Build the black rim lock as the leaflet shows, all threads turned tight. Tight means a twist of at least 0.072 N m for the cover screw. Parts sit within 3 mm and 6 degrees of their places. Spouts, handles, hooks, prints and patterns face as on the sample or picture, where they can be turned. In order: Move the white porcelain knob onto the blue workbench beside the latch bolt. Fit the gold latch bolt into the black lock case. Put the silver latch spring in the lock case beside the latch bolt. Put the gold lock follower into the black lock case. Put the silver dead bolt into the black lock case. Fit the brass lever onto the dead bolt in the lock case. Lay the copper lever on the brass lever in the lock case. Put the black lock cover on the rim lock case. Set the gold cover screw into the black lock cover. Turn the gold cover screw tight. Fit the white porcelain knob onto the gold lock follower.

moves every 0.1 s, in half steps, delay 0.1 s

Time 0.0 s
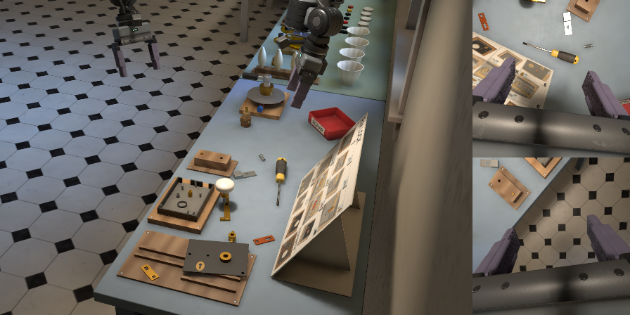C533 R438656601521593470419499441094e405590694 L544657571473596498500502600094e572611652

hold
L502496508498504499500
L503492521497508501500
L508484543493516500500
L510472566488526500500
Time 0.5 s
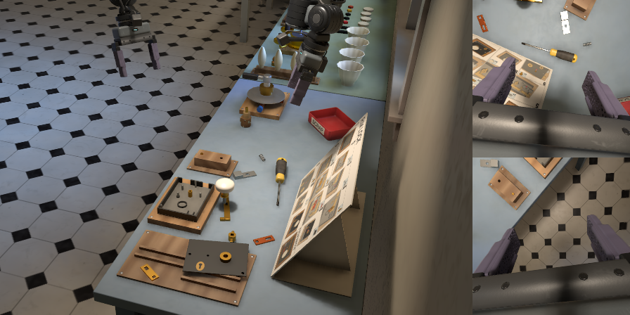C533 R438656600521593470419499441094e405590694 L545655576472596497507505600094e575612657

L514466582488532500500
L515464588488534500500
L515464585486534500500
L514466582486534500500
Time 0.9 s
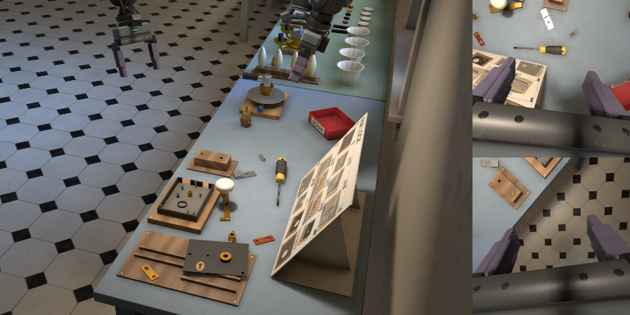C533 R438656601521593470419499441094e405590693 L548647594472596494531515594094e587610675

L509472567490528501500
L507480545496518500500
L504488524497510501500e523492517
Le508496505
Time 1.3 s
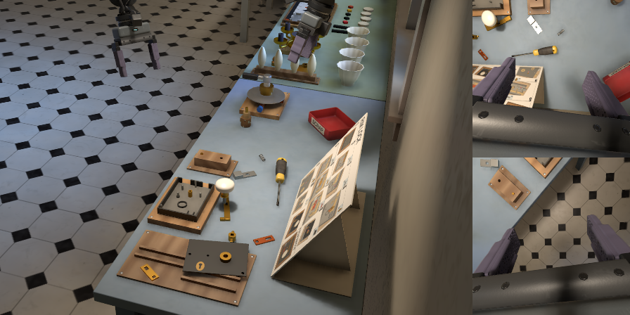C533 R438656601521593470419499441094e405590694 L550642605471595493545521587094e594607685

L499500502500500500500
hold
hold
B500500502
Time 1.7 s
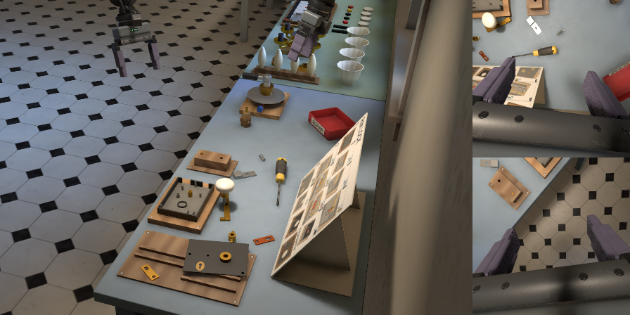C533 R438656601521593470419499441094e406589694 L550642605471595493545521587094e594607685

B501498508
B501497517
B502496526
B502494534
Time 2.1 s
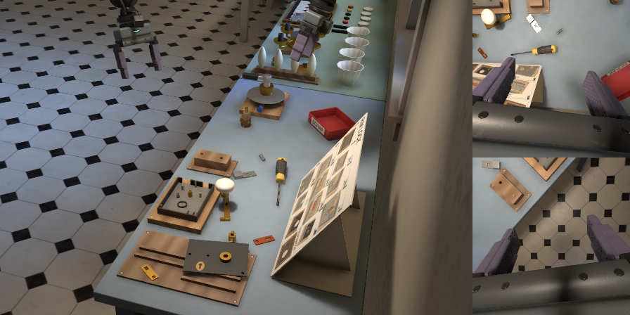C533 R441656596523593471422499437094e404589688 L552642607471595491541521589094e593607688

B503492542
B504491549
B505491555
B505490561
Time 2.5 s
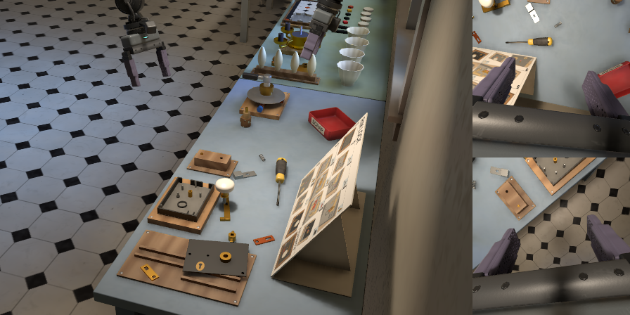C533 R451656584527593474432499426094e401589669 L560642611472595487528521594094e587607697

B505488567
B505487571
B506487574
B507487578
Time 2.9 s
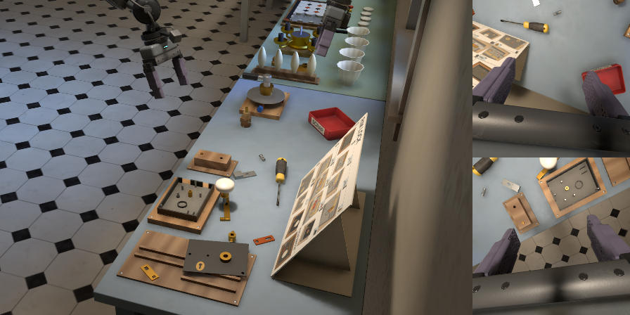C533 R469656570532593481450499414094e402589642 L569642619476595482507521598094e577607710

B507486580
B506486581
B506486581
B507487580
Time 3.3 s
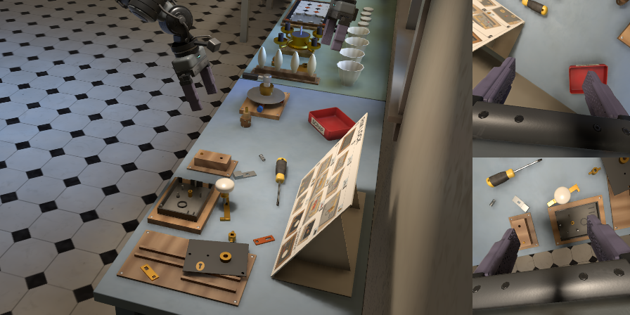C533 R492656558535593489473499404094e410590611 L577642630481595476482521596094e563607720

B507487578
B506487576
B505487573
B505488569
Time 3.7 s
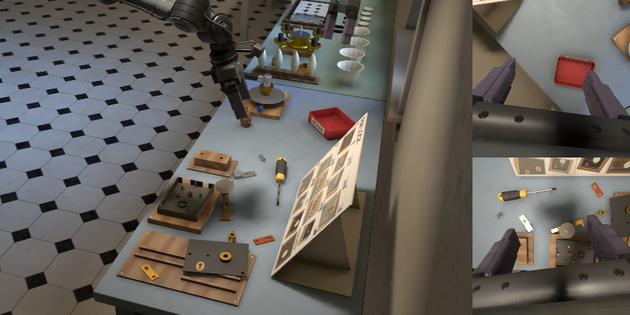C533 R517656553537593498496499400094e424590585 L583642643487595472460521589094e548607727

B505489563
B505490557
B504491551
B503492544
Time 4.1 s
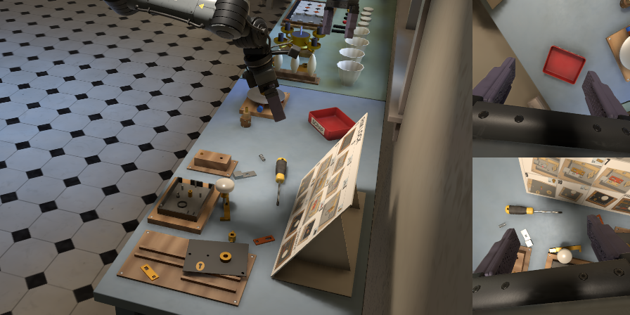C533 R538656553537593505516499401094e439590568 L585642654493595470444521580094e535607730

B503494536
B502495528
B502497520
B501498512
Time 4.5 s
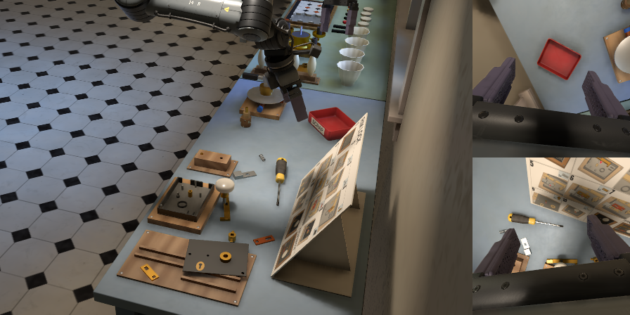C533 R546656554536593508523499403094e448589560 L585642658495595470438521576094e529607730

hold
hold
hold
hold
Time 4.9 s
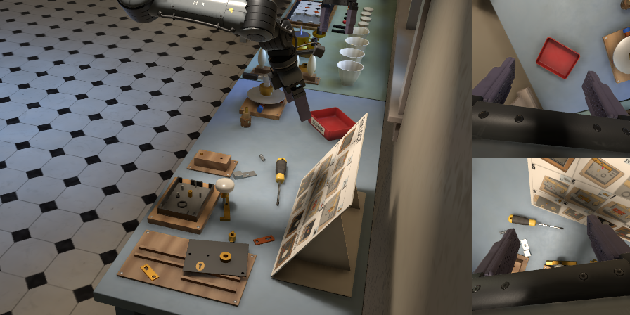C533 R547656554536593508524499403094e448589559 L585642659495595470437521575094e528607730

hold
R498502499500502500500
R495506497499508502500e490488489
R487512494498516503500e483474478
R478518490496522502500e474464474
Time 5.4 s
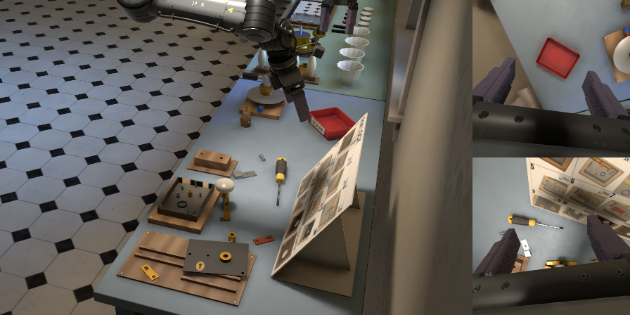C533 R546657553536593506519499402094e447587557 L585642659495595470437521575094e528607730

R468522491497528501500e467454470
R453526492499534502500e462444466
R438528489499540502500e459438467
R423528487502542501500e458430469
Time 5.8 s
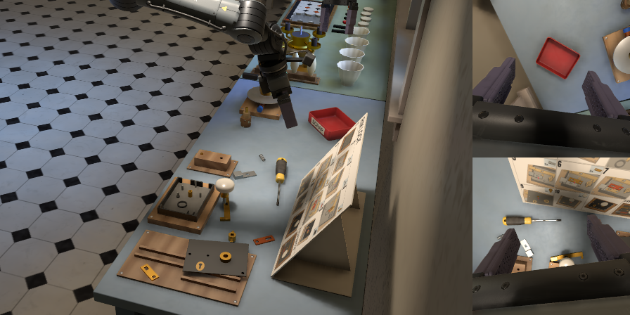C533 R535663551534594494492497400094e439575550 L585642659495595470437521575094e528607730

R411526486503544499500e458426473
R404520484503544499500e459426479
R403516485503542499500e463432484
R411508486501538498500e470438488
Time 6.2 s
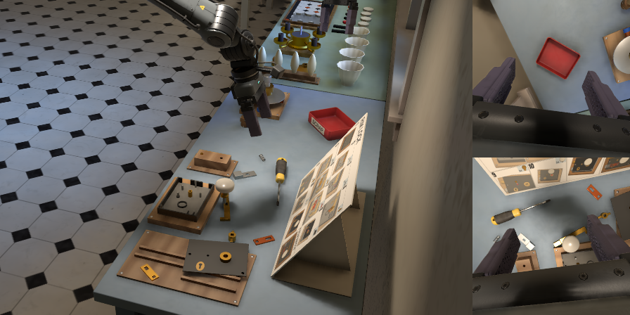C533 R517668548531594487463499407094e430559545 L585642659495595470437521575094e528607730

R425504488501532498500e475450494
R443500490500524500500e483464496
R465500495500514500500
R488500497500506500500
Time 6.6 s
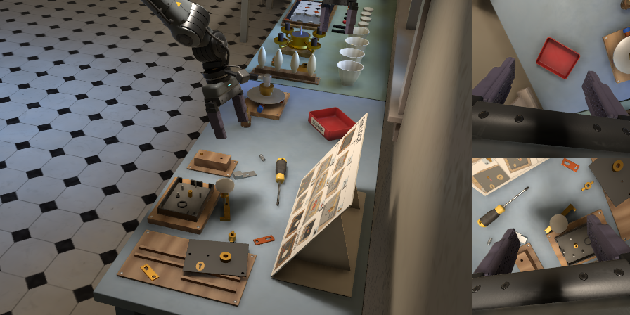C533 R502668546528594480444500417094e426551544 L585642659495595470437521575094e528607730

hold
hold
R503502499496500495473
R503504499491500487500
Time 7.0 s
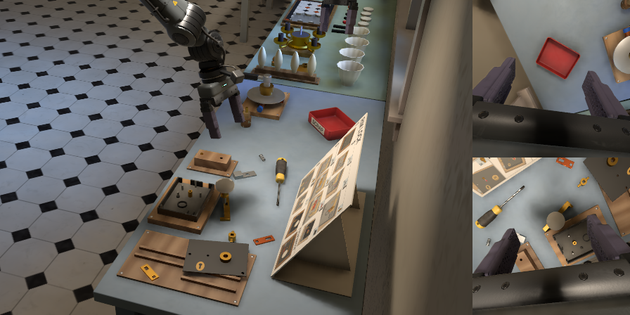C533 R502669545529594480442500418094e426551544 L585642659495595470437521575094e528607730

R502506501487498480500
R503508499482498472500
R504508498479500470500
R504508498477500469500
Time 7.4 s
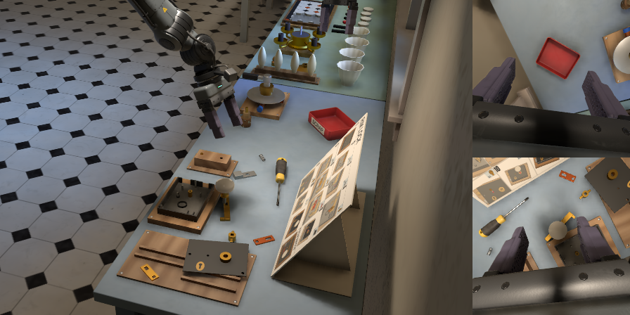C533 R502670545544585470443501418067e423554547 L585642659495595470437521575094e528607730

R504506498477500469500
R503506499479500470500
R504506498481500471500
R504506498483500475500
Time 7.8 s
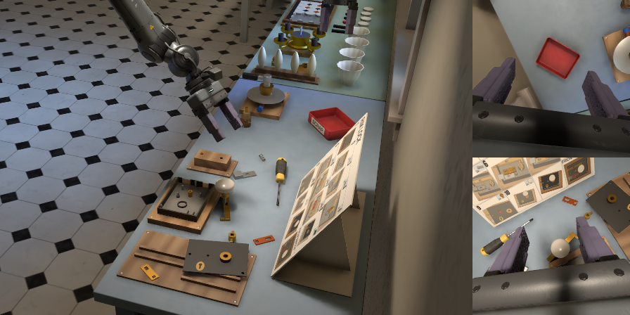C533 R503672545561567458443500418067e423565553 L585642659495595470437521575094e528607730

R501506498488500485500
R500508500494500494500
hold
hold
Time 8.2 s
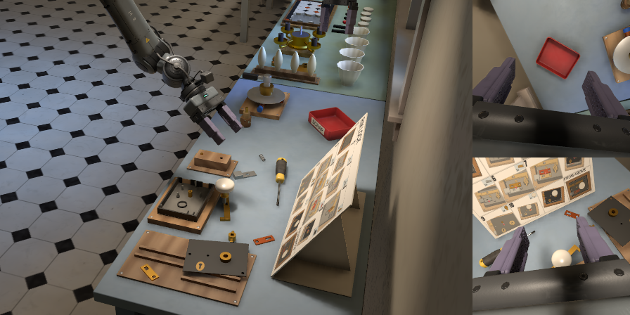C533 R503673545567558454443500418067e423570556 L585642659495595470437521575094e528607730

hold
R500504500 L500504500
R500514500e503514499 L500514500e498514499
R500528500e502530497 L500528500e502530501
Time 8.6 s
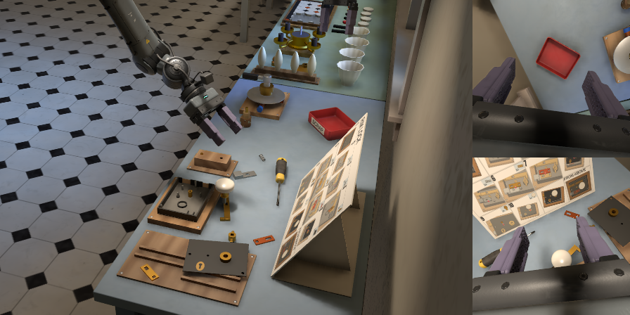C533 R503674545567558454443500418067e423571556 L585644659495595470437521575094e528608730

R500542500e503542499 L500542500e498540499
R500552500e502550504 L500552500e489540491
R500550500e502550504 L500550500e489540491
R500542500e502542501 L500542500e498540499
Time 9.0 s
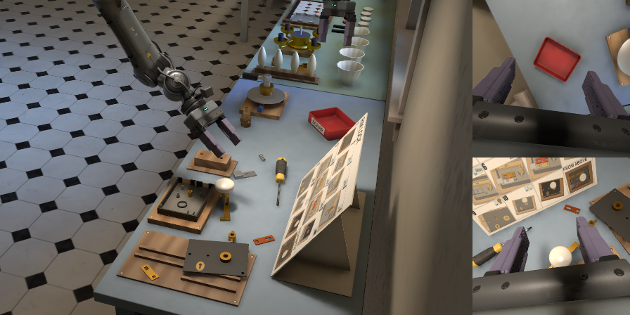C533 R503685545567558454443500418067e424581557 L585654659495595470437521575094e526617728

R500538500e500538500 L500538500e502540504
R500540500e500540500 L500540500e502540501
R500538500e500540500 L500538500e503540502
R500538500e500540500 L500538500e502540501
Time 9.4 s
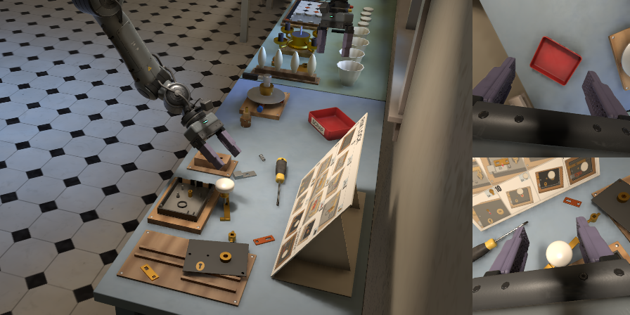C533 R503694545567558454443500418067e424590557 L585663659495595470437521575094e526626728

R500538500e500540500 L500538500e500540500
R500534500e498536499 L500536500e504540505
R500524500e496530495 L502526501e515540514
R500512500
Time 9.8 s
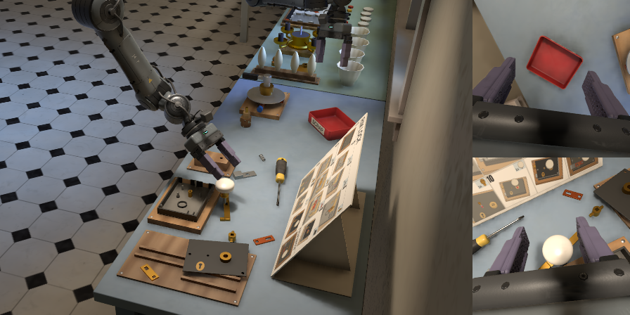C533 R503701545567558454443500418067e423598556 L585671659496595470437521575094e528635730

hold
hold
L498502499
hold
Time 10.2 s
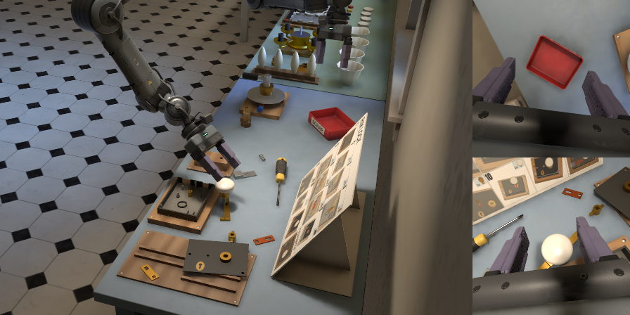C533 R503701545567558454443500418067e423598556 L585671659495595470437521575094e528635730

R500502500
R498510499
R497522501
R497536501499502497500
R497544501
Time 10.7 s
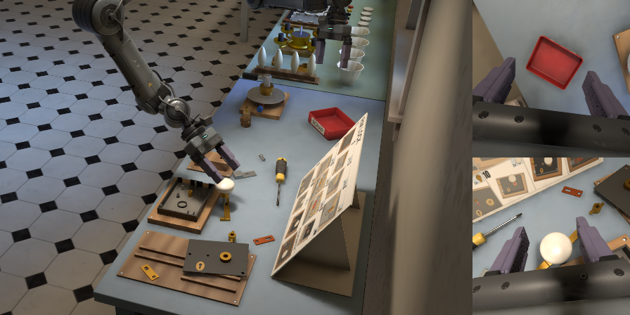C533 R503705545567557454443500418067e424602558 L585671659495595470437521575094e528635730

R499546502
R500540500
R501530498
R500518500
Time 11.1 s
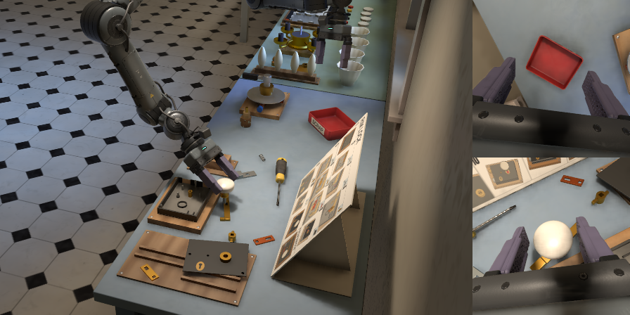C533 R503714545568557453443500418067e427608562 L585671659495595470437521575094e528635730

R500508500
hold
hold
R500500500500500500460
R498500499500500500460
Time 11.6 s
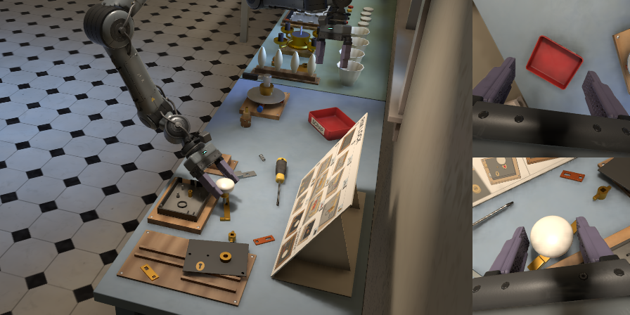C533 R503716545568557453442501418067e428609562 L585671659495595470437521575094e528635730

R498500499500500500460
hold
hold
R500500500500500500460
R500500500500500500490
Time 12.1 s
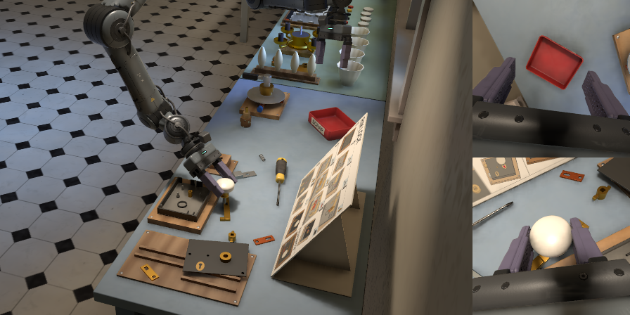C533 R503716544568557453443500418051e427609562 L585671659495595470437521575094e528635730

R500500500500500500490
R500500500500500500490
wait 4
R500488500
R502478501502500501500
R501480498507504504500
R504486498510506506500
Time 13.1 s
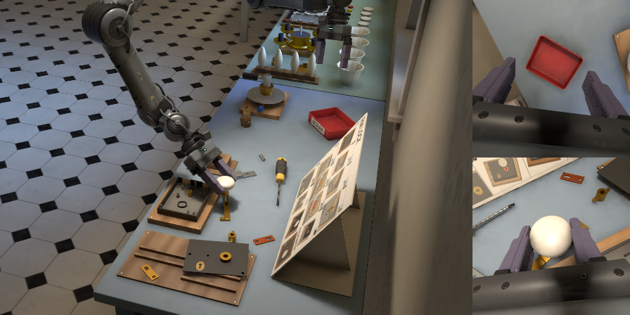C533 R503713545567558453442501418051e426606560 L585671659495595470437521575094e528635730

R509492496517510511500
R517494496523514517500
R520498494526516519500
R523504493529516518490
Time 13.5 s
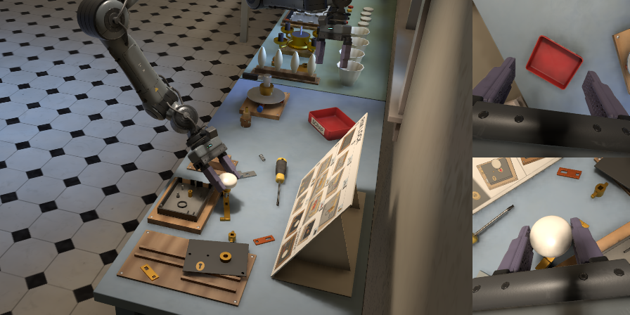C533 R506711544554572458433507426051e426600555 L585671659495595470437521575094e528635730

R522508495529516518490
R522508495526516519490
R521510497526516519500
R521512497527516517500
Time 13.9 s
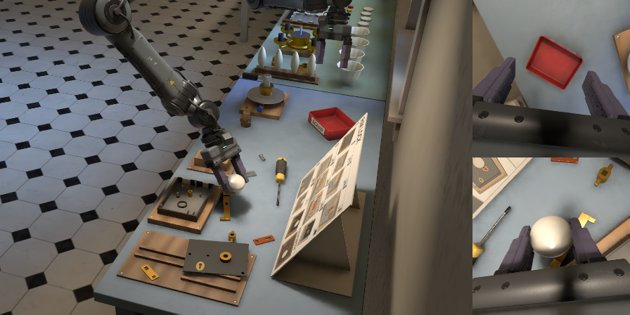C533 R510713543541585467424511435051e430598551 L585671659495595470437521575094e528635730

R521512497529516518500
R518512497528516520500
R518514497526516519500
R517516499526516519500
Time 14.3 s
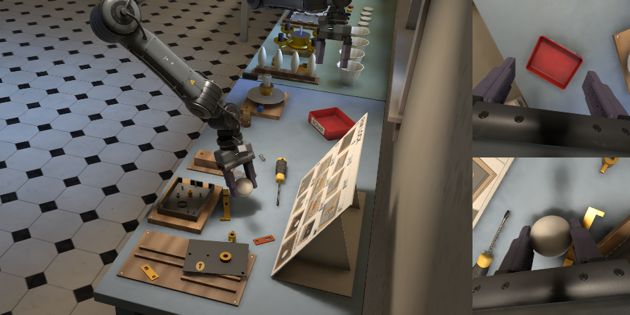C533 R515715542525595481416512448051e438602549 L585671659495595470437521575094e528635730

R516516501528516520500
R516518501528516520500
R514520500528516520500
R512522503526516519500
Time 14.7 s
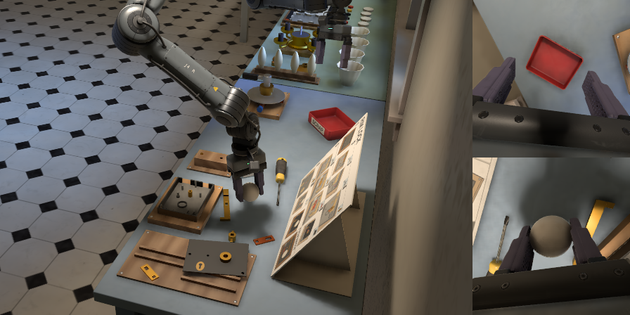C533 R519719541510599499408509461051e451609549 L585671659495595470437521575094e528635730

R507524504527516517500
R504524505527514517500
R502518504521512516500
R501514503512508510500
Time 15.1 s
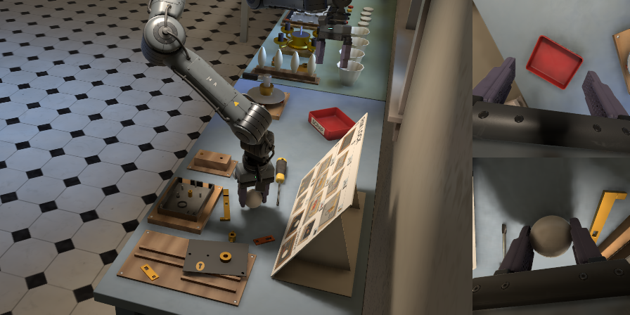C533 R520724542498598518404503473051e467614551 L585671659495595470437521575094e528635730

R496516502507504504500
R497516501503502502500
R500510500
hold
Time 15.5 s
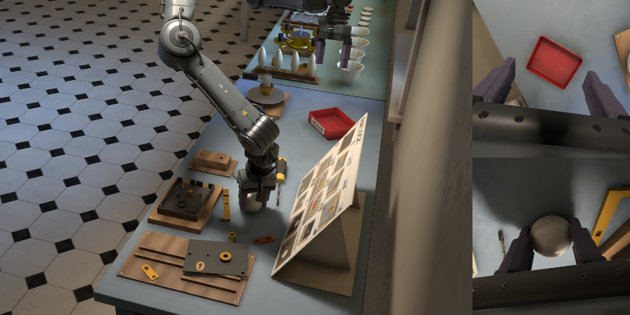C533 R520728543495597523403500477051e472615552 L585671659495595470437521575094e528635730

R500502500
hold
R500500500
hold
hold
hold
R500500500500500500514
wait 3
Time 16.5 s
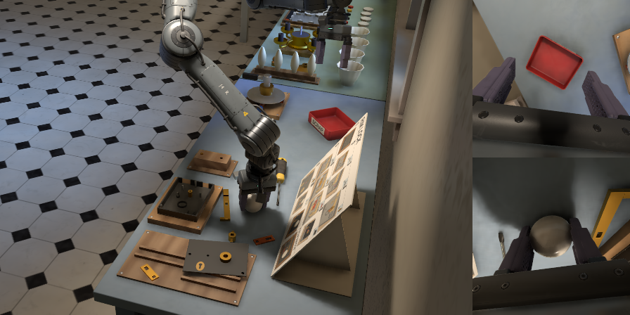C533 R520728543495597523403500477056e472615552 L585671659495595470437521575094e528635730

hold
hold
hold
R500490500
R500478500
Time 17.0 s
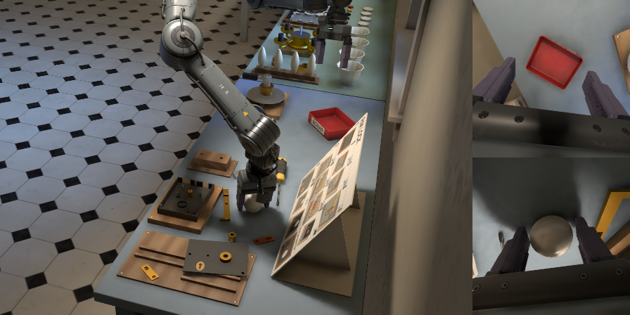C533 R520727543495597523403500477065e471615551 L585671659495595470437521575094e528635730

R498468499
R498460499
R500458500
R500460500498500499460
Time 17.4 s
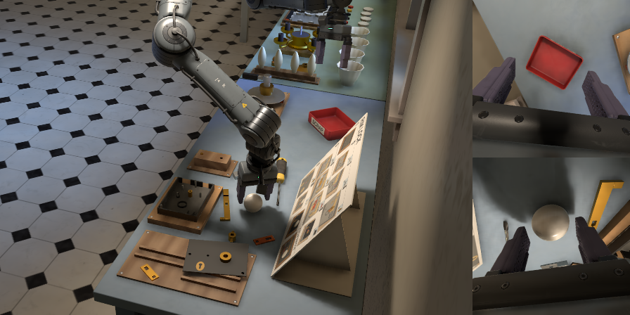C533 R520718542495597523403500477065e466612549 L585671659495595470437521575094e528635730

R496470500491502499460
R491480499484502499460
R486488500476504497500
R478494500470506495472
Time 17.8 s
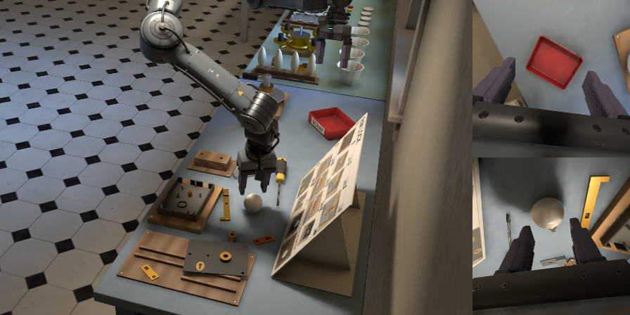C533 R518713542497599511402499479036e457609548 L585671659495595470437521575094e528635730

R472498503465506495500
R473502504464506494500
R473506504465506495500
R472506503465506495500
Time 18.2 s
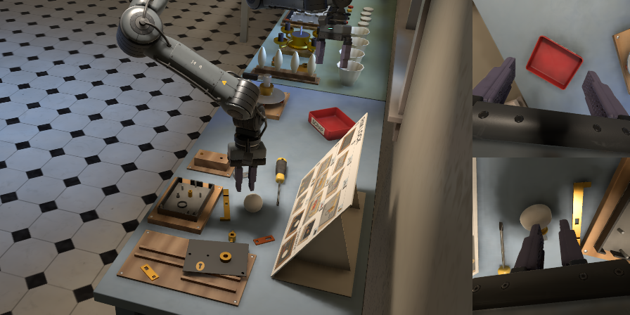C533 R512714543501599485401498484023e446606549 L585671659495595470437521575094e528635730

R475506503464506494500
R472508503464506494500
R475512503465504495500
R476512501465506495500
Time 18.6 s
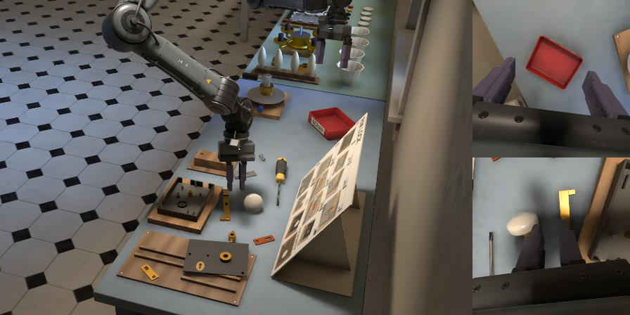C533 R506716544503591459401498488023e440605551 L585671659495595470437521575094e528635730

R480516502464506494500
R483518501465506495500
R488518497467506496500
R494518494470504495500
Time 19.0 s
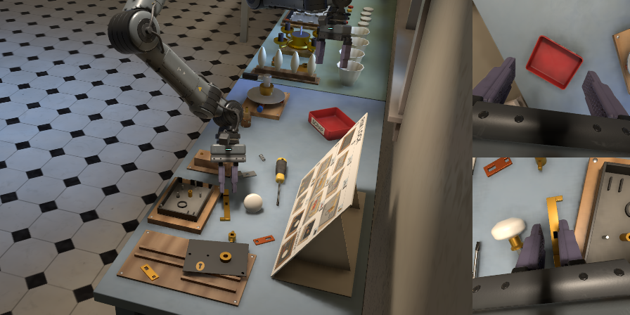C533 R502719544503578438400499493023e448609551 L585671659495595470437521575094e528635730

R499516494479502496500
R502512497488502497500
R501506498
hold
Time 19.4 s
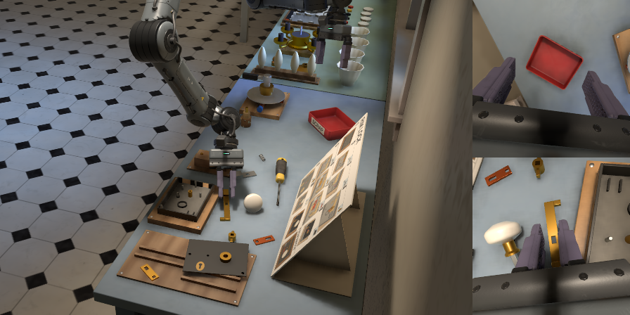C533 R502722543504571429400501495023e456614552 L585671659495595470437521575094e528635730

hold
R500508500
R498516499499500502500
R500522500
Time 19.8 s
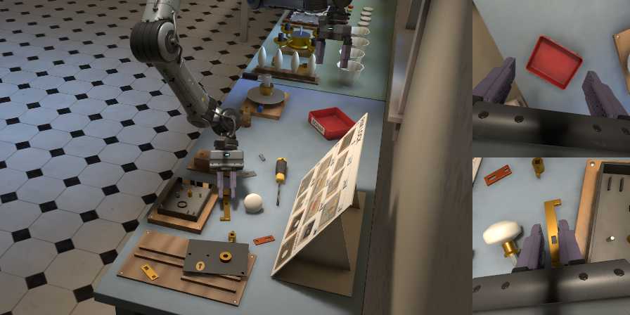C533 R502724543504570429400500495023e456615553 L585671659495595470437521575094e528635730

R500522500
R499518502
R500512500
hold
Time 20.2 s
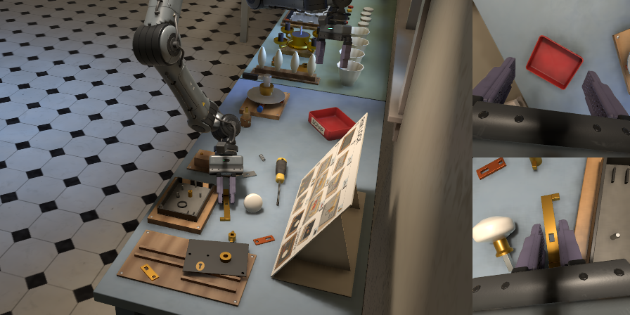C533 R502728543504570429400500495023e457617555 L585671659495595470437521575094e528635730

hold
R500500500502500501477
hold
hold
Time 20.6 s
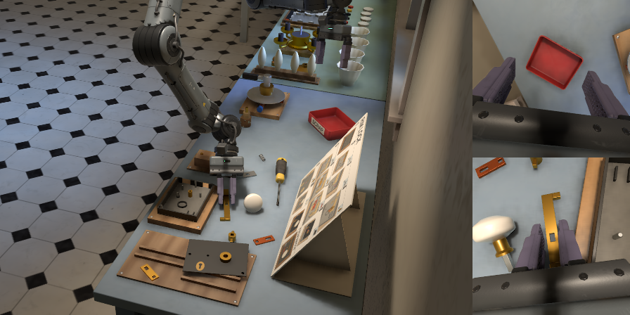C533 R502728543503571430400500495023e457617555 L585671659495595470437521575094e528635730

hold
hold
hold
hold
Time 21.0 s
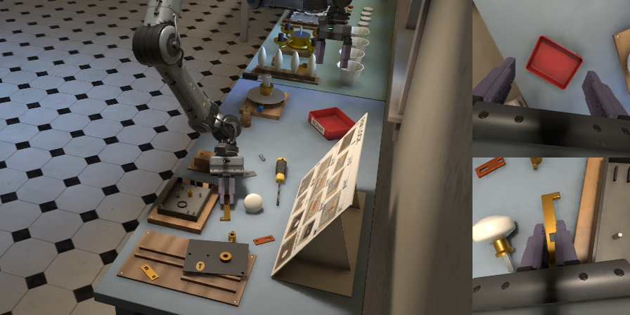C533 R502728543503571430400500495016e457617555 L585671659495595470437521575094e528635730

hold
R500490500
R497478501
R498466499498506499500
R496456500498512499500
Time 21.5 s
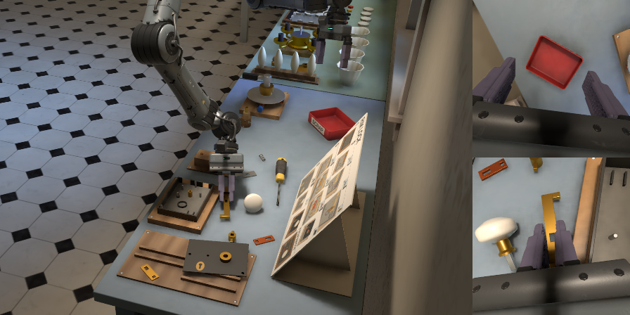C533 R502723543502571429400500497016e456615553 L585671659495595470437521575094e528635730

R481442504500520500500
R459434505500526500500
R436454507500528500500
R421484512499528502500
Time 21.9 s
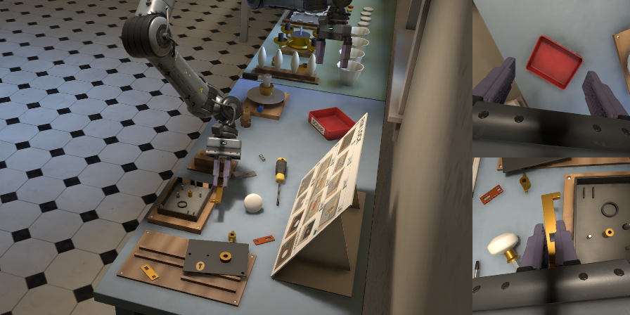C533 R493712544490571430401500514016e450609549 L585671658495595470437521575094e528635730

R432512514499522502500
R459528509500516500500
R482526503500510500500
R494518501
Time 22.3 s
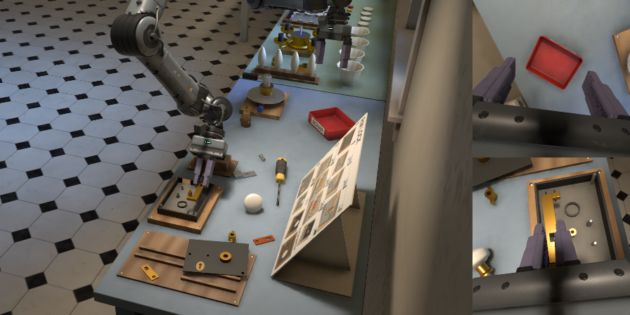C533 R483716546480571432404500527016e445611554 L585671659495595470437521575094e528635730

R500510500500502500500
hold
hold
hold
hold
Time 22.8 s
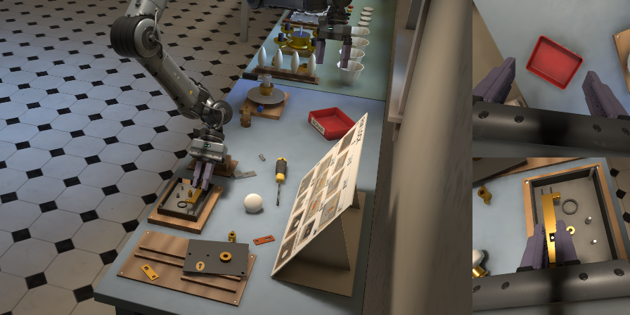C533 R483717547480571432404500528016e444612555 L585671659495595470437521575094e528635730

hold
R501502498501498498500
R501506498
R500508500
R502508501
R502510501
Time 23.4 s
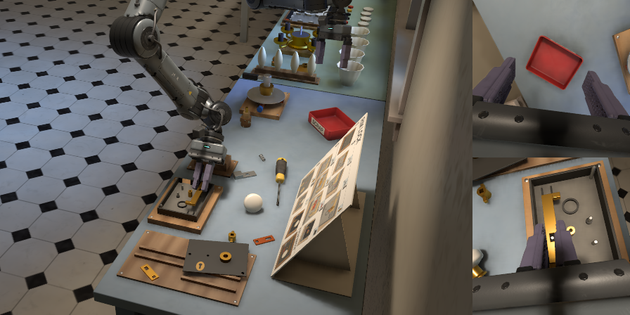C533 R483718546481571433404500527016e444613556 L585671659495595470437521575094e528635730

R500510500
R500508500
R500508500
R500508500
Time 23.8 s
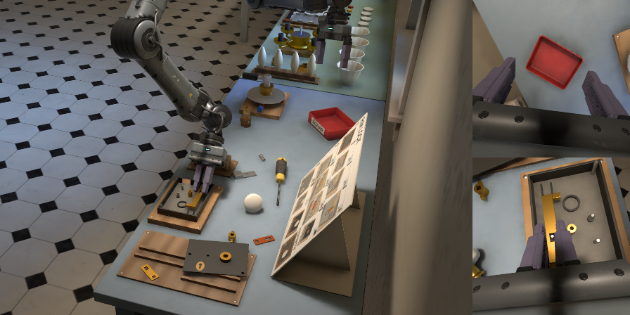C533 R483721546481571433404500527016e444614557 L585671659495595470437521575094e528635730

R500508500
R500508500
hold
R500502500500500500500
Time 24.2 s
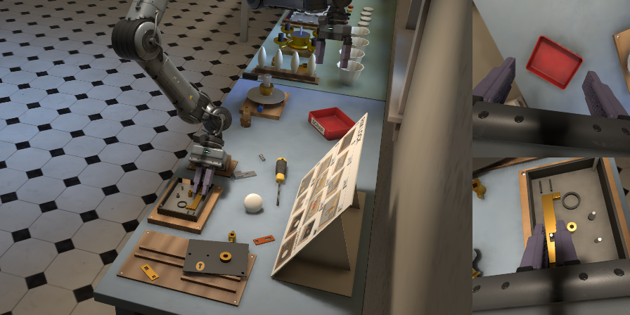C533 R483722546481571432404500528016e445615558 L585671659495595470437521575094e528635730

hold
hold
R500502500500500500510
R500502500500500500505
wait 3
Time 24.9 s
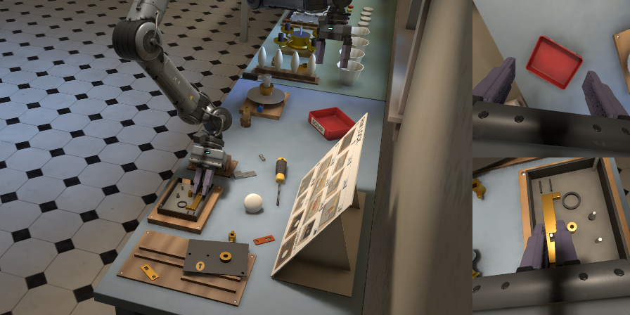C533 R483723546481571432404500528021e445616558 L585671659495595470437521575094e528635730

hold
R500494500
R500482500
R502470501
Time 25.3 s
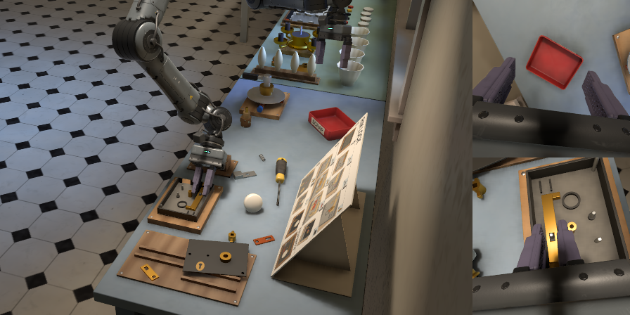C533 R483721546481571432404500527021e445614557 L585671659495595470437521575094e528635730

R502464501500498500500
R515466517503494499506
R534470540504486500500
R551480561504480500500
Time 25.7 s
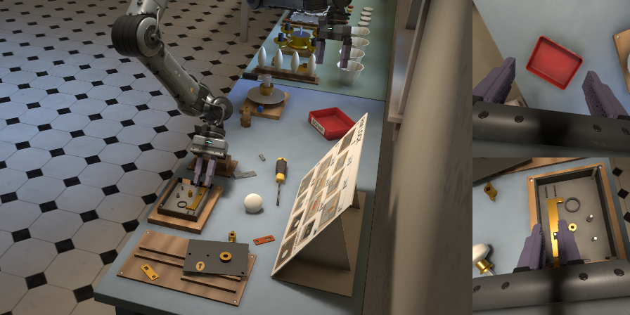C533 R486714551485572433402500522021e449610551 L585671659495595470437521575094e528635730

R561492572504478500500
R565502580506478502500
R567506581507478500500
R567506581507476500500
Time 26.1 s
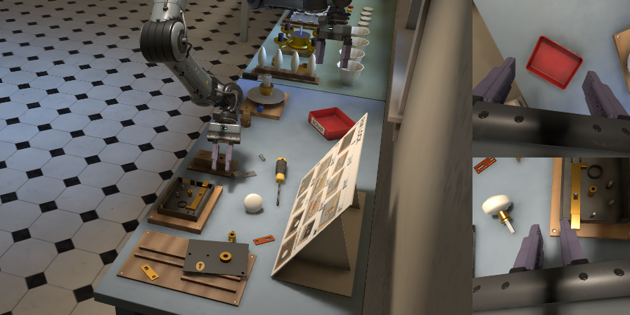C533 R501713568496575434400499505027e465614551 L585671659495595470437521575094e528635730

R567506581506476502500
R566506582506476502500
R566504582507476500500
R565506580507476500500
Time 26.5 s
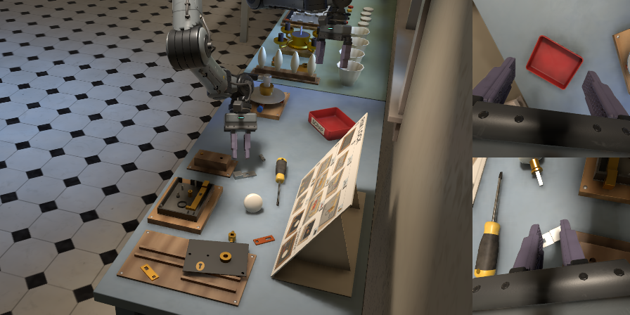C533 R516714586508578438401499486027e479619557 L585671659495595470437521575094e528635730

R564508581507476500500
R559516575507478500500
R550526560507482500500
R532530539504486500500
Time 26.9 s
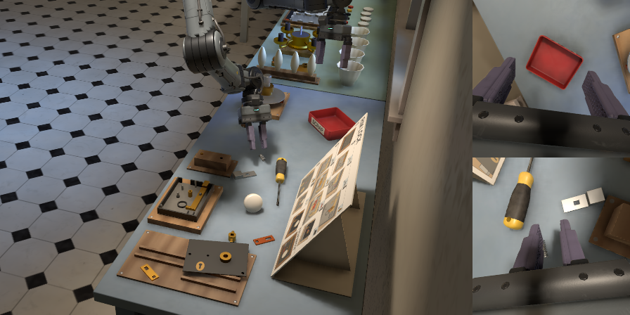C533 R528718601517581444405500470027e486625566 L585671659495595470437521575094e528635730

R514526519503492499500e498516525
R502518504502496501500e493510515
Re495504504
hold
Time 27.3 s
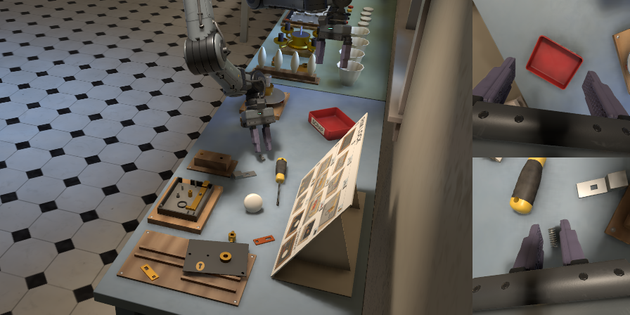C533 R530722604519582446406499466027e485627570 L585671659495595470437521575094e528635730

R500500500
hold
R500504500501498498500
R503510499501496498500
R503516499500496500500
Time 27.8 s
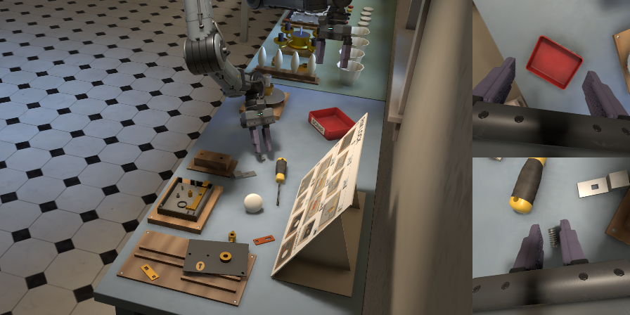C533 R530723604520582446406500465027e485627570 L585671659495595470437521575094e528635730

R502518501500496500500
R502516501
R501512498
R500508500
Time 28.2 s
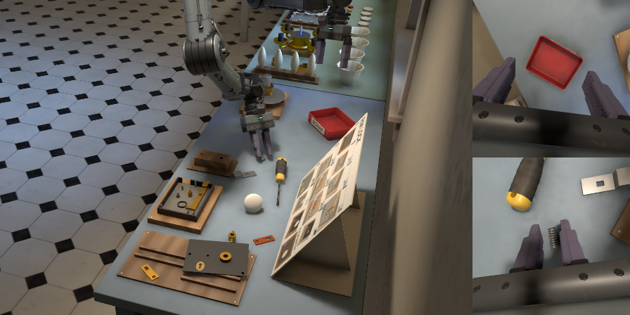C533 R531726604521582447407500463027e484629571 L585671659495595470437521575094e528635730

hold
hold
R500500500500500500474
hold
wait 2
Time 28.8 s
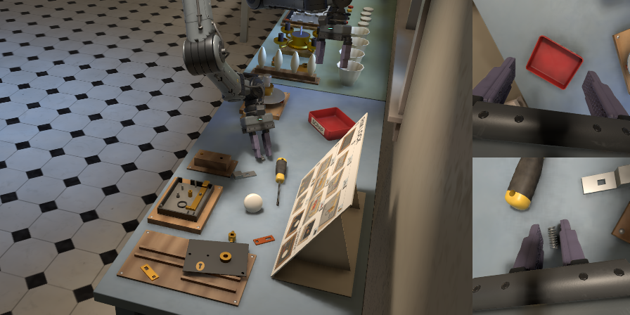C533 R531727604521582447407500463020e484629572 L585671659495595470437521575094e528635730

hold
hold
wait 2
R500488500
R499474497
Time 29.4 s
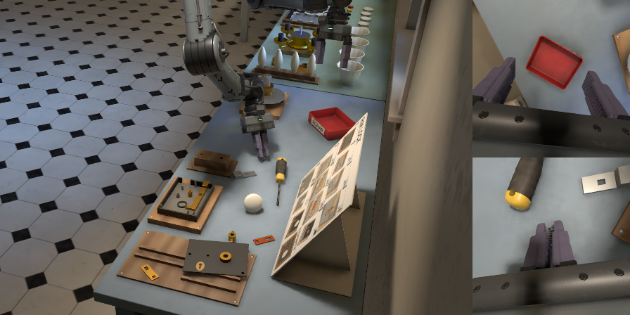C533 R531727604521582447407500463011e485628571 L585671659495595470437521575094e528635730

R492456486500506500500
R479444470499514502500
R462454445499518502500
R448472425500518500500
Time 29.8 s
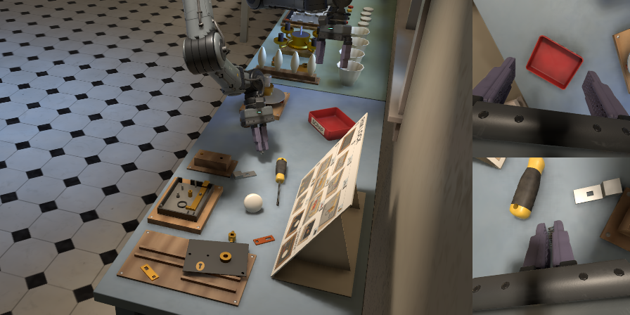C533 R527717600517582446405500469011e483623562 L585671659495595470437521575094e528635730

R442484413500520500500
R440492412500520500500
R440496412498520499500
R438498411498520499500
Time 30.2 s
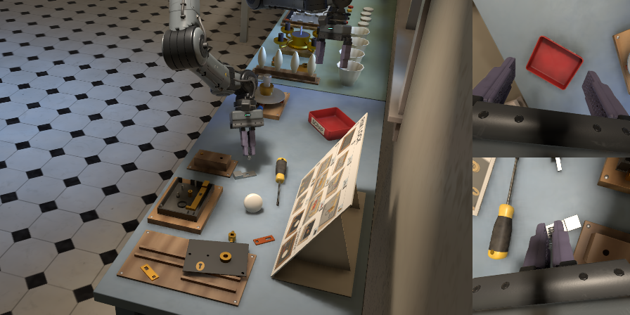C533 R515713580509582444401500484011e467616552 L585671659495595470437521575094e528635730

R440498412500520500500e404476491
R439498414500520500500e396476503
R439496414500520500500
R443496411500518500500
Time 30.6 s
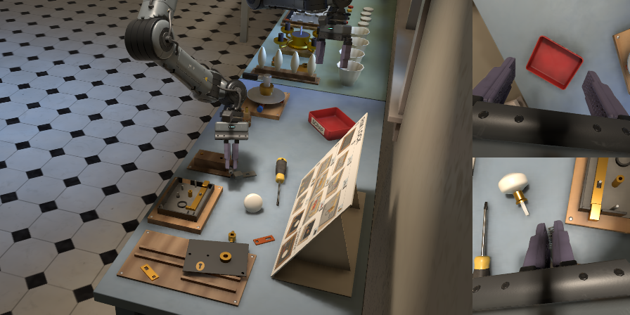C533 R501713561500582443400500500011e445610552 L585671659495595470437521575094e528635730

R443496411500518500500
R440496412498520499500
R440496412498520499500
R443498414500520500500
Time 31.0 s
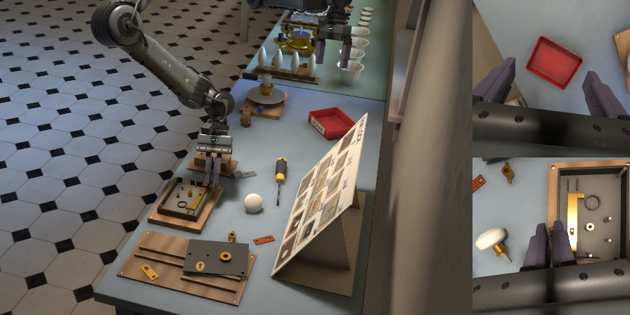C533 R486712539491582443401500516011e430603555 L585671659495595470437521575094e528635730

R450504423500518500500
R459512438500514500500
R478518464500510500500
R492518486
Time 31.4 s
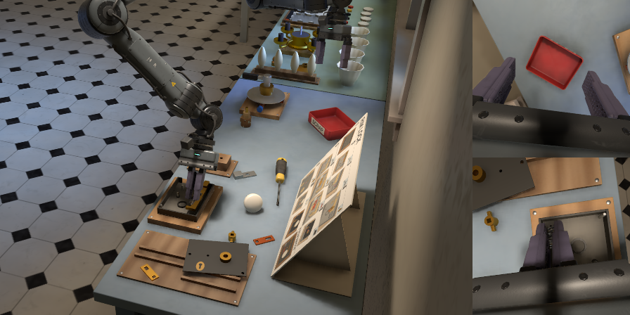C533 R477714526485582445404500526011e426601557 L585671659495595470437521575094e528635730

R501512498
hold
hold
hold
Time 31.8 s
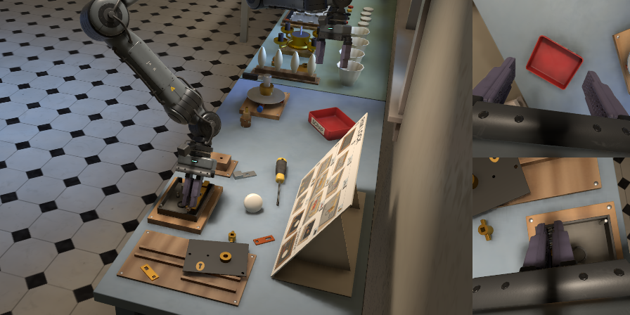C533 R477716526484582445404500528011e426602557 L585671659495595470437521575094e528635730

R500500500
R500502500
R500506500503500499500
R500508500
R498510499
R500510500
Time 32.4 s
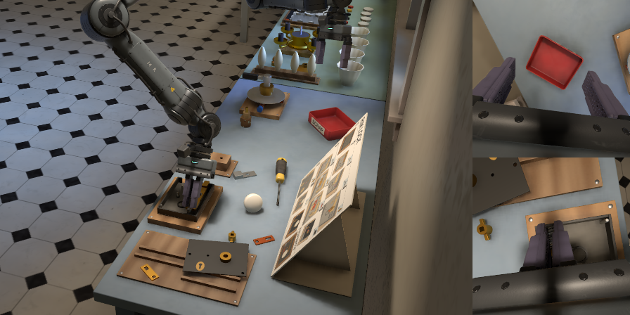C533 R477717526484583446404500528011e427603558 L585671659495595470437521575094e528635730

R502510501
R500510500
R500510500
R500510500
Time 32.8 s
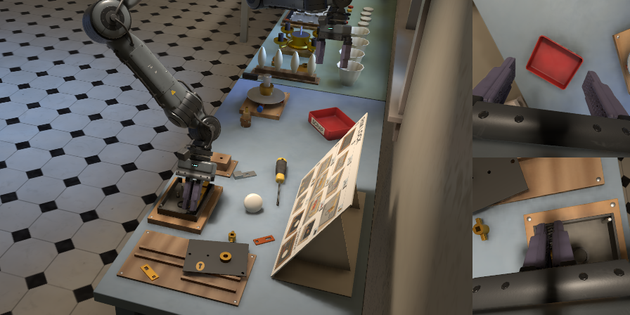C533 R477720526484583446404500528011e428605558 L585671659495595470437521575094e528635730

R500510500
R500510500
R500508500
hold
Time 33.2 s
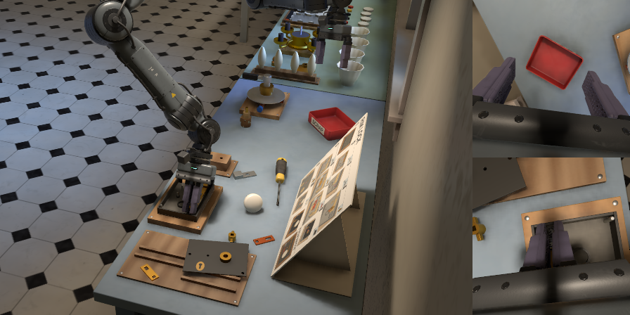C533 R477722526484582446404500528011e429606559 L585671659495595470437521575094e528635730

hold
R500500500
hold
hold
hold
R500500500500500500510
R500500500500500500505
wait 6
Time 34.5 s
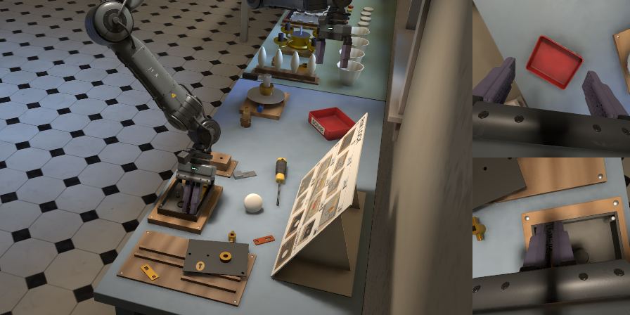C533 R477722526484582446404500527012e429606558 L585671659495595470437521575094e528635730

hold
hold
R500496500
R500486500
R503474499
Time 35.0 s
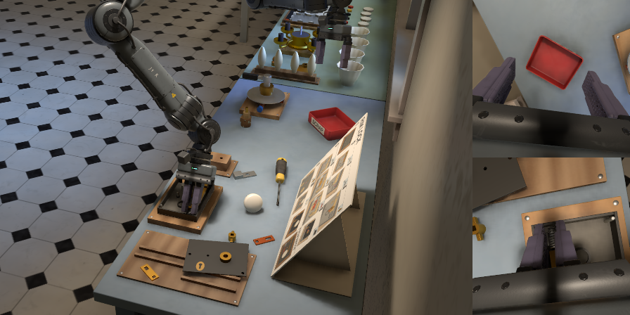C533 R477721526485583446404500527016e428605558 L585671659495595470437521575094e528635730

R510464492500498500500
R528466482500494500519
R556478464500490500500
R581492452500488500500
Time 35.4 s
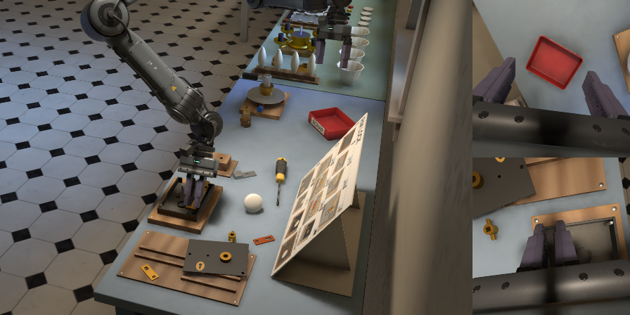C533 R483714522487582445403500523016e428603556 L585671659495595470437521575094e528635730

R592502445497486501500
R587512449497486501500
R573524456500488500500
R554530468500490500500
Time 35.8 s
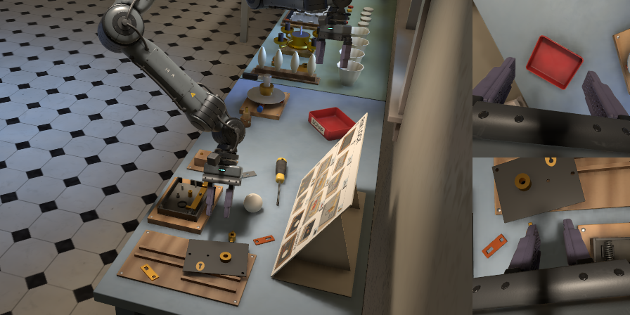C533 R500715511492582443401500515035e441611555 L585671659495595470437521575094e528635730

R529528485500492500500
R508520495
R498510499
hold
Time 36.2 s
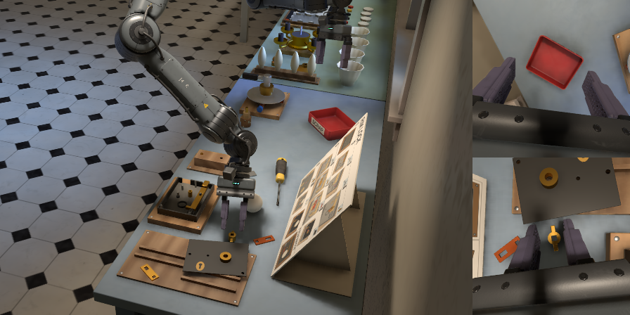C533 R506721508494582443401500510035e446613556 L585671659495595470437521575094e528635730

hold
R501512503
R501524503
R501526503
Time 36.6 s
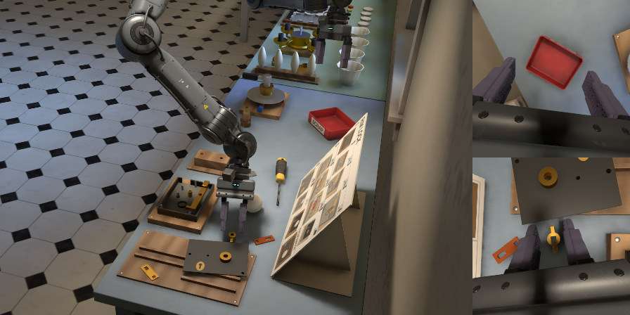C533 R506723508494582443401500510035e447615556 L585671659495595470437521575094e528635730

R502518501
R500508500
hold
hold
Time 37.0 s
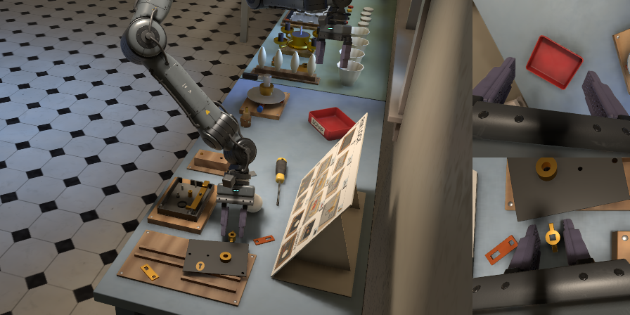C533 R506726509494582443401500510035e449616557 L585671659495595470437521575094e528635730

R500500500500500500466
hold
hold
hold
hold
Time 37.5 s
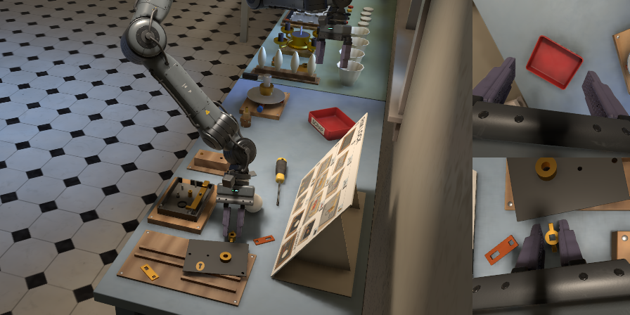C533 R506726508494582443401500510019e449616557 L585671659495595470437521575094e528635730

hold
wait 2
R500490500
R500478500500498500500
R500472500500488500500
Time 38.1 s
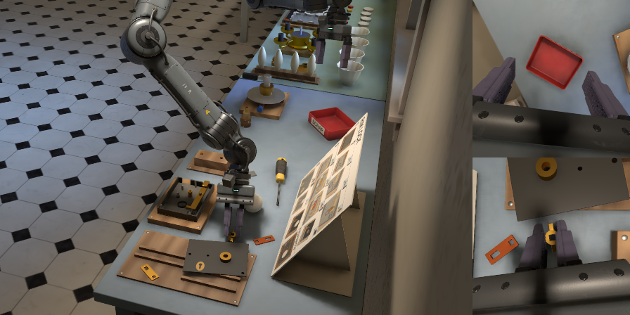C533 R506725509494582443400500510018e447615556 L585671659495595470437521575094e528635730

R500468500500480500500
R495460504500472500500
R489456510500464500500
R478462519500462500500
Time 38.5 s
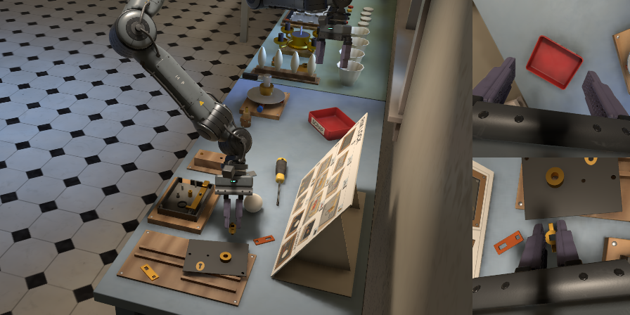C533 R505716509504582443400500492018e439605551 L585671659495595470437521575094e528635730

R471472527501462498500
R466482531500462500500
R465488530500462500500
R463494531500462500500
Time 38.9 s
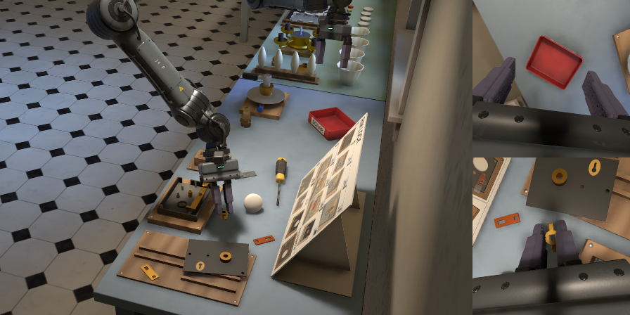C533 R499711515520582446407500464018e430594548 L585671659495595470437521575094e528635730

R461498532500462500500
R461500535500462500500
R461502535500462500500
R460502534501462498500
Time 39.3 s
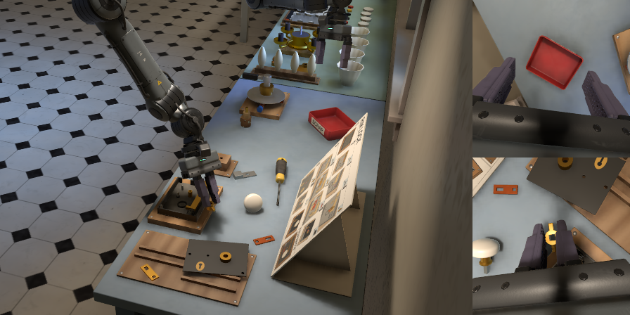C533 R490710523535582455421500438018e425587548 L585671659495595470437521575094e528635730

R460500534501462498500
R460500534500462500500
R461504535500462500500
R463508536500462500500
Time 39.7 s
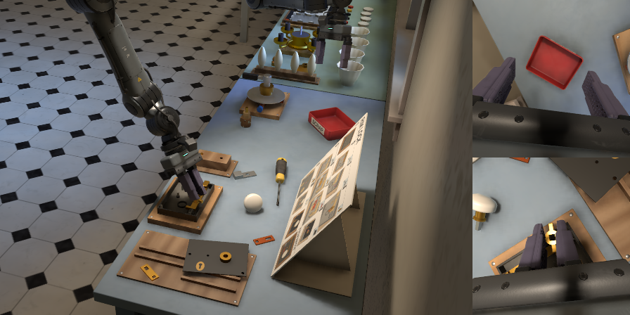C533 R481711530547582467443500418018e422582548 L585671659495595470437521575094e528635730

R462514533500464500500
R469522526500466500500
R480528520500470500500
R491524511500482500500
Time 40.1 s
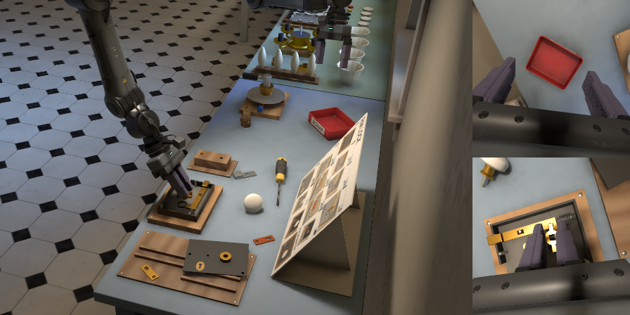C533 R474714537554582481467500406018e421584549 L585671659495595470437521575094e528635730

R498518503500492500500
R500510500
hold
hold
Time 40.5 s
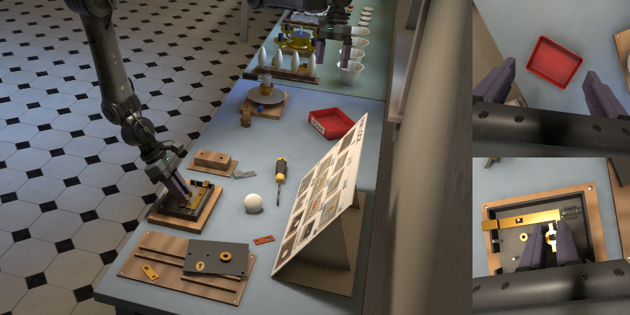C533 R474718538555582484473500404018e422586550 L585671659495595470437521575094e528635730

hold
R501502498500504500500
R501504498500506500500
R500506500
R500506500500502500500
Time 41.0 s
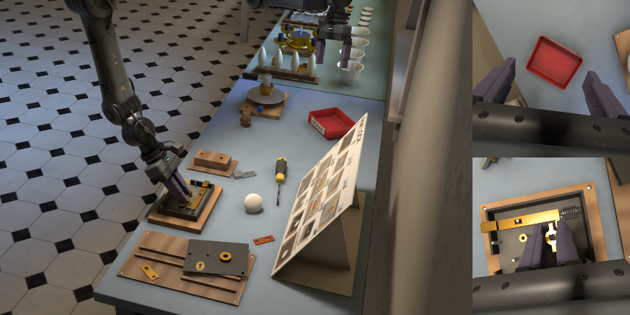C533 R474718538555582483470500405018e422587550 L585671659495595470437521575094e528635730

R500508500
R498510499
R500508500
R500508500
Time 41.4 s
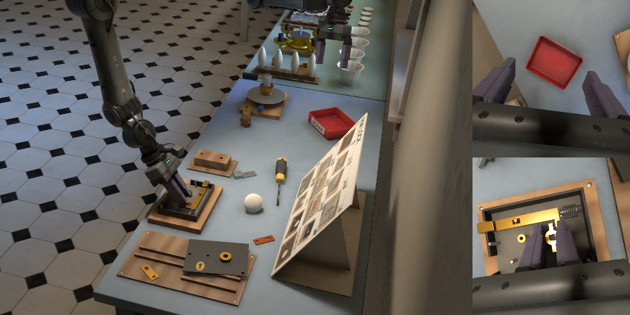C533 R474720538555582483470500405018e422589551 L585671659495595470437521575094e528635730

hold
R500500500
hold
R500500500
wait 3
R500500500500500500510
R500500500500500500504
hold
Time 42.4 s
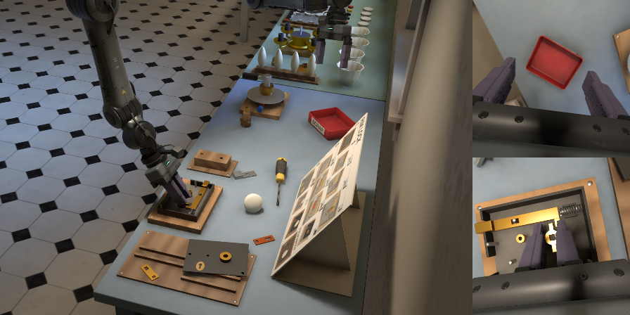C533 R474721538555582482470500405018e423589551 L585671659495595470437521575094e528635730

hold
hold
R499490502
R499476502
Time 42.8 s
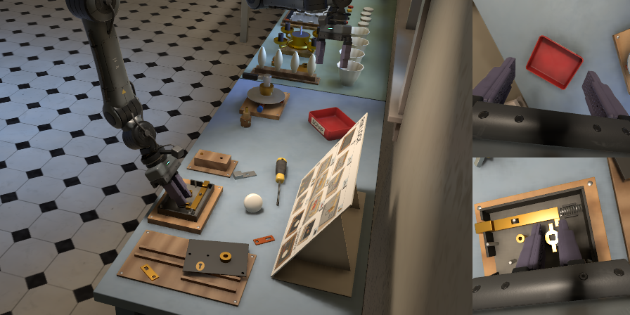C533 R474720538555582482469500405022e422588551 L585671659495595470437521575094e528635730

R502472504502504504500
R511474509506510506518
R524478525509518508500
R537486542513526513500
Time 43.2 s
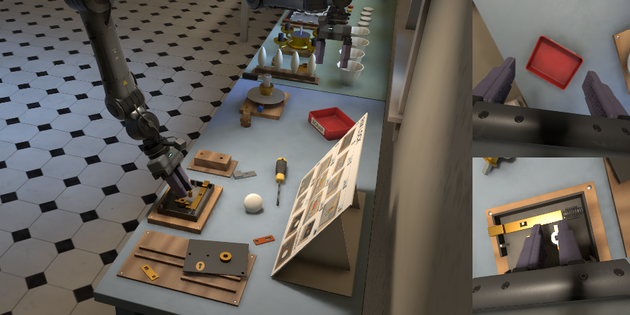C533 R476714541550585482462502407022e421582549 L585671659495595470437521575094e528635730

R545494552514530516500
R550500556515530517500
R549506557516530515500
R549508557516530515500
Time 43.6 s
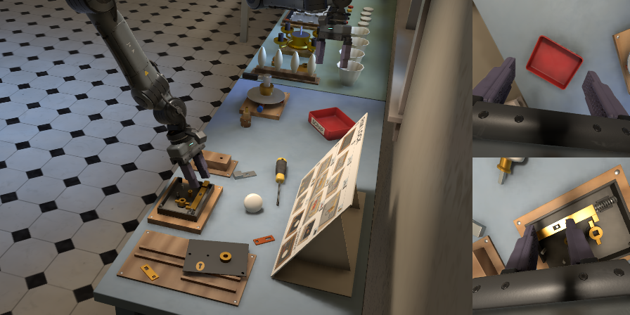C533 R486714552535592482441506419040e424586548 L585671659495595470437521575094e528635730

R547508556515530517500
R549506557515530517500
R549506557515530517500
R549506557515530517500
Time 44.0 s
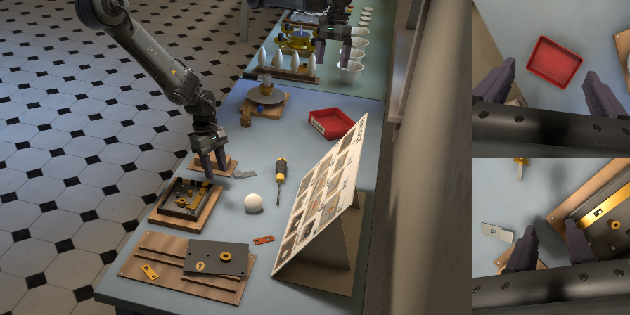C533 R497716565519597487424507436040e430596550 L585671659495595470437521575094e528635730

R549508557515530517500
R547510556515530517500
R540520552515530517500
R531530544515528514500
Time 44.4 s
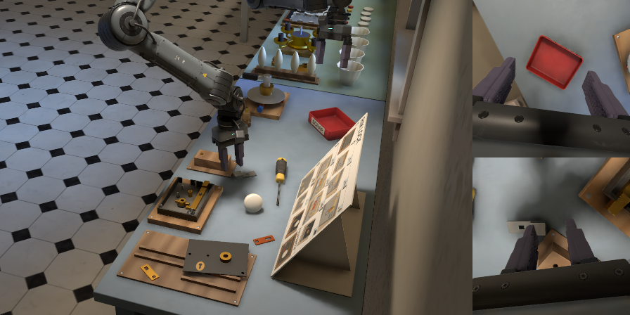C533 R507718577505600495411503455040e441610554 L585671659495595470437521575094e528635730

R519530529510520511500
R505524510506510506500
R500514500
hold
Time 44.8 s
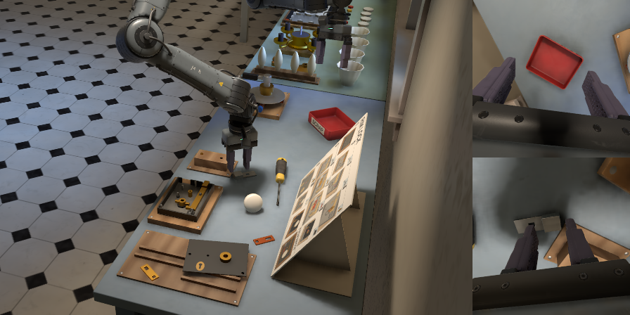C533 R510723581500600500406500465040e446616558 L585671659495595470437521575094e528635730

hold
R500506500
R498514499
R498520499
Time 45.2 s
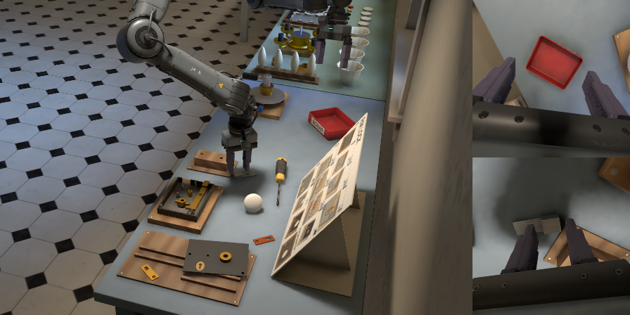C533 R510725581500600500407500464040e447616558 L585671659495595470437521575094e528635730

R498522499
R500518500
R502510501
R502504501
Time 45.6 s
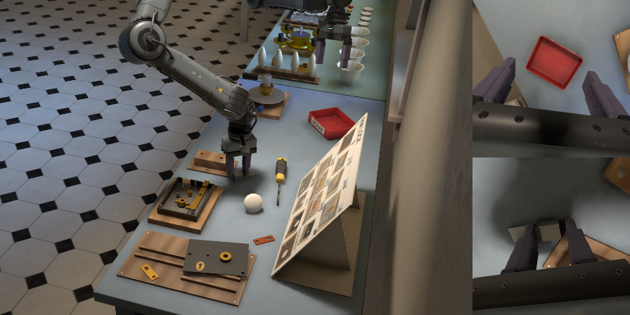C533 R510729581500600500407500464040e448617559 L585671659495595470437521575094e528635730

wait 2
R498500499500500500460
hold
R500500500
hold
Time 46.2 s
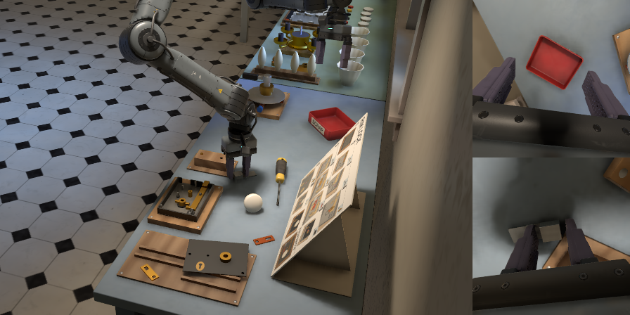C533 R510729581500600500407500464029e448617559 L585671659495595470437521575094e528635730

hold
hold
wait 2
R500490500
R500480500500502500500
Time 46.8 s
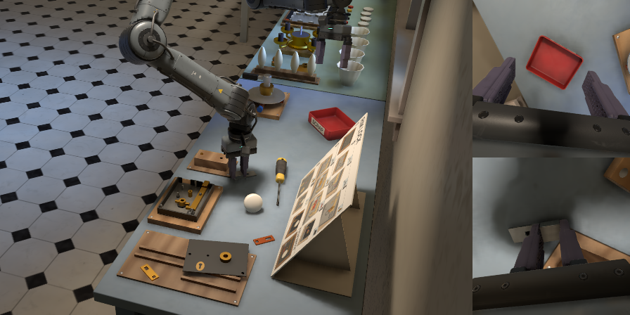C533 R510729581500600500407500464025e447617559 L585671659495595470437521575094e528635730

R500478500500510500500
R500478500500520500500
R498474499500528500500
R497470498500534500500
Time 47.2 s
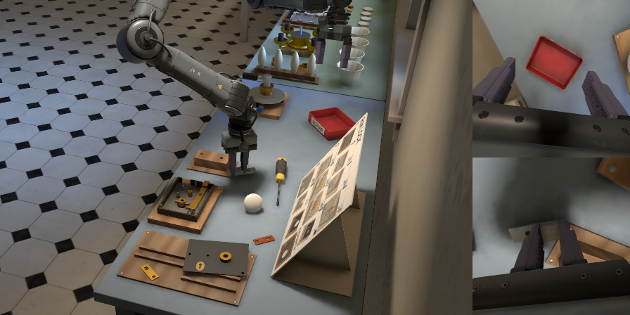C533 R510724581500600500403500475025e445616558 L585671659495595470437521575094e528635730

R495468497500538500500
R492470497500538500500
R487472494500536500500
R484476492500536500500
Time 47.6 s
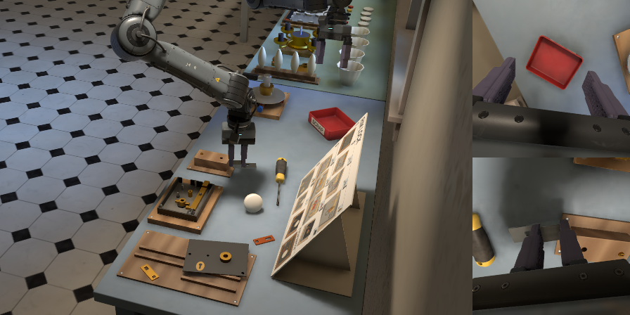C533 R508717580500600500400500503025e441614559 L585671659495595470437521575094e528635730

R480478490500536500500
R478482490500538500500
R474486488500538500500
R474488488500536500500
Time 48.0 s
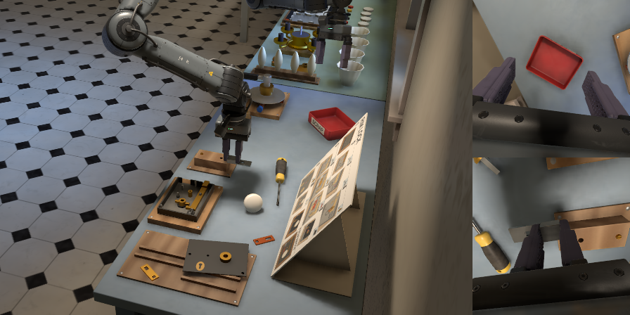C533 R504713578500600500405500531025e435611558 L585671659495595470437521575094e528635730

R473492487502536501500
R473494487500536500500
R471498486500536500500
R471500486500536500500
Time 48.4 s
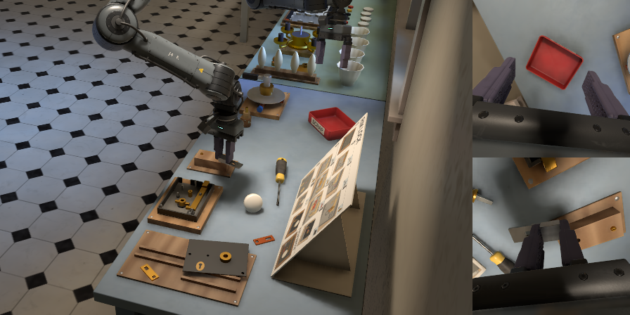C533 R498711575500600500417500556025e430607558 L585671659495595470437521575094e528635730

R472500485500538500500
R473498487500538500500
R471498486500536500500
R471500486500536500500
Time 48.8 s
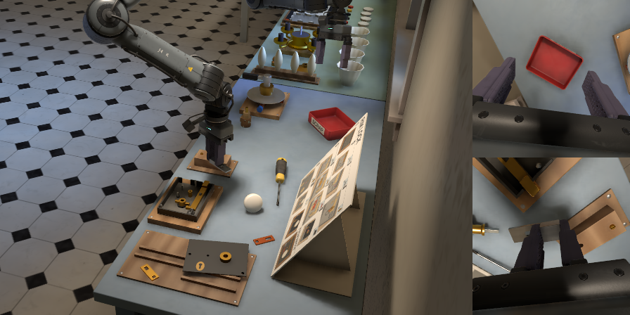C533 R491711572500600500437500577025e425602558 L585671659495595470437521575094e528635730

R471500486500536500500
R473500487500536500500
R473500487500536500500
R471500486500538500500
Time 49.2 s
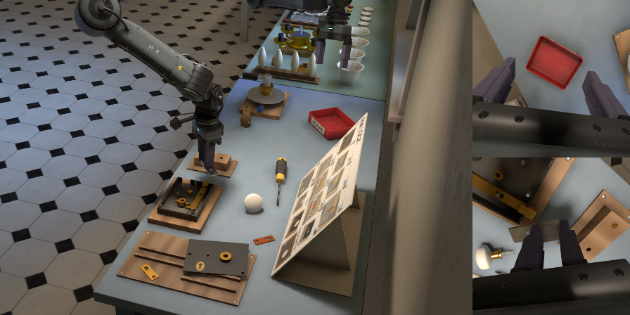C533 R485711569500600500461500592025e421598558 L585671659495595470437521575094e528635730

R471500486500538500500
R471502486500536500500
R473504487500536500500
R473506487500536500500e492484497
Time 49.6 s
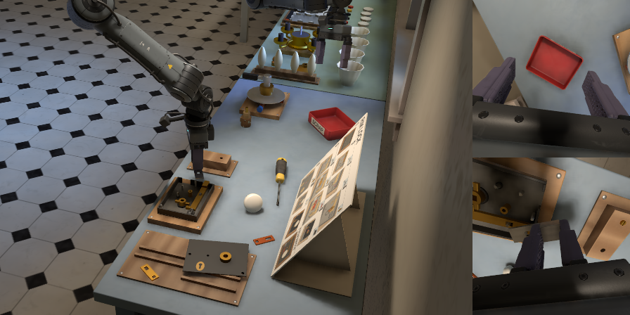C533 R479712566500600500488500599025e418594558 L585671659495595470437521575094e528635730

R474512488500536500500e494488498
R476516489500536500500
R483518494500534500500
R490520496500528500500
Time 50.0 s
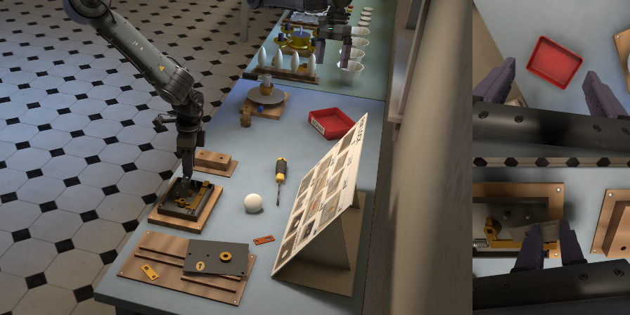C533 R473715564500600500516500599025e417593559 L585671659495595470437521575094e528635730

R497518498498518499500
R498514499
R500506500500502500500
hold
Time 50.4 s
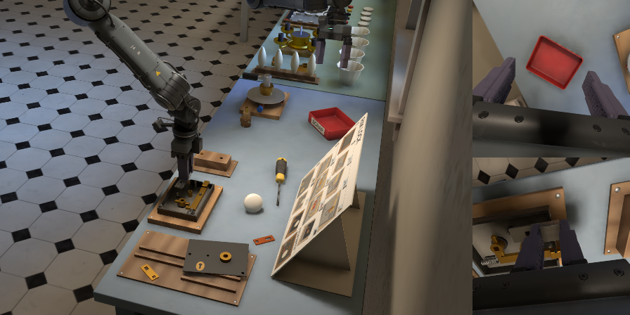C533 R472718563501600500527500596025e416595560 L585671659495595470437521575094e528635730

hold
hold
R500500500
R501502498
R501504498501498503500
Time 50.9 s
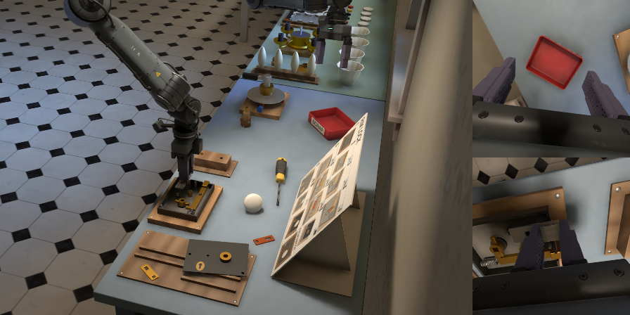C533 R472719563501600500528500596025e417595561 L585671659495595470437521575094e528635730

R500506500
R500508500500500500500
R500508500
R500508500
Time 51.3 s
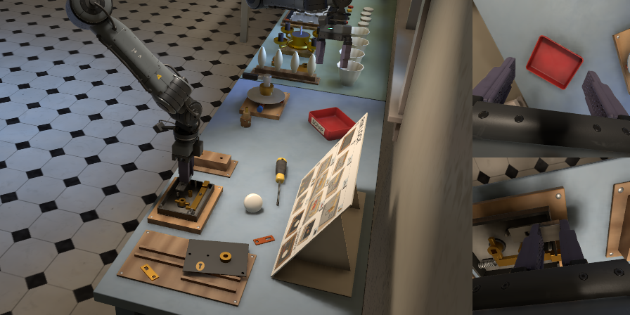C533 R472720563500600500527500596025e417597561 L585671659495595470437521575094e528635730

R500510500
R500510500
R500508500
R500508500
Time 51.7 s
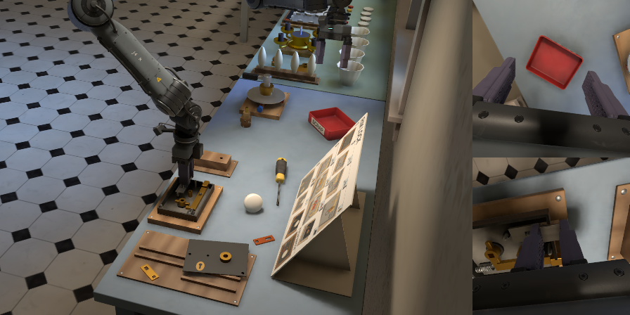C533 R473723563500600500527500596025e418599562 L585671659495595470437521575094e528635730

R500508500
R500506500
hold
R499498502
hold
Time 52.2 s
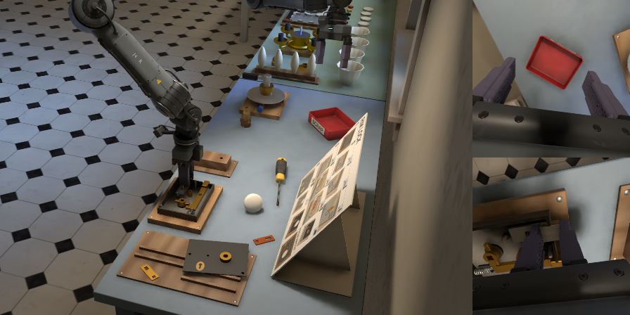C533 R473724563500600500527500596025e418600563 L585671659495595470437521575094e528635730

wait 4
R500500500500500500510
R500500500500500500505
hold
hold
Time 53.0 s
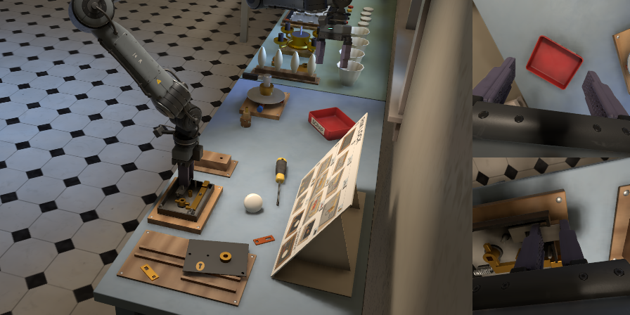C533 R472724563500600500527500596035e418600563 L585671659495595470437521575094e528635730

hold
hold
R500492500
R500478500
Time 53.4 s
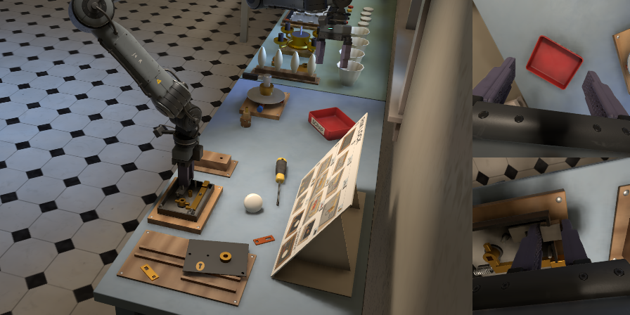C533 R472723563500600500527500596030e418599562 L585671659495595470437521575094e528635730

R499472497499496502500
R499472494496490502500
R498472489496482502504
R494470475492474505500
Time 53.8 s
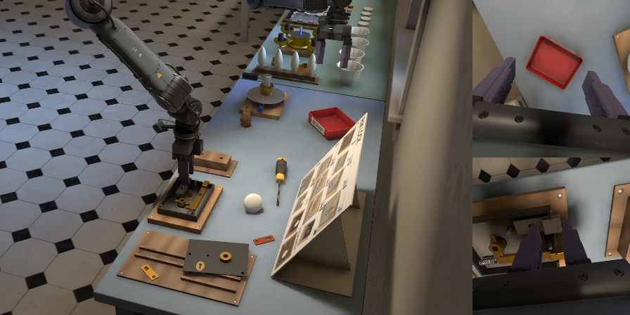C533 R472717563499600499522502598030e417594559 L585671659495595470437521575094e528635730

R492472460491468506500
R490480453491464506500
R489488450490462505500
R490494449488464507500
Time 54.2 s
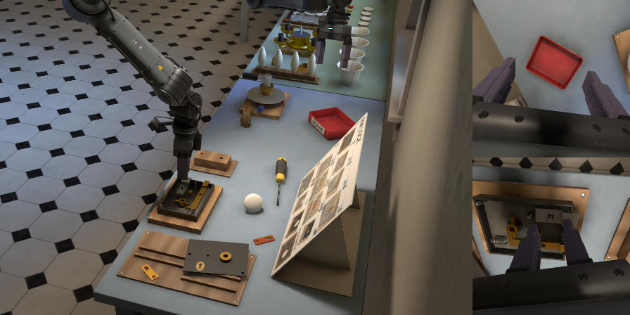C533 R470712554496600491497509600034e418589555 L585671659495595470437521575094e528635730

R490498449490464508500
R491498447490464508500
R490498449488464507500
R490500449490464505500
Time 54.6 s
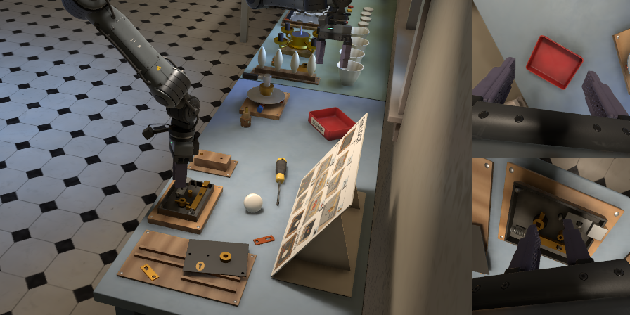C533 R468711542494598482469515594034e419586553 L585671659495595470437521575094e528635730

R490500449490464505500
R490498449490464508500
R491498447490464508500
R493500448490464505500
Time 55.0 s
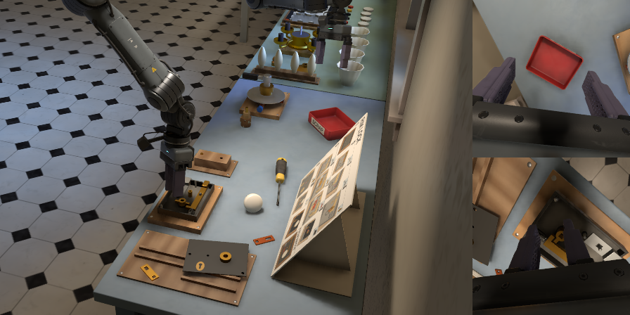C533 R466711531495596473443520580034e419584551 L585671659495595470437521575094e528635730

R492500450490464505500
R492498450490464505500
R491498447490464505500
R491498447488464507500
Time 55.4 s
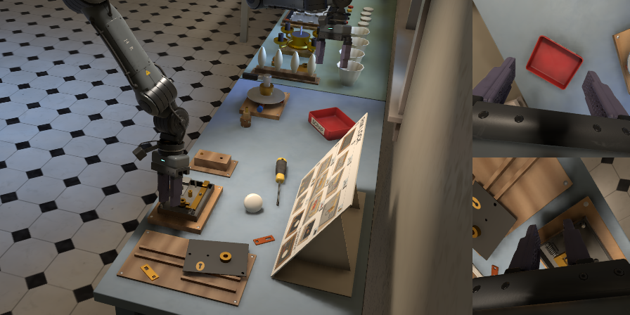C533 R464711519500594465423522560034e420582550 L585671659495595470437521575094e528635730

R493500451490464508500
R493500451491464506500
R492498450490464505500
R492498450488464507500
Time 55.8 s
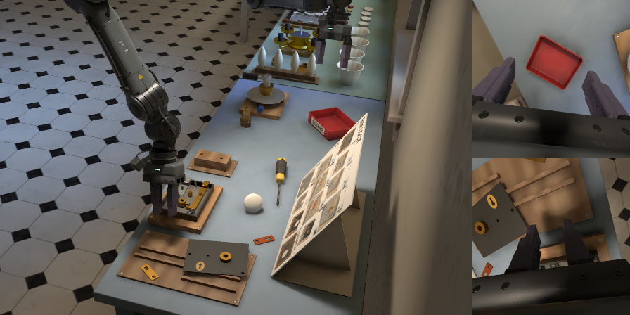C533 R463711508506591459408521534034e420582550 L585671659495595470437521575094e528635730

R494498449488464507500
R493500451491464506500
R492500450491464506500
R493498451490464505500
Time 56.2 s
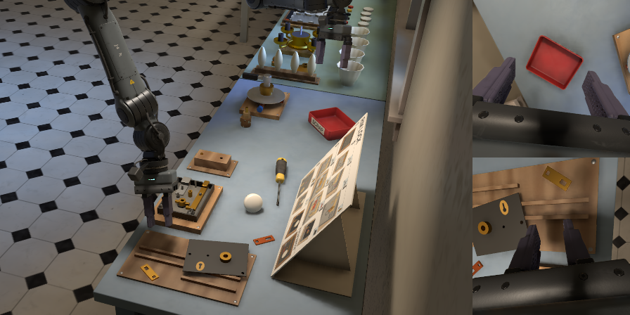C533 R461711497513588455402518506034e421583549 L585671659495595470437521575094e528635730

R492500452488464507500
R493500451488464507500
R495504452490464505500
R494510454491464506500
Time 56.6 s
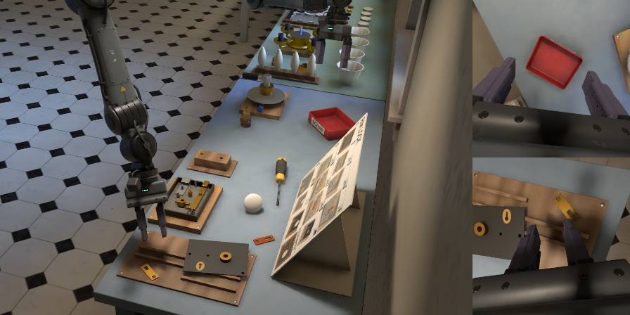C533 R460711486522585452403512477034e423586550 L585671659495595470437521575094e528635730

R494518458490464508500
R496526462488464507500
R498534473490466505500
R500538486491468506500
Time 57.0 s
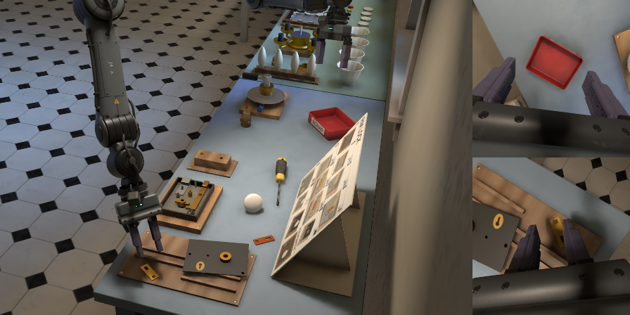C533 R458716477531583454413505451034e429596551 L585671659495595470437521575094e528635730

R500536496492474505500
R500526500496486502500
R500514500499494502500
hold
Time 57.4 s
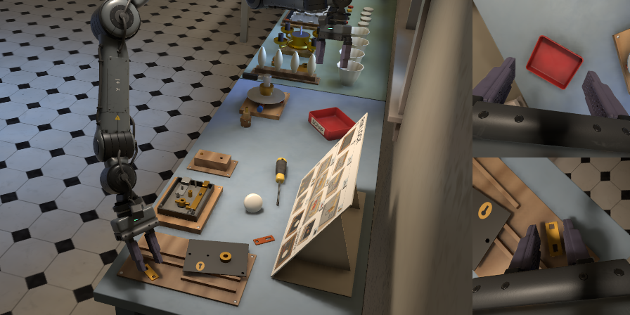C533 R459722476536582456422501437034e435604553 L585671659495595470437521575094e528635730

R500502500
hold
hold
R500508500
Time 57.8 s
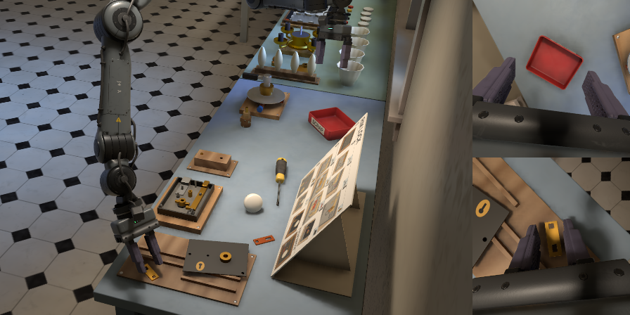C533 R459723476536582456422500437034e435604553 L585671659495595470437521575094e528635730

R499516502500498500500
R502520504
R502516501
R500508500
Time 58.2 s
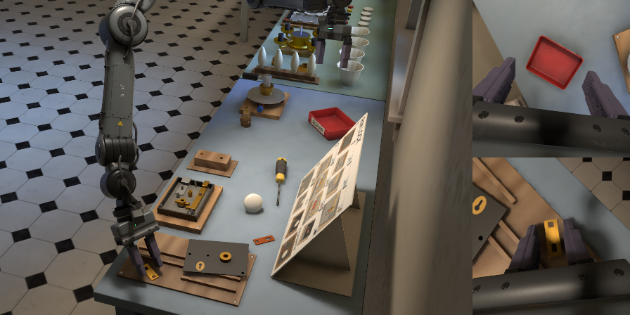C533 R459726476537582456423500436034e440609554 L585671659495595470437521575094e528635730

hold
hold
R502500501500500500466
hold
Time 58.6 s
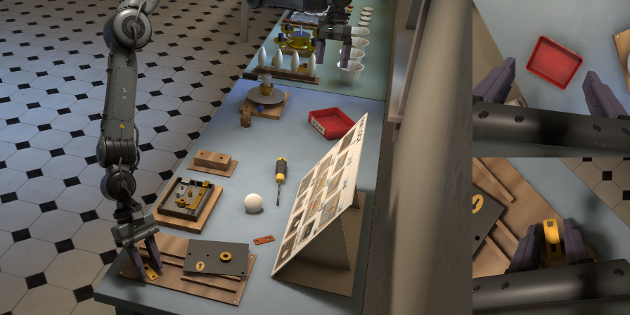C533 R459727476537582456423500436034e440609554 L585671659495595470437521575094e528635730

hold
R498500499
hold
hold
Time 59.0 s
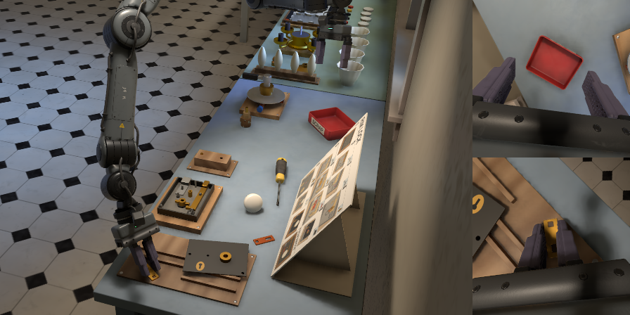C533 R459727476537582456423500436019e440609554 L585671659495595470437521575094e528635730

hold
hold
R500490500
R499478502500502500500
R497464505500510500500
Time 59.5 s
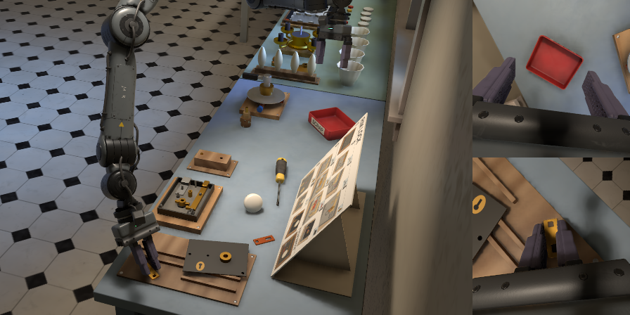C533 R459725476536582456423500437019e436606553 L585671659495595470437521575094e528635730

R500456519500516500500
R508458548500524500500
R513466577500532500500
R517480596500534500500
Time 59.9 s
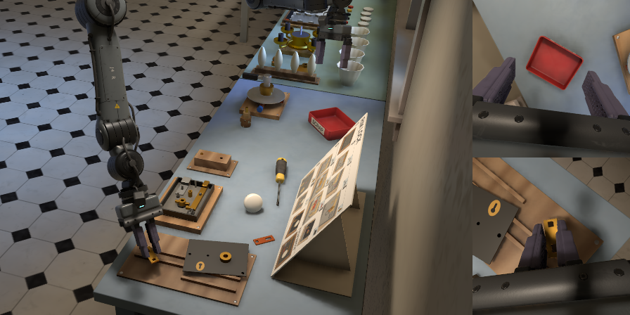C533 R459716486527582450412499452019e424591551 L585671659495595470437521575094e528635730

R518492599499534497500
R516498598499534497500
R515498600500534500500
R515498600500534500500
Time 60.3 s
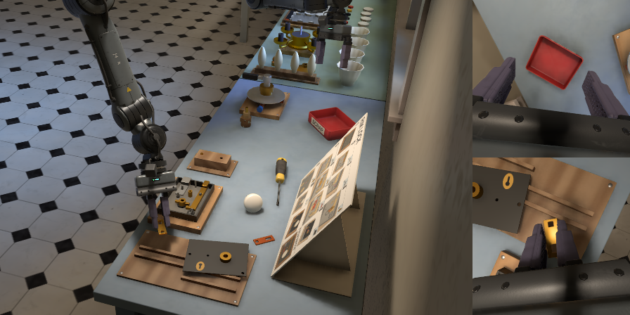C533 R463714508514582444403500476019e419588553 L585671659495595470437521575094e528635730

R513498598500534500500
R513498598500536500500
R513498598500536500500
R513498598500534500500
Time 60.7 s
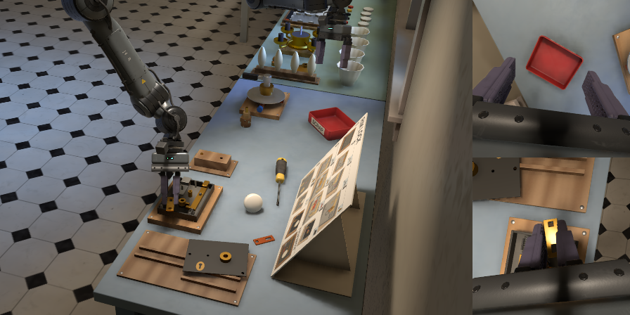C533 R466713530498582443400500503019e418593558 L585671659495595470437521575094e528635730

R513502596500532500500
R511510583502528501500
R510516563500524500500
R506518535500514500500
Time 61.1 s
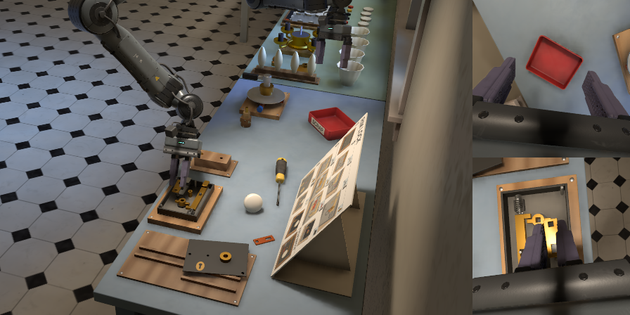C533 R468715548486582445403500525019e420604565 L585671659495595470437521575094e528635730

R501518513499506502500
R498510499
hold
hold
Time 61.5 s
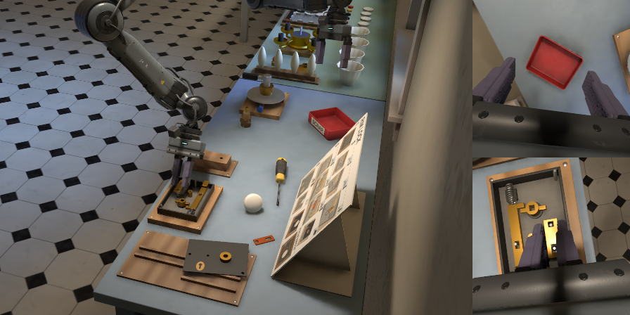C533 R468718550484582445404500528019e421606566 L585671659495595470437521575094e528635730

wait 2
R500502500500498500500
R502504501
R503506499500498500500
R501508498
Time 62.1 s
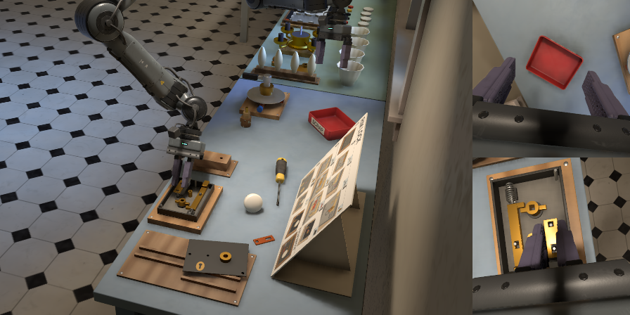C533 R469718550485582445404500527019e421607566 L585671659495595470437521575094e528635730

R498508499
R499508502
R500510500
R500510500
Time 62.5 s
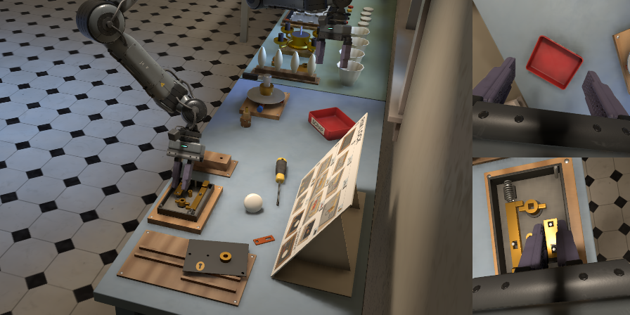C533 R469720549485582445404500526019e422608567 L585671659495595470437521575094e528635730

R500510500
R500508500
hold
R500502500
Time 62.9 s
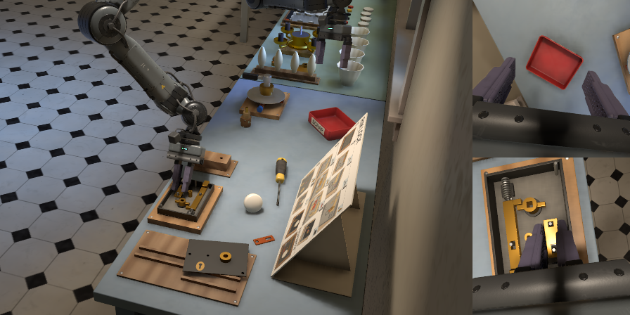C533 R469722549485582445404500526019e422609568 L585671659495595470437521575094e528635730

hold
hold
R500500500
hold
hold
hold
R500500500500500500510
R500500500500500500505
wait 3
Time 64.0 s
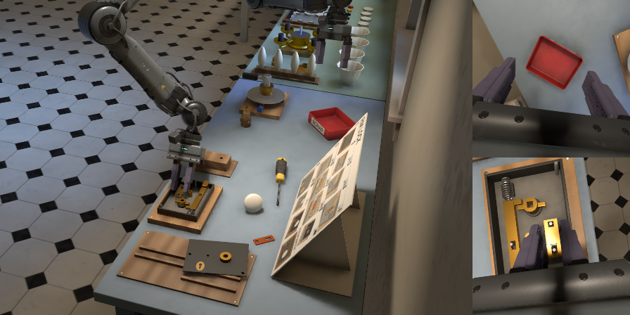C533 R469722549485582445404500526027e422609568 L585671659495595470437521575094e528635730

hold
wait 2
R500496500
R500484500
R500474500
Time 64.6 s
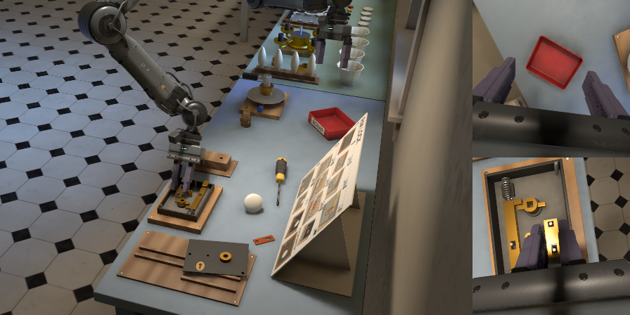C533 R469721549485582445404500526024e422608567 L585671659495595470437521575094e528635730

R504470498503504499500
R516470489504510498511
R541476469505520496500
R562484454506528494500
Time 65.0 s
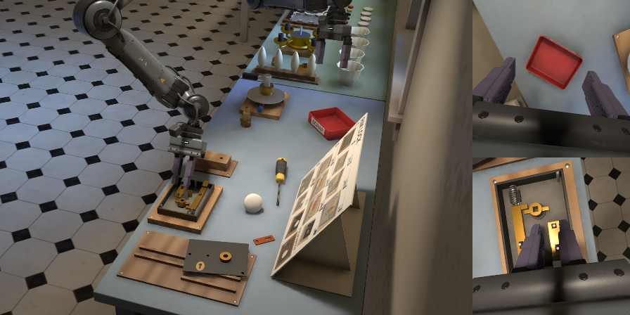C533 R471715548483583447405500531024e419606568 L585671659495595470437521575094e528635730

R572494446506532494500
R573504445506534494500
R577506442507536493500
R578506441507536493500
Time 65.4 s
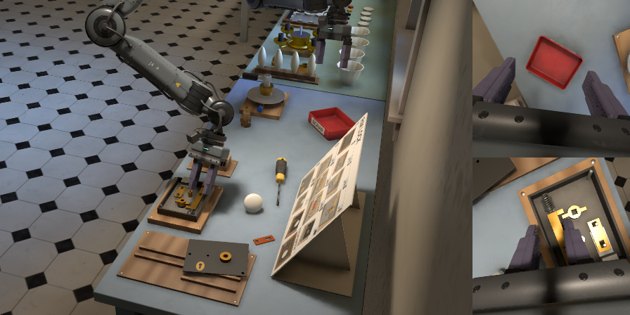C533 R487714536474586457416502554035e429622582 L585671659495595470437521575094e528635730

R577506442507534493500
R579506443507534493500
R579506443507534493500
R580508444507534493500
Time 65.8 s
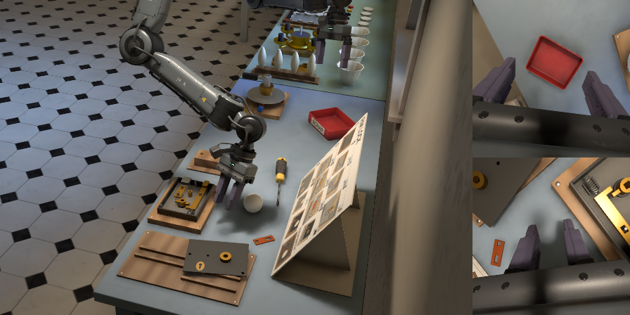C533 R504716523469590470434502575035e453633583 L585671659495595470437521575094e528635730

R580510444507534493500
R574516447506532494500
R557528458504528493500
R538536474503522495500
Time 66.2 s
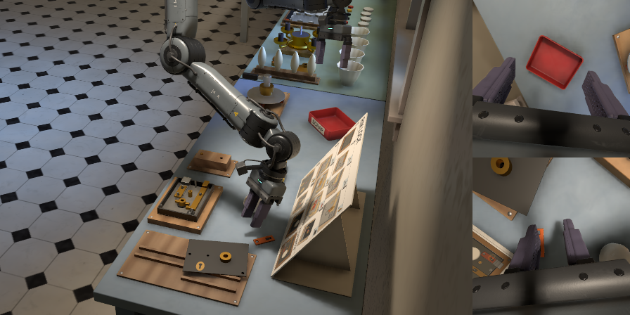C533 R521719511468593483454501589035e479631575 L585671659496595470437521575094e528635730

R515532491502512497500
R503520499501506498500
R496510502
hold
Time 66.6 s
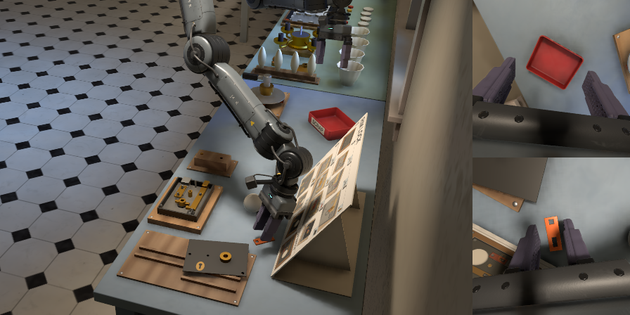C533 R524725510468594487463500593035e487629573 L585671659495595470437521575094e528635730

hold
R500512500
R501520498
R503518499
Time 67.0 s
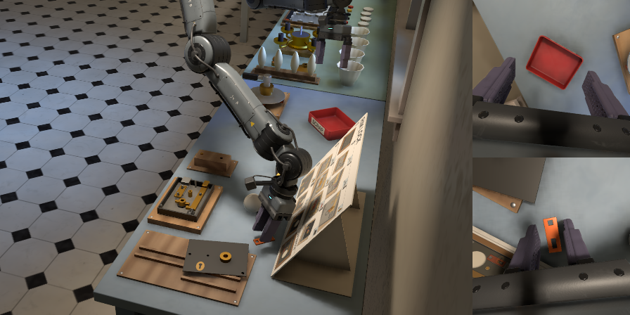C533 R524727510468594487463500593035e489628572 L585671659495595470437521575094e528635730

R503514499
R499508502
R500502500
hold
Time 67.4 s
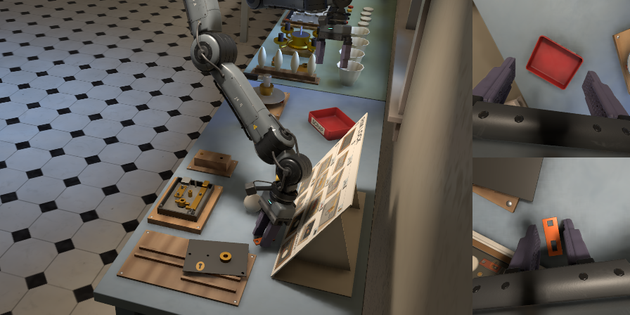C533 R525729510469594487463500593035e490627571 L585671659495595470437521575094e528635730

R500500500500500500466
R500500500
hold
hold
hold
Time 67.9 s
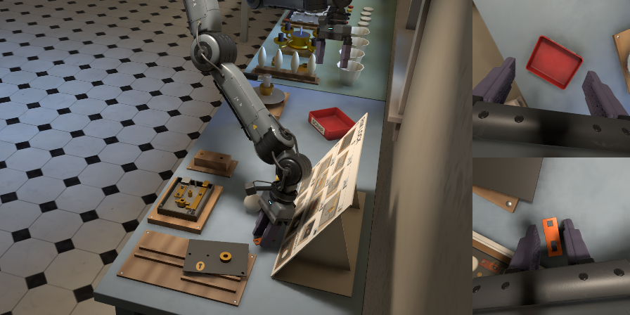C533 R525729509468594487463500593028e491627571 L585671659495595470437521575094e528635730

hold
hold
hold
R500490500500498500500
R500476500500496500500
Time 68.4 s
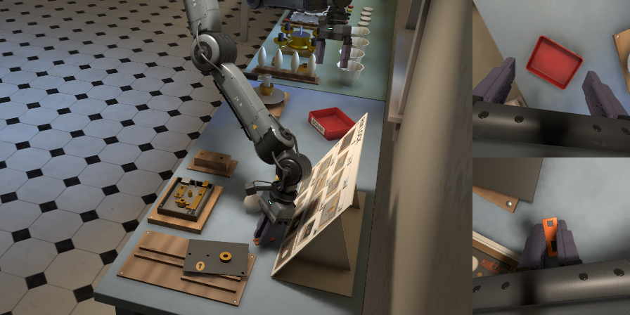C533 R525729509469594487463500593019e490627572 L585671659495595470437521575094e528635730

R490460505500490500500e451524525
R477448514500480500500
R450454534500472500500
R426466550499466502500
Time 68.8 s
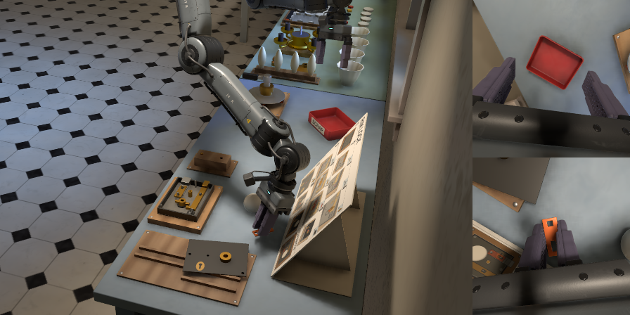C533 R521719512471594483452501588019e473633579 L585671659495595470437521575094e528635730

R412482560501464503500
R411492562502464501500
R414496561500462500500
R411496562500462500500
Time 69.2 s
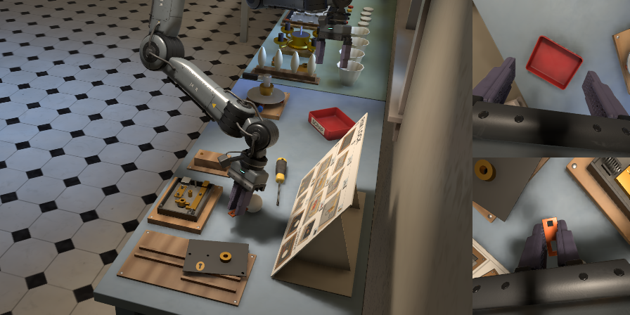C533 R503716525475594476430500572019e446634592 L585671659495595470437521575094e528635730

R411496562500464500500
R414496561502464501500
R416498561502464501500e399444533
R417500559500466500500e403434521
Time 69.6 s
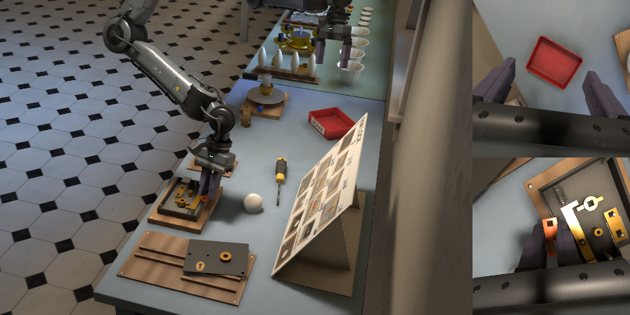C533 R484715538483594470413500549019e422624600 L585671659495595470437521575094e528635730

R425506554500470500500e418432502
R443512542500474500500
R469518523501484498500
R487520509500492500500
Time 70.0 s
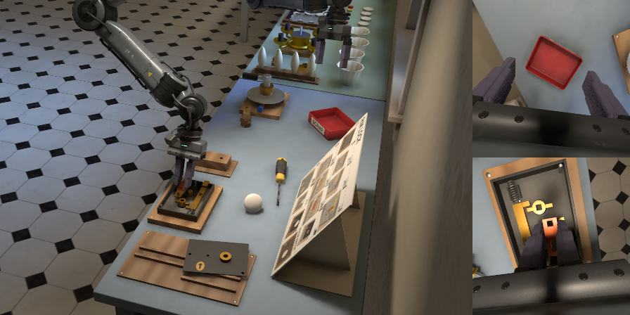C533 R469716549490594467404500529019e408612599 L585671659495595470437521575094e528635730

hold
hold
R498500499
hold
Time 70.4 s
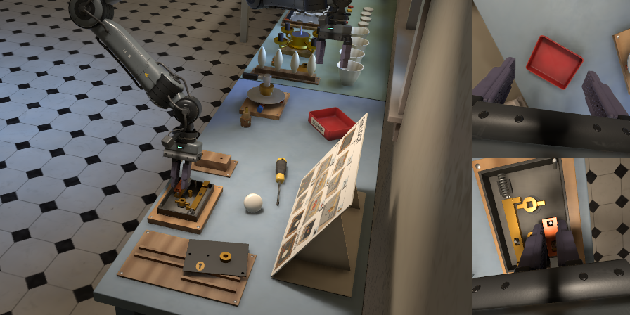C533 R468718549490594467404500527019e409612598 L585671659495595470437521575094e528635730

R500502500
hold
R502504501
R501506503
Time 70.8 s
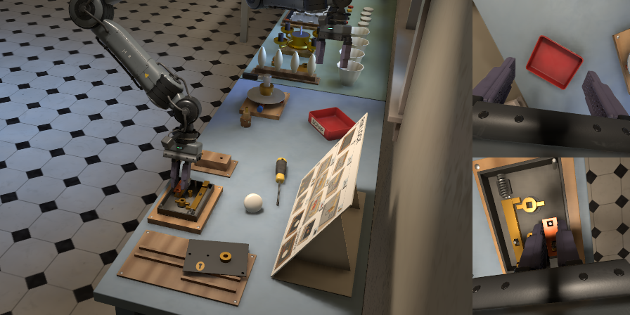C533 R468719550490594467404500528019e409612598 L585671659495595470437521575094e528635730

R500508500
R500508500
R500508500
R500510500
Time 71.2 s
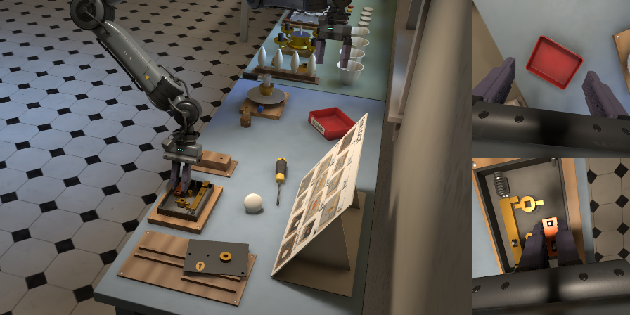C533 R468721550490594467404500528019e410613598 L585671659495595470437521575094e528635730

R500510500
hold
R500502500
hold
hold
R500500500
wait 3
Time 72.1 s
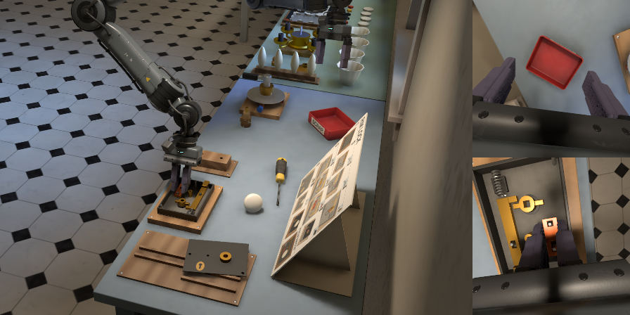C533 R468722549490594467404500528019e410613598 L585671659495595470437521575094e528635730

R500500500500500500510
R500500500500500500504
hold
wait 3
R500494500
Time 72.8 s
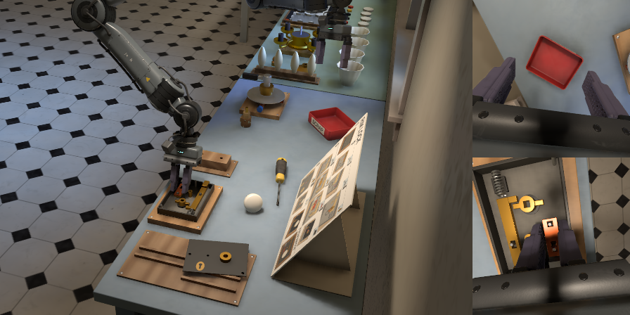C533 R468722549490594467404500528023e410613598 L585671659495595470437521575094e528635730

R500482500
R501474498500498500500
R505472492500492500500
R511474479499484502519
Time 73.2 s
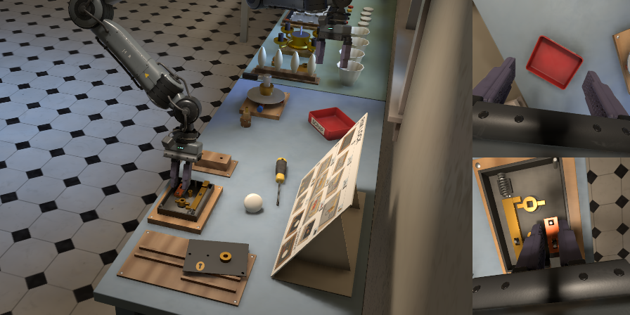C533 R469717549491594467403500525023e408611597 L585671659495595470437521575094e528635730

R521478459500472500500
R532482442500464500500
R535490434500462500500
R536498435500462500500e521504456
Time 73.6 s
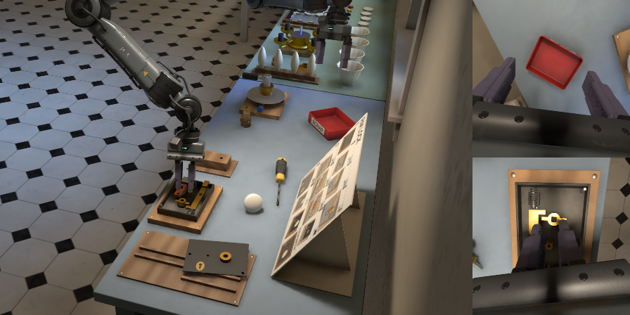C533 R475713538499594465400500500030e410609589 L585671659495595470437521575094e528635730

R535500437500462500500
R535502437501462498500
R535500434501462498500
R535500437500462500500
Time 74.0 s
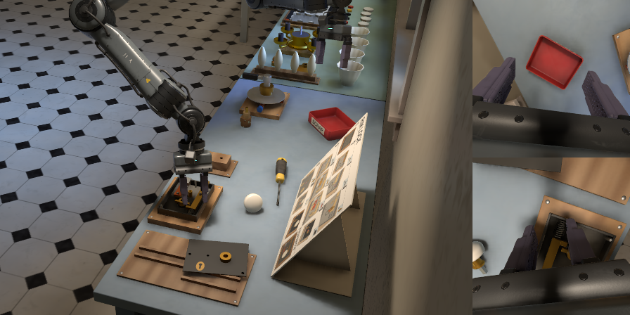C533 R483714523510594467404500471042e415610578 L585671659495595470437521575094e528635730

R536502440500462500500
R535502437500462500500
R535500437500462500500e541504458
R535500437500462500500e544506461
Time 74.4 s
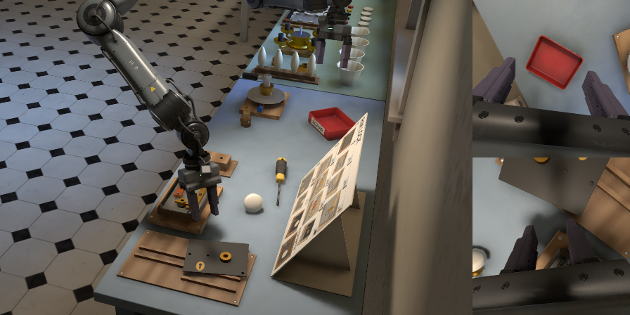C533 R491714509519594471417500445042e423610567 L585671659495595470437521575094e528635730

R534500439500462500500e550504458
R534500439500462500500e556502457
R534504439500462500500e563504457
R532510442500462500500
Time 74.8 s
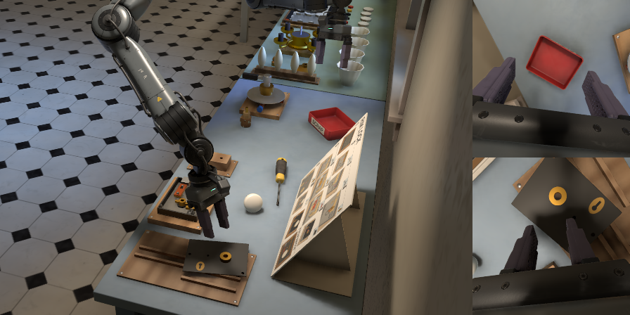C533 R498715496526594478436500423042e436611558 L585671659495595470437521575094e528635730

R528516449500466500500
R523520460500472500500
R513520480500482500500
R502516497
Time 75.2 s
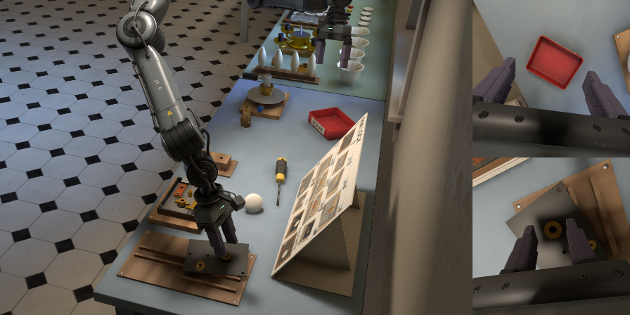C533 R504718487531594484454500411042e450611552 L585671659496595470437521575094e528635730

R496510502
R500502500500500500500
hold
R500500500
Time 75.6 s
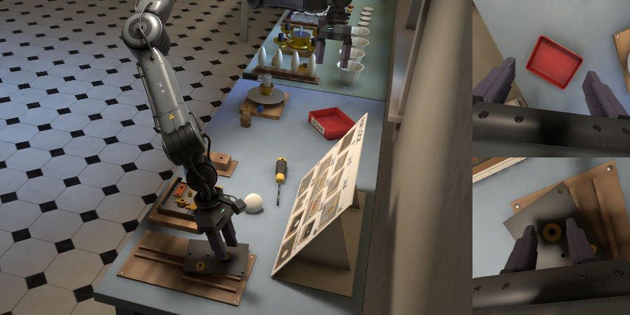C533 R503719487531594484455500411042e451612552 L585671659495595470437521575094e528635730

R499506502
R500516500
R503522499
R502522501
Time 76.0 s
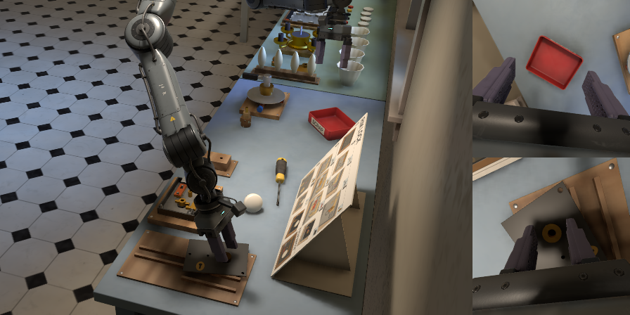C533 R503722487531594484455500411042e454613552 L585671659495595470437521575094e528635730

R500516500
hold
hold
R498500499500500500460
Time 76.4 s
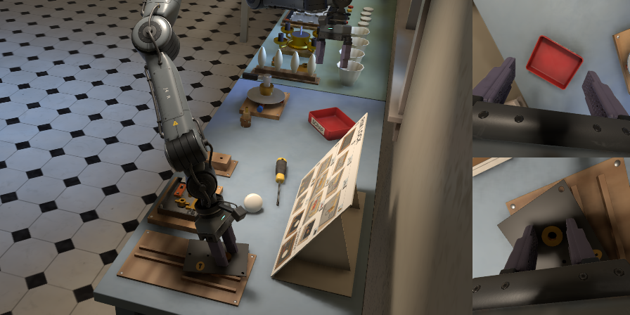C533 R504724487531594484455500411042e457613552 L585671659495595470437521575094e528635730

R497500501500500500460
R500500500500500500460
R500500500
R500500500500500500472
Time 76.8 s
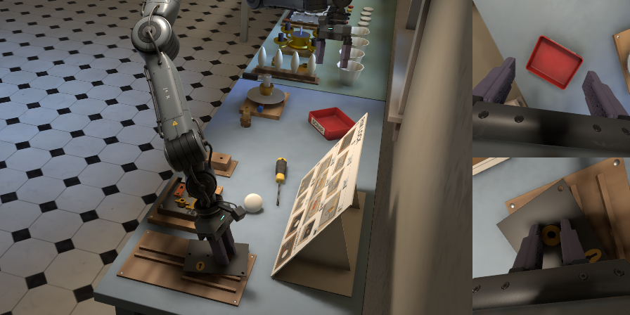C533 R503725487531594484455500411026e457613552 L585671659495595470437521575094e528635730

hold
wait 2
R500490500
R500480500500502500500
R498470499500510500500
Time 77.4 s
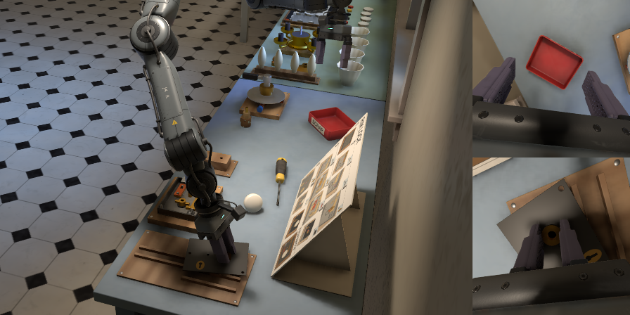C533 R503723488531594484454500411026e454613552 L585671659495595470437521575094e528635730

R496466502500520500500
R490466512502528501500
R484468521500534500500e441500526
R480474528500536500500
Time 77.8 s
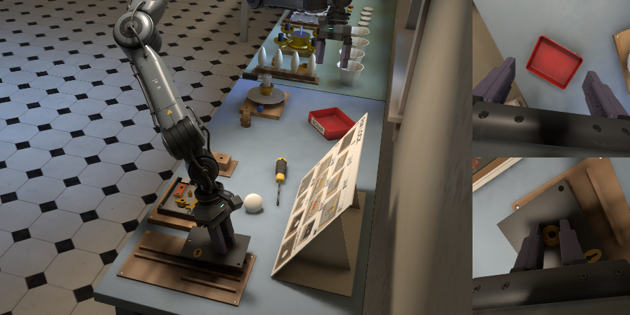C533 R501715491526594477434500425026e442612556 L585671659495595470437521575094e528635730

R476482534500536500500
R476486534500536500500
R475490536500536500500
R475494536500536500500
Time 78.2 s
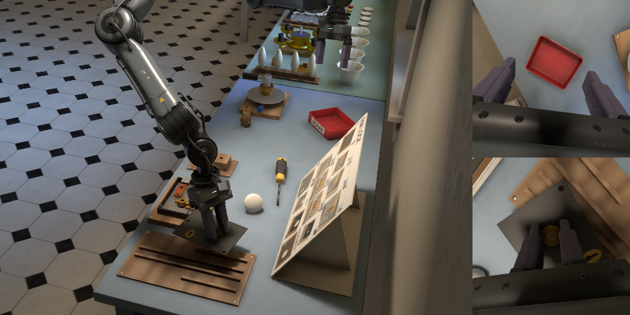C533 R496713498520594472418500443026e432612562 L585671659495595470437521575094e528635730

R475496539500538500500
R475498539500538500500
R475498539500536500500e476512537
R475498539500536500500
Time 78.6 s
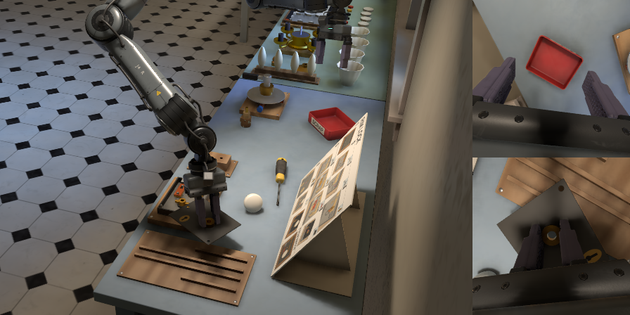C533 R490713507511594467405500469026e425613570 L585671659495595470437521575094e528635730

R474496538500536500500
R474496538502536501500
R473496539502536501500
R474498540500536500500
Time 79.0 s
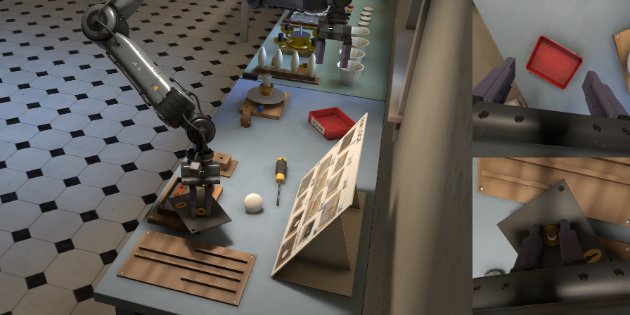C533 R484712517500594466400500500026e421615578 L585671659495595470437521575094e528635730

R474498540500536500500e490516546
R475496539500536500500
R474496540500538500500
R474498540500538500500
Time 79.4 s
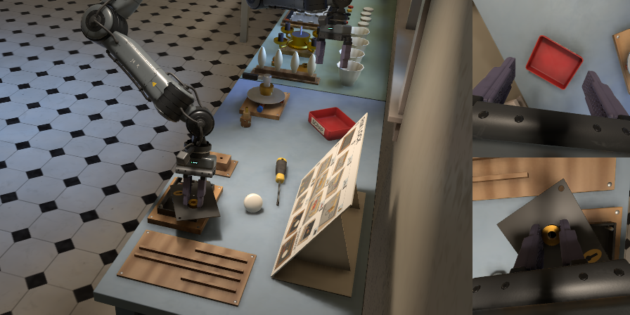C533 R479712524492594466403500525026e419618588 L585671659495595470437521575094e528635730

R476500542500536500500
R476500542500536500500
R475502539502536501500
R477508535502532501500
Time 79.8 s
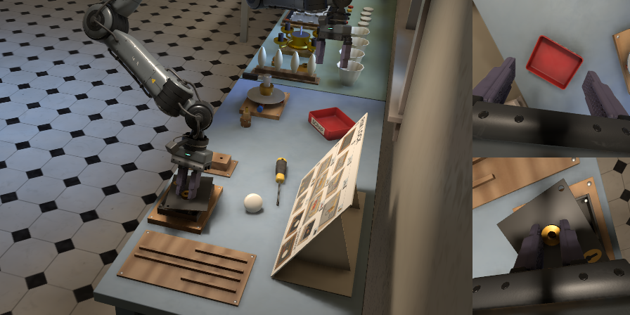C533 R473712533483594470414500551026e418621597 L585671659495595470437521575094e528635730

R483514527500528500500
R490514515500518500500
R497512505
R500506500500502500500
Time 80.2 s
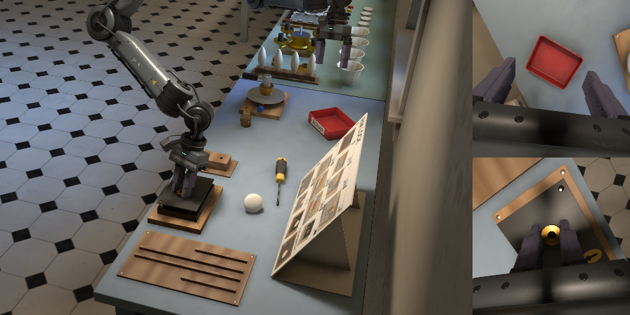C533 R470716537478594473422500563026e419622600 L585671659495595470437521575094e528635730

hold
hold
hold
R501500498501498498500
R501502498
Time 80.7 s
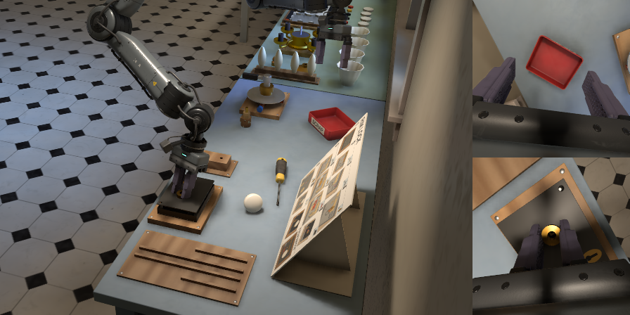C533 R471716537479594473422500562026e419622599 L585671659495595470437521575094e528635730

R500504500
R500504500
R500506500
R500506500
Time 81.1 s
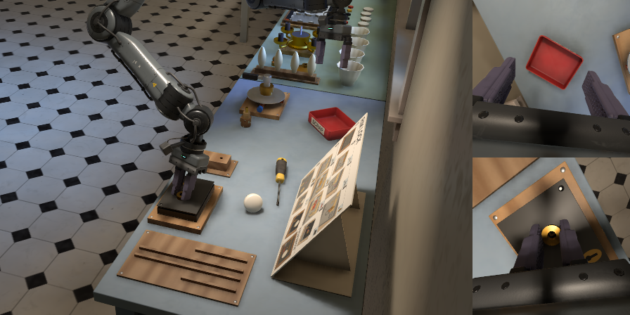C533 R470718537479594473422500562026e420622599 L585671659495595470437521575094e528635730

R500506500
R500506500
hold
R500498500
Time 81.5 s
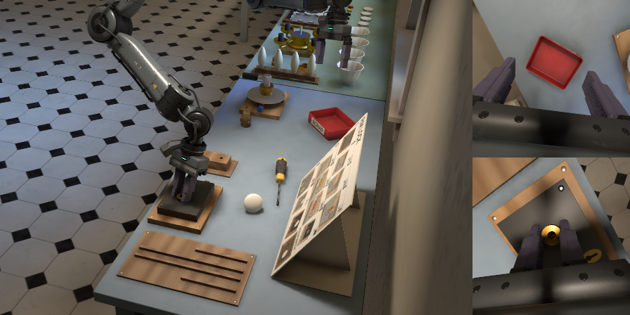C533 R471719537479594473422500562026e420622598 L585671659495595470437521575094e528635730

hold
R500498500
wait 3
R500500500500500500514
hold
hold
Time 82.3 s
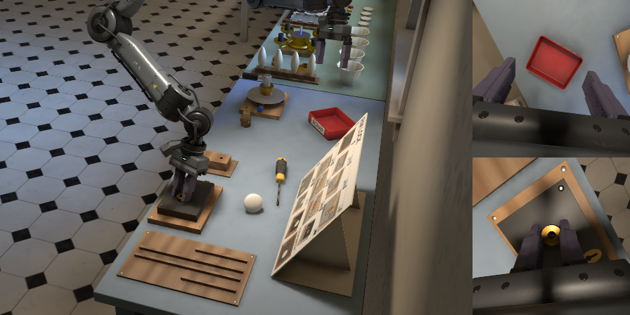C533 R470719537479594473422500562026e420622598 L585671659495595470437521575094e528635730

hold
hold
hold
R502498501
R502486501
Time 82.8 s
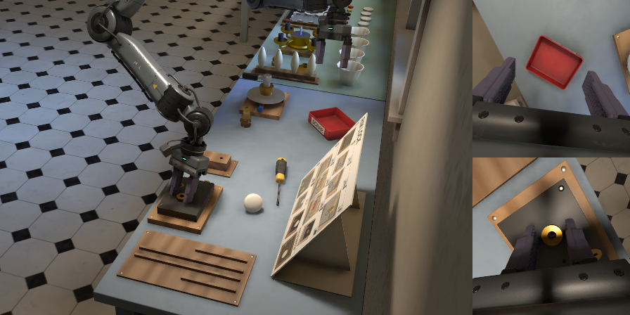C533 R471718537479594473422500562040e420622598 L585671659495595470437521575094e528635730

R501476503501498498483
R501472513503492499500
R504474531506486499500
R511480557509478496500
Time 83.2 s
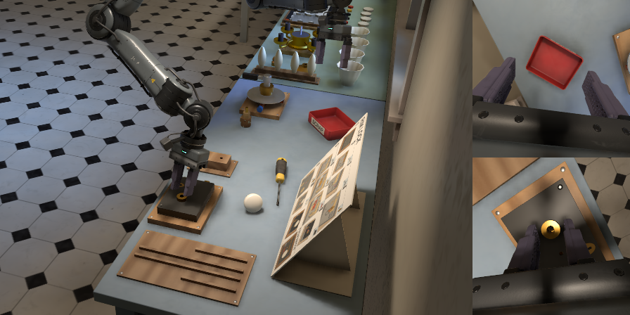C533 R471713540481595474418500558023e417621602 L585671659495595470437521575094e528635730

R516488579514470497500
R517496589514468497500
R517502589515468495500
R517502589515466495500e477480509
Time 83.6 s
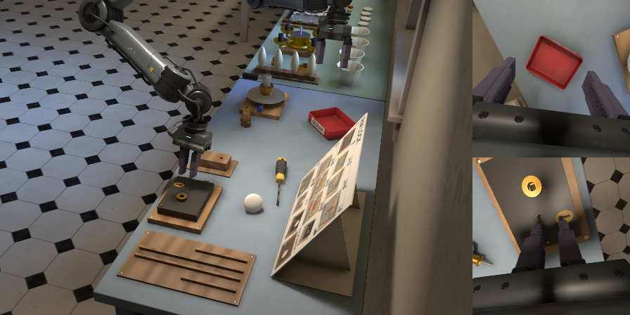C533 R475711559489598480407497537023e411616606 L585671659495595470437521575094e528635730

R517502592514466497500e481480504
R517504592514468497500
R516504591515468495500
R514504590517466496500
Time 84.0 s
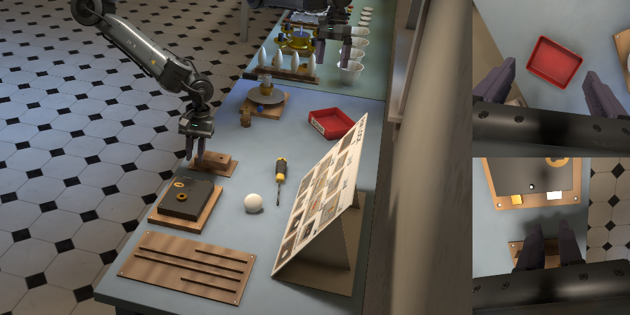C533 R479712579496599489401497512023e407611605 L585671659495595470437521575094e528635730

R515508588515468498500
R515518576514472497500
R512524560512476496500
R504522531507486497500
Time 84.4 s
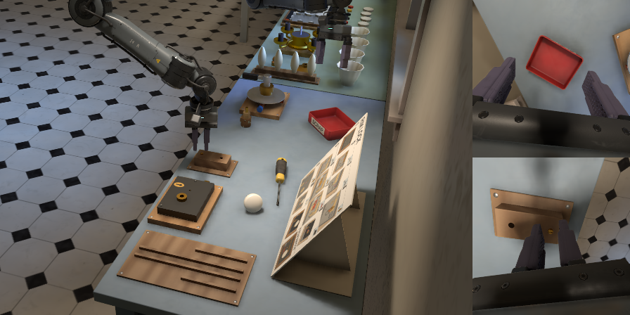C533 R482715596499600499401499489023e408611602 L585671659495595470437521575094e528635730

R501518510503494499500e506506502
Re504504505
R502504501
hold
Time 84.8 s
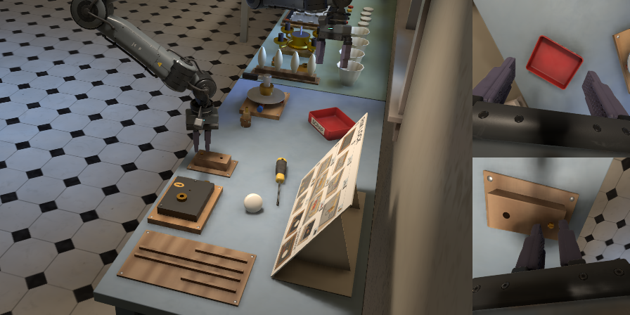C533 R482718597500600500401500486023e409612602 L585671659495595470437521575094e528635730

hold
R500508500
R500516500
R501516498
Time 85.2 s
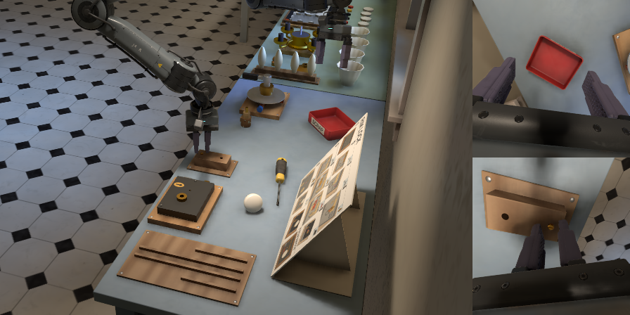C533 R482720597500600500401500487023e409613602 L585671659495595470437521575094e528635730

R500512500
hold
hold
hold
R501500498500500500477
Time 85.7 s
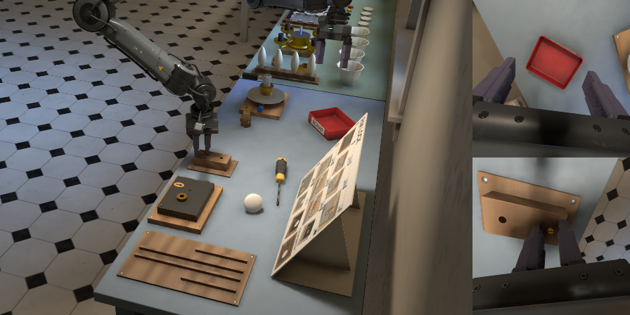C533 R482721597500600500401500487023e410613602 L585671659495595470437521575094e528635730

hold
R500500500
hold
hold
hold
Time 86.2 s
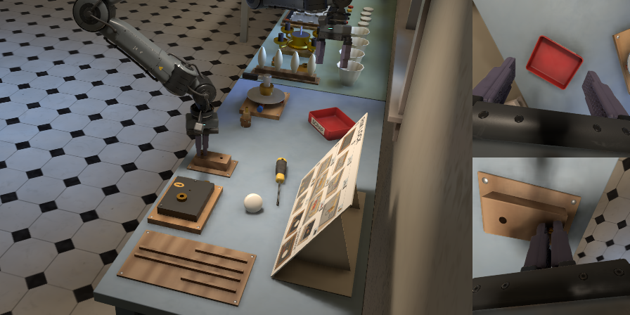C533 R482721597500600500401500487008e410613601 L585671659495595470437521575094e528635730

hold
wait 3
R500488500
R500476500
R498470496500496500500
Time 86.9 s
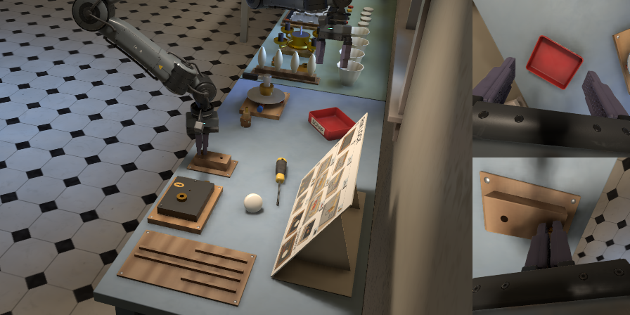C533 R482719597500600500401500487008e409612602 L585671659495595470437521575094e528635730

R499468487500492500500e488490500
R497468460500482500500e494492491
R492472434500474500500e502496475
R490482411500470500500e509498456
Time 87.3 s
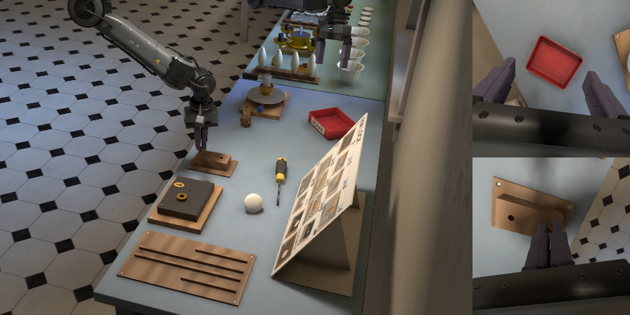C533 R481712589500600500404500474008e407610599 L585671659495595470437521575094e528635730

R488492403500466500500e513498442
R490496401500466500500e516492434
R490500401502466501500e519490434
R490502401502466501500e519488436
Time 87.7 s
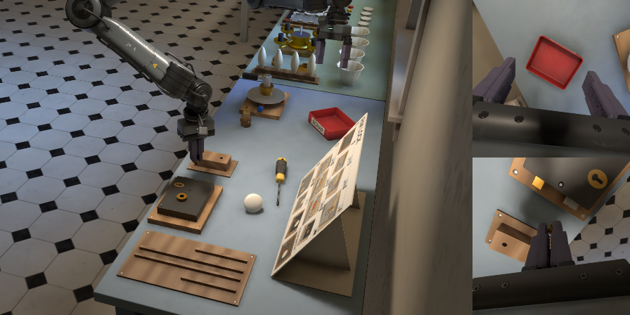C533 R478711567500600500413500450008e411609585 L585671659495595470437521575094e528635730

R489504405500468500500e518488442
R490510423500472500500e518492457
R494516442500478500500
R497518467498486499500
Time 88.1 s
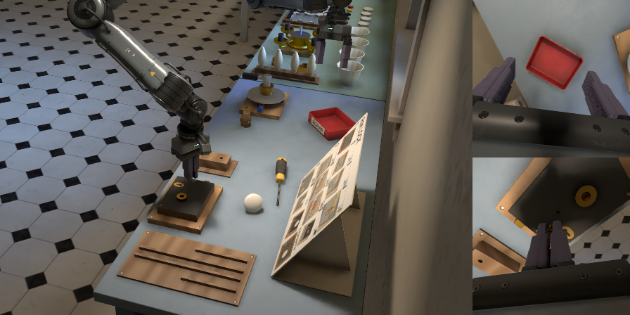C533 R476713550500600501426500433008e415607575 L585671659495595470437521575094e528635730

R498518489
hold
hold
hold
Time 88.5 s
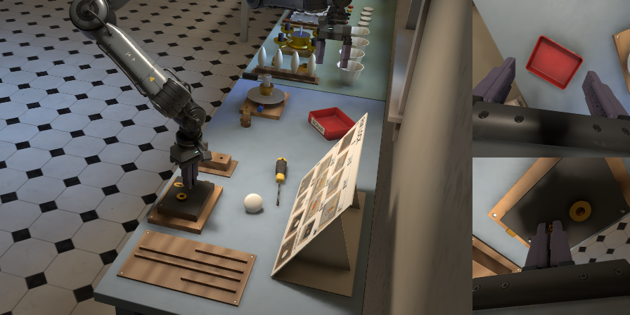C533 R476715548500600500428500431008e416608575 L585671659495595470437521575094e528635730

R500500500
hold
R500502500
R500504500
R500506500
R500510500
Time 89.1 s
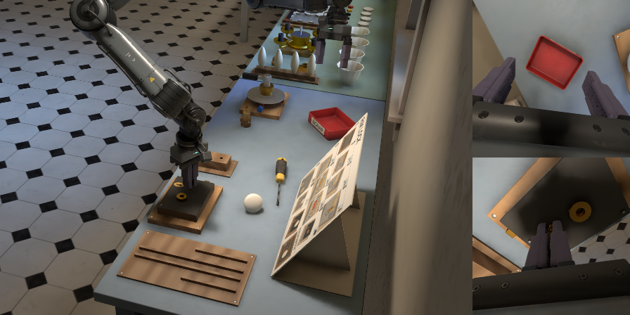C533 R476716548500600500428500431008e416608575 L585671659495595470437521575094e528635730

R500512500
R500510500500498500500
R500510500
R500510500
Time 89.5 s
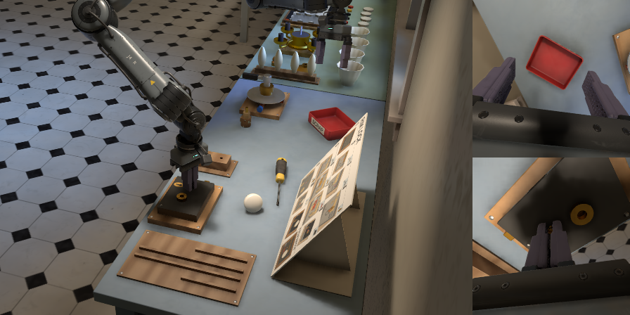C533 R476718548500600500428500430008e417609575 L585671659495595470437521575094e528635730

hold
R498502499
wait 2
R498500499500544500500
R498500499500588500500e502532549
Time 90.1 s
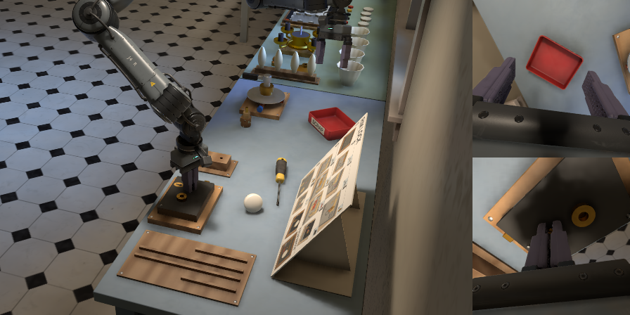C533 R476719548500600500425500433008e417610577 L585671659495595470437521575094e528635730

R498500499499602502500
R498500499499602502500
R498500499500604500500e515540562
R498500499500604500500
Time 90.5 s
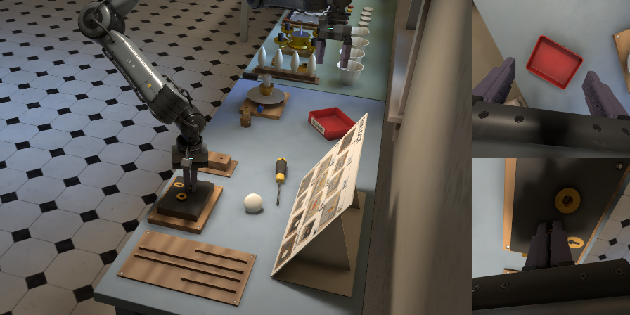C533 R476719548500600500400500504008e419619590 L585671659495595470437521575094e528635730

R498500499500602500500e529538563
R498500499500602500500
R497500498500602500500
R497500498500602500500e547536563
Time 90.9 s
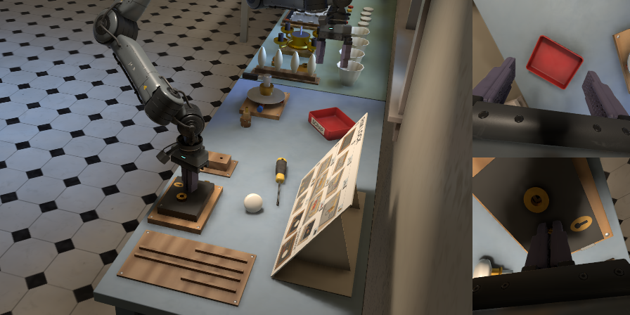C533 R476719548500600500433500574008e426627603 L585671659495595470437521575094e528635730

R498500499500602500500
R497500501500602500500
R497500501500602500500
R497500501502602501500
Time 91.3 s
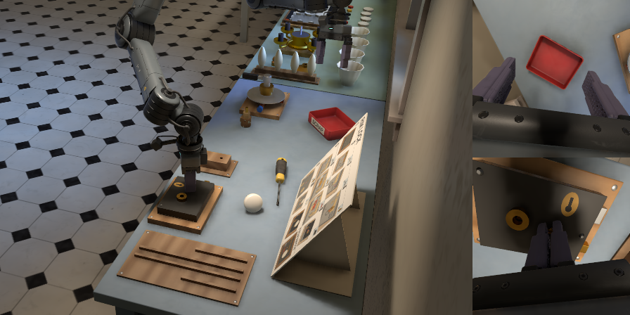C533 R476719548501600500505500600008e438634617 L585671659495595470437521575094e528635730

R497500501502602501500e568520553
R497500501500602500500
R497500501500602500500
R497500501502602501500
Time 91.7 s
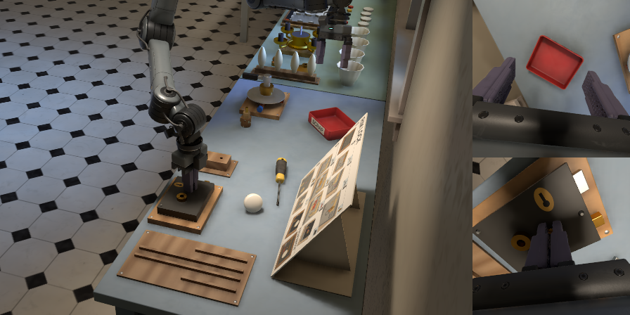C533 R476719548500600500574500567008e452637627 L585671659495595470437521575094e528635730

R497500501502602501500
R497500501500602500500
R497500501500602500500
R497500501500602500500
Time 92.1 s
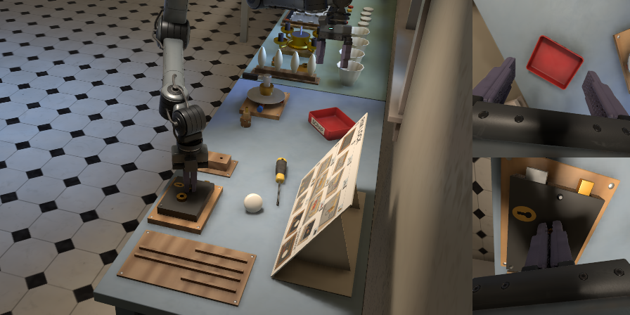C533 R476719548500600500600500495008e461637633 L585671659495595470437521575094e528635730

R497500501500602500500
R497500501500602500500e518500505
R499500502500602500500e502500501
R499500502500602500500e500500500
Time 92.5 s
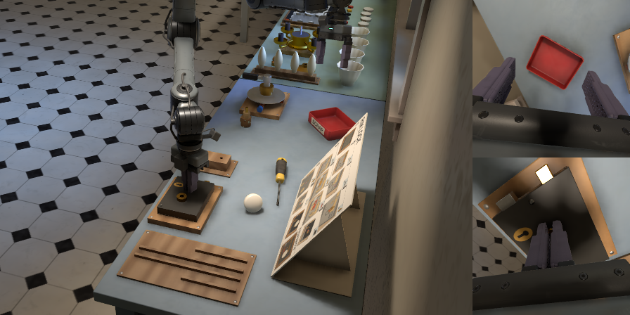C533 R476719548500600500567500426008e466637634 L585671658495595470437521575094e528635730

R497500501500602500500e500500500
R498500499500602500500e498500499
R498500499500600500500e497500498
R498500499500602500500e494500498
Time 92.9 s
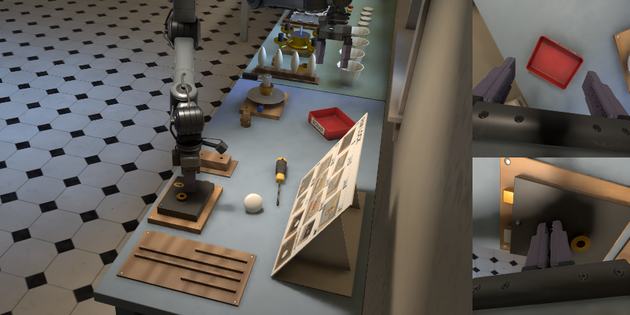C533 R476719548501600500495500400008e466637634 L585671659495595470437521575094e528635730

R498500499502602501500e498500499
R498500499501594503510e500500500
R498500499499558502508
R498500499500520500500e496500500
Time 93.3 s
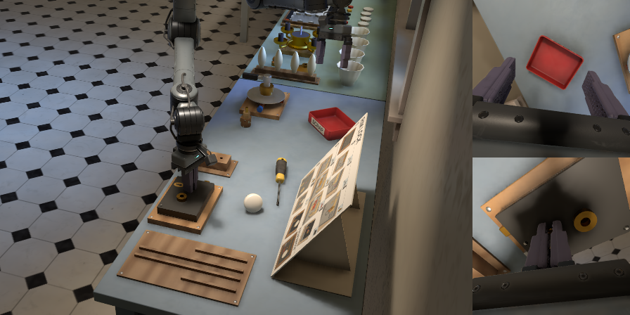C533 R476719548500600500431500428008e467637634 L585671659495595470437521575094e528635730

hold
hold
hold
R502498497498490499500
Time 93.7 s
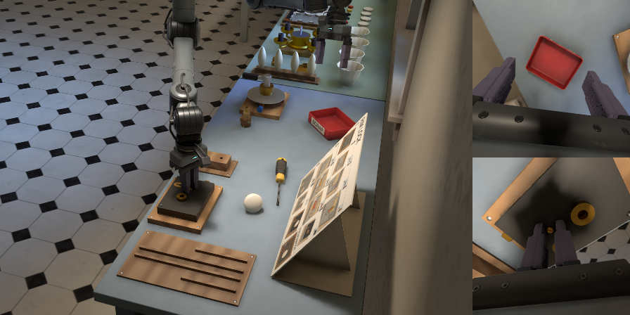C533 R476719549500600501428500431016e466637634 L585671659495595470437521575094e528635730

R501500498500452500500
R500502500500412500500
R498500499500394500500
R499498497500392500500
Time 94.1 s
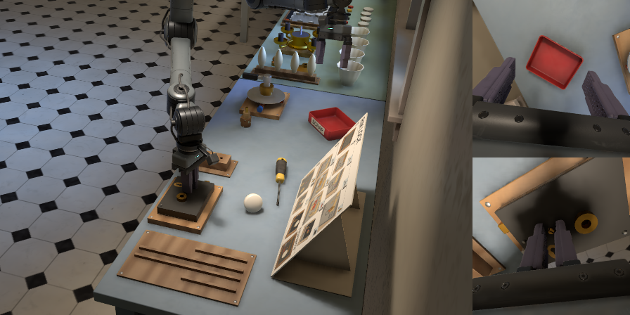C533 R476719548500600500465500406016e461637632 L585671659495595470437521575094e528635730

R501500498500392500500e455500474
R500500500500392500500
R500500500501392498500e449496465
R502500501501392498500
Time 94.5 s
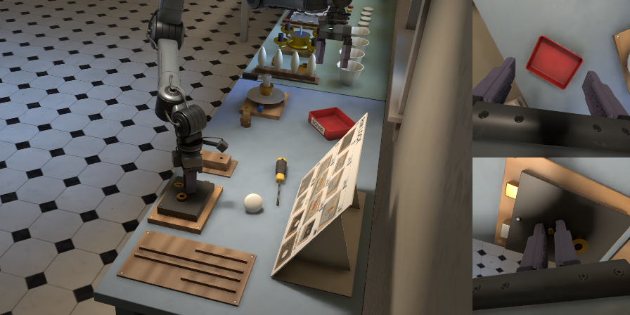C533 R476719548499600500546500411016e450637626 L585671659495595470437521575094e528635730

R501498498501392498500
R500500500500392500500e436482445
R500500500500394500500
R497500501502394501500
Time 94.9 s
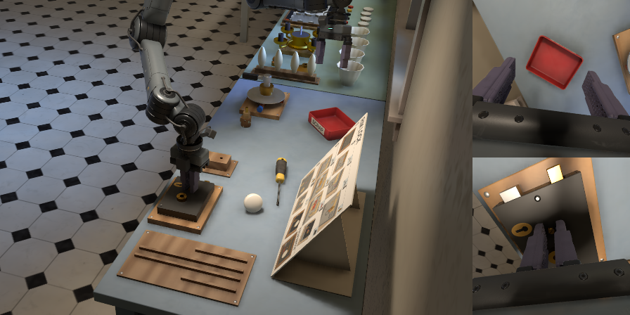C533 R476719548499600499597500475016e436633614 L585671659495595470437521575094e528635730

R500500500501392498500
R501500498501392498500
R500500500500392500500
R500500500500392500500
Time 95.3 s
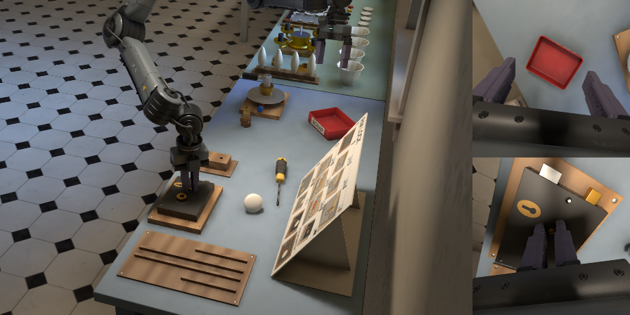C533 R476719548500600500584500554016e424625600 L585671659495595470437521575094e528635730

R500498500502392501500
R500498500502392501500
R501500498501392498500
R500500500501392498500
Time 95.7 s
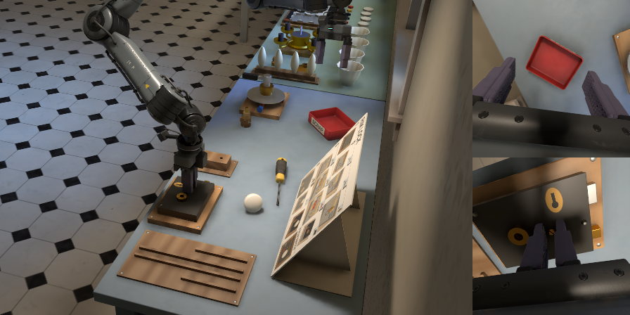C533 R476719548499600500516500599016e418616585 L585671659495595470437521575094e528635730

R500500500500392500500
R503500499500392500500
R503500499501392498500
R500500500501392498500e505468456
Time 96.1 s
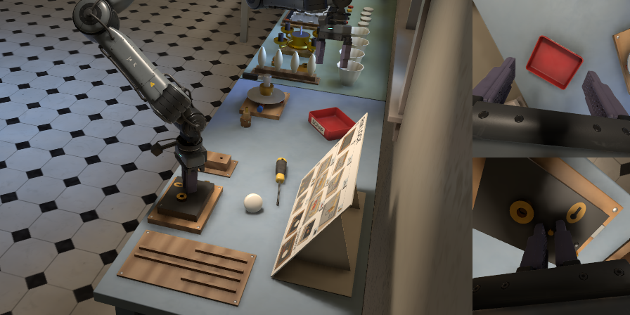C533 R476719548500600500438500579016e417607572 L585671659495595470437521575094e528635730

R500500500500392500500
R500500500500392500500
R500500500500392500500
R500500500500390500500
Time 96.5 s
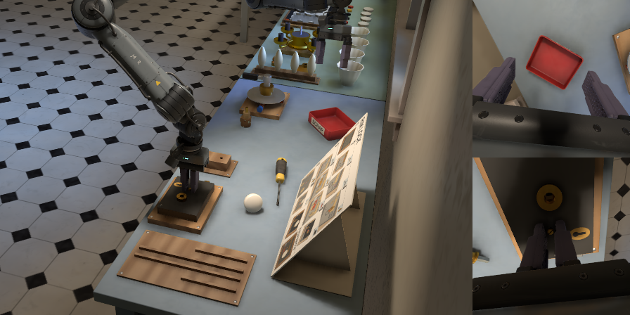C533 R476719548500600500400500508016e419601563 L585671659495595470437521575094e528635730

R500500500500390500500
R500500500500392500500e507484478
R500500500501392498500
R500500500501392498500
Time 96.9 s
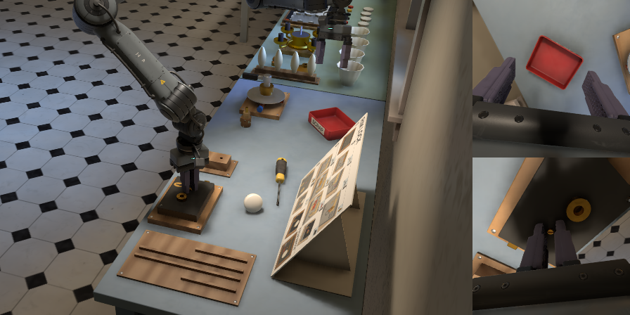C533 R476719548500600500427500431016e421597557 L585671659495595470437521575094e528635730

R501500498500390500500
R500500500500398500500
R502500501500438500500
R500500500500478500500
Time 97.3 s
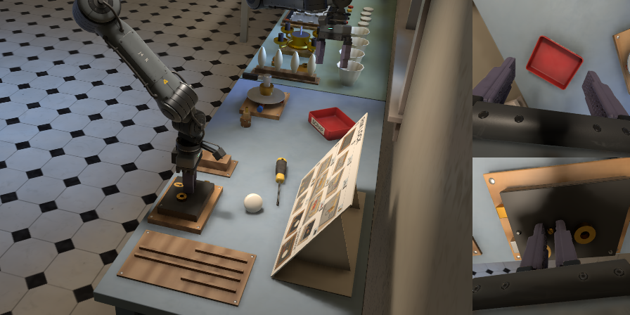C533 R476719548500600500495500400016e424595554 L585671659495595470437521575094e528635730

hold
R500500500500500500485
hold
hold
R500500500
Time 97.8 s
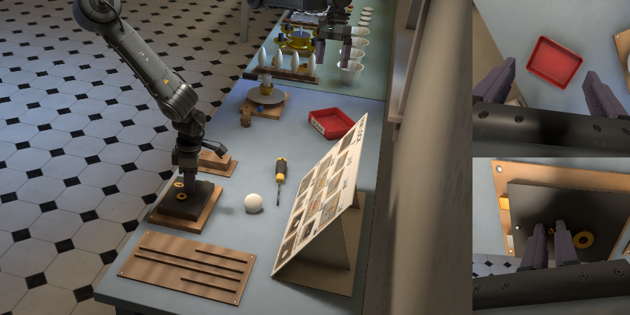C533 R476719548500600500499500400016e424595554 L585671659495595470437521575094e528635730

hold
hold
hold
hold
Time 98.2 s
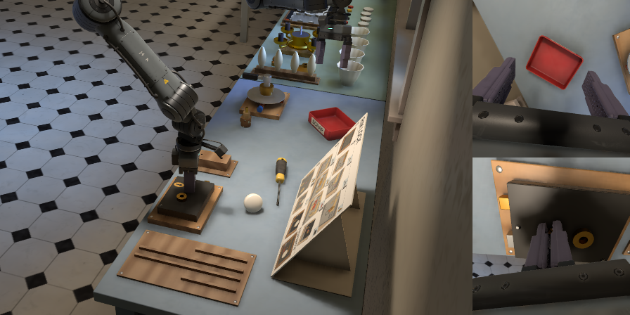C533 R476719548500600500499500400008e424595554 L585671659495595470437521575094e528635730

R500500500500546500500
R500500500500592500500
R500500500500606500500e486514522
R500500500500606500500
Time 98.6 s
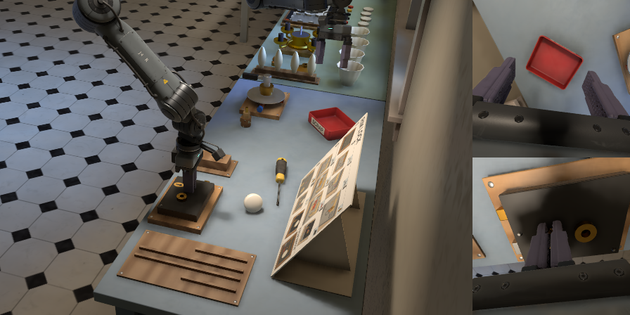C533 R476719549500600500447500415008e422597556 L585671659495595470437521575094e528635730

R498500499500608500500
R498500499500608500500
R498500499500608500500
R498500499500608500500e488524533
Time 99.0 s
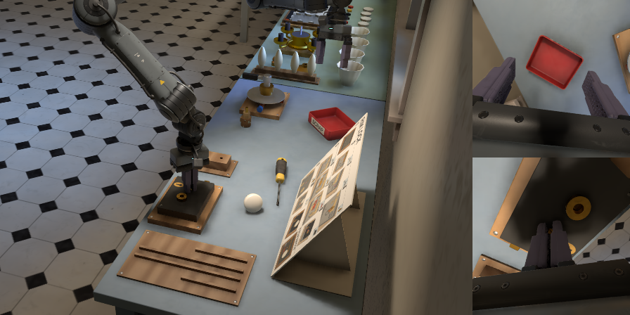C533 R476719549500600500402500481008e420600561 L585671659495595470437521575094e528635730

R498500499500606500500
R498500499500606500500
R498500499499608502500
R497500498499608502500
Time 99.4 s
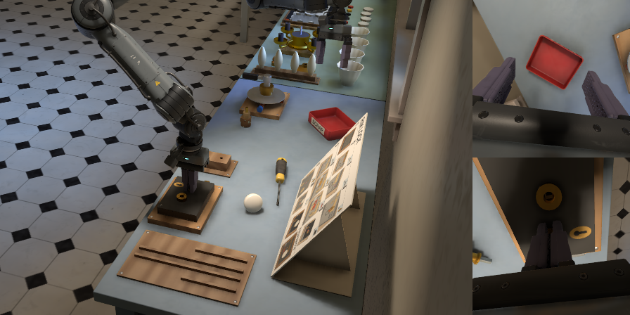C533 R476719549501600500413500550008e417606570 L585671659495595470437521575094e528635730

R497500498500608500500e497536553
R497500498500608500500
R497500498500606500500
R496500500500606500500
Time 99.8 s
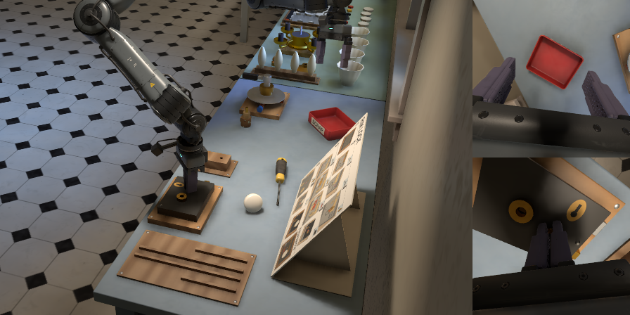C533 R477719548500600500478500598008e417614581 L585671659495595470437521575094e528635730

R496500500500608500500
R496500500502608501500
R497500501502608501500e530544569
R497500501502606501500
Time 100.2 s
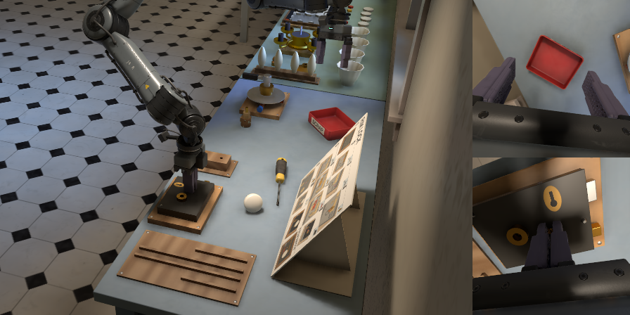C533 R476719548500600500556500583008e422623595 L585671659495595470437521575094e528635730

R497500501500606500500
R497500501500608500500
R497500501502608501500
R497500501502606501500
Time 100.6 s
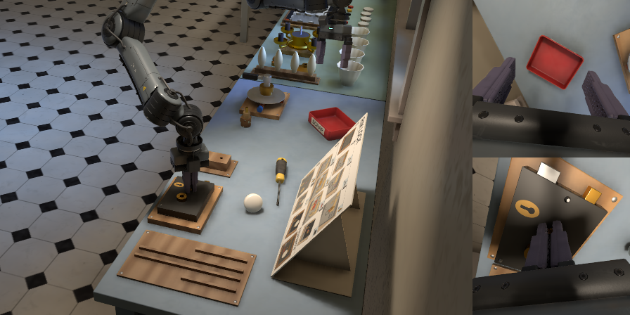C533 R476719548501600500599499515008e432631610 L585671659495595470437521575094e528635730

R497500501500606500500
R497500501500608500500
R499500502502608501500
R499500502502606501500
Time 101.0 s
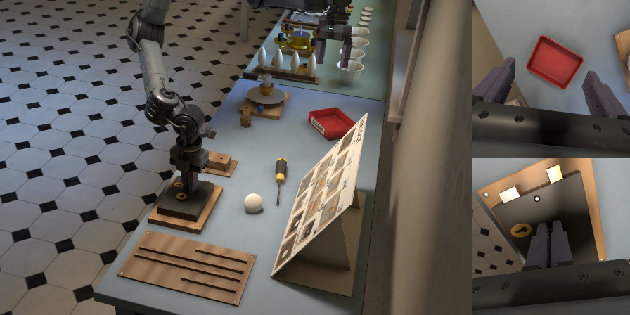C533 R476719548501600500578499438008e446636623 L585671659496595470437521575094e528635730

R499500502500606500500
R500500500500608500500
R500500500500608500500e545504526
R500500500500608500500
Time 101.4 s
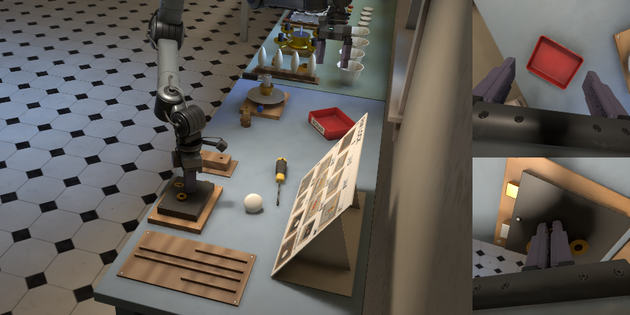C533 R476720548500600500508500400008e457637631 L585671659495595470437521575094e528635730

R500500500500608500500
R498500499500600500510
R498500499500562500507
R498500499500522500500
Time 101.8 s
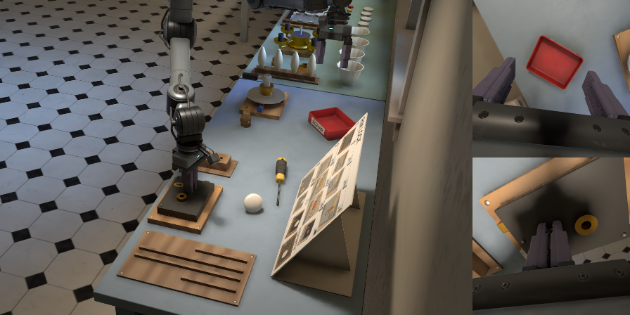C533 R476720549500600500438500422008e465637634 L585671659496595470437521575094e528635730

hold
R505498496500492500500
R505498496500454500500e482500491
R501498498500416500500
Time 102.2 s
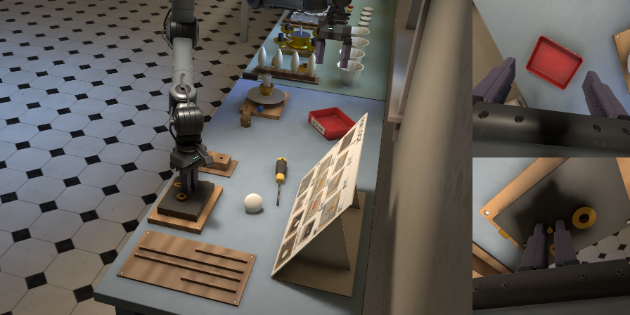C533 R476720548500600500440500420015e463637633 L585671659495595470437521575094e528635730

R498498499500400500500e463498484
R503500499501398498500
R500500500501398498500e460500474
R500500500501398498500
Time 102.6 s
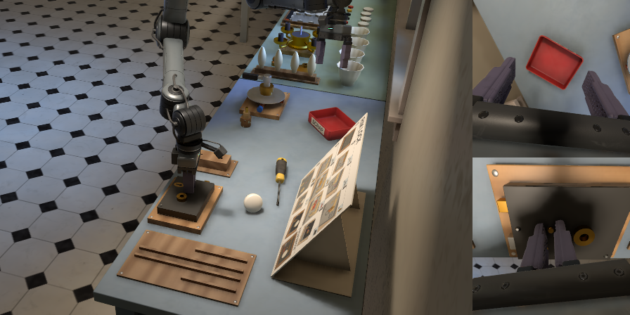C533 R476719548500600500511500401015e455637629 L585671659495595470437521575094e528635730

R498498499500398500500
R503498499500398500500
R500500500500398500500e440486452
R500500500501398498500
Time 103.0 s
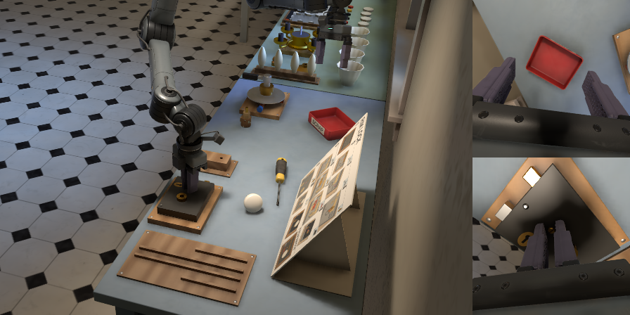C533 R476719548499600500578500438015e443635620 L585671659495595470437521575094e528635730

R498500499501398498500
R501500498501398498500
R500500500500398500500
R500500500500398500500
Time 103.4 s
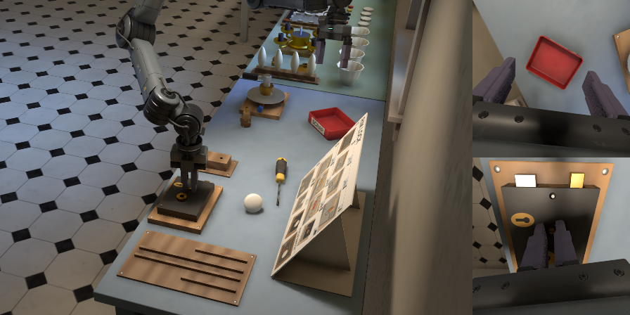C533 R476719548500600500599500512015e429629608 L585671659495595470437521575094e528635730

R500500500502398501500
R500498500502398501500
R501498498501398498500
R500500500501398498500
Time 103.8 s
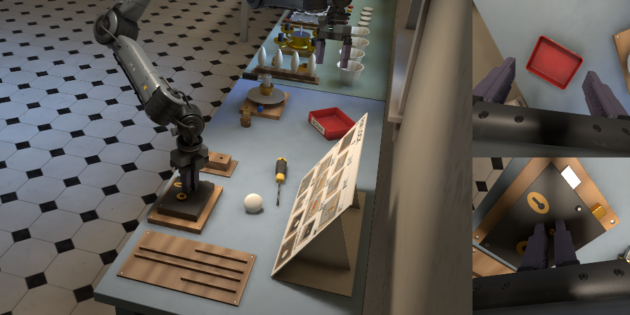C533 R476719548500600500562500579015e421621593 L585671659495595470437521575094e528635730

R500500500500398500500
R500500500500398500500
R500500500500398500500
R500500500500398500500
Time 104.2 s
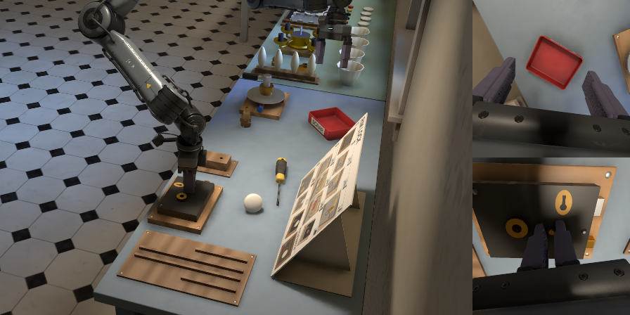C533 R476719548500600500488500599015e417613580 L585671659495595470437521575094e528635730

R503500499501398498500
R503500499501398498500
R500500500500396500500
R500500500500396500500
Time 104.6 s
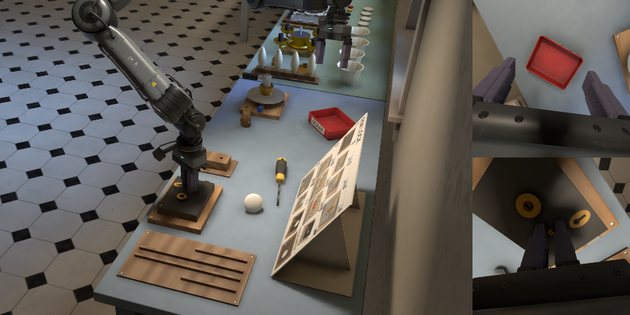C533 R476719548500600500421500561015e418605568 L585671659495595470437521575094e528635730

R500500500500398500500
R500500500500398500500
R500500500500398500500e509482475
R500500500500398500500
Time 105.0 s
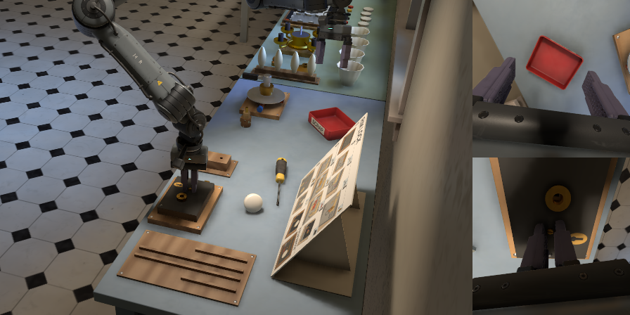C533 R476719548500600500401500487015e420600561 L585671659495595470437521575094e528635730

R500500500500396500500
R501500498501396498500
R500500500500398500500
R500500500500398500500
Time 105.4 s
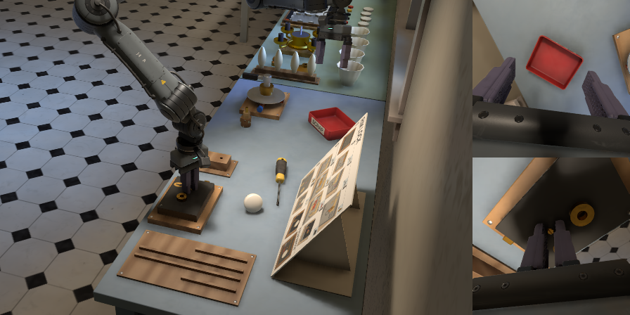C533 R476719548500600500447500415015e422596556 L585671659495595470437521575094e528635730

R499500502500396500500
R500500500500404500500
R500500500500440500500
hold
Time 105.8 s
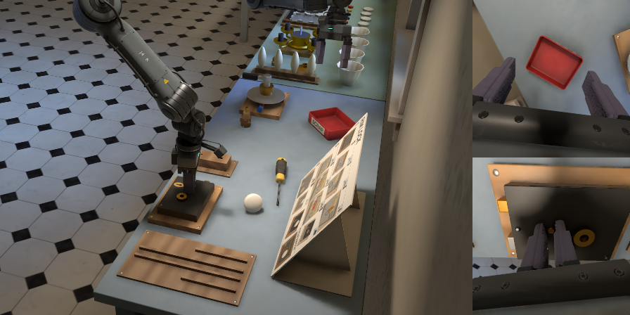C533 R476719548500600500509500400015e424594553 L585671659495595470437521575094e528635730

hold
R500500500500500500485
hold
hold
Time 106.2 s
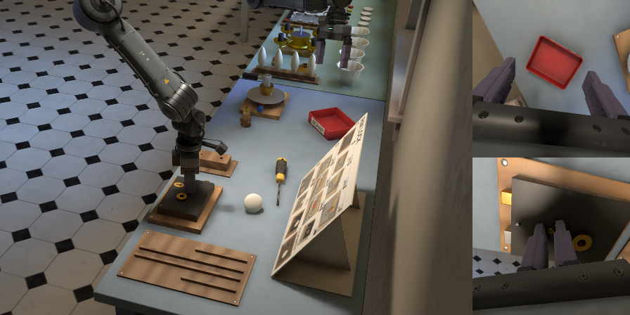C533 R476719548500600500511500401012e424594553 L585671659495595470437521575094e528635730

hold
hold
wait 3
R500500500500544500500
R500500500500588500500e489514517
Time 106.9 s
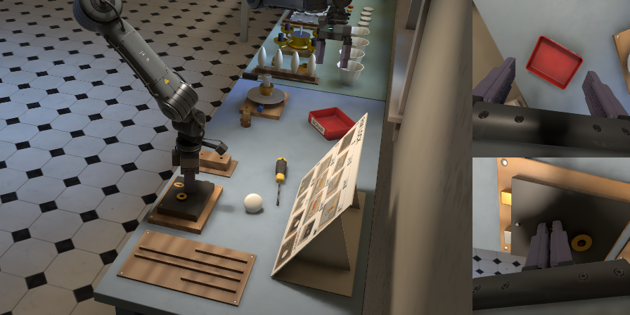C533 R476719548500600500506500400008e424595553 L585671659495595470437521575094e528635730

R500500500500604500500
R500500500500604500500
R501500498500604500500
R501500498500604500500
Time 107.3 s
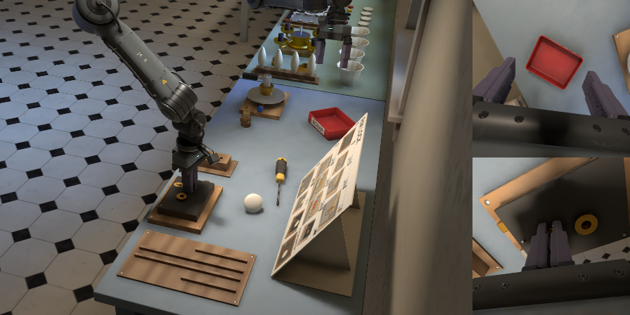C533 R476719549500600500434500425008e422598557 L585671659495595470437521575094e528635730

R499500497500604500500
R499500497500604500500e487520532
R499500497500604500500
R499500497498604499500
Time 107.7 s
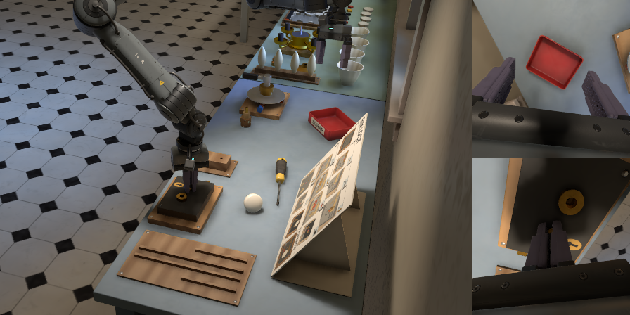C533 R476720549500600500400500494008e419602564 L585671659495595470437521575094e528635730

R498500496498604499500
R497500498500604500500
R497500498500604500500
R497500498499604502500e496536552
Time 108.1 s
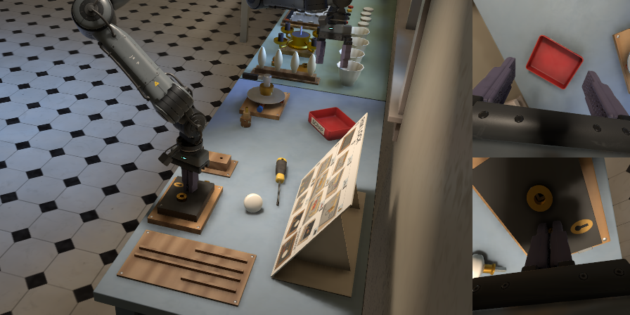C533 R477720549501600500426500567008e417607572 L585671659495595470437521575094e528635730

R497500498501604503500
R497500498500604500500
R496500500500604500500
R496500500500604500500
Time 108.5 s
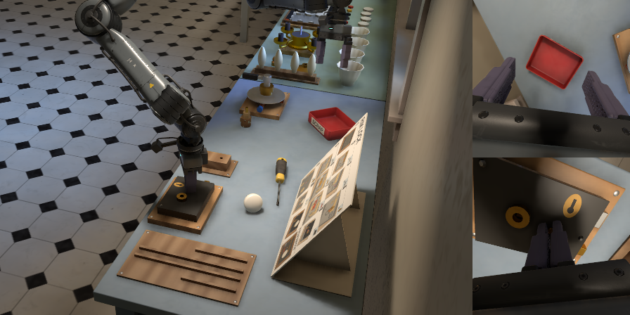C533 R477720548501600500497500600008e418615584 L585671659495595470437521575094e528635730

R496500500502604501500
R496500500502604501500
R496500500501604503500e533542568
R497500501499604502500
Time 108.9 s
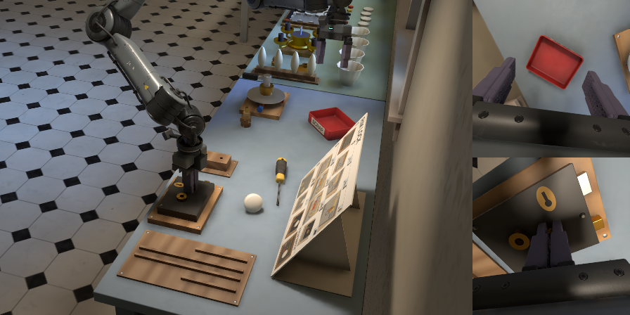C533 R477720548501600500569500572008e423624597 L585671659495595470437521575094e528635730

R497500501500604500500
R497500501500602500500
R497500501502602501500
R497500501502604501500
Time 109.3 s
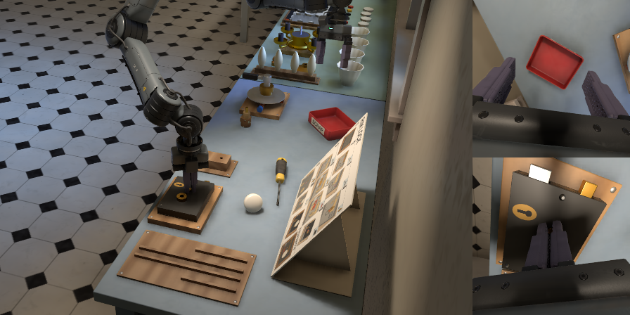C533 R476720548500600500600500502008e434632612 L585671659495595470437521575094e528635730

R499500502500604500500
R499500502500604500500
R499500502500604500500
R499500502500604500500e557510541
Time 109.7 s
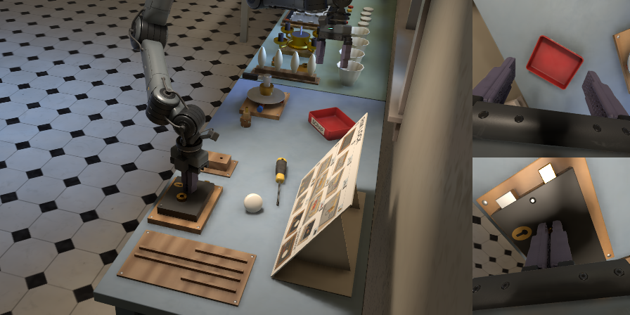C533 R476720548500600500571500429008e448636624 L585671659495595470437521575094e528635730

R499500502500604500500
R500500500500604500500
R500500500500604500500
R500500500500604500500e542502520
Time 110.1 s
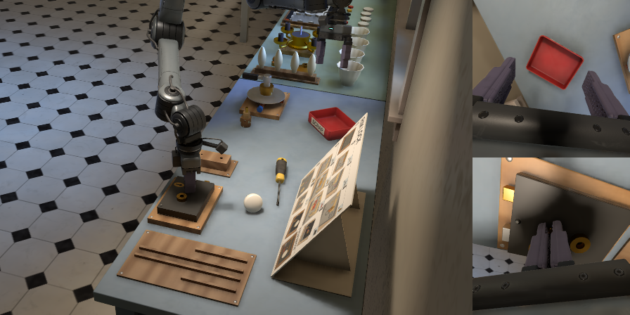C533 R476720548500600500499500400008e458637631 L585671659495595470437521575094e528635730

R500500500500604500500
R500500500500596500510
R500500500500560500508
hold
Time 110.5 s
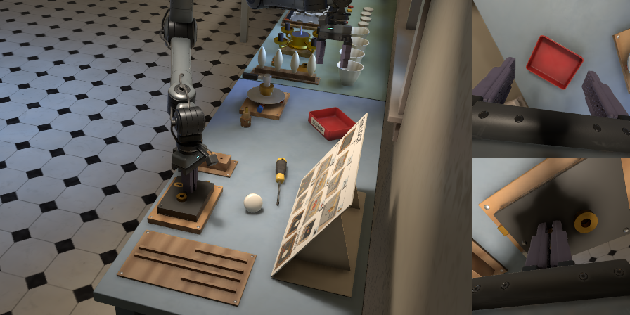C533 R476720549500600500433500426008e465637634 L585671659495595470437521575094e528635730

hold
hold
hold
R502498497500492500500
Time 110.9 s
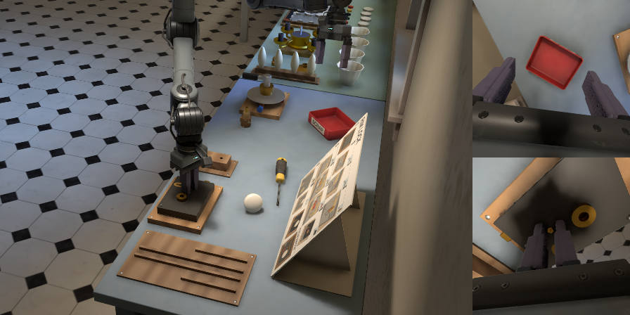C533 R476720549500600500430500428016e465637634 L585671659495595470437521575094e528635730

R501498498500454500500e481500493
R500500500500414500500
R498500499500396500500
R501500498501392498500e463500476
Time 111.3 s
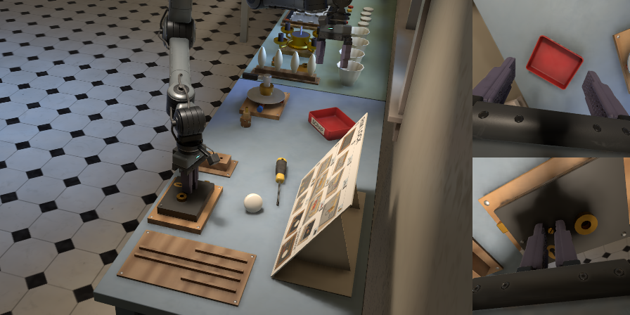C533 R476720548499600500468500405016e459637632 L585671659495595470437521575094e528635730

R503500499501392498500
R500498500501394498500
R499498502500394500500e450494463
R500500500500392500500
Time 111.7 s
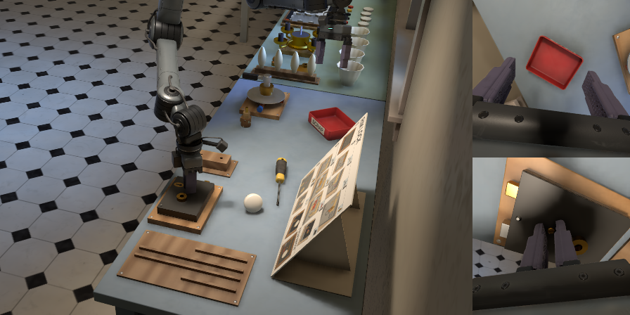C533 R476719548500600500547500412016e449636625 L585671659495595470437521575094e528635730

R498500499500394500500
R501500498501394498500e438482441
R500500500503394499500
R498498499502394501500
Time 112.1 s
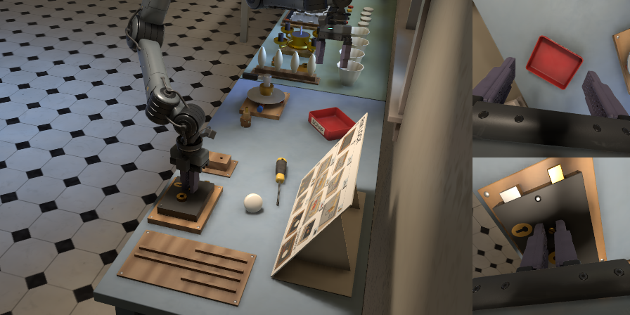C533 R476719548500600500597500475016e435632613 L585671659495595470437521575094e528635730

R500500500500394500500
R502500501501394498500
R500500500501394498500
R501500498500394500500
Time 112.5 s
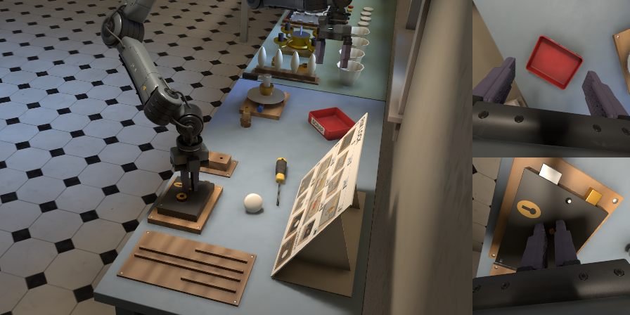C533 R476719548500600500584500554016e423624599 L585671659495595470437521575094e528635730

R500500500500394500500
R500500500500394500500
R500500500500394500500
R501498498500394500500
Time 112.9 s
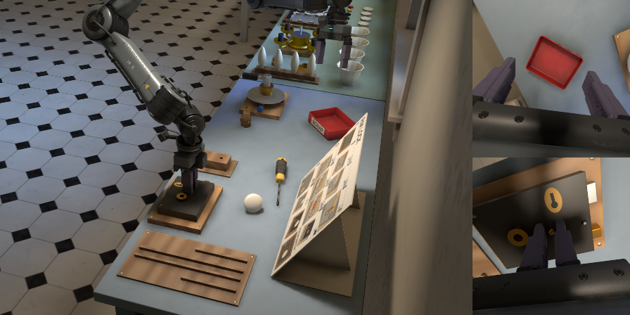C533 R476719548500600500518501598016e418615584 L585671659495595470437521575094e528635730

R500498500500392500500
R500500500500392500500
R500500500502394501500
R503500499502394501500
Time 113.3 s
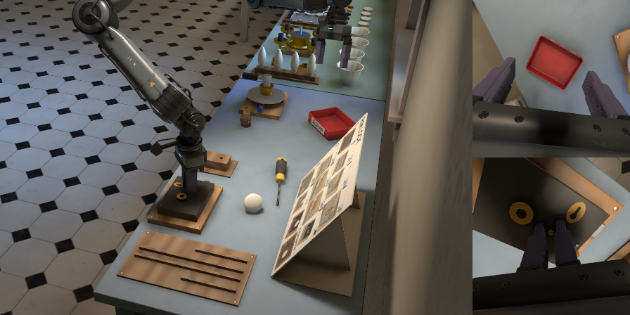C533 R476719548500600499441500580016e417607571 L585671659495595470437521575094e528635730

R501500498501392498500e508474462
R500500500501392498500
R499500502500394500500
R501500498500394500500
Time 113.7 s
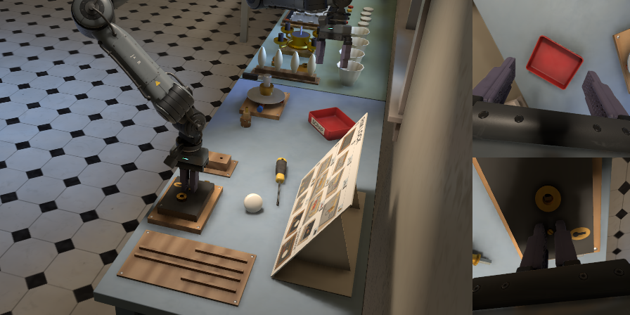C533 R476719548500600500401500511016e419601563 L585671659495595470437521575094e528635730

R501500498500392500500
R500500500500392500500
R500500500500392500500
R500500500500394500500
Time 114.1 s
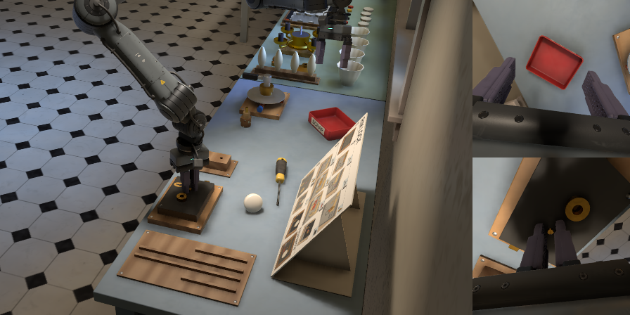C533 R476719548500600500431500427016e422597557 L585671659495595470437521575094e528635730

R500500500501392498500
R502500501501400498500
R500500500500438500500
hold
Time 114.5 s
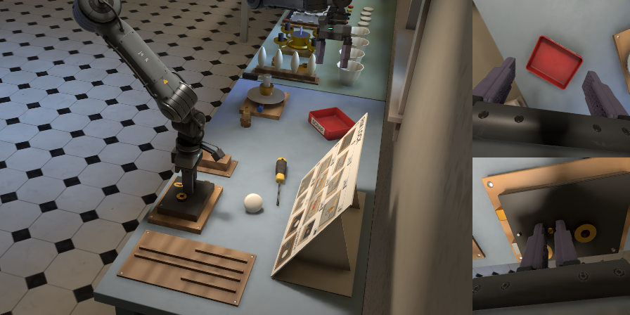C533 R476719548500600500489500401016e424595553 L585671659495595470437521575094e528635730

hold
R500502500500500500485
hold
hold
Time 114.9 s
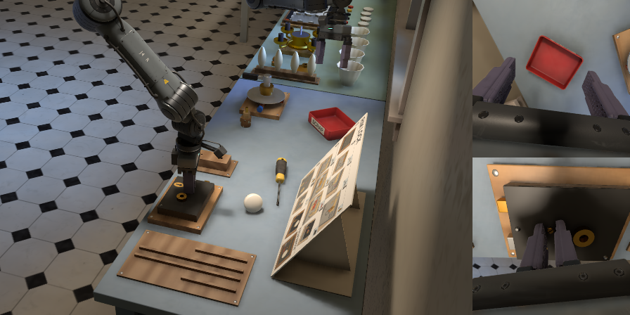C533 R476720548500600500493500400016e424595553 L585671659495595470437521575094e528635730

hold
hold
hold
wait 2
R500498500500546500500e492508512
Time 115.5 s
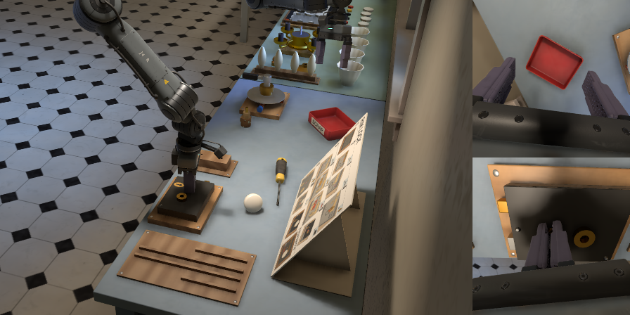C533 R476720548500600500493500400008e424595553 L585671659495595470437521575094e528635730

R500498500500590500500
R500498500500604500500
R500498500500606500500
R499498497500608500500
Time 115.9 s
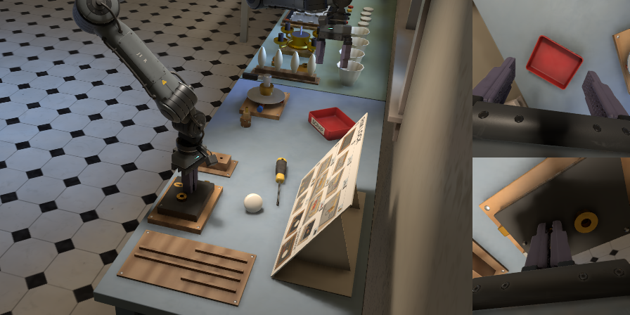C533 R476720549500600500427500431008e422598557 L585671659495595470437521575094e528635730

R499498497500606500500
R499498497500606500500e488522530
R499498497500608500500
R498498499500608500500
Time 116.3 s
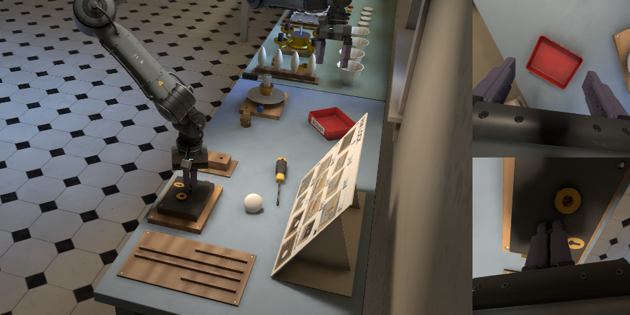C533 R476720549500600500400500506008e419602564 L585671659495595470437521575094e528635730

R498498499499606502500
R497498498499606502500
R497498498500606500500
R497498498500606500500e496534552
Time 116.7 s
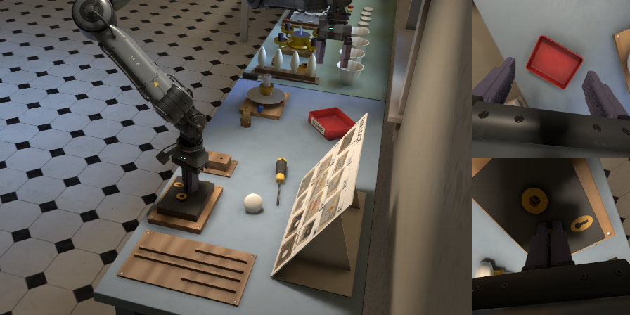C533 R476720549500600500436500577008e417607572 L585671659495595470437521575094e528635730

R497498498500608500500
R497498498500608500500
R496498500500606500500
R496498500502606501500
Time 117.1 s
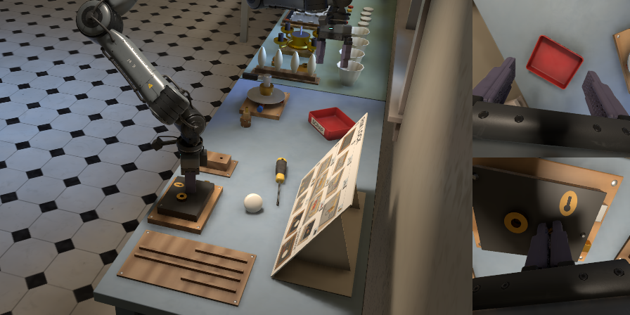C533 R477720548501600500512500599008e418616584 L585671659495595470437521575094e528635730

R496498500502606501500
R496498500501606503500
R497498501499606502500e534542569
R497498501500606500500
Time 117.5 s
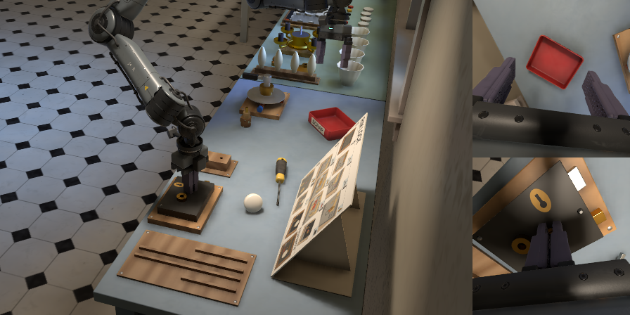C533 R476720548500600500581500559008e423624598 L585671659495595470437521575094e528635730

R497498501500606500500
R497498501502606501500
R497498501502606501500
R497498501500606500500
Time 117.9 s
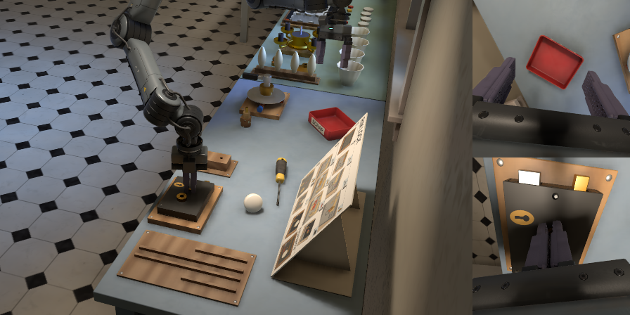C533 R476720548500600500598500482008e435632613 L585671659496595470437521575094e528635730

R499498502500606500500
R499498502500608500500
R497498501500608500500
R498498499500608500500
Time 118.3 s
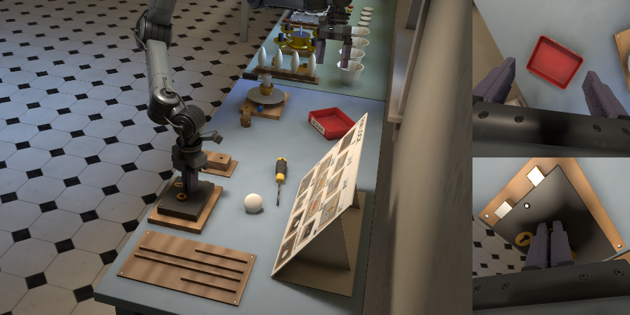C533 R476720548501600500555499416008e449636625 L585671659496595470437521575094e528635730

R500498500502608501500e551506532
R500498500501608503500
R500498500499608502500
R503498499498608499500
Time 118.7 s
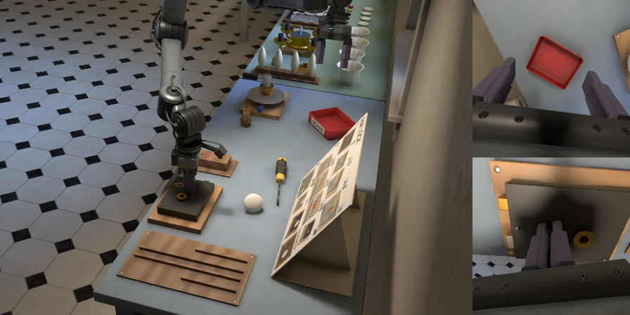C533 R476720549500600500476500403008e459637632 L585671659495595470437521575094e528635730

R503498499500598500500
R504498498500562500500
hold
hold
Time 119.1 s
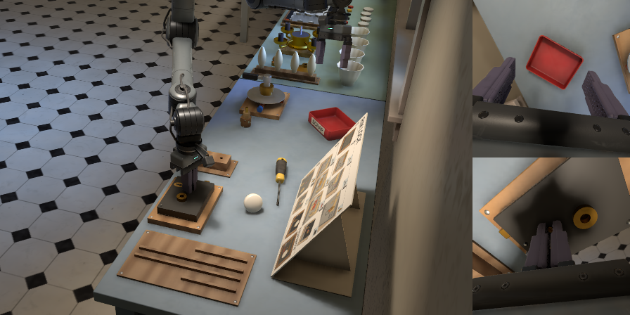C533 R476720549500600501434500425008e465637634 L585671659495595470437521575094e528635730

R502498497498500499500
hold
R502498497500500500514
hold
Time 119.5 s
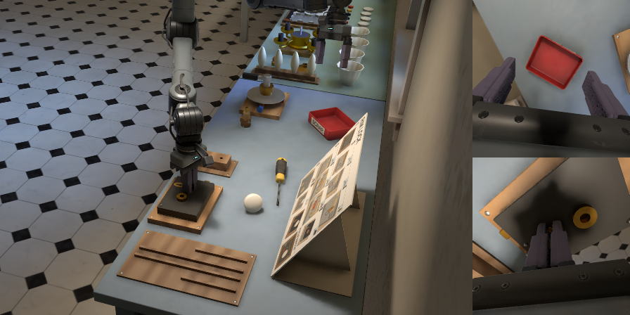C533 R476720549500600501434500425008e465637634 L585671659495595470437521575094e528635730

hold
hold
hold
R501498498
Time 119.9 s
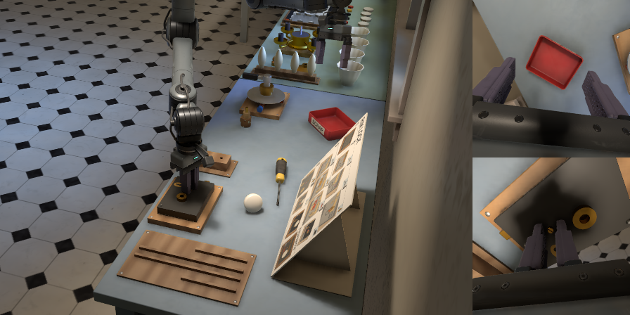C533 R476719548500600500434500425022e465637634 L585671659495595470437521575094e528635730

R500500500500492500500
R500498500500454500500e477500495
R500496500500412500500
R497496501500394500500
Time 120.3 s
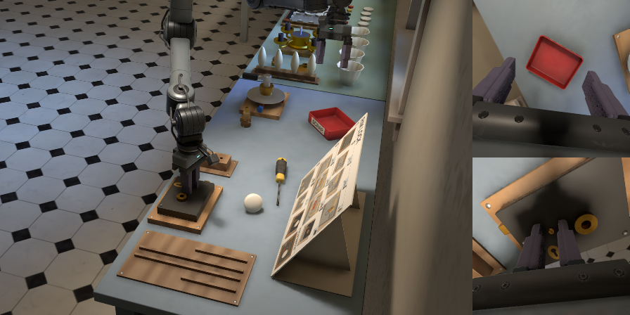C533 R476719548500600500463500407022e461637632 L585671659495595470437521575094e528635730

R500496500500392500500
R500496500500392500500e456498472
R500496500501392498500
R498496499501392498500
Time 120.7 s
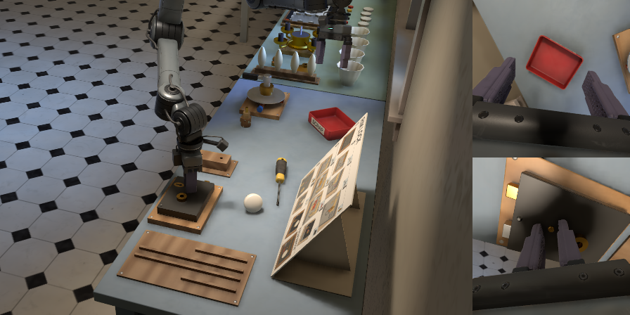C533 R476718548499600500544500410022e452637627 L585671659495595470437521575094e528635730

R502496501501392498500e444492455
R500496500500392500500
R497496498500392500500
R500496500502394501500
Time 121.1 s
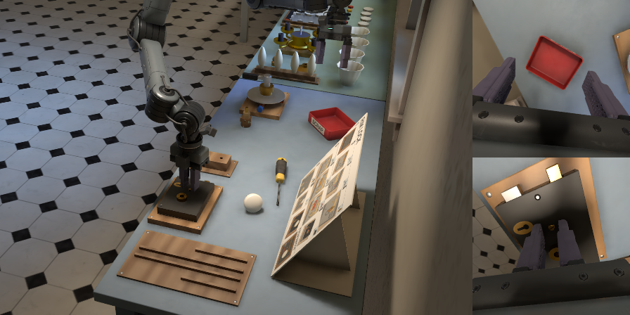C533 R476717548500600499596500473022e438634616 L585671659495595470437521575094e528635730

R502496501502394501500
R500498500501392498500
R498496499501392498500
R498496499500392500500
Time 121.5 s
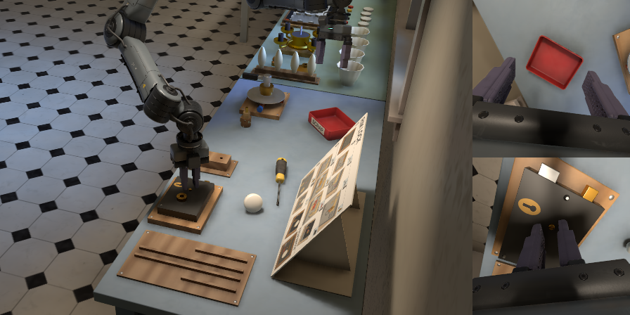C533 R476716548500600500585500553022e425626602 L585671659495595470437521575094e528635730

R503496499500392500500
R502496501502392501500
R500496500501392498500
R500494500501392498500
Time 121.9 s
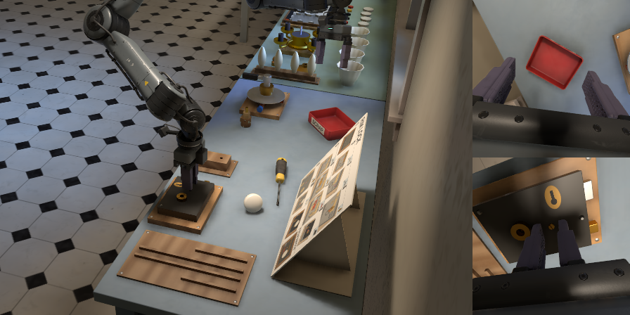C533 R476716548500600500518500598022e418617588 L585671659495595470437521575094e528635730

R500494500500392500500
R501496498500392500500
R501496498500392500500
R500496500500392500500e500464452
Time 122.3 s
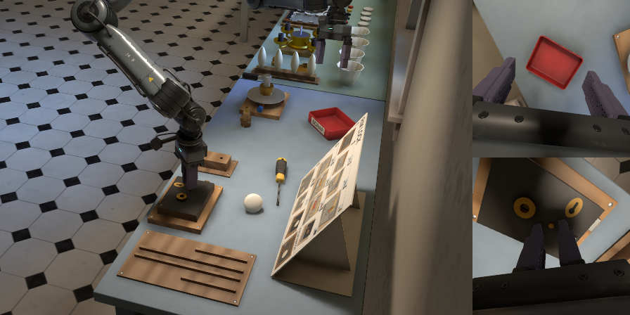C533 R476715548500600500440500580022e415608574 L585671659495595470437521575094e528635730

R500494500500400500500
R502488501501436498500
R506482499501474498540
R527478498502482501540
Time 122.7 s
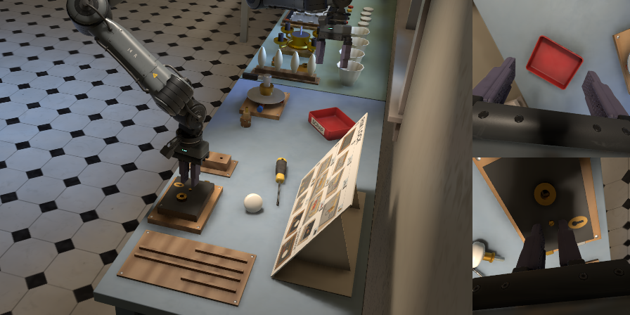C533 R476712548500600500409500541022e415602568 L585671659495595470437521575094e528635730

R555476492503476499540
R577484487503468499540
R586496488504464500534
R592502490504464500500
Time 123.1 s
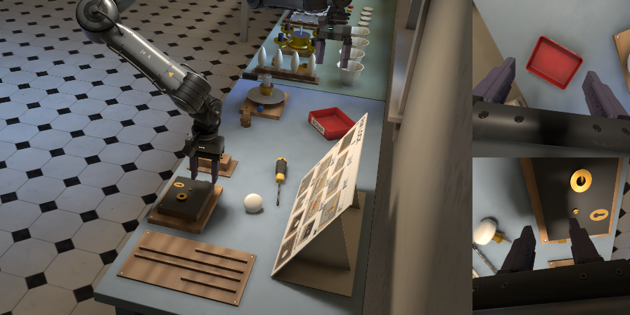C533 R491709546500600502402500518062e426608563 L585671659495595470437521575094e528635730

R591502487504464500500
R590504486504464500500
R589508488504464500500
R577516490503468499500
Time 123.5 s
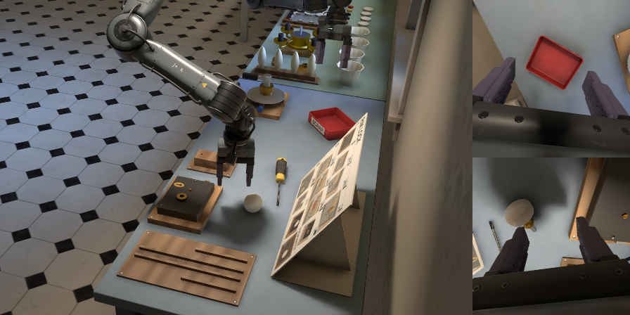C533 R511710543499600506400499490067e445616559 L585671659495595470437521575094e528635730

R562524492503472499500
R534526495503482499500
R511520498501492498500
R498512499
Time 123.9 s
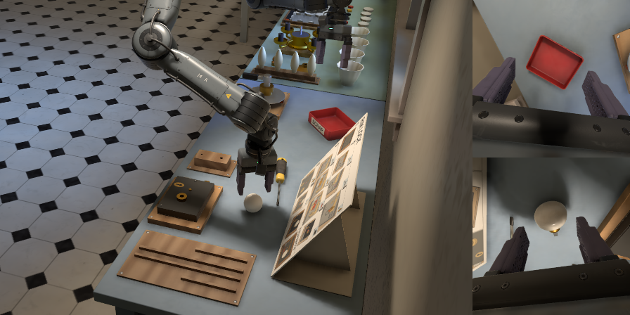C533 R520715542498600507403500476067e455619558 L585671659495595470437521575094e528635730

hold
hold
hold
R500508500
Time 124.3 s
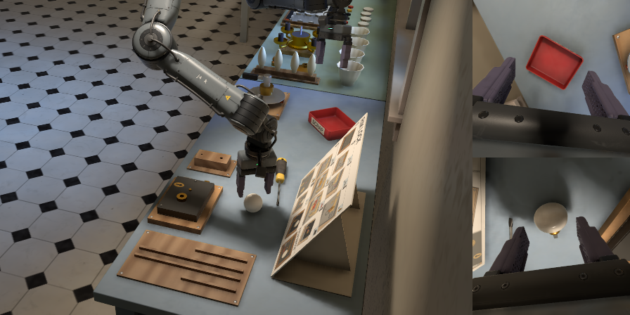C533 R520716542498600507403500476067e455619559 L585671659495595470437521575094e528635730

R500520500498498499500
R502530501499498497500
R500538500499498497500e506512513
R500538500
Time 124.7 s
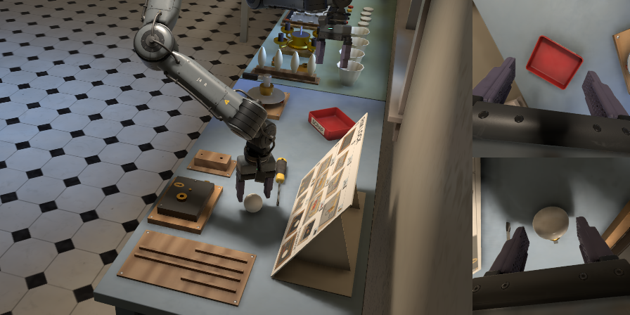C533 R520722542500600507403501475067e456621560 L585671659495595470437521575094e528635730

R499536502
R500526500
R503514499501500498500
R501506498
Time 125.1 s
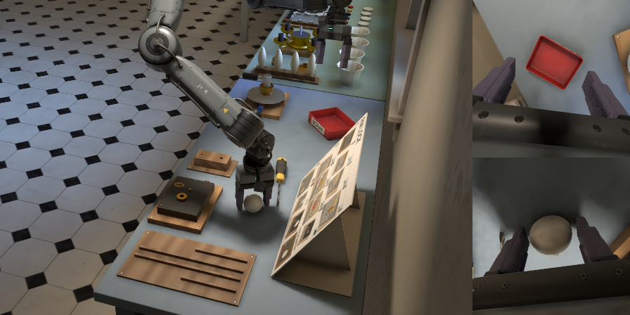C533 R520728542500600507403502474067e458622562 L585671659495595470437521575094e528635730

R498502499
hold
R500500500500500500460
R500500500500500500460
R500500500500500500460
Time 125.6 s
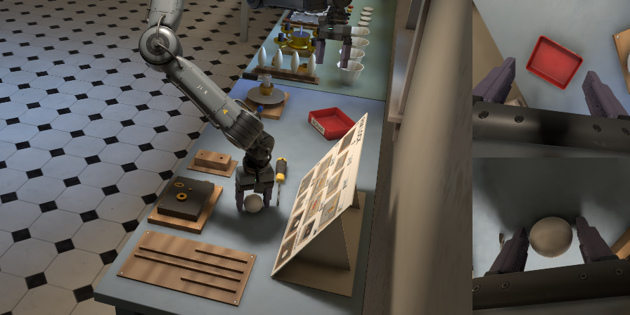C533 R520728542500600507403502475067e458622562 L585671659495595470437521575094e528635730

R500500500500500500460
R500500500500500500460
R500500500500500500490
R500500500500500500490
R500500500500500500490
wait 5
R500486500
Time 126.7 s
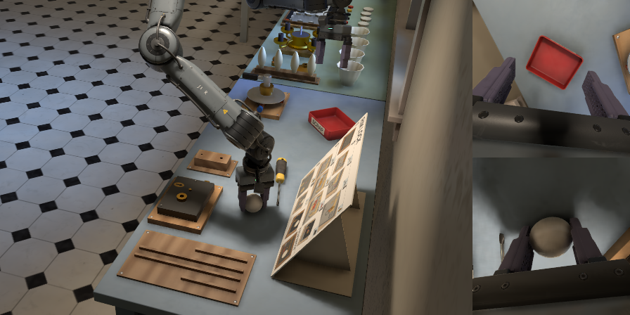C533 R520728542501600507403502474051e458622562 L585671659495595470437521575094e528635730

R500472500
R498464499
R500462500498498499500
R499464497493492493500
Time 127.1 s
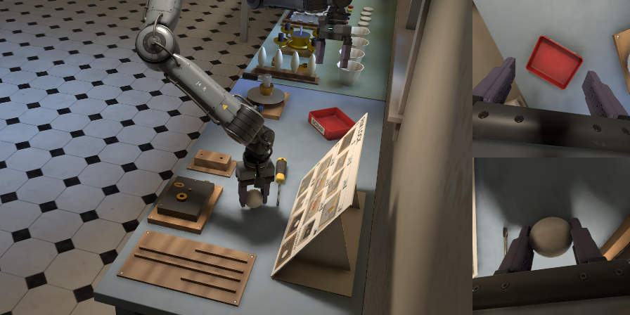C533 R520722542501600507403502474051e455620560 L585671659495595470437521575094e528635730

R498464496487488487500
R489460495482482484500
R483458494480480480500
R475462494478478479500
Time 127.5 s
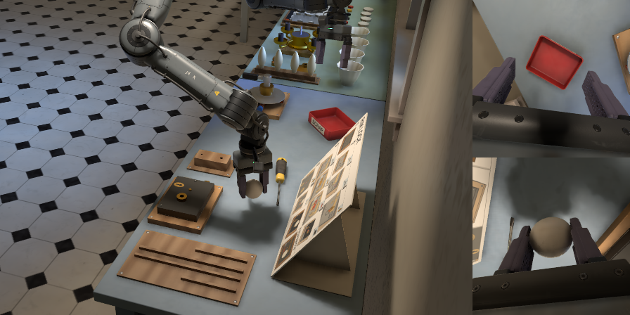C533 R519713541511599496407508463051e440614559 L585671659495595470437521575094e528635730

R468466494478478479500
R461474494479478477500
R457482494479478477500e429436500
R454488494478478479500
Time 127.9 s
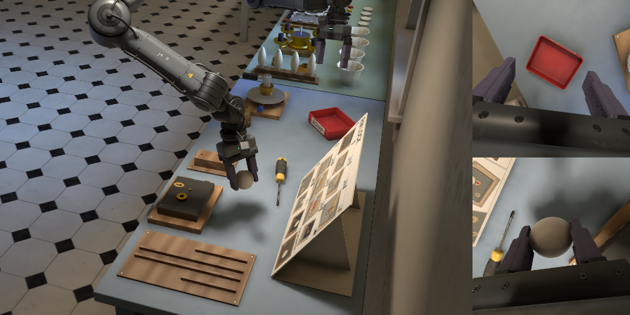C533 R511707540528594483417515446051e423600557 L585671659495595470437521575094e528635730

R456490495478478479500
R457490494477478476500
R455490493477478476500
R452490493478478479500
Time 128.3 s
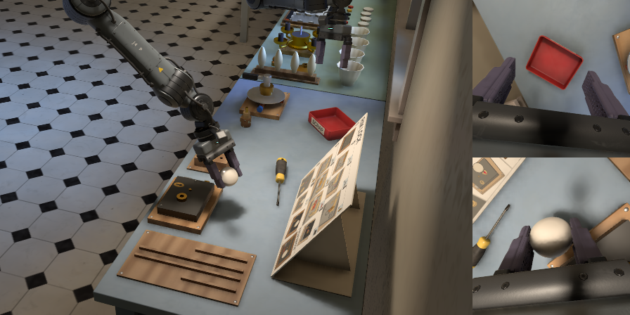C533 R501704539547585475431518430051e415589557 L585671659495595470437521575094e528635730

R455490493478480479500
R456490495476480478500
R454490497476478478500
R453490496478478479500
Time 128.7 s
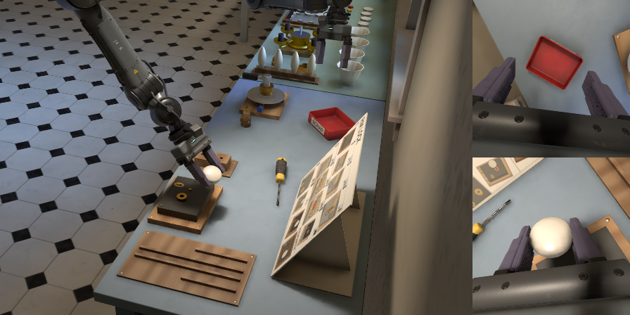C533 R491702538564571471446515417051e411585560 L585671659495595470437521575094e528635730

R454490494478480479500
R454492497478480479500
R455496500478478479500
R460502500480480480500
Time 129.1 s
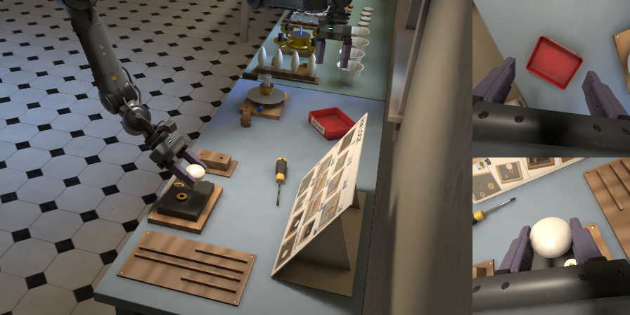C533 R481700537579555472463507408051e409589565 L585671659495595470437521575094e528635730

R467508500483484482500
R482514503490490489500
R496514502496496495500
R501508498
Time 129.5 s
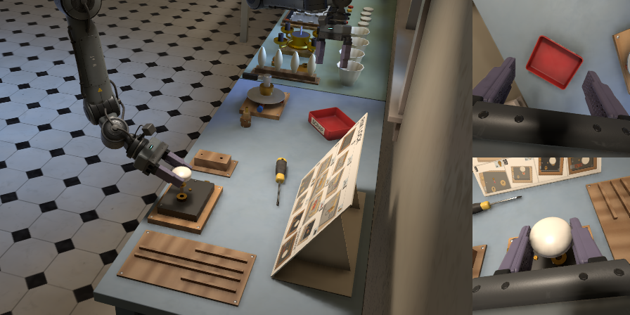C533 R475702538587543476473500404051e409597571 L585671659495595470437521575094e528635730

hold
hold
hold
hold
R500502500500498500500
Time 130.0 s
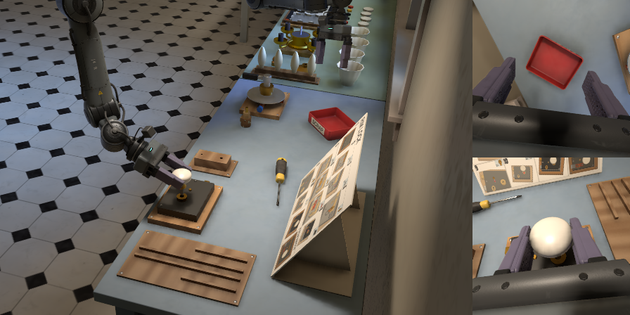C533 R475703537587542476473500404051e409597571 L585671659495595470437521575094e528635730

R498504499500496500500
R499506497
R500508500
R499510502
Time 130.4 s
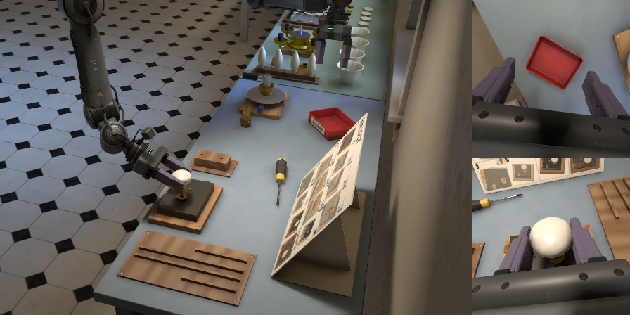C533 R475704537588542477475500403051e410598571 L585671659495595470437521575094e528635730

R500510500
R500510500
R500510500
R500510500
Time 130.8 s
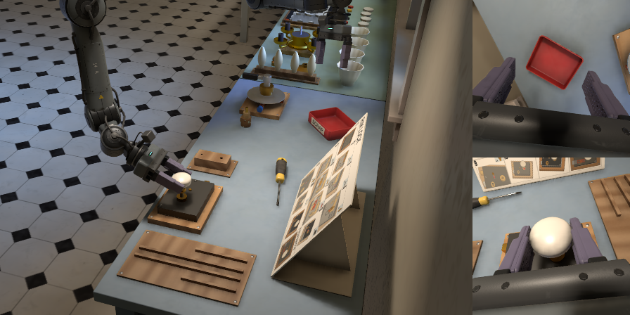C533 R475706537588542477475500403051e411601573 L585671659495595470437521575094e528635730

R500510500
R500510500
R500510500
R500508500
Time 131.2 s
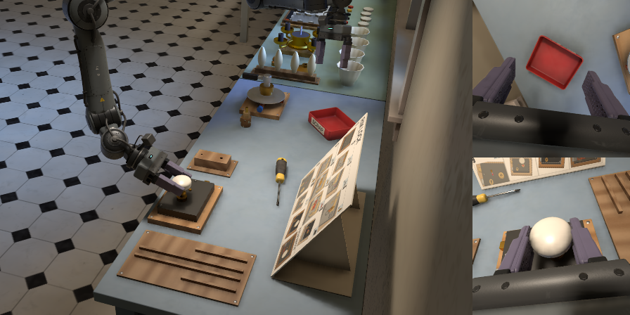C533 R475709537588542477475500403051e412603574 L585671659495595470437521575094e528635730

R500510500
R500512500
R500512500
R500510500
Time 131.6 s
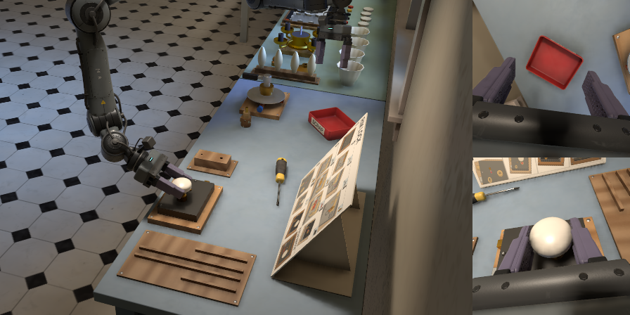C533 R475711537588542477475500403051e413605575 L585671659495595470437521575094e528635730

R500510500
R500512500
R499500502
hold
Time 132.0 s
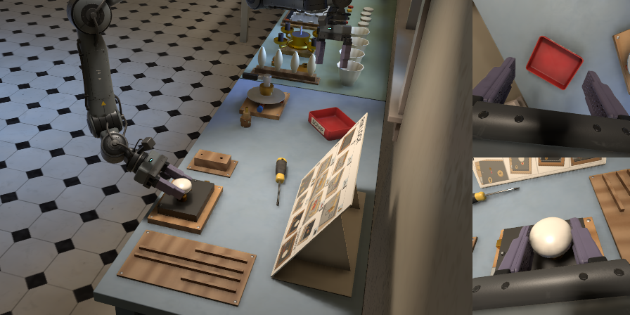C533 R475711537588542477475500403051e413605575 L585671659495595470437521575094e528635730

hold
hold
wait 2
R500500500500498500514
hold
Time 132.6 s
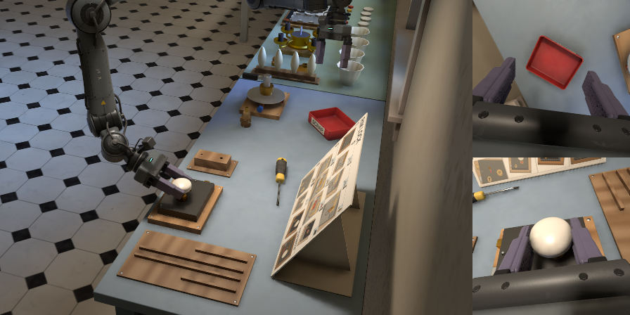C533 R475711537588542477475500403051e413605575 L585671659495595470437521575094e528635730

hold
hold
hold
hold
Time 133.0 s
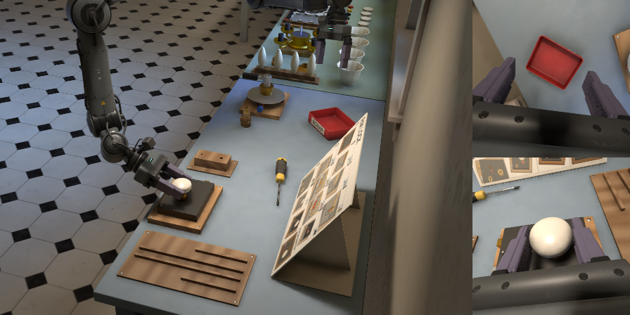C533 R475711537588542478475500403065e413605575 L585671659495595470437521575094e528635730

R497496501500500500529
R493488500
R483474504
R472458506
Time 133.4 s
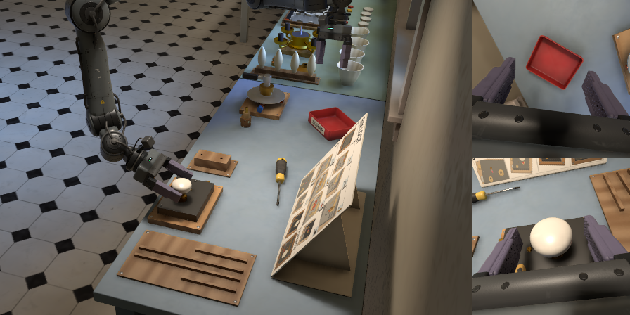C533 R474709538588542478475500403094e411602574 L585671659495595470437521575094e528635730

R463444510
R458432511
R458430511
R463436510
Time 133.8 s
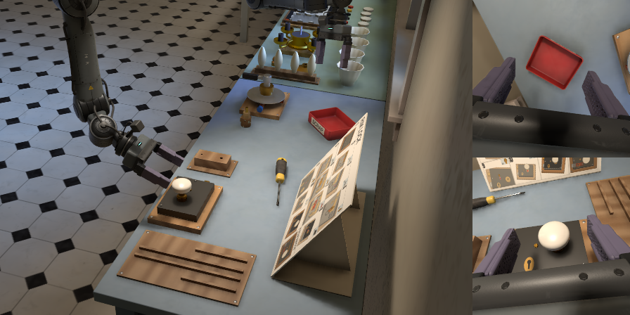C533 R465696540588543478475500403094e405588569 L585671659495595470437521575094e528635730

R471450508
R481468504
R491484504
hold
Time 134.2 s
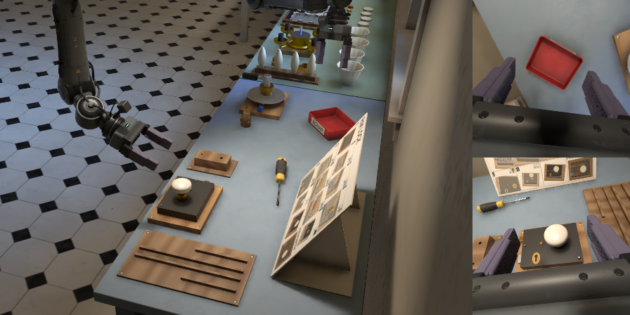C533 R460686541588543478476500403094e404580566 L585671659495595470437521575094e528635730

R500498500
hold
hold
hold
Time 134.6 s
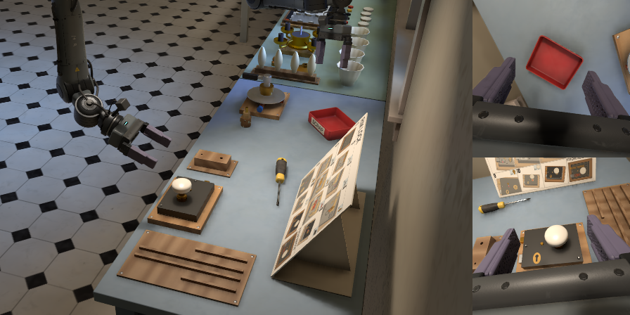C533 R459686541588542478475500403094e404580566 L585671659495595470437521575094e528635730

hold
hold
hold
hold
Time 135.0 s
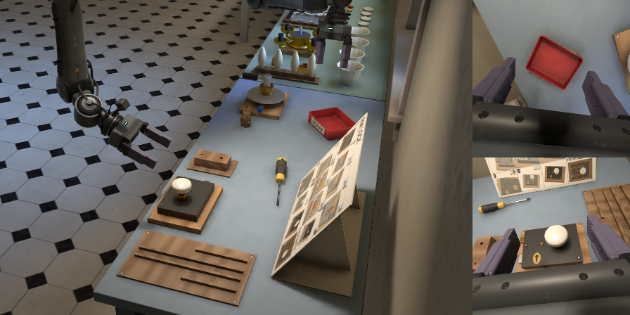C533 R459686541588542478475500403094e404580566 L585671659495595470437521575094e528635730

done
